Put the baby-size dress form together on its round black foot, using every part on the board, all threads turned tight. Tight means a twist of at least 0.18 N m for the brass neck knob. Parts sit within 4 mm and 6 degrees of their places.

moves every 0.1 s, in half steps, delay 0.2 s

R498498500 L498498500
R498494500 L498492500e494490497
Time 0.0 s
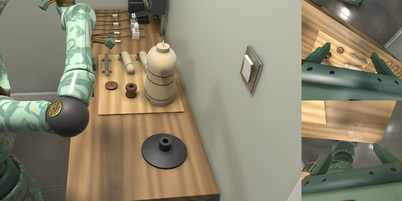C539 R455650451500600501545501411110e460621383 L425655535500600499455501589110e370610582

R496480497e490476497 L496480499e487468490
R494462497500500498500e483454493 L494462497500500498500e482448483
R494448497e479444495 L494448497e481438481
R496446497e480444497 L496446497e483440479
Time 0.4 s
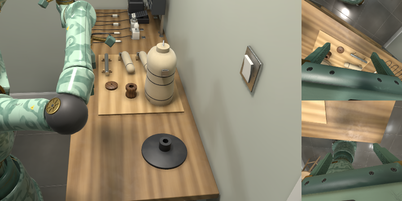C539 R455647451500600501545501411110e459619383 L425652535500600499455501589110e369607581

R500456500e484452498 L500456500e488450484
R502462500e486456498 L502462500e492456487
R500462500e486456498 L500462500e492456489
R500460500e486452498 L498460500e492454487
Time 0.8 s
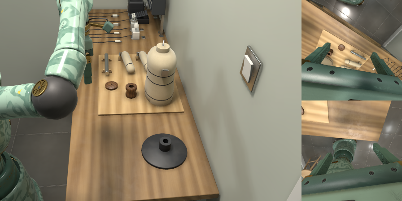C539 R455637451501600501545500411110e455607382 L424641535501600499455501589110e365594577

R500462500e486454498 L500462502e494456489
R502472502e490460498 L502474502e497462491
R502490502500500502500e494478499 L502490500500500502500e501478494
R502500500 L502500500
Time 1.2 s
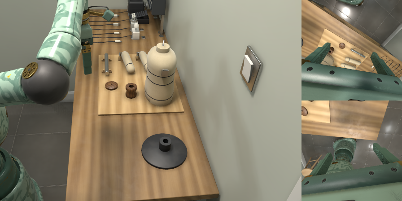C539 R455629451501600501545500411110e452597382 L425634535501600499455501589110e363585574

hold
hold
hold
hold
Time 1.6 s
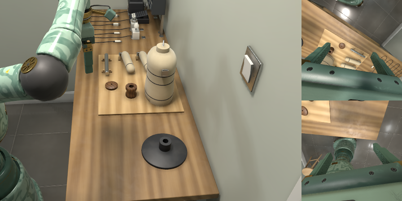C539 R456628451500600501545501411110e451594382 L425633535500600499455501589110e363582573

B502498495
B506496486
B511492476
B516489468
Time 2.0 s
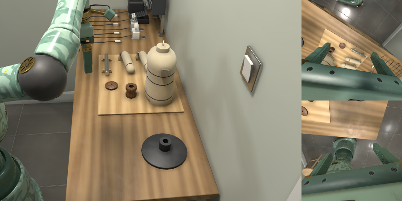C539 R456628450500600501544501410110e451594381 L426633534500600499456501590110e364582573

B519486461
B520485456
B522483452
B522483452
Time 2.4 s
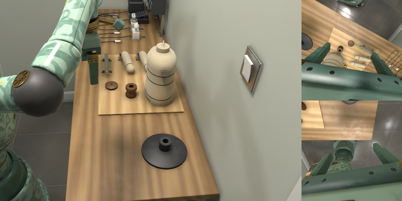C539 R464628436500600501535501406110e451594370 L443633523500600499465501594110e383582569

B521484454
B519486458
B516489466
B512491474
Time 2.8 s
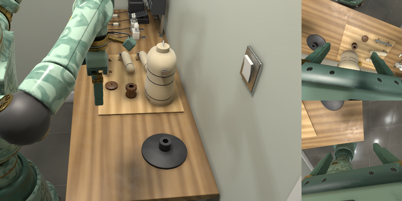C539 R471628418500600501523501403110e449594352 L462633507500600499478501597110e410582559

B508494483
hold
hold
hold
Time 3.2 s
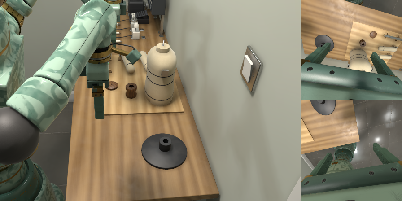C539 R474628406500600501514501401110e447594342 L473633495499600499486500599110e426582552

hold
hold
hold
L498500500500502500500
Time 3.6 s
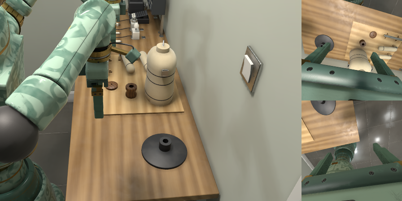C539 R474628407500600501514501401110e447594342 L472633496500600499486501599110e426582552

L498504498498506502500
L499510492493514503500
L500516488490520502500
L500522488488526502500e520540515
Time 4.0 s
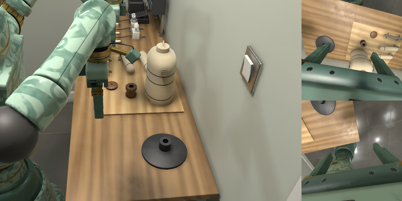C539 R474628407500600501514501401110e447594342 L472634495499600498489502599110e426583552

L498526486483532504500e523552520
L498530484481538503500e523560522
L498532484478542501500e518566525
L500534486474544500500e516572525
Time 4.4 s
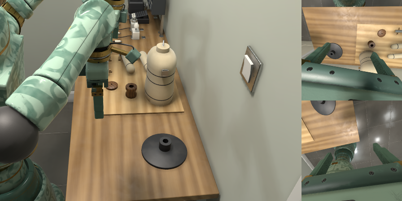C539 R474628407500600501514501401110e447594342 L472639492495599488511513599110e430591555

Re500500500 L500534490470544497500e512582526
L501536496469542493500e506590529
L502538502467542491500e497594530
L503540509468540487500e492594525
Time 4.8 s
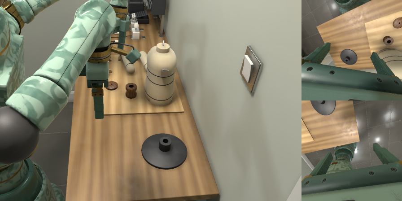C539 R474628406500600501514501401110e447594342 L473646490489595470543531585110e434607561

L504542515468538483500e482594526
L502546525469536479500e469594528
L501548535471530477500e462590527
L502548543475526476500e454582523
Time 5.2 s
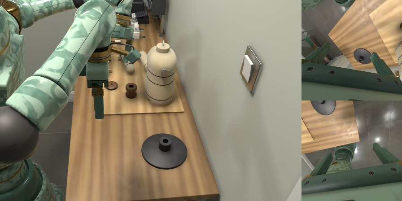C539 R474628406500600501514501401110e447594342 L474654492488588454566542562110e432627567

L499550546480524475500e448574522
L496552552484520473500e442566522
L491554557490518472500e438558519
L489550559494516473500e439546517
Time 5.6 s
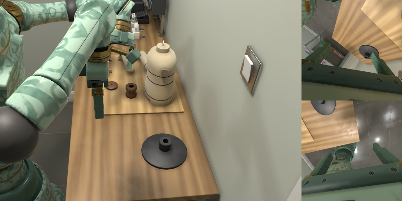C539 R474628407500600501514501401110e447594342 L474665501492579439585538538110e422646572

L485548560498514475500e439538515
L483546558501512478500e443530514
L484542554505512479500e448520512
L482536550505512481500e454514509
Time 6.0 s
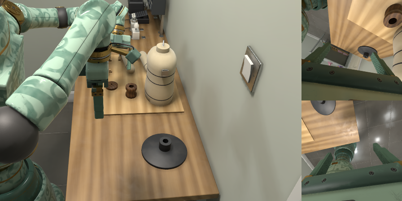C539 R474628407500600501514501401110e447594342 L472677515501576435595519524110e408656576

L481528544506510485500e460510508
L484524538506508489500e467506507
L487518530505508491500e475504504
L490512523505506493500
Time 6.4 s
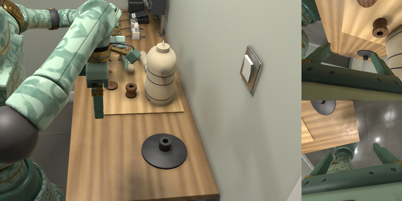C539 R474628407500600501514501401110e447594342 L468685526507578438598505517110e397660578

L492508513
hold
hold
hold
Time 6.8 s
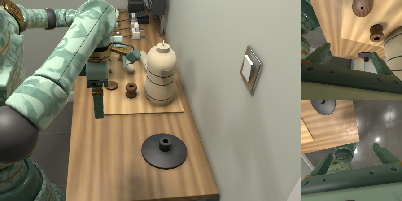C539 R474628407500600501514501401110e447594342 L466688530508579440599500514110e393661579

hold
hold
L498498500
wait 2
R500500500500500498475 L498500502500500500460
R508508499501500494500 L497502508500500500460
R516520500502500488500 L495504517500500500460
R532538501504500476500 L493508531500500498479
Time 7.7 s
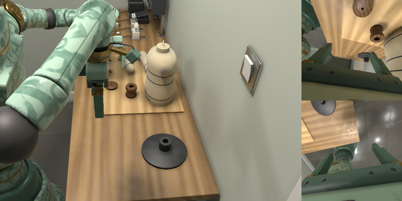C539 R474628407501600501514501401105e447594342 L466687530508580440599500514102e393660579

R549554499503500464500 L491514547
R563568499505500456500 L486520565
R569576500507498453500 L484524578
R565570500507498453500 L482528590e477492507
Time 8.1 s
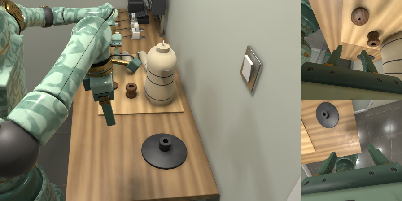C539 R483638407522598503514500401085e448600339 L464690539509579440599499514050e389659581

R555558500506500458500 L479530596e483496504
R538540500505500470500 L477530600
R522526499503498482500 L478530602502502502500
R510512500502498490500 L480528592
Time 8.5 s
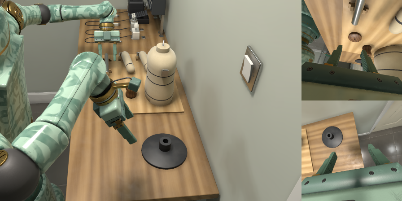C539 R495651407548587507514500401085e447611334 L461695556509579440599499514050e384657582

R504504501501500496500 L483526582
L485522571
R498498500 L490518555
L493512535
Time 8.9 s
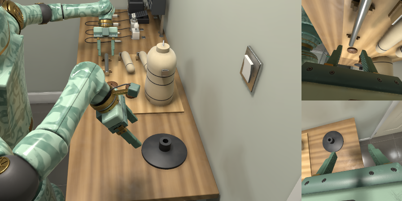C539 R498655407556582509515500401085e447614333 L457702577508579440599500513050e385656582

L495506521
L497502510
L500500502
L500500500
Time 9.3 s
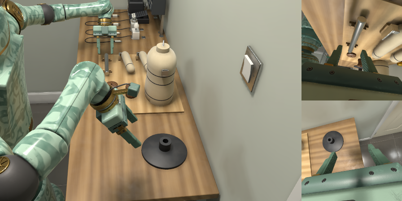C539 R498654407556582509515500401085e447614333 L455705586508580440599500513050e388657582

hold
L500502498
L501508494
L504516486
L508530477
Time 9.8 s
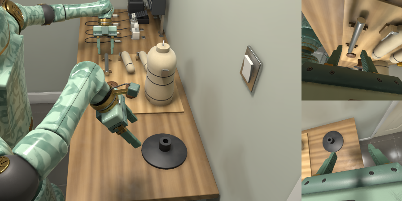C539 R498654407556583509515500401085e447614333 L455705586508580440599500513050e388657582

L507540469500498498500
L507542467
L505536470
L503526478
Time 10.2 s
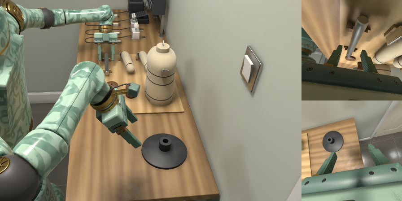C539 R498654407556583509515500401085e447614333 L456713580509580440599500514050e388661580

L502514488
L501504494
hold
hold
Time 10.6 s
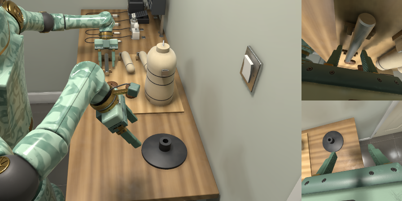C539 R498654407556583509515500401085e447614333 L457717576509580440599499514050e387664578

hold
L498500500498500500460
L498500500498500500460
L500498500500500500467
hold
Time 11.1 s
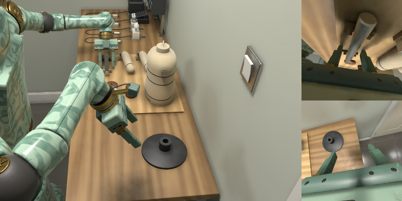C539 R498654407556583509515500401085e447614333 L457718576509579440599499514033e387665578

L500494500
L500490500
L501482496502502500500
L502476490504504501500
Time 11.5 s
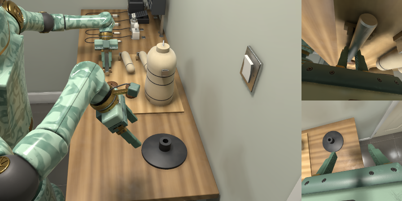C539 R498654407556583509515500401085e447614333 L457717576509579440599499514019e387665578

L503470480506508501500
L507466465510514502500
L514466449518520501500
L516470436522524499500
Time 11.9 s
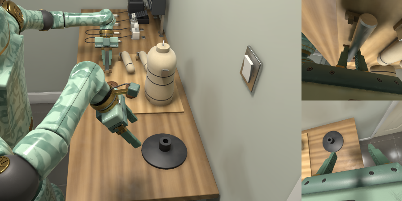C539 R498654407556583509515500401085e447614333 L457714575507581442599500512019e387662579

L520474422527530498500
L523478413529534496500e547514485
L528480409531536495500
L531482406531536493500
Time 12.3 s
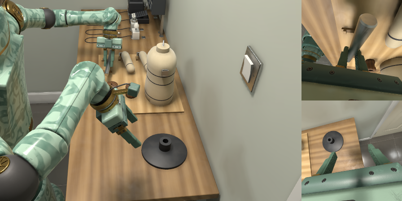C539 R498654407556583509515500401085e447614333 L461707562499589454600499496019e390661580

L531480406530536490500
L531480406528536488500
L533480406528538486500
L536480406527538484500e581506448
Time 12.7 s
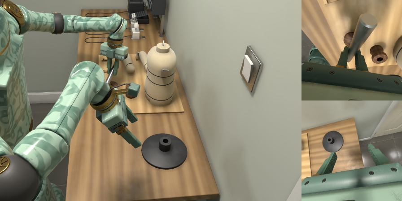C539 R498654407556583508515500401085e447614333 L468703540493598481594500465019e404663574

L542478407525536482500
L548478408525536480500e580488441
L552478411524536477500e576478441
L558478412522538475500e569482434
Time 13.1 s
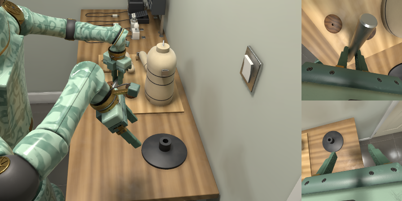C539 R498654407556583508515500401085e447614333 L476699519502600503580500440019e422664563

L562478414520536475500
L566478415518536472500
L570478414517538470500
L568480411515538470500
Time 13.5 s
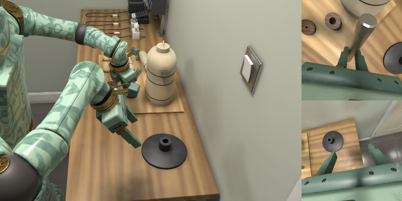C539 R498654407556583508515500401085e447614333 L489694500523596518561500421019e438661549

L568478413513536470500
L568478411511538467500
L568478409507538467500e512504445
L566480411505538466500
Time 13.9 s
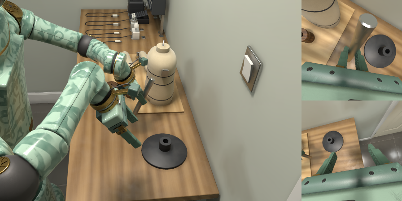C539 R498654407556583508515500401085e447614333 L502691483545587519540500408019e444664531

L561484418503534470500
L553488429500530474500
L541494444499524478500
L531500458498518484500
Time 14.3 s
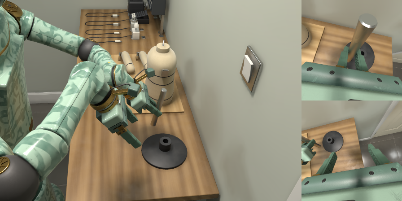C539 R498654407556583509515500401085e447614333 L518686461570571508511500401019e448662520

L520502475498512490500
L510506487499508494500
L503508496
L500504502
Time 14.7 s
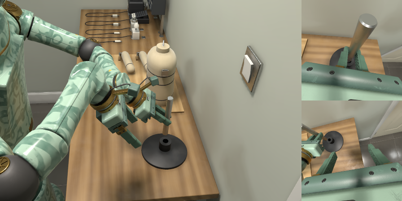C539 R498654407556583509515500401085e447614333 L526685451579561497497500400019e449660517

hold
hold
hold
hold
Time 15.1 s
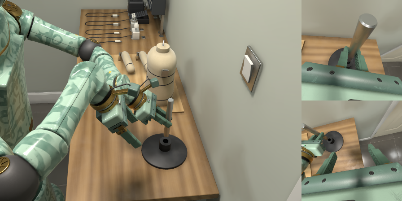C539 R498654407556583509515500401085e447614333 L526686451580560496495500400019e449660517

hold
L500498502
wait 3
L498502500
L498506498
L498508498
L498508498
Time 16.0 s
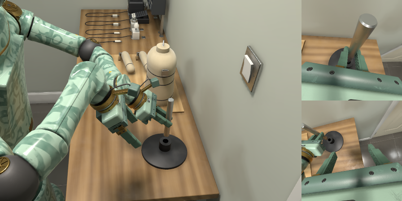C539 R498654407556583509515500401085e447614333 L526686451580560496495500400019e449660517

L498510498498500500500
L498510498
L498508500
L498508500
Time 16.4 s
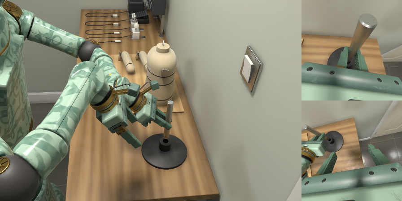C539 R498654407556583509515500401085e447614333 L526689450580560496495499400019e449661517

L498510500
L498508500
L498506500
L498508500
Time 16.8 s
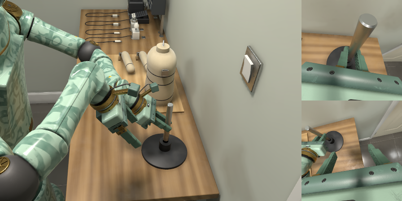C539 R498654407556583509515500401085e447614333 L526691450580560495495499400019e448662516

L498510500
L498508500
L498508500
L498508500
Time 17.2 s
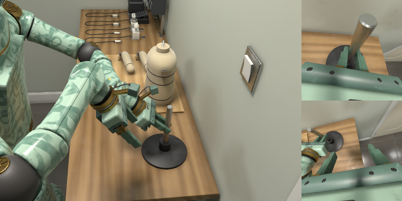C539 R498654407556583509515500401085e447614333 L526693450580560496495499400019e448663516

L498510500
L498510500
L498510500
L498510500500500502500
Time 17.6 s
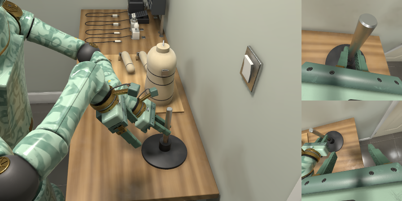C539 R498654407556583509515500401085e447614333 L526696450580560496495499400019e447664516

L498510500
L498510500
L498508500
L498508500
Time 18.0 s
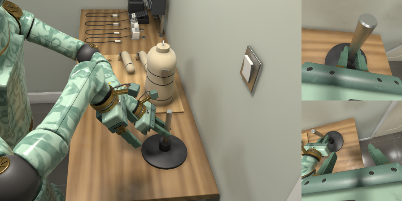C539 R498654407556583509515500401085e447614333 L526698450579561496495499400019e447665516

L498510500
L498510500
L498508500
hold
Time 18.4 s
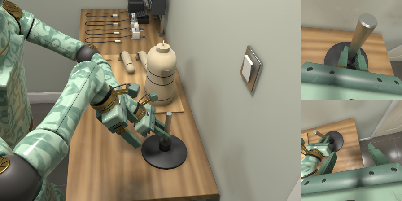C539 R498654407556583509515500401085e447614333 L526701450579561496495499400019e447666515

hold
hold
L500498500500500500500
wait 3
L500500500500500500540
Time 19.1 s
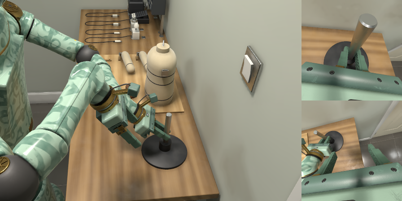C539 R498655407556583509515500401085e447614333 L526701450579561496495499400019e446666515

L500500500500500500540
L498498500500500500536
L498498500
hold
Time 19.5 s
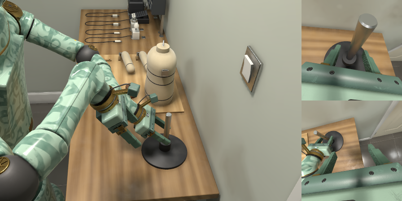C539 R498654407556583509515500401085e447614333 L526702450579561496495499400060e446666515

hold
hold
L494496501
L486492502
L477486503
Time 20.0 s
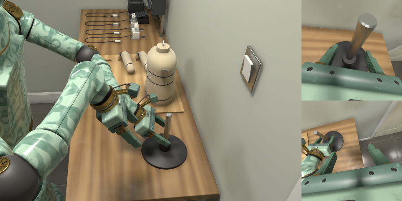C539 R498654407556583509515500401085e447614333 L526702450579561496495499400072e446666515

L467482505500502500500
L452480513500502502500
L440480521499504504500
L432484532499506506500
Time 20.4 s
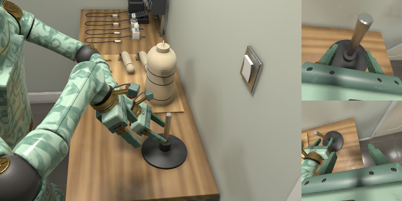C539 R498654407556583509515500401085e447614333 L521699451579561495495499400072e446667518

L428488546501506506500
L430496562501508506500
L438504576503510509500
L447508585502512510500
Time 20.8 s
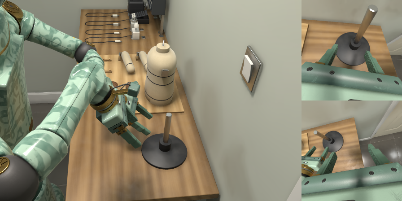C539 R498654407556583509515500401085e447614333 L507695458577563492491499400072e441670530

L455508594502512510500
L466508604502510510500
L472508607502510510500
L473508609502512510500
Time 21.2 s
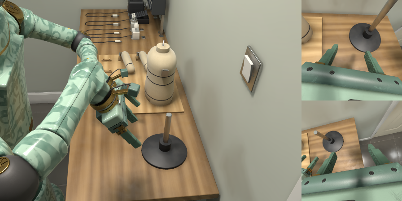C539 R498654407556583509515500401085e447614333 L496696473573567487483499401072e431668551

L473508609502512510500
L473508609503512509500
L474506605503510509500
L477506600503510509500
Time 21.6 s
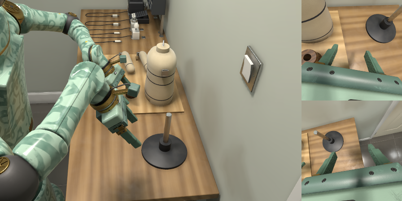C539 R498654407556583509515500401085e447614333 L489698499565573482474499403072e416658571

L481506588503510509500
L483506572503508507500
L485504556501506504500
L490502537501504504500
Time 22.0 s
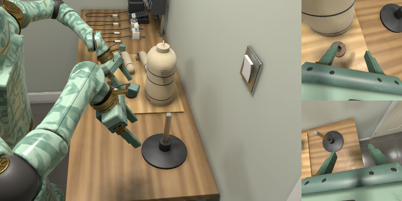C539 R498654407556583509515500401085e447614333 L484700521560577478466499406072e400647582

L494502523
L497500510
hold
hold
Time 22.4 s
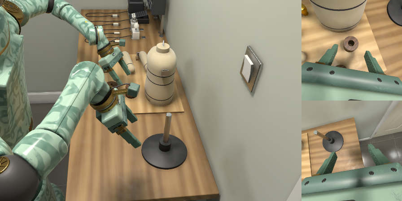C539 R498654407556583509515500401085e447614333 L482700530557579477463499407072e394643585

L500500500
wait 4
L505506497
L509514495
L517524493
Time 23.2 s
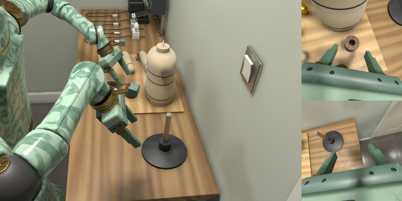C539 R498654407556583509515500401085e447614333 L482701530557579477463500407072e394643585

L524532489502500500500
L526540488
L528540488
L524532489
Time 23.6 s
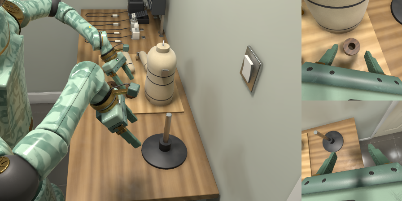C539 R498654407556583509515500401085e447614333 L486706529556579478463500407072e398646583

L517524493
L510516498
L506508499
L502502498
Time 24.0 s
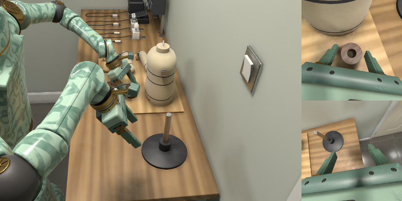C539 R498654407556583509515500401085e447614333 L491713527556580478463500407072e403652580

hold
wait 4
L498498502
hold
L500498500
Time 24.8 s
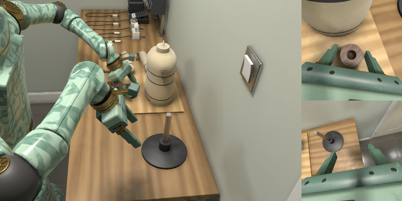C539 R498654407556583509515500401085e447614333 L492714526557579478464500407072e404653579

hold
hold
L498498500500500500460
L498498500500500500460
L500498500500500500460
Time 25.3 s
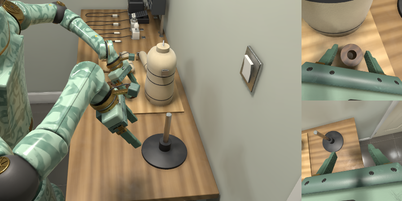C539 R498654407556583509515500401085e447614333 L492714526557579478464500407072e404652579

L500500500500500500490
L500498500500500500490
L498494500500500500490
L500486498
L502476490
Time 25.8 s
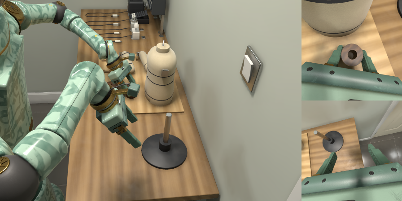C539 R498654407556583509515500401085e447614333 L492714526556580478464500407049e404652579

L503468478
L507458465
L513450453500502500500
L516444438
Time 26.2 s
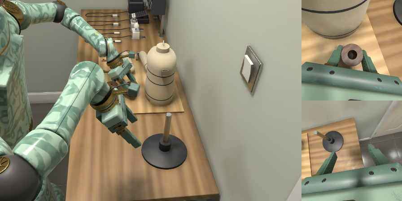C539 R498654407556583509515500401085e447614333 L492710524556580478464500407049e405651579

L519440426500502500500
L520440420
L521440414498502500500
L521440412498504498500
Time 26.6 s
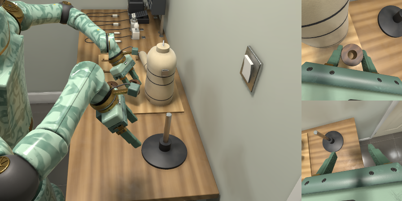C539 R498654407556583509515500401085e447614333 L496698511556580477462500407049e414650575

L521440412
L521438412
L521440412500502500500
L521440414498504500500
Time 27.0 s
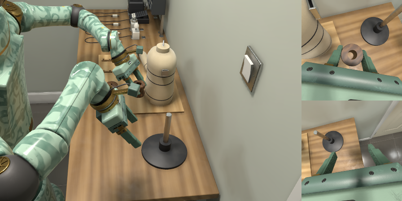C539 R498654407556583509515500401085e447614333 L500687495556579476461500408049e429648565

L523440415
L529446417
L537452419500502498500
L546462426500504498500
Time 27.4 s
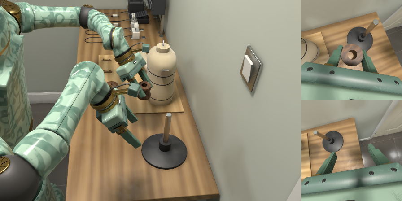C539 R498654407556583508515500401085e447614333 L506672473555579474459499409049e443642551

L552472435
L554484450498502498500
L551496459
L545504472
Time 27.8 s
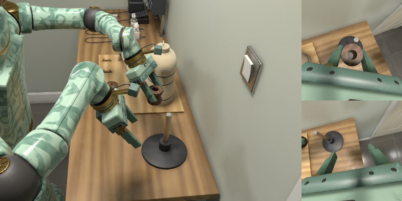C539 R498654407556583508515500401085e447614333 L516664457555579474457499410049e452636534

L535506481498502498500
L522508491
L509508497
L502504500
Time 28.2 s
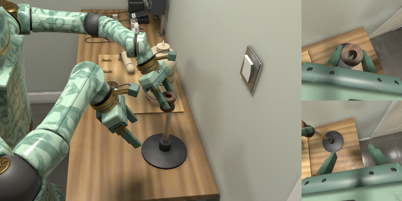C539 R498654407556583509515500401085e447614333 L525664450555579472456499410049e455636523

hold
hold
hold
L498504500
L498508500
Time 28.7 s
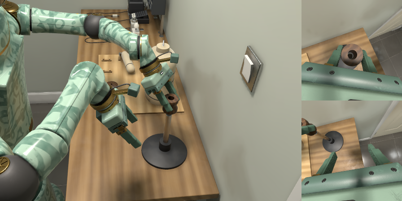C539 R498654407556583509515500401085e447614333 L527665449555579472456499410049e455637522

L498510498502500502500
L498510498
L498510500
L498508500
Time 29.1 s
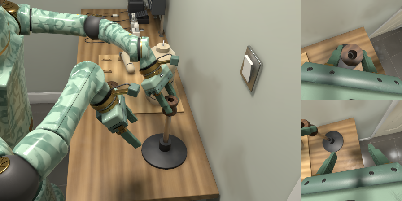C539 R498654407556583509515500401085e447614333 L527667449554579472456499410049e455637522

L498506500
L498506500
L498508500
L500510500
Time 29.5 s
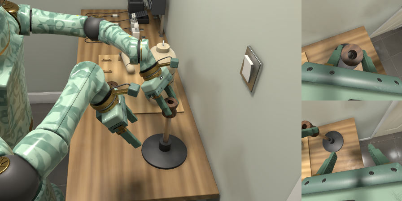C539 R498654407556583509515500401085e447614333 L527669449554579472456499410049e455638522

L500510500
L498510500
L498510500
L498508502
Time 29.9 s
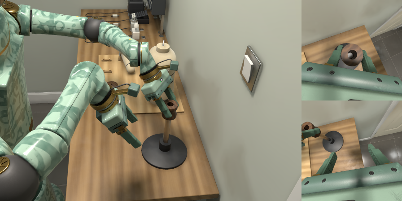C539 R498654407556583509515500401085e447614333 L527672449554579472456499410049e455640522

hold
L500500500
hold
hold
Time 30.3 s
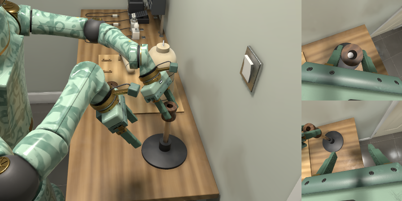C539 R498654407556583509515500401085e447614333 L526673449554579472456499410049e454641522

L498504500
L498512500
L498522500
L498532500
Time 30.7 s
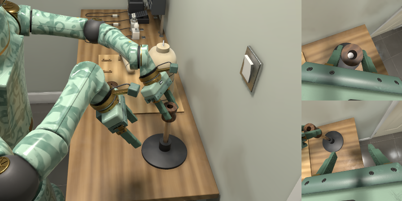C539 R498654407556583509515500401085e447614333 L527674449554579472456499410049e454641522

L500542500
L498548500
L498550500
L498550500
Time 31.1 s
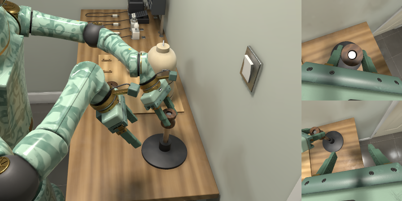C539 R498654407556583509515500401085e447614333 L527683449554579473456499410049e454645522

L498550500
L498550500
L498544500
L498538500
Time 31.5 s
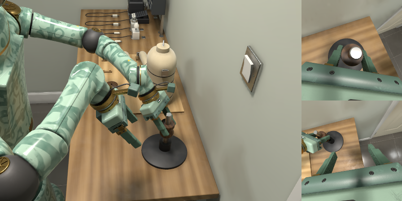C539 R498654407556583509515500401085e447614333 L527693449554579473456499410049e452651521

L498528498
L498520500
L498512500
hold
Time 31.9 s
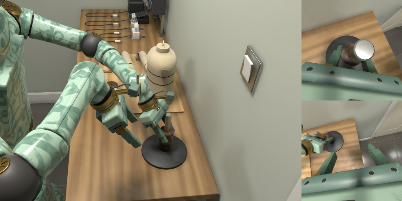C539 R498654407556583509515500401085e447614333 L527701449554579473456499410049e451655520

L498504500
hold
hold
L500500500
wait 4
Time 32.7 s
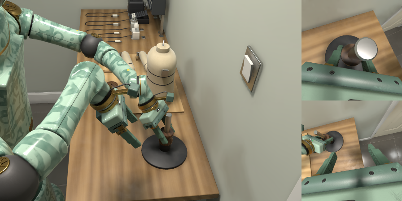C539 R498655407556583509515500401085e447614333 L527702449554579472456499410049e451656520

hold
hold
hold
L500498500500500500533
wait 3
L498498500
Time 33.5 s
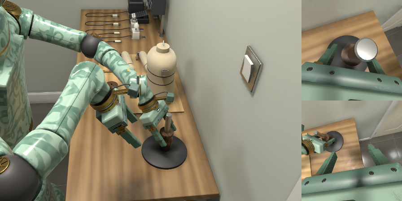C539 R498654407556583509515500401085e447614333 L527703449554579472456499410082e451656520

L494496501
L489492504
L485482508
L480470511
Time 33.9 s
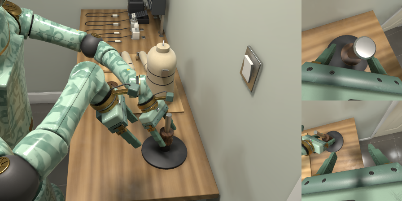C539 R498654407556583509515500401085e447614333 L526702449554579473456499410082e451656520

L475458518500498500500
L472448526500496500500
L474440539500492500500
L476434551500490500500
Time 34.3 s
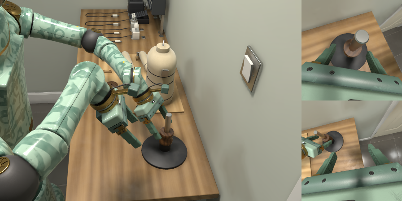C539 R498654407556583509515500401085e447614333 L521695452555579473457499410082e450654526

L480430564502486500500
L487430575502482500500
L491432586500480500500
L492436592500478502500
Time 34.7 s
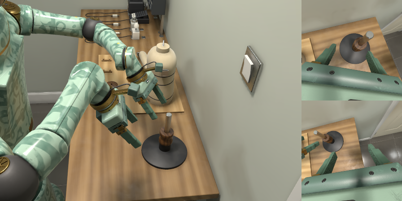C539 R498654407556583509515500401085e447614333 L517680464557579478465500406082e449647536

L493438596502476502500
L493442600502476500500
L493444602502476500500
L492446604502476502500
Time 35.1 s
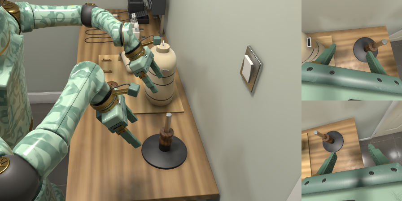C539 R498654407556583509515500401085e447614333 L515667484560579488481500402082e445639549

L492448606500476502500
L492454604500478500500
L493462598502480500500
L493470588502480500500
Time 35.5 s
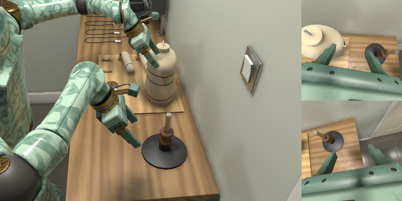C539 R498654407556583509515500401085e447614333 L513657503561579498496500400082e438631561

L493478574502484500500
L495486558500488500500
L496492538500492502500
L496496524500494500500
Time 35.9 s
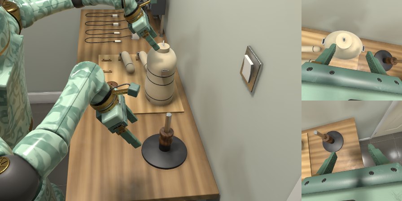C539 R498654407556583509515500401085e447614333 L512650524560579507511500401082e430628569

L498498512
hold
hold
hold
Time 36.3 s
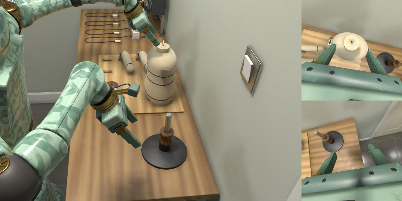C539 R498654407556583509515500401085e447614333 L511649529560579509515500401082e427627571

L504506501
L512514502
L520526503
L526536504
L528538504
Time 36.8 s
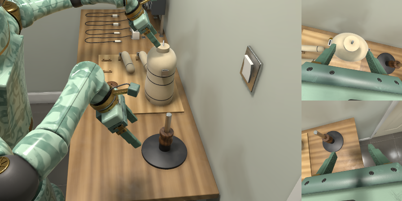C539 R498654407556583509515500401085e447614333 L513651529560579509515500401082e428628570

L524532504
L516520502
L508510501
L502504498
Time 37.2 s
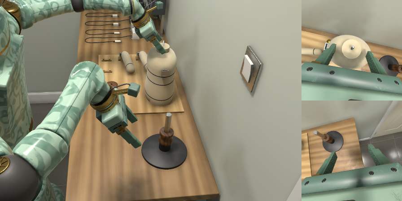C539 R498654407556583509515500401085e447614333 L518658530560580509515500401082e430633568

hold
hold
hold
L498500502500500500460
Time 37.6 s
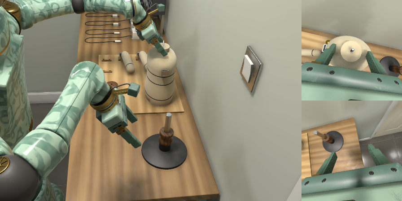C539 R498654407556583509515500401085e447614333 L520660530560579509515500401082e431634568

L500500502500500500460
L500498500500500500460
L498498500500500500460
L498500500500500500490
L498500500502500500490
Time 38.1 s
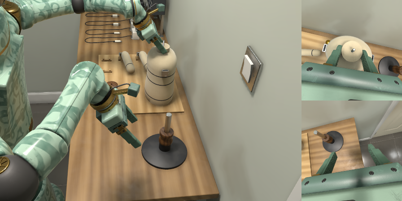C539 R498654407556583509515500401085e447614333 L520660530560579509515500401052e430634568

L500496498502500500490
L500490498
L499480494502502500500
L498466486500504500500
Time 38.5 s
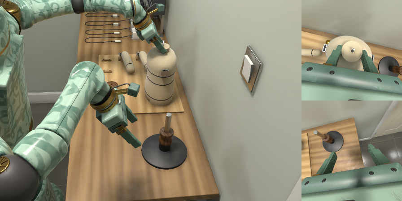C539 R498654407556583509515500401085e447614333 L520660530560579509515499401052e430634568

L500454474498506498500
L502442462498508498500
L502436448500510498500
L502432436501514496500
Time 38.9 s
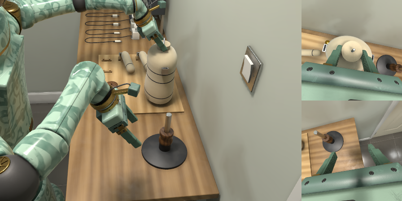C539 R498654407556583509515500401085e447614333 L520655527559580507512500401052e432631566

L503430426499516496500
L504428420498518498500
L504430418500518498500
L504432418499518496500
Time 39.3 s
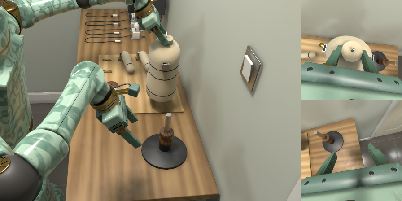C539 R498654407556583509515500401085e447614333 L521642514560580501502500400052e439624559

L502430417499518496500
L502430419498518498500
L502432417500518498500
L502432417498518498500
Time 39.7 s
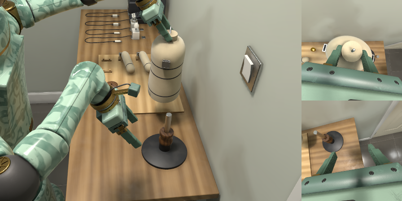C539 R498655407556583509515500401085e447614333 L522629498560580493490499401052e445615548

L502434417498516498500
L502438419498516498500
L502452419500518498500
L502470419500518498500
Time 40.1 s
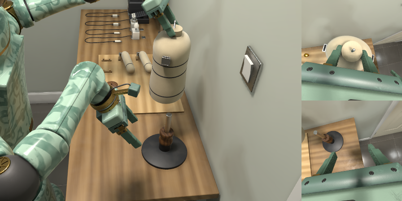C539 R498655407556583508515500401085e447614333 L523615480558580485476498403052e450606533

L501490427498516498500
L499502439498512498500
L499514451500510500500
L499522464500508500500
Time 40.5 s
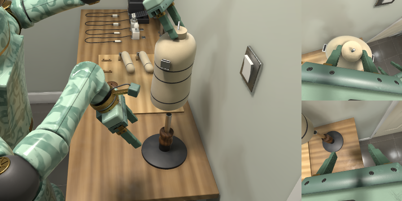C539 R498655407556583509515500401085e447614333 L525607460556579476462498407052e452602518

L498522475500506500500
L496514489
L496504497
L498498500498500498500
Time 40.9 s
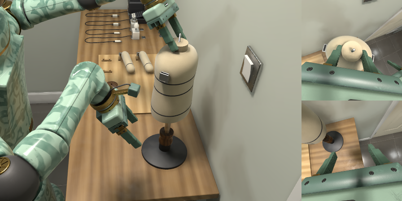C539 R498655407556583509515500401085e447614333 L525612451554579472456498410052e453605513

hold
hold
hold
hold
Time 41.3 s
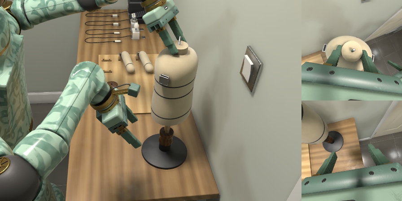C539 R498655407556583509515500401085e447614333 L525613451554579472456498410052e453606513

hold
L494494499
hold
hold
hold
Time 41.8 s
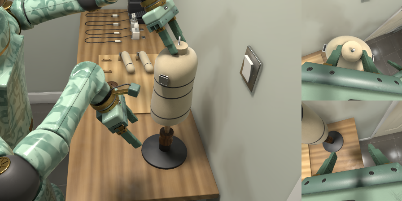C539 R498655407556583509515500401085e447614333 L525613451554579472456498410052e453606513

L496498499
L496502497
L494504497502500500500
L494502497
L496500497
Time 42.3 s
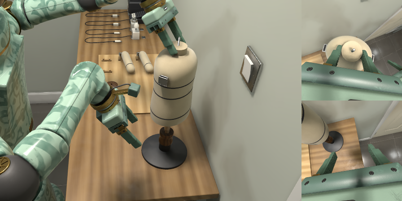C539 R498655407556583509515500401085e447614333 L525614450554579472456498410052e453606514

L496500499
L496502501
L496504501
L496506499
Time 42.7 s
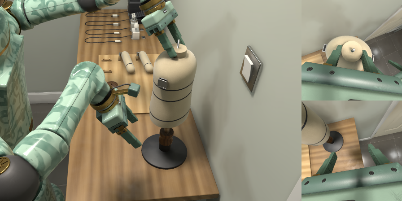C539 R498655407556583509515500401085e447614333 L524615450554580473456499410052e454607513

L498506500
L498506502
L496506501
L496504499
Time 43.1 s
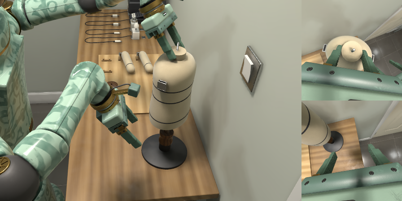C539 R498655407556583509515500401085e447614333 L524618450554580473456499410052e454608514

Le497496506
hold
hold
L498496502
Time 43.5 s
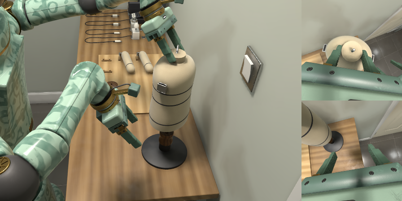C539 R498655407556583509515500401085e447614333 L524619450554580473456499410052e454609515

hold
hold
hold
L498496502
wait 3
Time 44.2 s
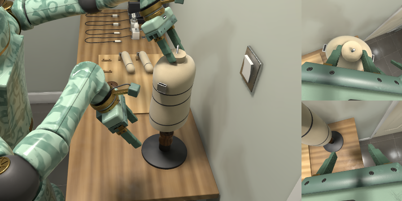C539 R498655407556583509515500401085e447614333 L524620450554580473456499410052e454609515

L496500499500500498500
L496506499
L498518502
L496528501
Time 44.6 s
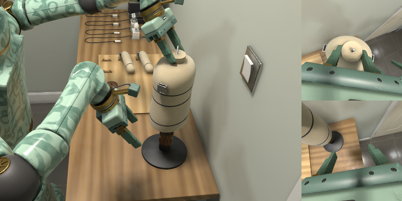C539 R498655407556583509515500401085e447614333 L524620450554579473456499410052e454609515

L496536499
L496540499
L496538499
L496530501
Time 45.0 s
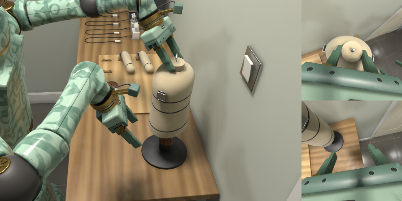C539 R498655407556583509515500401085e447614333 L524627450555579473456499410052e455613518

L496522501
L496514499
L496508499
hold
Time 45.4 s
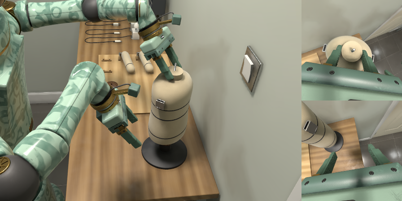C539 R498655407556583509515500401085e447614333 L524635450554579473456499410052e455618520

L498498502
hold
hold
L500500500500500500534
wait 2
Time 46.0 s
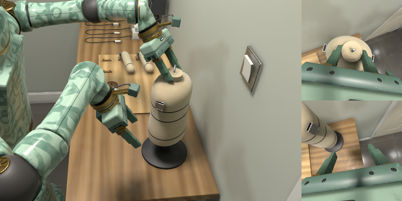C539 R498654407556583509515500401085e447614333 L524636450554579473456499410052e455619520

hold
L496496501
L493492503
R498496502 L489484504
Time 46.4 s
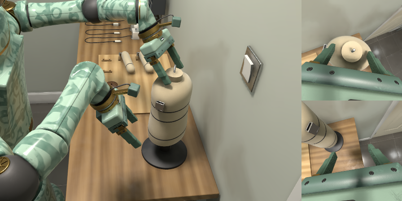C539 R498655407556583509515500401085e447614333 L524636450554579473456499410086e455620520

R497490508 L483476507
R491480517 L476474514500498500500
R488470525 L470474526500494500500
R485458534 L464480537500486500500
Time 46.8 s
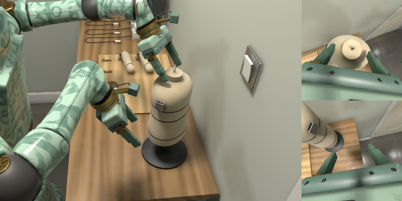C539 R498654407556583509515500401085e447613333 L522633451555579473456499410086e455618521

R481446546 L459492546500478500500
R478438553 L455510556500472500500
R475430559500500498500 L456528566500464500500
R475426561 L455546570500458502500
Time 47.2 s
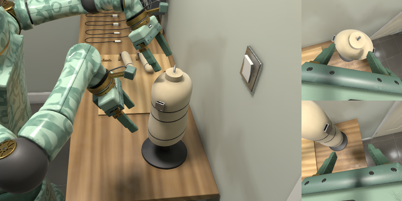C539 R495645415556583509515500401085e451607339 L515630458557579478465499406086e453614530

R472424563 L455560572502454502500
R475428559 L457568572502452502500
R477436555 L459574573500452502500
R479444547 L457576572500452500500
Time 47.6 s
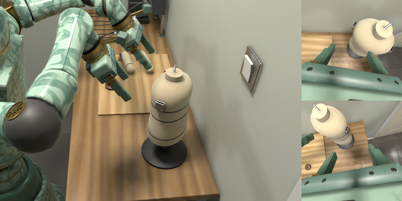C539 R489629428556582509515500401085e455595351 L505639473561579496495499400086e448613541

R482454538 L455576570502452500500
R488466526500500498500 L455574568502452502500
R493476517 L455578570502450502500
R497486510 L455578570500450502500
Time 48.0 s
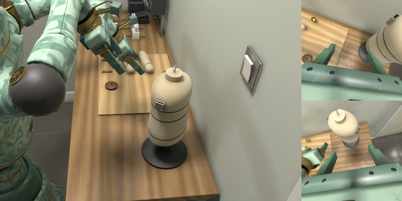C539 R485617438556582509515500401085e455585362 L496655488559579518530499405086e445612548

R497494504 L453576568500452500500
L453574568502452500500
L453574568502452502500
R500500500 L452574565500452502500
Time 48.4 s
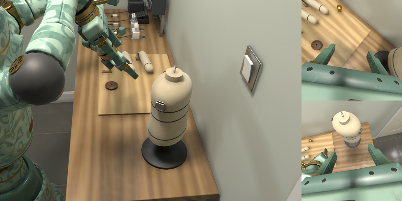C539 R484614441557582509515500401085e454583365 L486672504548579538563499422086e443613552

L452574565500452500500
L454572564500454500500
L457566556500458500500
L462556549500464502500
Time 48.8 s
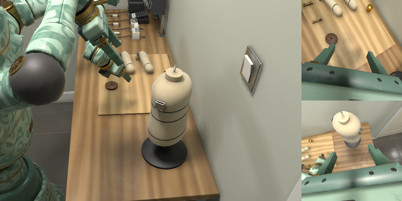C539 R484614441557582509515500401085e454583365 L476689518531579552586500450086e442617554

L470544540500470502500
L476532527500478500500
L485520518500486500500
L493512509500492500500
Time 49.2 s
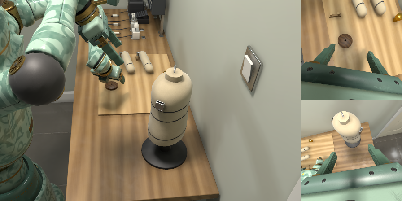C539 R484614441557582509515500401085e454583365 L468702529514580559597500476086e440623557

L495504503
hold
hold
hold
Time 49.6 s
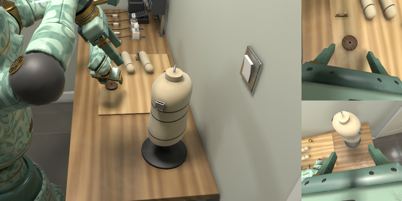C539 R484614441557582509515500401085e454583365 L466705532510580560599500483086e440625558

hold
hold
L500498498
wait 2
L500500500
hold
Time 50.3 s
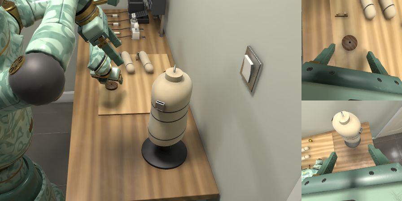C539 R484614441557582509515500401085e454583365 L466705532510580560599500483086e440624558

hold
L499504506
L498512512
L497522520
L496530526
L497538532502502500500
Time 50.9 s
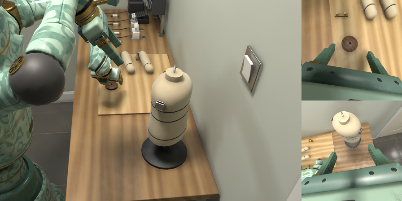C539 R484614441557582509515500401085e454583365 L466707533510580560599500483086e439626559

L499540532
L500534526
L501524520
L500514512
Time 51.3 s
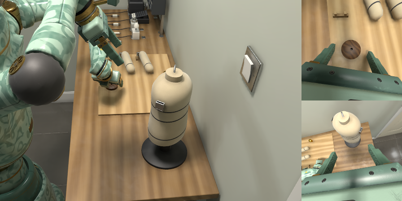C539 R484614441557582509515500401085e454583365 L466715540510579560598501482086e436631562

L501506506
L500502502
hold
hold
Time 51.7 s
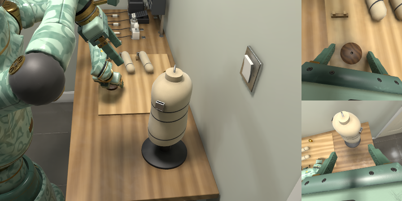C539 R484614441557582509515500401085e454583365 L466718543511579560598500482086e435634564

L500500500500500500460
L500500500500500500460
L498498500500500500460
L498498500500500500460
L500498500500500500490
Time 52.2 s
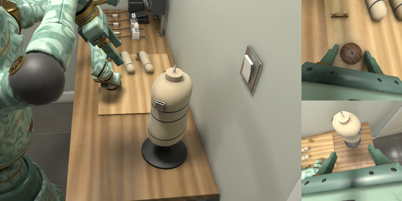C539 R484614441557582509515500401085e454583365 L466718543511579560598500482069e435634564

L500494498500500500490
L501486496500500500490
L505472491500504500500
L510460485500510500500
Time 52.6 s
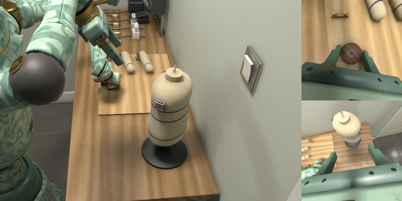C539 R484614441557582509515500401085e454583365 L466718543511579560598501482056e435634564

L518448474500516500500
L526438463500522500500
L534428452500530500500
L539422443500534500500
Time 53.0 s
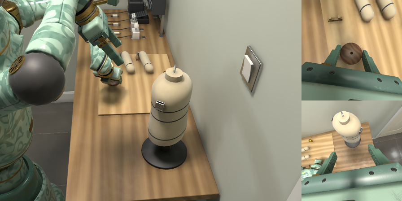C539 R484614441557582509515500401085e454583365 L469708538516579559596500473056e435629564

L544418438500538500500
L546418434500540500500
L547416432500540498500e508468485
L545418432500540498500
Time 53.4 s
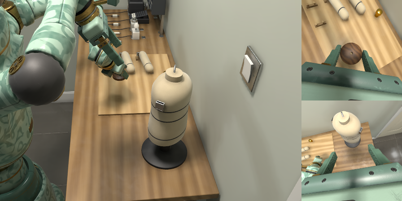C539 R484614441557582509515500401085e454583365 L478691526531579552585500448056e438620560

L545418432500542500500
L545418432500542500500
L545418432498540500500
L545418432498540498500
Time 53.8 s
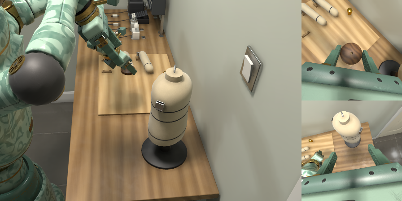C539 R484614441557582509515500401085e454583365 L488673511546579540565501424056e440613556

L543418430500542498500
L543418430500542500500
L543418430498540500500
L543418432498540498500
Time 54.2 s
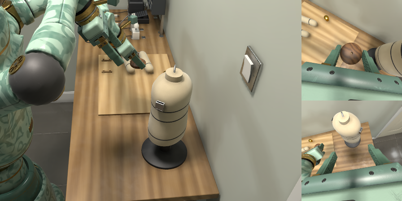C539 R484614441557582509515500401085e454583365 L498655495556579524539500408056e442608551

L541418429500542498500
L541420429500542498500
L541422429498542498500
L541428427498540500500
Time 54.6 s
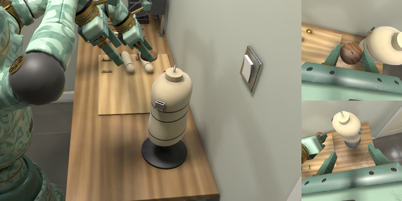C539 R484614441557582509515500401085e454583365 L507637480560579505508500400056e445606544

L544440426500540500500
L544454424500538498500
L539472429498534498500
L534488438498528498500
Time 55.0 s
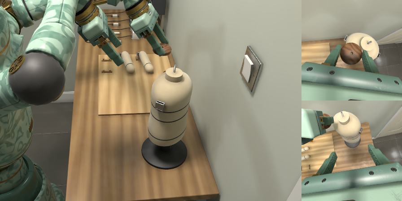C539 R484614441557582509515500401085e454583365 L517622464559580486478499403056e450604531

L528500452498522498500
L522508463500516498500
L513512480500510500500
L505508491
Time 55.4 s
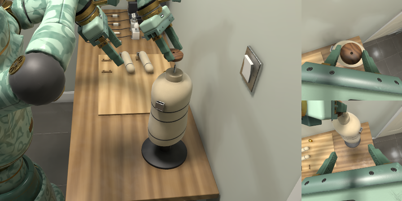C539 R484614441557582509515500401085e454583365 L524620451555579474459499409056e453607519

L500504498
hold
hold
L500500500
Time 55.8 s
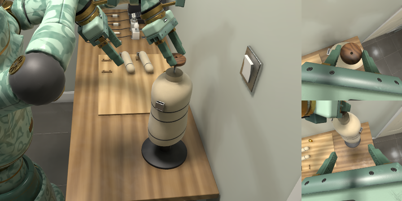C539 R484614441557582509515500401085e454583365 L525621449554579472456499410056e454608516

hold
L498504500
L498508502500500498500
L500508502
L498506500
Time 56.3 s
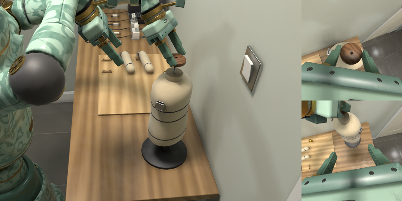C539 R484614441557582509515500401085e454583365 L525622449554579472456499410056e454608516

L498506500
L498506500
L498506500
L498508500
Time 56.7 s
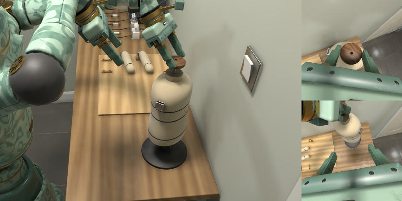C539 R484614441557582509515500401085e454583365 L525624449555579472456499410056e454610517

L498510500
L500512500
L500512500
L498510500
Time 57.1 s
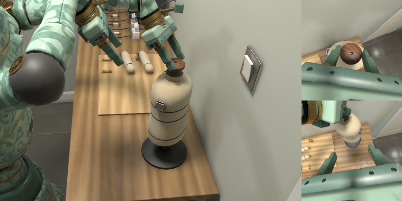C539 R484614441557582509515500401085e454583365 L525626449555579472456499410056e454611517

L498508500
L498510502
L498510500
L498510500
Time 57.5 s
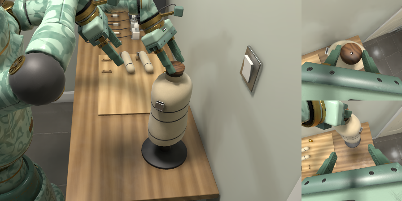C539 R484614441557582509515500401085e454583365 L525628449555579472456499410056e455613518

L498510500
L500510500
L500506500
hold
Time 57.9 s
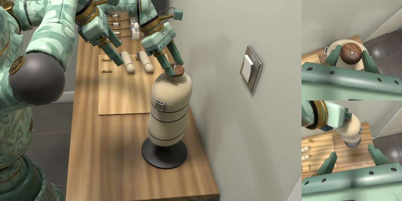C539 R484614441557582509515500401085e454583365 L525631449555579472456499410056e455614519

hold
L500500500500500500500
hold
hold
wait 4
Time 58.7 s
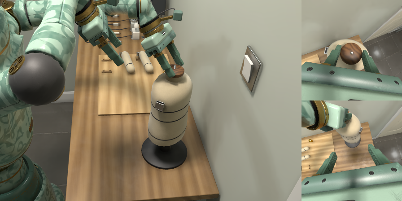C539 R484614441557582509515500401085e454583365 L525631449555579473456500410056e455614519

hold
L500498500500500500523
hold
L498498500
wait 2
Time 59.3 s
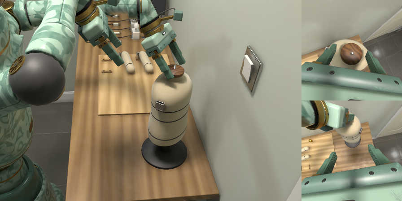C539 R484614441557582509515500401085e454583365 L525631449555579473456499410079e455614519

L496498501
L493496503
L489488506
L484478512
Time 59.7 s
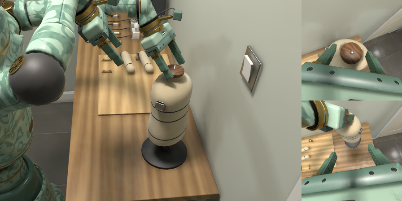C539 R484614441557582509515500401085e454583365 L525631449555579473456500410079e455614519

L480470525500498502500
L480468541500496502500
L483474556500494500500
L486484569500492500500
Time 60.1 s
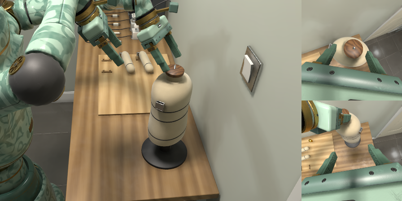C539 R484614441557582509515500401085e454583365 L522627452555579473457499410079e454612522

L492502580500490500500
L497522589500488500500
L500542591500488502500
L503556587500486502500
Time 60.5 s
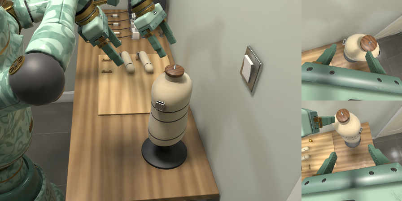C539 R484614441557582509515500401085e454583365 L519624467557578476462499407079e451611534

L503568585502486500500
L502572583502488500500
L502574583500486502500
L502576583500486502500
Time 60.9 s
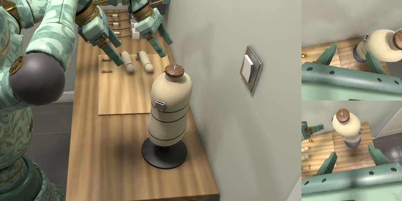C539 R484614441557582509515500401085e454583365 L520636486559579482472499404079e446620549

L502576583500486500500
L503576583500486500500
L503576583502486500500
L502576583502486500500
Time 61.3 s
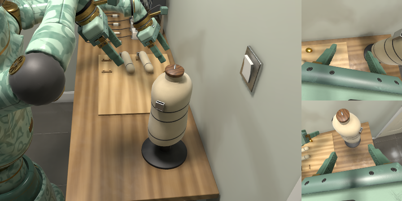C539 R484614441557582509515500401085e454583365 L521655507560579489483499401079e438630560

L502574581500488500500
L502576583500486500500
L501576585500486500500
L500574583500486500500
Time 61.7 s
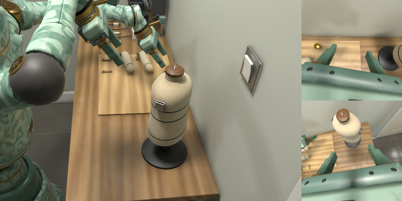C539 R484614441557582509515500401085e454583365 L522672525561579495493499400079e430639568

L502574583500486500500
L502574581500486500500
L500570579500488500500
L501564571502488500500
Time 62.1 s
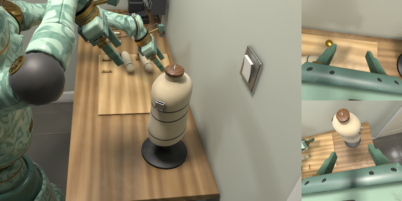C539 R484614441557582509515500401085e454583365 L522686541561579500502499400079e423646572

L501554561502490500500
L499542546500492500500
L499530534500494498500
L501518522500496498500
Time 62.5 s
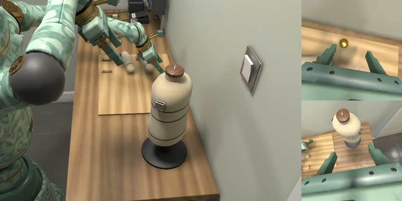C539 R484614441557582509515500401085e454583365 L522701557560580506511499401079e419650572

L500508512
hold
hold
L504506501500498500481
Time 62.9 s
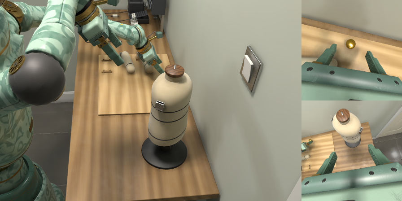C539 R484614441557582509515500401085e454583365 L523706563561579508514499401079e419652572

L512516502
L522528503
L527536506502500500500
L527536506
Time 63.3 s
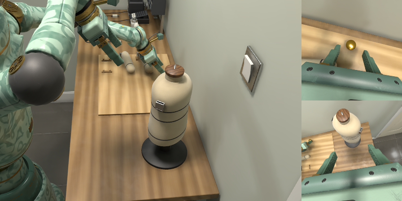C539 R483614441557582509515500401085e454583365 L524708563561579508515499401060e420653571

L525532506
L518522503
L510512500
hold
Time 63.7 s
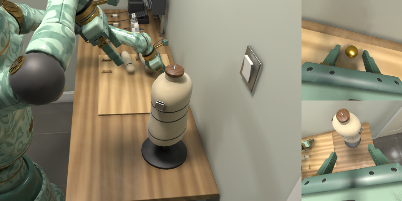C539 R484614441557582509515500401085e454583365 L531716565560579509515500401060e426656565

hold
L500498502
hold
hold
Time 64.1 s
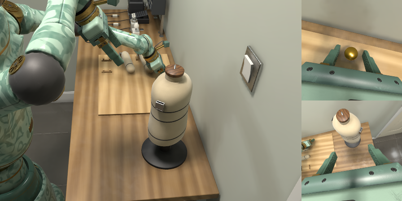C539 R484614441557582509515500401085e454583365 L531717565560579509515500401060e427657563

L498498500500500500460
L498498500500500500460
L498498500500500500460
L500500500500500500469
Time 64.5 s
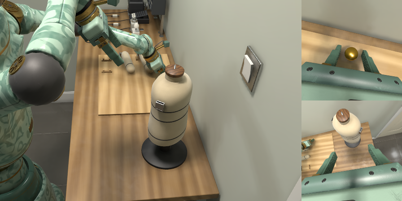C539 R484614441557582509515500401085e454583365 L531717565560579509515500401040e428657563

L500498500
L500494500
L500486498
L500472490500502500500e498484510
L497462479e498480512
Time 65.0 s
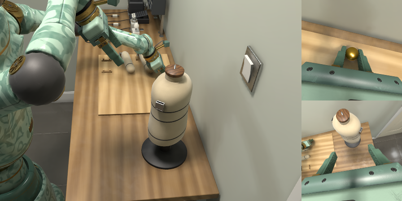C539 R484614441557582509515500401085e454583365 L531717565560579509515500401030e428657563

L497450467500504500500
L496440457500508500500
L496432445500510500500
L498426433498510500500
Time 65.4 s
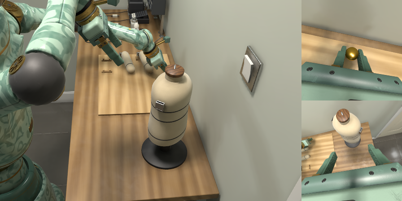C539 R484614441557582509515500401085e454583365 L531708560561579508512500401030e427653565

L497424427498512500500
L496422420500512500500
L496424420500512500500
L496424419500512500500
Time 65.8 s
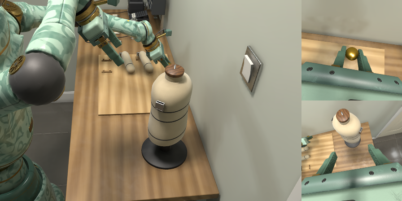C539 R484614441557582509515500401085e454583365 L530692545561579502504500400030e428648567

L496422419500514500500
L496422419500514502500
L496424420498512502500
L496424420500512500500
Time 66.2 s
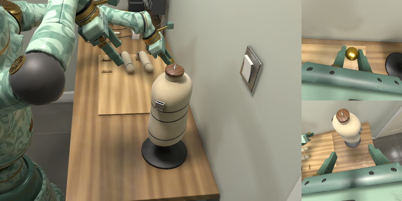C539 R484614441557582509515500401085e454583365 L530675527561579497494500400030e432642564

L496424420500512500500
L496424420500512500500e531456466
L496424420498514500500e530454464
L496424420498514500500
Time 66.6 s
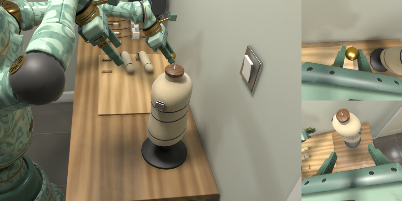C539 R484614441557582509515500401085e454583365 L529659510560579491485500401030e439635558

L496422420500512500500
L494424420500512498500
L494422418500512498500
L496424420500512500500
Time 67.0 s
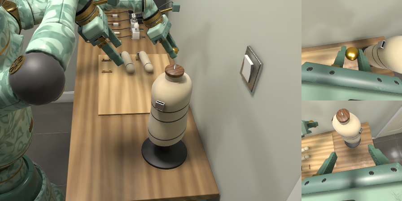C539 R484614441557582509515500401085e454583365 L528643492559580485476499403030e446625549

L496430420498512500500
L495434416498512498500
L493446414500512498500
L493460414500512500500
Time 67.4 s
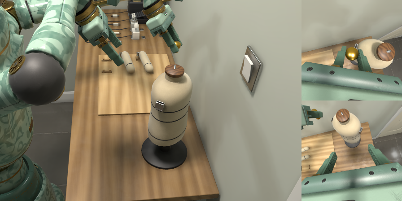C539 R484614441557582509515500401085e454583365 L527627474557579479467499406030e451615536

L496474422500510500500
L496488433498508498500
L496498447498508498500
L496506461
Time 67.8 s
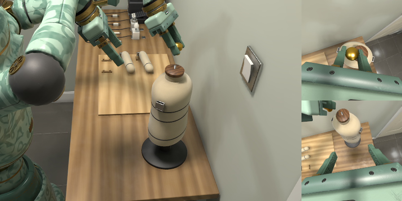C539 R484614441557582509515500401085e454583365 L526620457555579475459499409030e453608521

L496508475500502500500
L498506488500502500500
L498502498
hold
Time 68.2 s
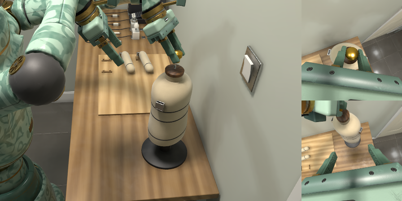C539 R484614441557582509515500401085e454583365 L526621449555579473456499410030e454608515

hold
hold
L498500500
L498502502
L498504502
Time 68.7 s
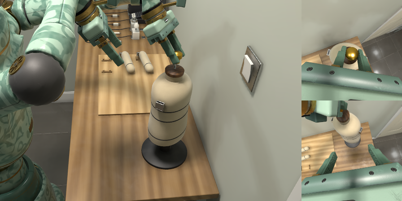C539 R484614441557582509515500401085e454583365 L526621449555579472456499410030e454609515

L498504500
L498502500
L498502500
L498504502
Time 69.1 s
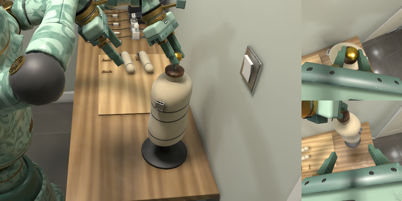C539 R484614441557582509515500401085e454583365 L526623449554579472456499410030e454610515

L498508502
L498510500
L498510500
L498510500
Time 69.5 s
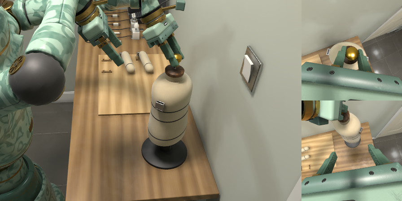C539 R484614441557582509515500401085e454583365 L526624449555579472456499410030e454610516

L498508500
L498504500
hold
hold
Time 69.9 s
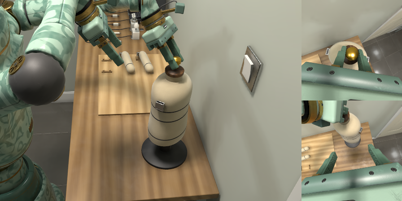C539 R484614441557582509515500401085e454583365 L526626449555579472456499410030e455612516

L500498500
hold
hold
hold
L498500500500500500534
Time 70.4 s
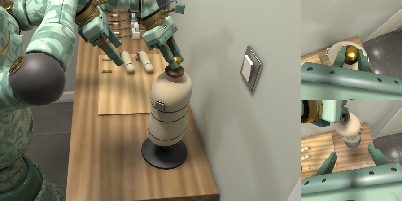C539 R484614441557582509515500401085e454583365 L526626449555579472456499410030e455612516

hold
hold
hold
hold
L496494501
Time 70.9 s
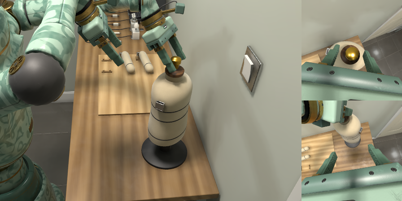C539 R484614441557582509515500401085e454583365 L526626449555579472456499410064e455612516

L491490505
L482482509502498500500
L471472518502496502500
L461474530501492504500
L455484542503486509500
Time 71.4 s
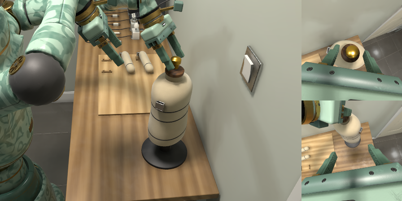C539 R484614441557582509515500401085e454583365 L524625450554579472456499410064e454611518

L457502546504480511500
L461518543504478511500
L471526530504482511500
L483524518503488509500
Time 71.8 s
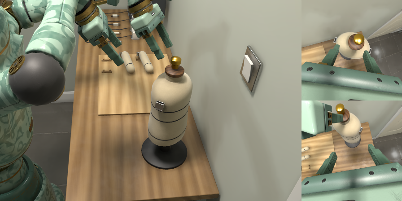C539 R484614441557582509515500401085e454583365 L515621458553582480466499406064e452606525

L493514507
hold
hold
hold
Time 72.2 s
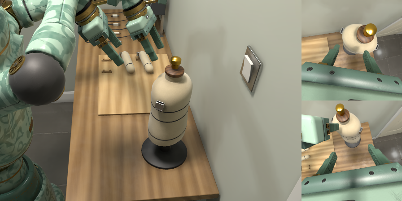C539 R484614441557582509515500401085e454583365 L511626462550585486475499403064e451606529

hold
R497500495 L497498495 B501501500
R495500491 L495498491 B502503500
R494498489 L496500489 B503506500
R492498487 L494500485 B504507501
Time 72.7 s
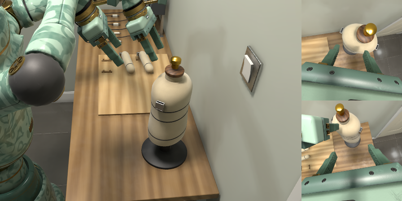C539 R483614441557582509515500401085e454583365 L511626462550586486475499403064e451605529

R493498483 L491498482 B504509501
R491500476 L489498476 B505510501
R488500474 L490498474 B506511500
R488500474500502500500 L490500472 B507512500
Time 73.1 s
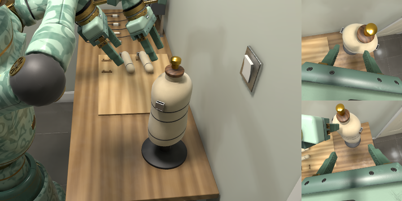C539 R484614441557582509515500401085e454583365 L511626462550586486475499403064e452605530

R490500470 L488500470 B507513501
R488498470 L488498470 B508514501
R486498472 L488498470 B508514501
R486498470 L488500470 B507514501
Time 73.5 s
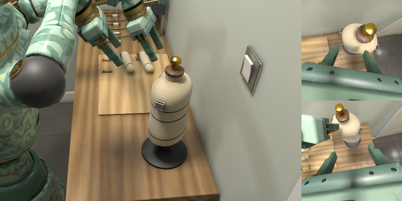C539 R484614441557582509515501401085e454584365 L511626462550586486475499403064e455603532

R488500472500500502500 L488500472 B507513501
R488498472 L488498472500502500500 B507512501
R490498474 L490498474 B506512501
R489500476 L490498474 B506511500
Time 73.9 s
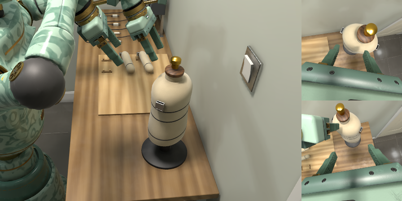C539 R483614441557582509515501401085e454586366 L511626462550586487475499403064e457602533

R489498480 L489498480 B505509500
R493500481 L493500483 B504508501
R494500485 L494500485 B503506501
R495498491 L495498491 B503504500
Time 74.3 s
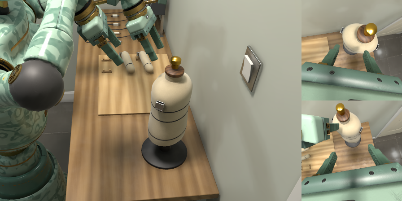C539 R483614441557582509515500401085e453587366 L511626463550586486474499403064e459601534

L497498495 B502503500
R498500498 L499498496
hold
L498498500
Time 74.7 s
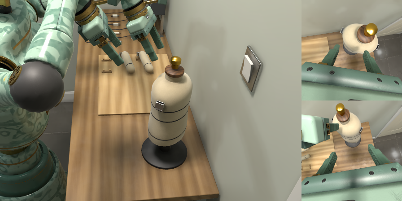C539 R484614441556582509515501401085e453588366 L511626463550586486475499403064e460601535

hold
hold
R498500500500500500475 L497504508500496502500
R500498500 L495510517501492504500
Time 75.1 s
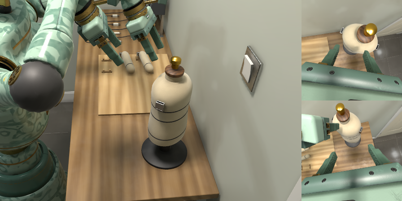C539 R484614441556582509515501401085e453588366 L511626463550586486475499403064e460601535

R506498501500502502500 L491516533503486507500
R516500504499506506500 L487526547502480510500
R529500508498512512500 L484536562502474516500
R541500510499518518500 L482544576501468518500
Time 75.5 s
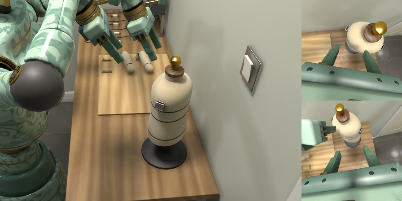C539 R485614441555583508514501401060e453588367 L509629468547588491483500402064e459600537

R557500513498524526500 L477550585501462522500
R569500514499528530500 L474554591498460524500
R580498518503532533500 L473556595496458524500
R586498521505534535500 L473556595496458524500
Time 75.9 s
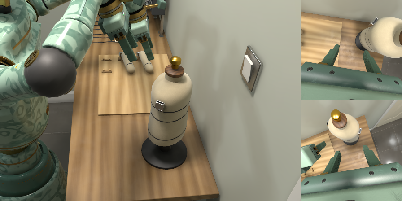C539 R493614443544590501502501400060e457585374 L506638482537593501504499400064e458600547

R584498523507534535500 L474556593494456525500
R576496522508530529500 L474556591492456525500
R560496517507524523500 L472556591490458523500
R547496513507520517500 L472554591489458521500
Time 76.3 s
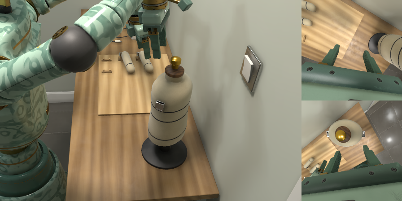C539 R513614448514599497474501403060e465583392 L500652505516599506540499408064e454603562

R533498511506514511500 L472554589487458520500
R521498507503508507500 L473554587485458520500
R510498503502504502500 L475554585483458518500
L477554585483458516500
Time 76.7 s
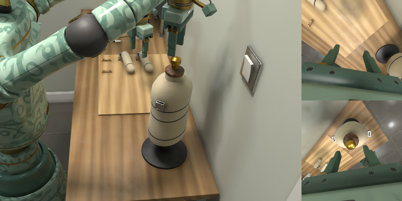C539 R523614451501600501462501408060e469584408 L494664525499600498567499426064e447610578

R498498498 L477554585481458515500
L477552584480458513500
L479552586478458511500
L479552586478458509500
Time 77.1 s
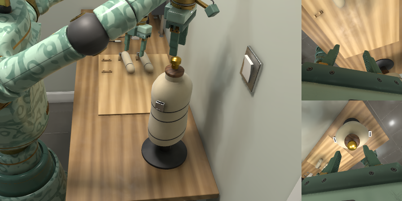C539 R524614451500600501461501408060e469584410 L489676544490598482587500451064e436619592

L479552584479458507500e438528537
L481552582479458505500
L483552584477458503500
L485550585478458501500
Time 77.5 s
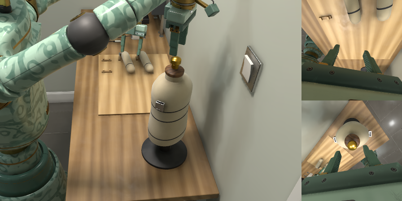C539 R524614452500600501461501408060e469584410 L486686560492593465597500478064e422627602

L486546579478460499500
L487542571480464499500
L491534559486472498500
L493526545488478496500
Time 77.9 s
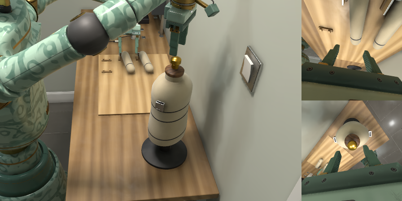C539 R524614452500600501461501408060e469584410 L482699581507584447599500513064e409633607

L495518532492484497500
L497510520496490499500
L499504508498496500500
hold
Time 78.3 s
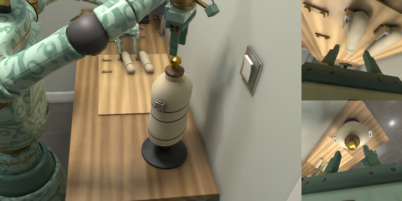C539 R524614452500600501461501408060e469584410 L481704590516580442596500527064e405636608

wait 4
R498498500
hold
hold
hold
R498506500500500500488
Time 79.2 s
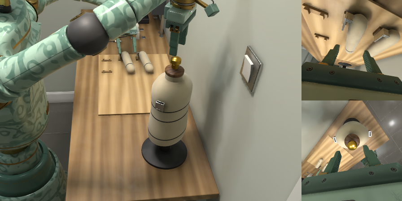C539 R524614452500600501461501408060e469584410 L481705590517579442596500528064e405637608

R498516498
R498530498
R500542498
R498544498
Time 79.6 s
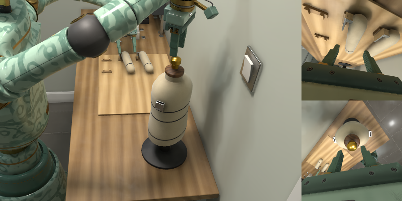C539 R523615452500600501461501408048e470585409 L481705590517579442596500528064e405637608

R498538498
R498524500
R498514500
hold
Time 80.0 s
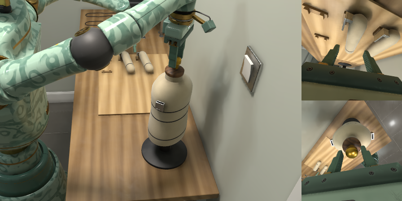C539 R524625451500600501461501408048e472589404 L481705590517579442596500528064e405637608

hold
hold
R500500500500498500460
R500500500500498500460
R498498498500500500460
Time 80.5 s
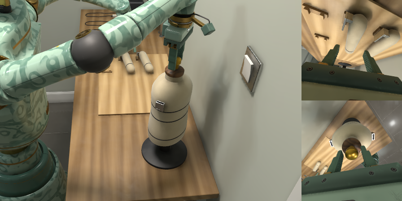C539 R524626451500600501461501408048e472590403 L481705590517579442596500528064e405637608

hold
R498500500500524500500
R498500500500566500500e506512499
R500502500500596500500
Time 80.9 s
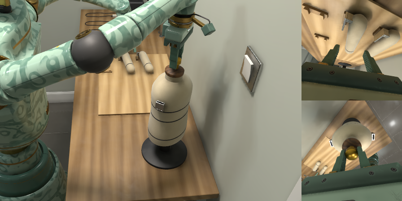C539 R524626451500600501461501408030e472591403 L481705590517579442596500528064e405637608

R500504500500606500500
R498504500500606500500
R498504500500606500500
R500504500500606502500
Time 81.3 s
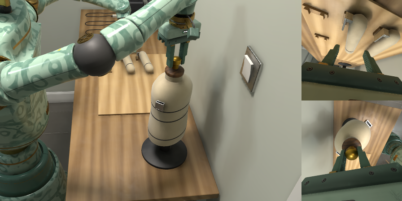C539 R524626451500600501414501449030e473593403 L481705590517579442596500528064e405637608

R500504500500606502500
R498504500500606500500e509520497
R498504500500606500500
R500504500502606502500
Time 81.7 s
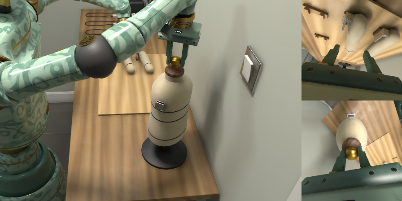C539 R524626451500600501403500526030e474594403 L481705590517579442596500528064e405637608

R500504500502606502500
R498504500500606500500
R498504500502606500500
R500504500502606500500e504508499
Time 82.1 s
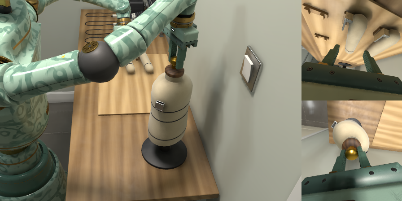C539 R524626451500600501461499592030e475597403 L481705590517579442596500528064e405637608

R500504502502606500500
R500504502502606500500e500500498
R500504500502606500500
R500504500502606500500e501504496
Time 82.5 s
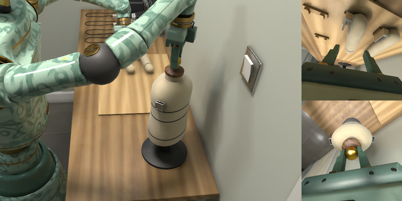C539 R524626451500600501529499596030e476599403 L481704590517579442596500528064e405637608

R500504500502606500500
R500504500502606500500e501502496
R500504500500604500500
R500504500500606500500e500502498
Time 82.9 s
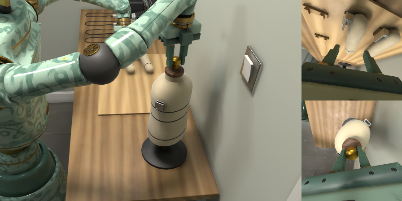C539 R524626451500600501593499536030e476598403 L481705590517579442596500528064e405637608

R500504500500608500500
R500504500500608500500e500504498
R500504500500604500500
R500504500500606500500e502502500
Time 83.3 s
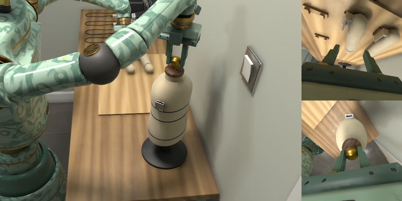C539 R524626451500600501594500467030e476598403 L481704590517579442596500528064e405637608

R500504500500606500500
R500504498500582500500
R500504500500540500500
R500504500
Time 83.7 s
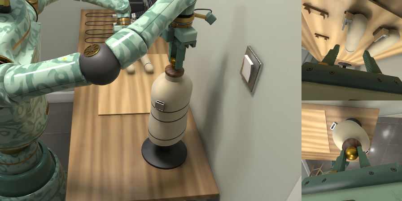C539 R524627451501600501542501409030e476599403 L481704590517579442596500528064e405637608

hold
hold
R500500500500500500500
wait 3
R498500500500500500512
R500502500
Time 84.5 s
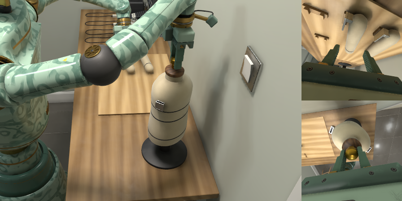C539 R524627451500600501525501403030e476599403 L481705590517579442596500528064e405637608

hold
R498500498500498500500
R498498498500482500500
R498498500500442500500
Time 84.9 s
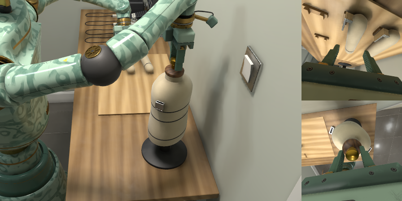C539 R524627451500600501525501403042e476600403 L481705590517579442596500528064e405637608

R498498500500406500500
R500496500500394500500
R500496498500394500500
R498498500498392500500
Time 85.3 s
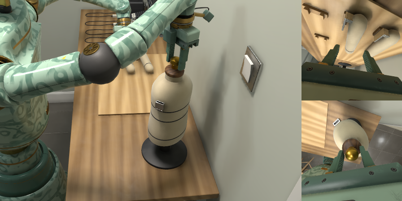C539 R524627451500600501569501427042e476598403 L481705590517579442596500528064e405637608

R498498500498392500500
R498498500500392500500
R498498498500394500500
R500500498500394500500
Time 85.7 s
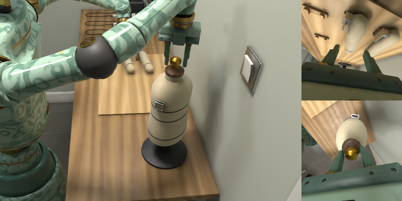C539 R524626451500600501600500501042e474595403 L481705590517579442596500528064e405637608

R500500500500394500500
R498500500500394500500
R498498500500392500500
R500498500500392498500
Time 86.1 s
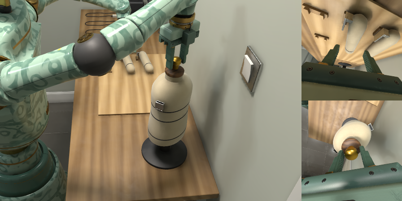C539 R524627451501600501575499566042e473592403 L481705590517579442596500528064e405637608

R500498500500394498500
R498498498500392500500
R498498498498392500500
R498498500500392500500
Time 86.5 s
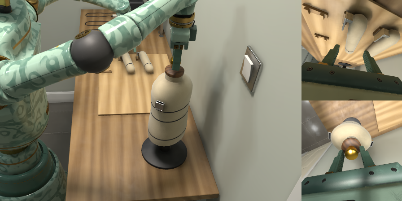C539 R524626451501600501504499600042e472590403 L481705590517579442596500528064e405637608

R498500500500392500500
R500500500500392500500
R500498500500394500500
R498498500500392500500
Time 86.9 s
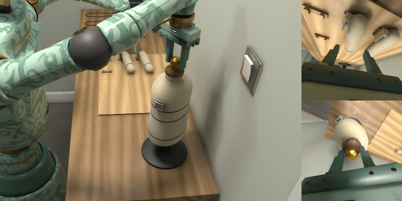C539 R524627451501600501423500564042e471589403 L481705590517579442596500528064e405637608

R498498500498392500500
R498500500500392500500
R500500500500392500500
R500500498500394500500
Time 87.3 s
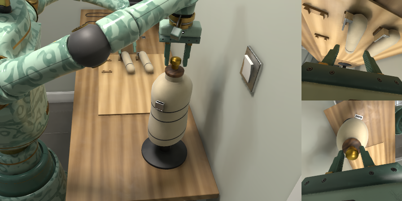C539 R524626451500600501400500498042e471587404 L481705590517579442596500528064e405637608

R498498500500392500500
R498498500500392500500
R498498500500408500500
R498498498500452500500
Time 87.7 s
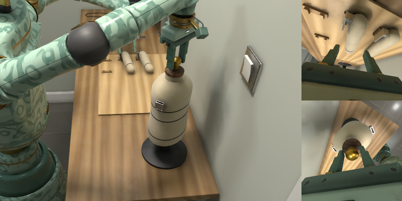C539 R524627451500600501441501419042e470587404 L481705590517579442596500528064e405637608

hold
hold
hold
R500500500500500500460
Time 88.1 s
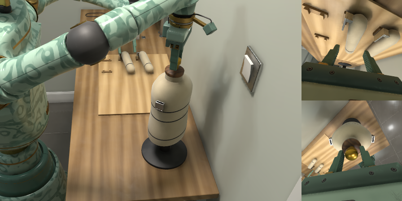C539 R524626451500600501470501405042e470586404 L481705590517579442596500528064e405637608

R500500500500500500460
R498500500500500500490
R498500500500500500490
R498500500500516500490
R498502500500558500500e505508497
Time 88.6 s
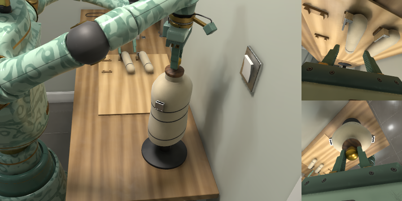C539 R524626451500600501470501405030e470586404 L481705590517579442596500528064e405637608

R498502500500594500500
R500504498500608500500
R500506500500608500500
R500506500500608500500
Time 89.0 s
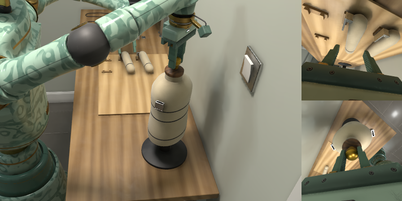C539 R524626451500600501436501424030e470587404 L481705590517579442596500528064e405637608

R500506500500608500500
R500506500500610500500
R500506500500608500500
R500506500500608500500
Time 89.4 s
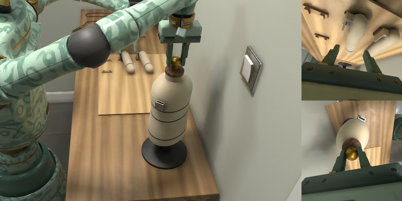C539 R524626451500600501400500494030e471588404 L481705590517579442596500528064e405637608

R500506500500608500500
R500506500500610500500
R500506500500608500500e510516498
R500506500500608502500
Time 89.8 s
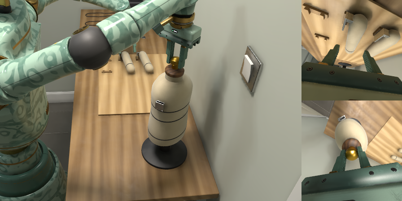C539 R524626451500600501427500569030e471589403 L481705590517579442596500528064e405637608

R500506500500606502500
R500506500500608500500
R500506500500608500500
R500506500500608500500
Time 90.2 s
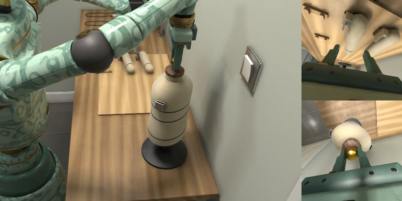C539 R524626451500600501499499600030e473591403 L481705590517579442596500528064e405637608

R502506500502608500500
R502506500502608500500
R500506500500608500500
R500506498500610500500
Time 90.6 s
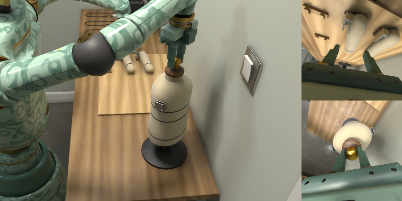C539 R523627451500600501573499569030e473593403 L481705590517579442596500528064e405637608

R500506498500608500500
R500506500500608500500
R500506500500608500500
R500506500500608500500
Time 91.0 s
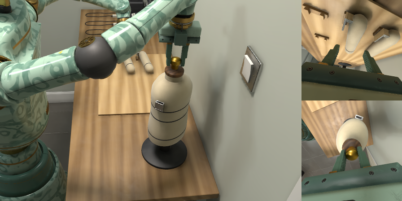C539 R524627451500600501600500495030e474595402 L481705590517579442596500528064e405637608

R500506498500608500500
R500506498500610500500e510524500
R500506500500592500500
R500506500500548500500
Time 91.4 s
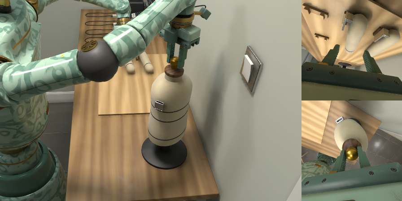C539 R524627451501600501565500424030e475597402 L481705590517579442596500528064e405637608

R500506500502516500500
hold
hold
R500500500500500500500
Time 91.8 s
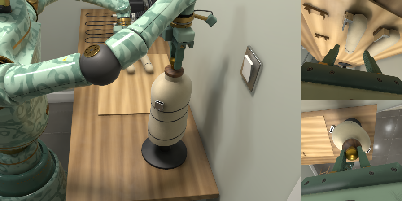C539 R524627451501600501528501404030e476599403 L481705590517579442596500528064e405637608

hold
hold
hold
R498500500500500500513
R500502500
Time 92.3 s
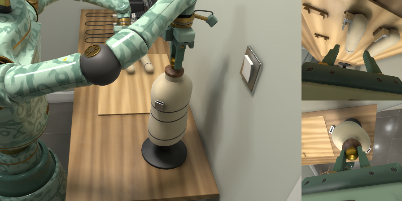C539 R524627451501600501528501404030e476599403 L481705590517579442596500528064e405637608

R500502500
hold
R498500500500490500500
R498500500500450500500
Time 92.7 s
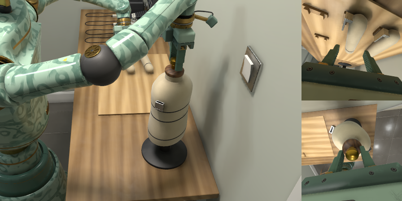C539 R524627451501600501527501404043e476599403 L481705590517579442596500528064e405637608

R498498498500412500500
R498496498500396500500
R500496500500392500500
R500496500498392500500
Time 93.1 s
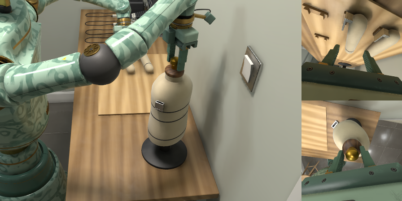C539 R524627451500600501559501419043e476598402 L481705590517579442596500528064e405637608

R498498500498394500500
R498498500500394500500
R500500498500392500500
R500500498498392500500
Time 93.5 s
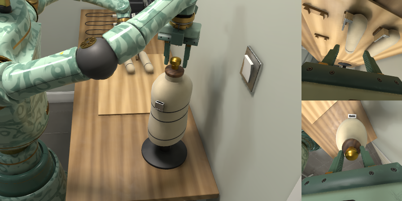C539 R524627451500600500599500488043e474595403 L481705590517579442596500528064e405637608

R498498500498394500500
R498498500500392500500
R498498500500392500500
R500498500500392500500
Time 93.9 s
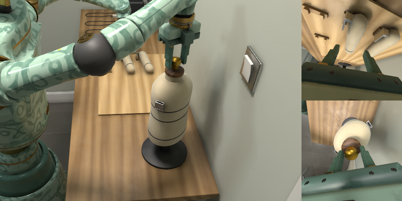C539 R524627451501600500583499555043e473592403 L481705590517579442596500528064e405637608

R500500500498394500500
R500500500500392500500
R498498500500392500500
R498498498500392500500
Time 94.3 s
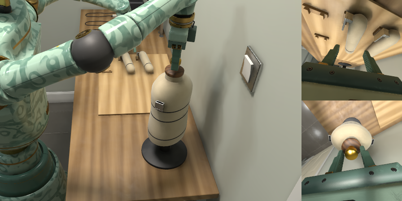C539 R524627451501600500507500600043e472590403 L481705590517579442596500528064e405637608

R498500498500394500500
R498500500500394500500
R500498500498392500500
R498498500498392500500
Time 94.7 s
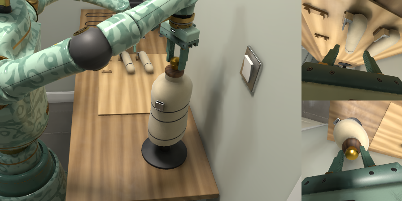C539 R524627451501600501432500573043e471589403 L481705590517579442596500528064e405637608

R498498500500392500500
R498498500500392500500
R500500500500394500500
R500500500500392500500
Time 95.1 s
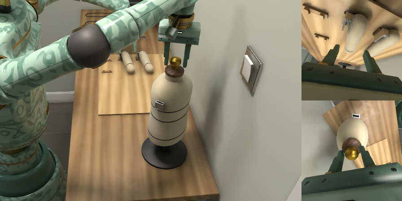C539 R524627451501600501400501500043e471587403 L481705590517579442596500528064e405637608

R498498500500392500500
R498498500498394500500
R498498500498402500500
R498498500500442500500
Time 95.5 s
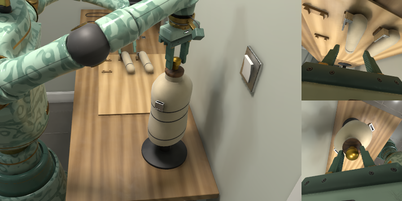C539 R524627451501600502431502428043e470587403 L481705590517579442596500528064e405637608

R500500498500480500500
R500500498
hold
R498498500500500500460
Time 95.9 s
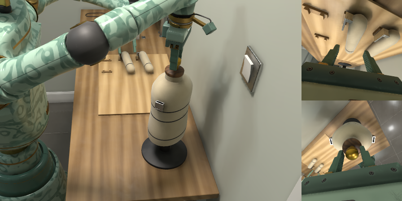C539 R524627451501600501471502404043e470586404 L481705590517579442596500528064e405637608

R498498500500500500460
R498500500500500500469
hold
R498500500500512500500
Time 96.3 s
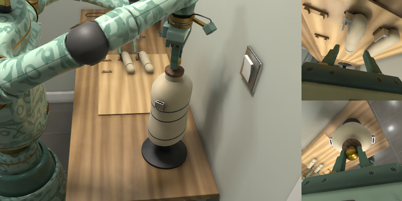C539 R524627451501600501471501404030e470586404 L481705590517579442596500528064e405637608

R500500500500550500500
R500502500502588500500e507512495
R498504500502604500500
R498504500502608500500
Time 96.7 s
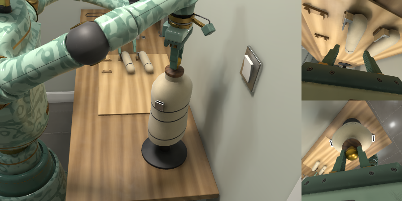C539 R524627451501600501456501410030e470586404 L481705590517579442596500528064e405637608

R500504500502608500500
R500504500502608500500
R500504500502608500500
R500504500502606500500
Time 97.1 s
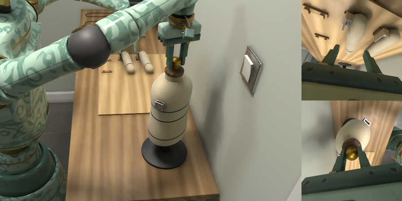C539 R524627451501600501408501460030e471588403 L481705590517579442596500528064e405637608

R500504500502606500500
R500504500502608500500
R500504500502608500500
R500504500502608500500
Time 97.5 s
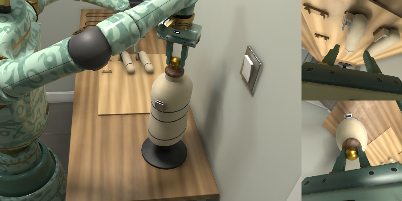C539 R524627451501600501412500548030e471589403 L481705590517579442596500528064e405637608

R500506502502606500500
R500506500502608500500
R500504500502608500500
R500504500504606501500
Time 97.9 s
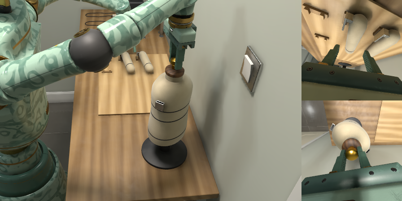C539 R524627451501600501474500597030e472590402 L481705590517579442596500528064e405637608

R500504500504608501500e509518493
R500506500504608501500
R502506500504608499500
R502506500502606498500
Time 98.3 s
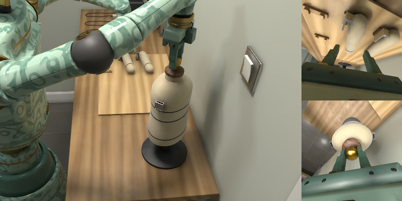C539 R523627451501600500544499590030e473592403 L481705590517579442596500528064e405637608

R502506500502608498500
R502504500502608498500
R502506500502606498500
R502506500500608498500
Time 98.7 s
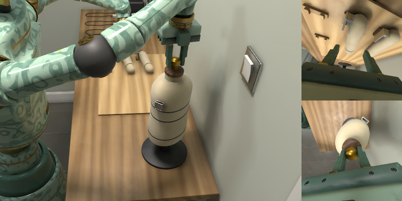C539 R523627451500600501598500520030e474594402 L481705590517579442596500528064e405637608

R500504498500608498500
R500504498500608500500
R500504498500608500500
R500504500500598500500
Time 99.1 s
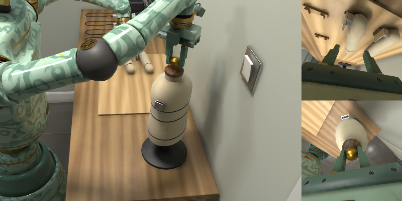C539 R523627451500600501582500443030e475596402 L481705590517579442596500528064e405637608

R500504500500558500500
R500504500500518500500
hold
hold
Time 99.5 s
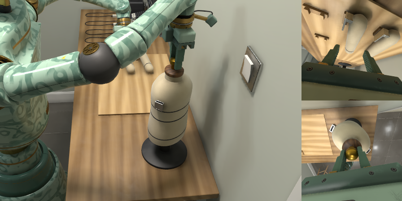C539 R524627451500600501530501405030e476598402 L481705590517579442596500528064e405637608

R500500500500500500500
hold
hold
hold
R498500500500500500513
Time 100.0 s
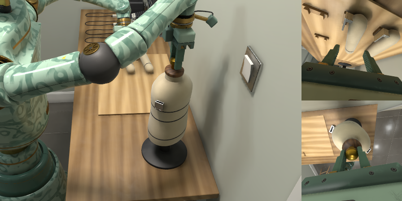C539 R524627451500600501528501404030e476598403 L481705590517579442596500528064e405637608

hold
R498502500
hold
R500500498500494498500
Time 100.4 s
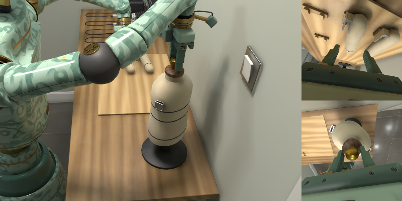C539 R524627451500600501528501404043e476598403 L481705590517579442596500528064e405637608

R500498498500458498500
R498498500500416500500
R498498500500396500500
R498496500500392500500
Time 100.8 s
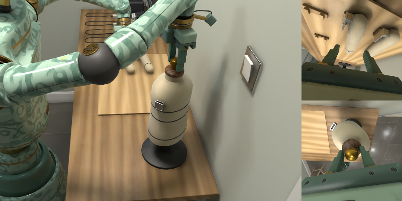C539 R524627451501600501549501413043e476598402 L481705590517579442596500528064e405637608

R498496500500392500500
R498498500500392500500
R498498500500392500500
R500500500500392500500
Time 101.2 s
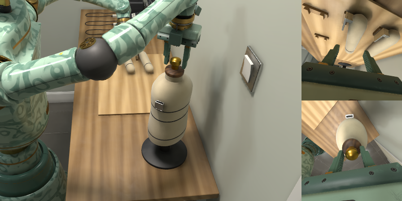C539 R524627451500600502597500475043e474595402 L481705590517579442596500528064e405637608

R500498498500392498500
R500498498500392498500
R498500498498392500500
R498498500498392500500
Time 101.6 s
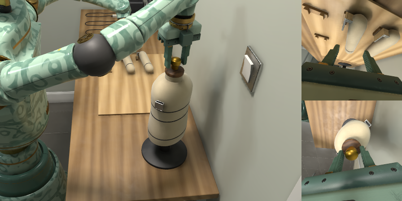C539 R524627451500600502584499554043e473592402 L481705590517579442596500528064e405637608

R498498500500392500500
R498500500500392500500
R498500500500392500500
R500498500500392500500
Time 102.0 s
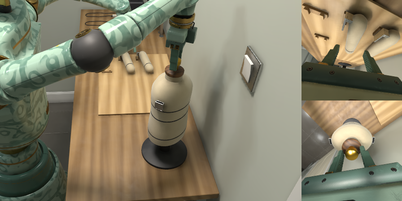C539 R524627451500600501519499598043e472590403 L481705590517579442596500528064e405637608

R500498500500392500500
R498498498500392500500
R498498498502392500500
R500498500502392500500
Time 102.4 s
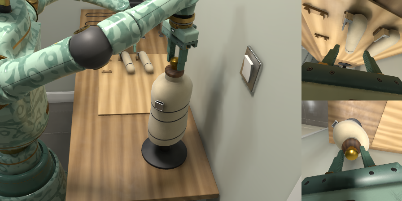C539 R524627451500600500440500580043e471589404 L481705590517579442596500528064e405637608

R500500500500394498500
R498500500500392498500
R498498498500392500500
R498498500500392500500
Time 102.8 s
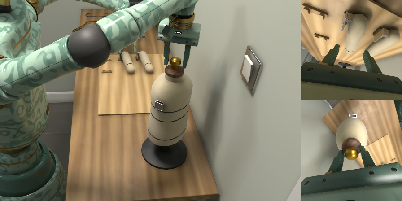C539 R524627451500600501402500522043e471587403 L481705590517579442596500528064e405637608

R500500500500394500500
R500500500498392500500
R498498500500392500500
R498498500500396500500
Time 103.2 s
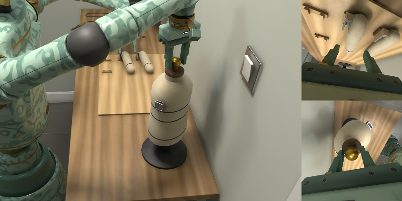C539 R524627451501600501417501444043e470587403 L481705590517579442596500528064e405637608

R498498498500434500500
R498500500500476500500
R500500500500496500500
hold
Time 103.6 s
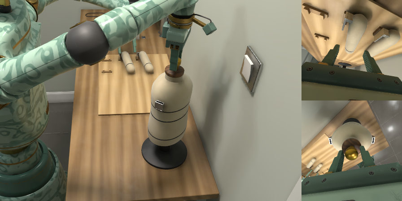C539 R524627451501600501474501404043e470586404 L481705590517579442596500528064e405637608

hold
R498498500500502500460
R498498500500500500460
R498498498500500500469
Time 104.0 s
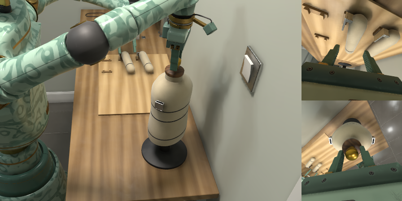C539 R524627451501600501474501403041e470586404 L481705590517579442596500528064e405637608

hold
R498498500500506500500
R498500500500542500500
R498502500500582500500
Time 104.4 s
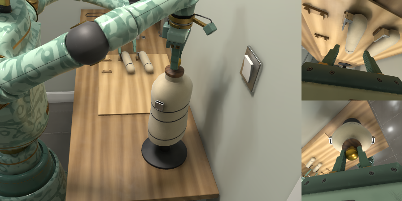C539 R524627451500600501473501404030e470586404 L481705590517579442596500528064e405637608

R498502500500604500500
R498504500500608500500e507512495
R500504500500608500500
R500504498502608500500
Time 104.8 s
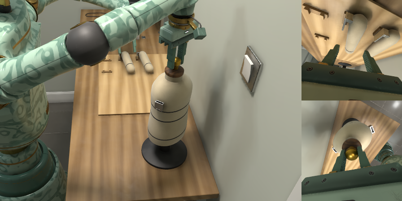C539 R524627451501600501429501429030e470586403 L481705590517579442596500528064e405637608

R500504500502608500500
R500504500500608500500
R500504500500608500500
R498504500500608500500
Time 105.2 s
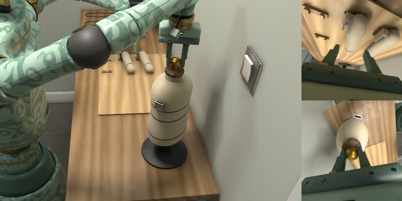C539 R524627451501600501400501503030e471588403 L481705590517579442596500528064e405637608

R498504500500608500500
R500504500502608500500
R500504500502608500500
R500504500500610500500
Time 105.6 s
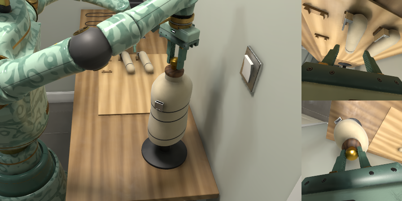C539 R523627451501600501441500581030e471589403 L481705590517579442596500528064e405637608

R500504500502608500500
R500504500502608500500
R500504500502606500500
R500504500502608500500
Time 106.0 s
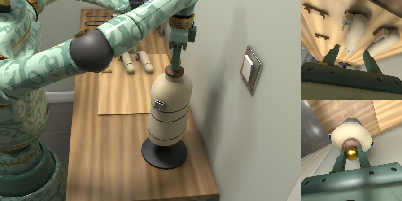C539 R523627451501600501520499598030e472590403 L481705590517579442596500528064e405637608

R500504500502608500500
R500504500502608500500
R500504500502608500500
R500504500502608500500e507520493
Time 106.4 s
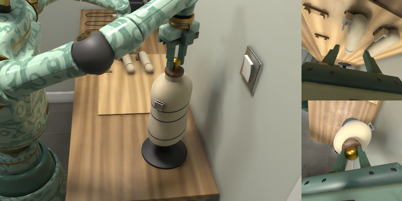C539 R523627451500600501579499561030e473591403 L481705590517579442596500528064e405637608

R500504500502610500500
R500504500500608500500
R500504500500608500500
R500504500500606500500
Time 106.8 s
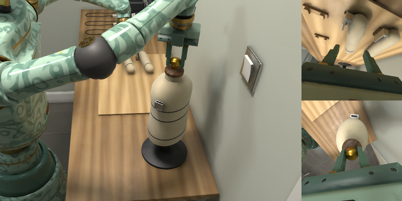C539 R524627451500600501596500474030e474594402 L481705590517579442596500528064e405637608

R500504500500608500500
R500504500500604500500
R500504500500568500500
hold
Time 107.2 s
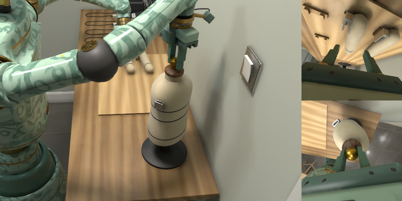C539 R524627451500600501548501412030e475596402 L481705590517579442596500528064e405637608

R498504500500504500500
hold
hold
R500500500500500500500
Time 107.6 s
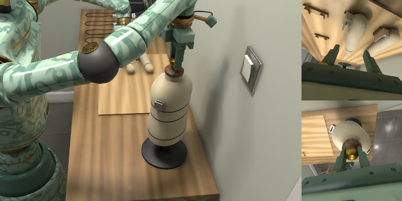C539 R523627451501600501528501404030e475597402 L481705590517579442596500528064e405637608

hold
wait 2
R498500500500500500513
R498500500500498500500
R500502498
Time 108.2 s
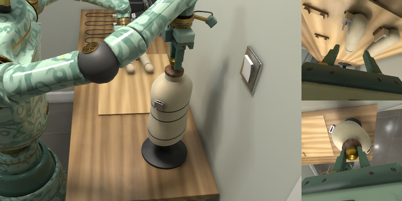C539 R524627451500600501528501404030e475597402 L481705590517579442596500528064e405637608

hold
R498500500500498500500
R498500500500468500500
R498498500500424500500
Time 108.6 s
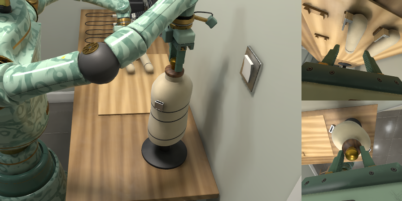C539 R524628451500600501529501404043e476597402 L481705590517579442596500528064e405637608

R500496500500400498500
R500496500500396498500
R498498498500394500500
R498498500500394500500
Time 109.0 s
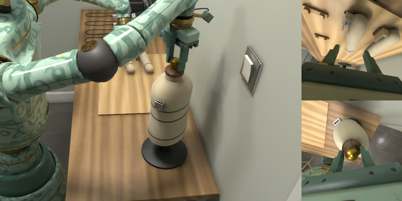C539 R524627451501600502569501428043e475596402 L481705590517579442596500528064e405637608

R500498500498392500500
R500498500498394500500
R498498500500392500500
R498500498500394500500
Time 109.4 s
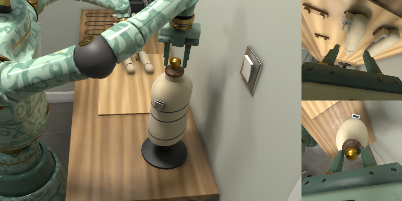C539 R524627451500600501600500500043e474593402 L481705590517579442596500528064e405637608

R498498498500394498500
R498498498500394498500
R500498498500394500500
R500500500500394500500
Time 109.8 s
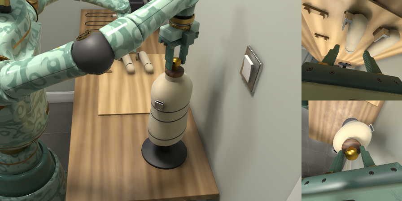C539 R524627451500600501576499565043e472591402 L481705590517579442596500528064e405637608

R500498500500394500500
R498498500500394500500
R498498500500392500500
R498500500500392498500
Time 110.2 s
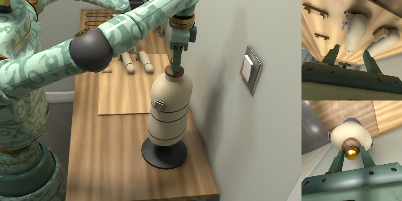C539 R524627451500600501495499600043e472589403 L481705590517579442596500528064e405637608

R498500500500392498500
R498498498500394500500
R500498500500396500500
R500500500500394500500
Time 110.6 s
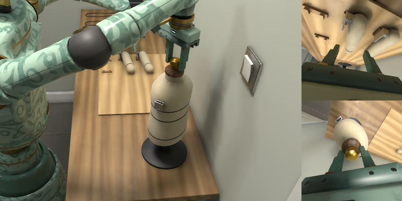C539 R524627451501600501424500565043e471588403 L481705590517579442596500528064e405637608

R498500500498394500500
R498498500500396500500
R498498500500426500500
R500498498500468498500
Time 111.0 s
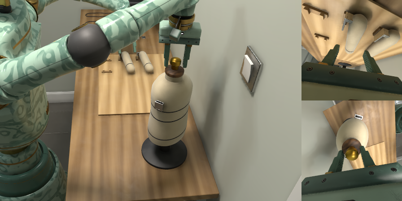C539 R524627451500600501400500490043e470587403 L481705590517579442596500528064e405637608

hold
hold
R498500500500502500460
R498500500500502500460
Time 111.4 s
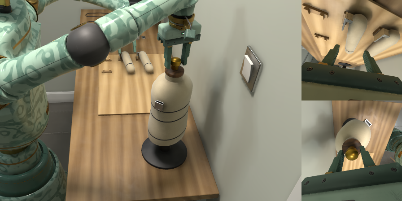C539 R524627451501600501410501457043e470587403 L481705590517579442596500528064e405637608

R498500500500500500490
R498500500500500500490
R498500500500502502490
R498500500500528502500
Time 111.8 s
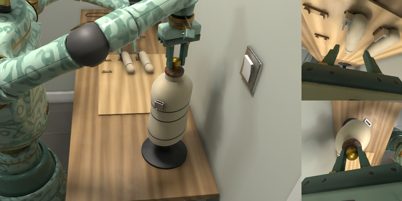C539 R524627451501600501409502458030e470587403 L481705590517579442596500528064e405637608

R498502500500568500500
R498504500502592500500
R500504500502596500500
R500506500502596502500
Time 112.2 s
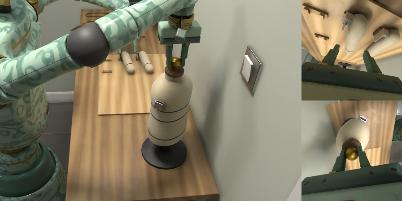C539 R524627451501600501400501491030e470587403 L481705590517579442596500528064e405637608

R500506500502596500500e507514493
R498506500502598500500
R500506500502598502500
R500506500502596502500
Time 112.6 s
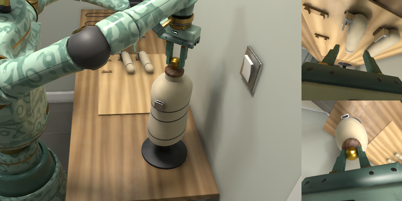C539 R523627451502600501419501559030e471588402 L481705590517579442596500528064e405637608

R500506500502596500500
R500506500502598500500
R500506500504598501500
R500506500504598501500
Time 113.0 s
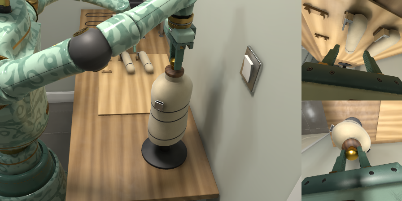C539 R523627451502600501471500596030e471589402 L481705590517579442596500528064e405637608

R500506500504596501500
R500504500504598501500
R502506500504598501500
R502506500502568500500
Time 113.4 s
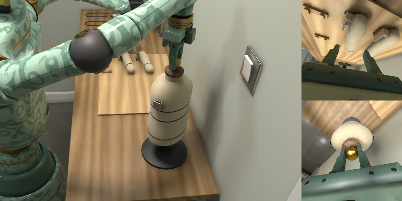C539 R523627451501600500550499587030e472590402 L481705590517579442596500528064e405637608

hold
R500504500502506498500
hold
hold
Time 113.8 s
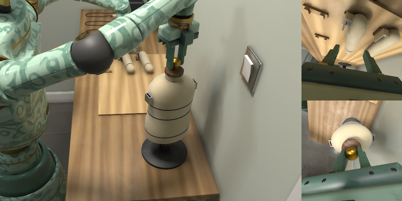C539 R523627451501600501580499560030e473591402 L481705590517579442596500528064e405637608

L501508494
L502518488
L505532479
L508540473502498498500
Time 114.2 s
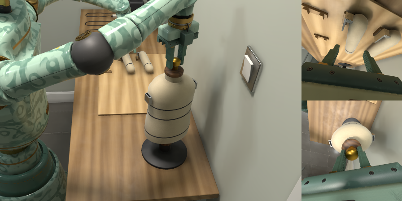C539 R523627451501600501580499560030e473591402 L481706590517579442596500529064e405637608

L508542471
L506538473
L505526483
L503512490
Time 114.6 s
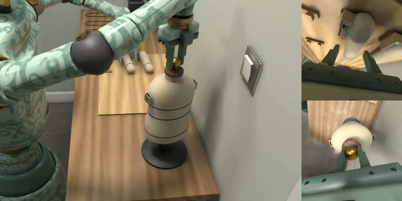C539 R523627451501600501580499560030e473591402 L483715584518580442596500529064e407640607

L501504496
hold
L500500500
hold
L500500500500500500460
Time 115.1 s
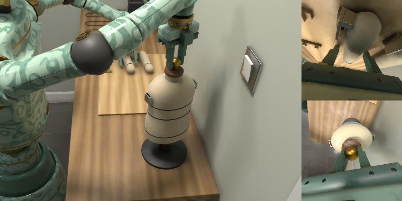C539 R523627451501600501580499560030e473591402 L483717582518580443596499529064e408642606

L500498500500500500460
L500498500500500500460
L500498500500500500490
L500498500500500500490
L500494500500500500490
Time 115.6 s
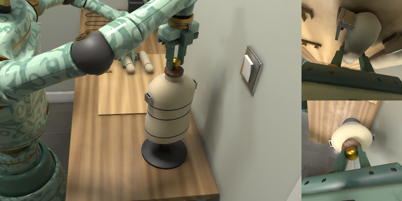C539 R523627451501600501580499560030e473591402 L483717582518580443596500529039e409642606

L500488498
L499478494502504500500
L498472486504508501500
L498466473508516501500
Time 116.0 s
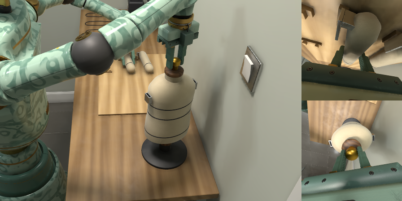C539 R523627451501600501580499560030e473591402 L483716582518580443596500529039e408642606

L498462461512524502500
L496462447518532503500
L496464435520538501500e529476492
L495468424523544497500
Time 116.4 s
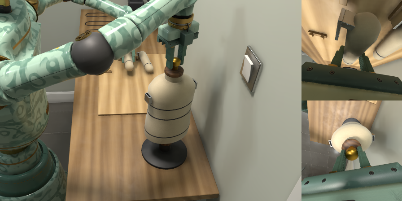C539 R523627451501600501580499560030e473591402 L483708575509584447599499515039e409638607

L496472419525548496500
L498472417527550494500
L500472417526550490500
L501472415524550487500
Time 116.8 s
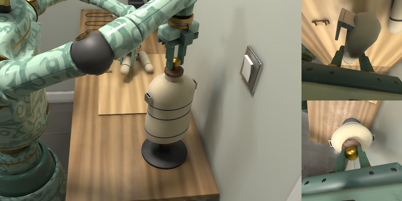C539 R523627451501600501580499560030e473591402 L482702560497592460599497485039e417634604

L501472415522550485500e560476465
L503470413521550483500
L505470414519548481500
L505470414517548480500
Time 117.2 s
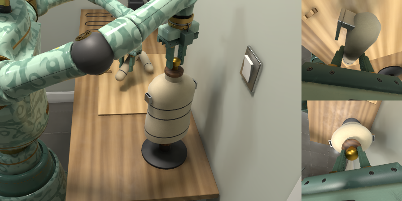C539 R523627451501600501580499560030e473591402 L482696540495598483583495444039e430630598

L505470412515548478500
L506470410514548476500
L508468410510548475500
L508468408508550473500
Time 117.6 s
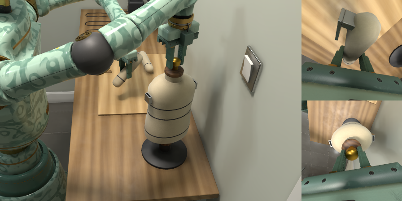C539 R523627451501600501580499560030e473591402 L483689520508600497556493418039e443626587

L506468408506548473500
L506468406502548472500
L507468404500548472500
L507468404496548473500
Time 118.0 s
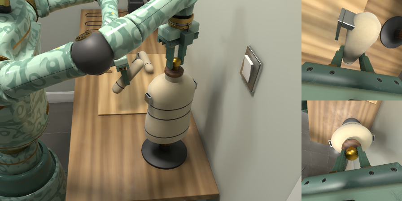C539 R523627451501600501580499560030e473591402 L485683503524597498525491404039e453623574

L507468404494548473500
L505468402492548472500
L503468401490548474500
L501466399486548476500
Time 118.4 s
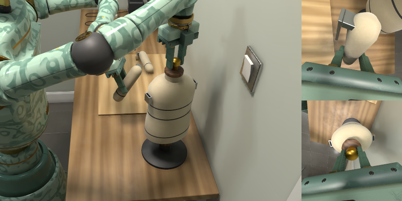C539 R523627451501600501580499560030e473591402 L486675479542589482482489402039e458624562

L501466401483548477500
L501466399481548477500
L501468401479546479500
L504470408478544483500
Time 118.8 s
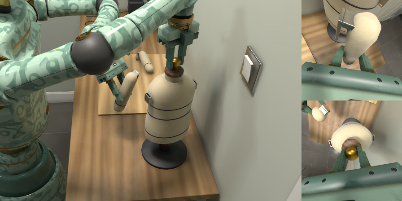C539 R523627451501600501580499560030e473591402 L487669460547579461450487414039e461629554

L509472416480540487500
L516478432483530489500
L521484444487524494500
L520492461490516497500
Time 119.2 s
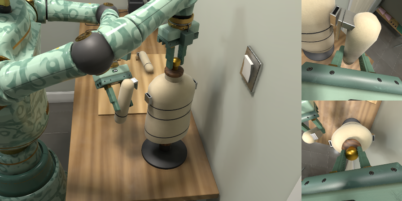C539 R523627451501600501580499560030e473591402 L488662437538564434422485440039e463636546

L522496477492510497500
L520498489
L515500496
hold
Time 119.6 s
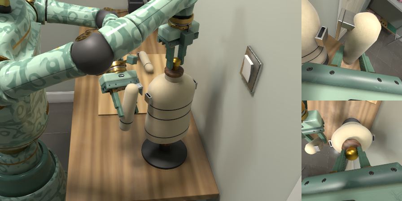C539 R523627451501600501580499560030e473591402 L492660429533559426415484450039e463639541

hold
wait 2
L502500500
L504502503
L505502505
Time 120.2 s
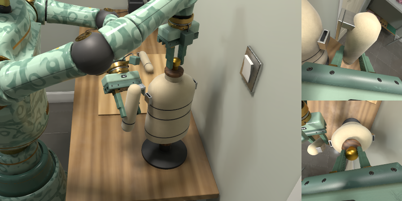C539 R523627451501600501580499560030e473591402 L493660429533559426415484450039e463639540

L509502507
L509502507
L509502507
L507502505
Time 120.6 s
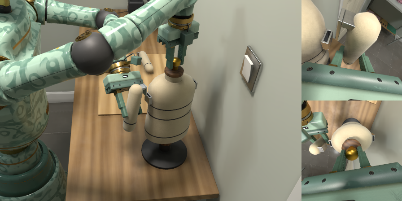C539 R523627451501600501580499560030e473591402 L495661430533559426415484450039e463640541

L507502505
L507502505
L507502505500502502500
L504504503
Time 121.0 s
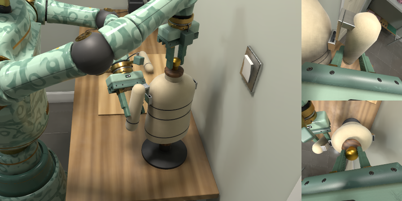C539 R523627451501600501580499560030e473591402 L496661431533559426415484450039e463640542

L500506500500500500500
L498508500
L498510500
L500512500
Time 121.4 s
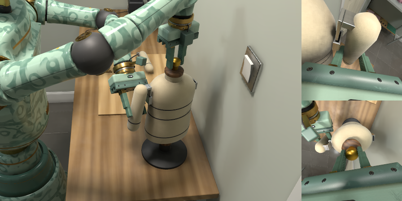C539 R523627451501600501580499560030e473591402 L498662432532559426415483450039e463641542

L500512500
L500510500
L500510500
L500510500
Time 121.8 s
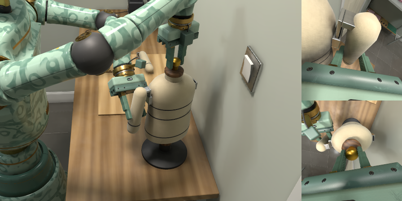C539 R523627451501600501580498560030e473591402 L497665432532559426415484450039e462642542

L500510500
L498510500
L498512500
L500510500
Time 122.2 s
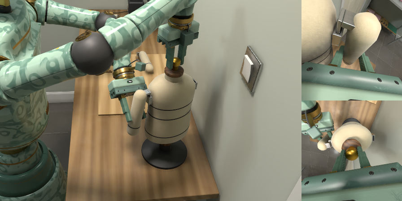C539 R523627451501600501580498560030e473591402 L498667432532559426415484450039e462644542

hold
L500504502
hold
hold
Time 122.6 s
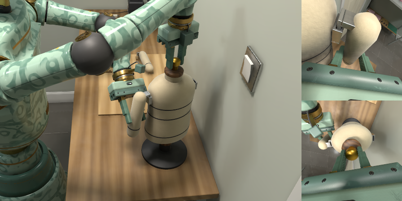C539 R523627451501600501580498560030e473591402 L497669432532558426415484450039e462645542

R502504500500508500504
R502504498500518500500
R502504500500522500500
R502504500500524500500
R500504500500524500500
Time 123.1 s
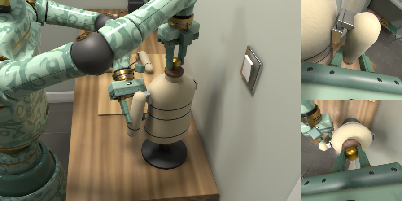C539 R523627451501600501585498553030e473591402 L497669432532558425415484450039e462645543

R500504500500522500500
R502504500500514500500
hold
hold
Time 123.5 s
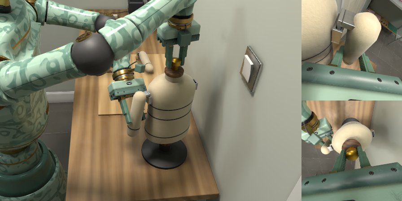C539 R523627451501600501592498540031e473592402 L497669432532558425415484450039e462645543

R500504498
hold
R500504498500502500500
hold
R502504500
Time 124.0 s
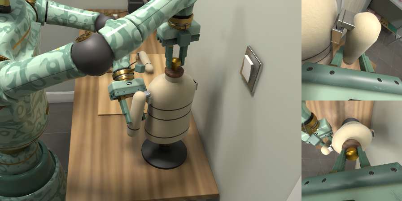C539 R523627451502600501592498539030e473592402 L497669432532558426415484450039e462645543

hold
L500500500500500500500
hold
hold
hold
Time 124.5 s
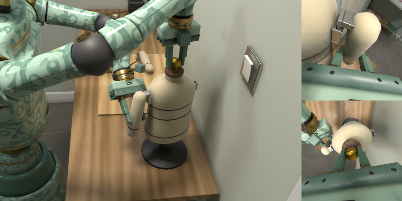C539 R523627451502600501592498539030e473592402 L497669432532558425415484450039e462645543

L500500500
hold
hold
hold
L500500500500500500513
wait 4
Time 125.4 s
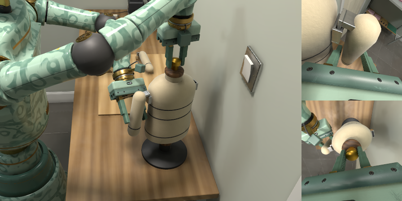C539 R523627451501600501592498539030e473592402 L497669432532558425415483451052e462645543

L498498502
L497496506502500500500
L494492513
L491484521
L482478528502496502500
L471474532504492503500
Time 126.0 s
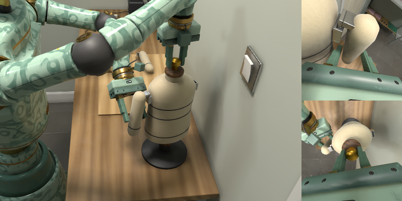C539 R523627451501600501592498539030e473592402 L497668434532559426415484450052e462644544

L462476535506486503500
L459482542509478505500
L462492551515470508500
L467504560518462513500
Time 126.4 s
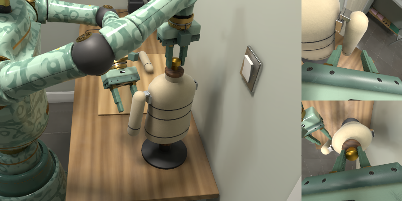C539 R523627451501600501592498539030e473592402 L491663441536561429418484445052e461640551

R500504498500490500500 L477518571518456517500
R500504498500476500500 L487524585517452519500
R500504498500456500500 L495530598519450521500
R502504498498438500500 L504534608517450523500
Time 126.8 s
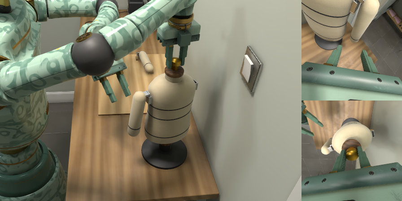C539 R523627451501600501591498541030e473592402 L484664454546572448437485424052e461631554

R502504498498428500500 L507534614514448524500
R500504500498426500500 L507534614512448526500
R500504500498426500500 L507534614508448528500
R500504498498426502500 L505534614506448529500
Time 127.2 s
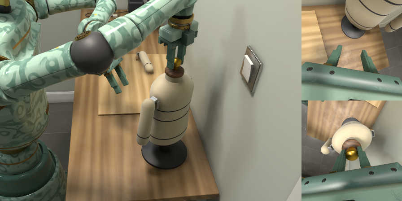C539 R523627451501600501567498574030e472591402 L484671476548584475473487405052e458623563

R500504500498428502500 L503534612504448529500
R500504498498428502500 L504532610502448529500
R500504498498426500500 L504532608498448528500
R500504498498426500500 L504532608496448526500
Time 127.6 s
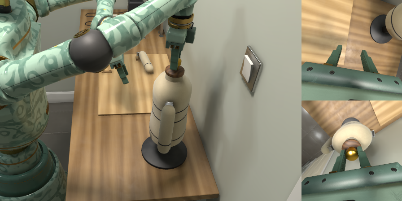C539 R523627451501600501518499598031e472590402 L485678501535593494513489401052e452620575

R500504500496426499500 L504532604492448525500
R500504498496426499500 L506532604490448525500
R500504498498426500500 L511530601486448524500
R500504498498426500500 L513528599485448522500
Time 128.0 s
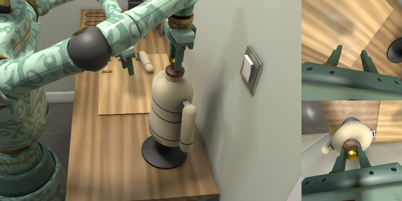C539 R523627451502600501463499593031e471589402 L486685524516599500552492415052e442622587

R500504498496426499500 L518528596483450520500
R500504498496426499500 L522528596481448517500
R502504498498426500500 L526528597479448515500
R502504498498426500500 L528526593480448513500
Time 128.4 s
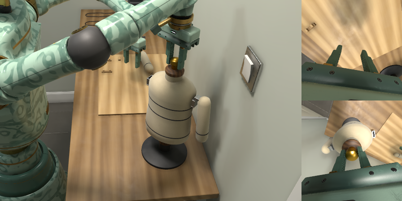C539 R523627451502600501420501560031e471588402 L489691546501600491581494442052e433626596

R500504500498426500500 L529526591478448511500
R500504500498426500500 L530526594477448507500
R500504500498426500500 L531524590477450505500
R500504498498426500500 L528522583477452503500
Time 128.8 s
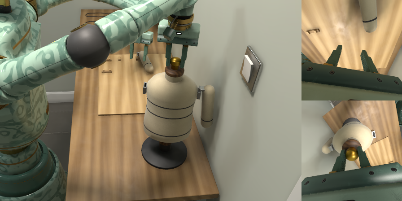C539 R524627451502600501400502509031e470587403 L495697567497596473598498480052e428631599

R500504498498436500500 L526518569480460499500
R500504500498452500500 L520514554486468498500
R500504500498468500500 L516510539490476498500
L512506526494486497500
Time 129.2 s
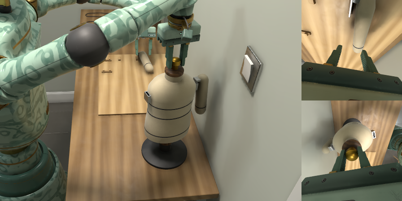C539 R524627451502600501407502462031e470586403 L501702584505591458599500512052e427637598

L506504513498492498500
hold
L500500500500500500500
hold
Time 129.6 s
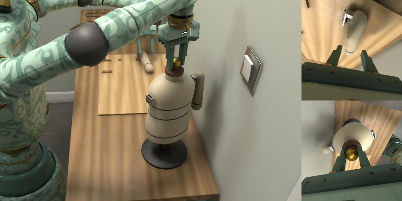C539 R524627451502600500416502446031e470586403 L504704592514587453596500528052e429639597

hold
L500500498500500500512
L501506494
L500518490500498500500
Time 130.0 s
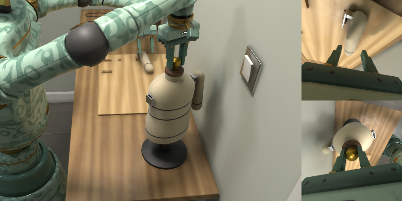C539 R524627451502600500416502446031e470586403 L504704592514587453596500528052e429639597

L503532482
L503542478
L506546477
L505540479502498500500
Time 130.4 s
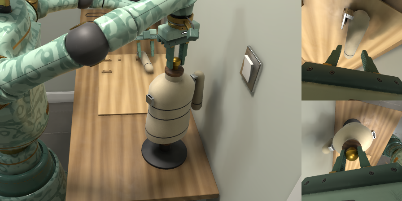C539 R524627451503600500416502446031e470586403 L505709589514587453596500528064e429641597

L502528484
L501514492
hold
hold
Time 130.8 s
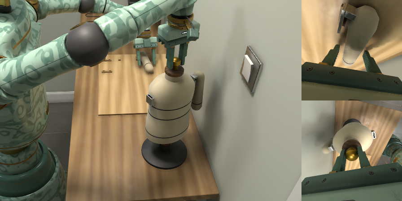C539 R524627451502600500416502446031e470586403 L506717585514588454596500529064e431646594

hold
L498500500500500500460
L498500500500500500460
L500500500500500500460
L500498500500500500490
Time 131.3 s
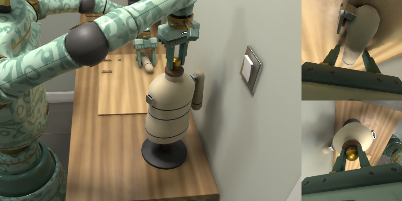C539 R524627451503600500416502446031e470586403 L506718585514588454596500529046e431646594

L500496500500500500490
L500490500500500500490
L499482496500502500500
L496474489502506500500
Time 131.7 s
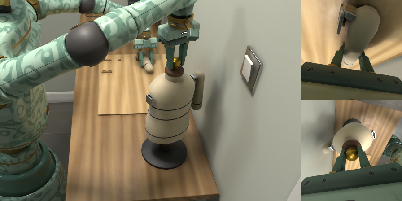C539 R524627451502600500416502446031e470586403 L506717585514588454596500529039e431646594

L491468476506512501500
L490462462512520502500e497466510
L486460447516528500500
R498504498 L480460434520536501500
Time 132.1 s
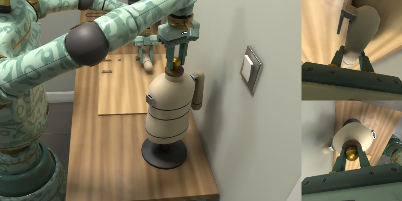C539 R524627451503600500416502446031e470586403 L504711581511589456597499523039e429643596

L478464422524542500500
L477468412527548496500
L476470405527552494500
L476470403528552492500e532470479
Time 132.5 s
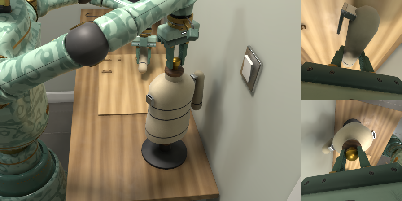C539 R524627451503600500416502446031e470586403 L501704568502595468600498499039e430636597

L480468404526550488500e536468473
L482468404524550486500
L482468404523552483500
L482468402521550481500
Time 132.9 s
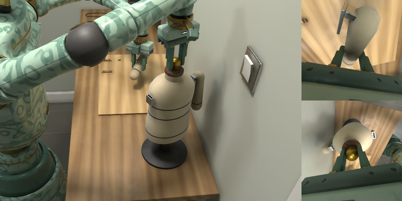C539 R524627451503600500416502446031e470586403 L495697545502600492589495456039e436629593

L482468402519550479500
L483468400518550476500
L485468399514550476500
L485466397512550474500
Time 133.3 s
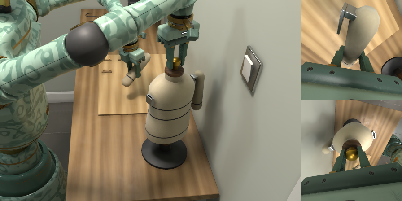C539 R524627451503600500416502446031e470586403 L492691526514599504568493427039e445624584

L486466395508550473500
L484466394506550473500
L484466392503548470500
L484466392499548469500
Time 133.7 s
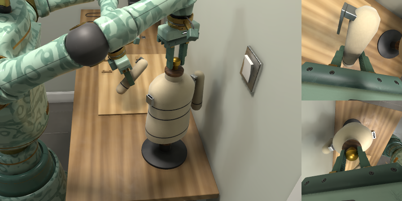C539 R524627451503600500416502446031e470586403 L488683501538592503530491405039e454620571

L482464390496550471500
L480464390494550471500
L484466390492548472500
L489464389488550472500
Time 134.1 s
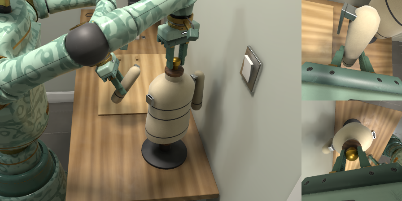C539 R524627451503600500416502446031e470586403 L485676477556582485491489401039e460620558

L496464390486548474500
L504464391482548475500
L514466395481548479500
L525468405481544481500
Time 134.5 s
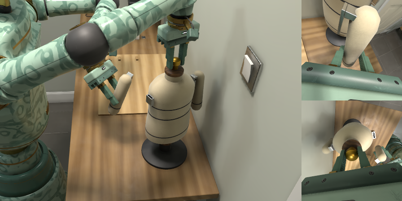C539 R524627451503600500416502446031e470586403 L483668453561567458454487412039e463624548

L535472418482536483500
L540478435484528487500
L539484453487522492500
L535492471492514497500
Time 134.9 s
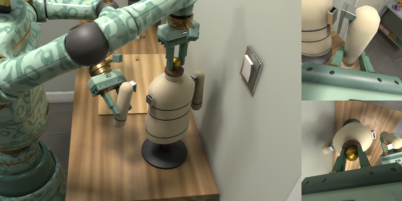C539 R524627451503600500416502446031e470586403 L487662434553554435430485430039e464630542

L529496484496506497500
L521500495498502500500
L512500500
hold
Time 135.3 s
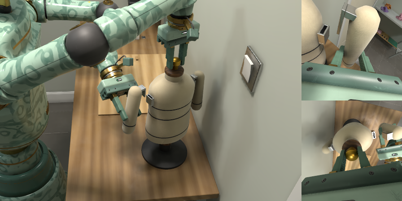C539 R524627451503600500416502446031e470586403 L495660426547547426421484440039e464631540

L502500500
hold
hold
hold
L500500502
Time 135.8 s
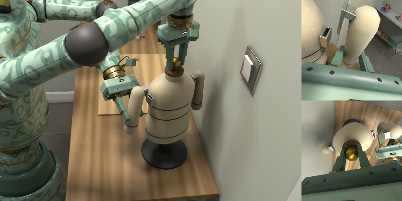C539 R524627451503600500416502446031e470586403 L496660426547547425421484440039e464631539

L503500505
L505502505
L507502507
L507502507498500498500
L509502507
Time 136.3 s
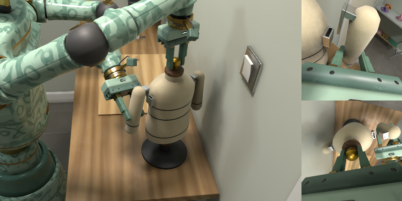C539 R524627451503600500416502446031e470586403 L497660427547547425421484440039e464631540

L509502507
L507502507
L505504505
L506504503
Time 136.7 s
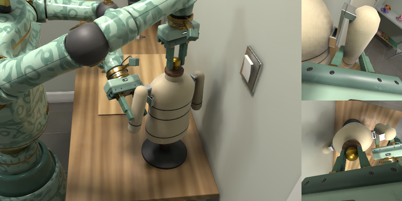C539 R524627451503600500416502446031e470586403 L499661429547546425421484440039e464632542

L502504502
L500506500
L498510500
L498510500
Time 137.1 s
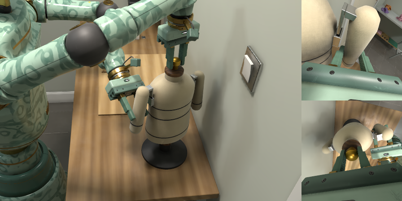C539 R524627451503600500416502446031e470586403 L500662429547546425421484440039e464632542

L498510500
L500514500
L500518500
L500512500
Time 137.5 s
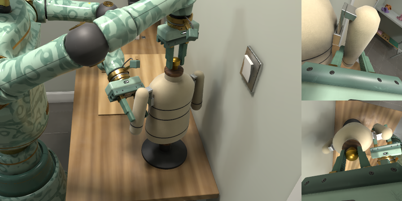C539 R523627451503600501416503446031e470586403 L500664429548546425421485440039e464633542

L498510500
L498510500
L498510500
L498510500
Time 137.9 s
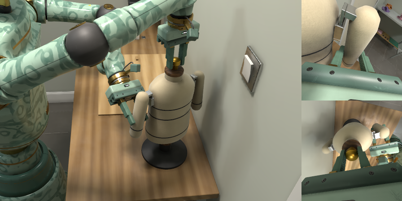C539 R524627451503600500416502446031e470586403 L500667429547546425421484440039e463636542

L498508500
hold
hold
hold
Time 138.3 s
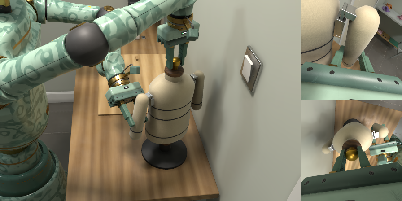C539 R524627451503600500416502446031e470586403 L500669429547546425421484440039e463638542

L500500500
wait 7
L500500500500500500513
hold
hold
hold
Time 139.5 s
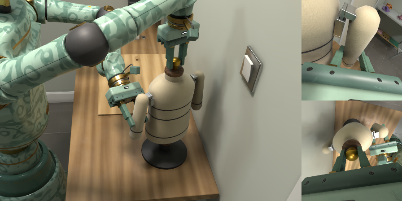C539 R524627451503600500416502446031e470586403 L500669429547546425421484440052e463638542

L498498500
L495496505
L492494513
L484488524
L479480533
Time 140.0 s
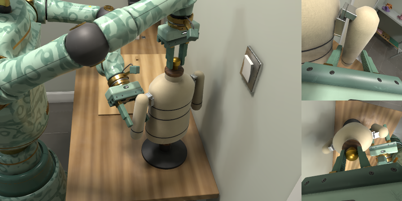C539 R524627451503600500416502446031e470586403 L499669430547546425421484440052e463638543

L471474534
L463472531
L455474519
R500504500500502500500 L446474506
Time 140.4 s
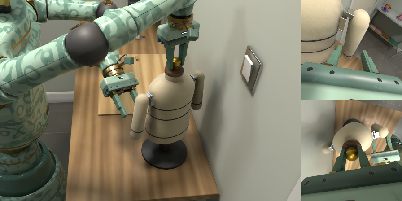C539 R524627451503600500416502446031e470586403 L495665436548546425421484440052e462635549

R500504500500514500500 L438474493
R500504500502528500500 L434474484
R500504500502546500500 L438478480
R500504500502562500500 L448482482
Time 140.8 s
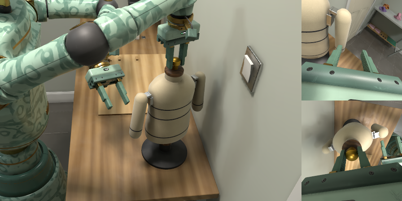C539 R524627451502600500413502450031e470586403 L483659438548546425421484440052e462633552

R500504500502568498500 L464486486
R500504500502566498500 L477492492
R500504500502566498500 L488496496
R502504500502568498500
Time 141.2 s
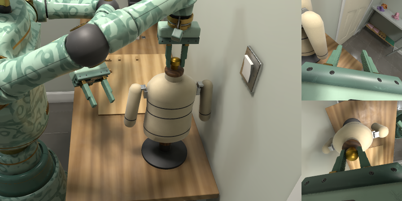C539 R523627451502600501400502496031e470587403 L472655435548546425421484440052e463631546

R502504500502568500500 L500500500
R500504500502568500500
R500504500502568500500
R500504500502568500500
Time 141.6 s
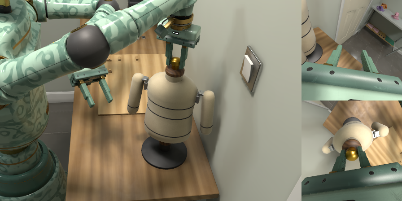C539 R524627451503600501409502540031e470587402 L471654434547546425421484440052e463630545

R500504500502568500500
R498504500502566500500
R498504500502566500500
R500504500504566501500
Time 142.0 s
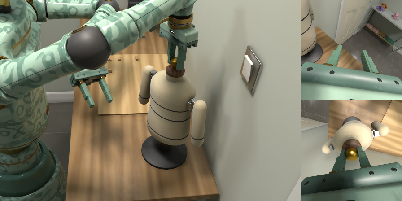C539 R524627451503600501446501584030e471588402 L471655434547546425421484440052e463630545

R500504500502554500500
R500504500502538500500
R500504500502520500500
hold
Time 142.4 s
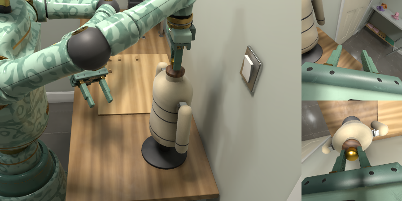C539 R524627451503600500484500599030e471588402 L471655434547546425421484440052e463630545

hold
R500500500500500500500
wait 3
R498500500500500500529
hold
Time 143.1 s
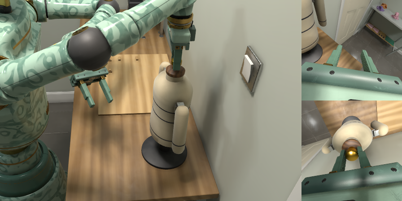C539 R524627451503600500493500600030e471588402 L471655434547546425421484440052e463630545

hold
hold
hold
R500494500
R498488500502500500500
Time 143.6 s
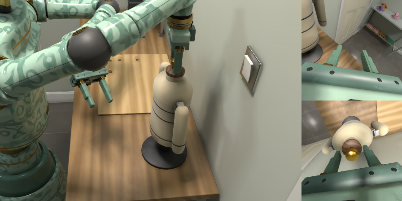C539 R524628451503600500493500600059e471588402 L471655434547546425421484440052e463630545

R496476499
R496462499
R494450499
R492444497
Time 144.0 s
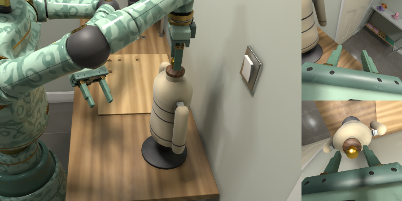C539 R524625451503600501493499600059e470587402 L471655434547546425421484440052e463630545

R489444494
R485450494
R487464494
R490476497
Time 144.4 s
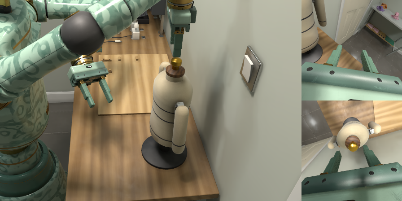C539 R522612450503600501492499600059e467582406 L471655434547546425421484440052e463630545

R494488497
hold
hold
hold
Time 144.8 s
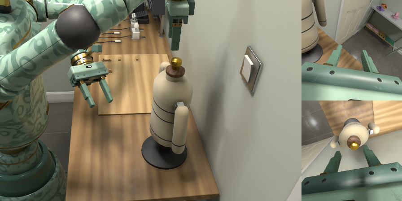C539 R520608449503600501492499600059e465579407 L471655434547546425421484440052e463630545

hold
hold
hold
hold
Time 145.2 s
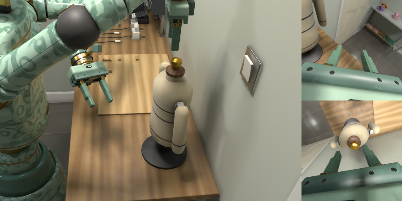C539 R520608449503600501492499600059e465579407 L471655434547546425421484440052e463630545

hold
hold
hold
hold
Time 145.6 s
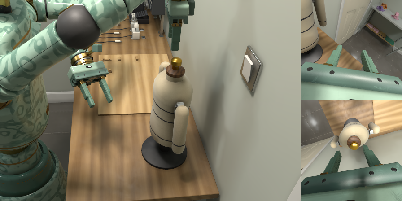C539 R520608449503600501492499600059e465579407 L471655434547546425421484440052e463630545

done
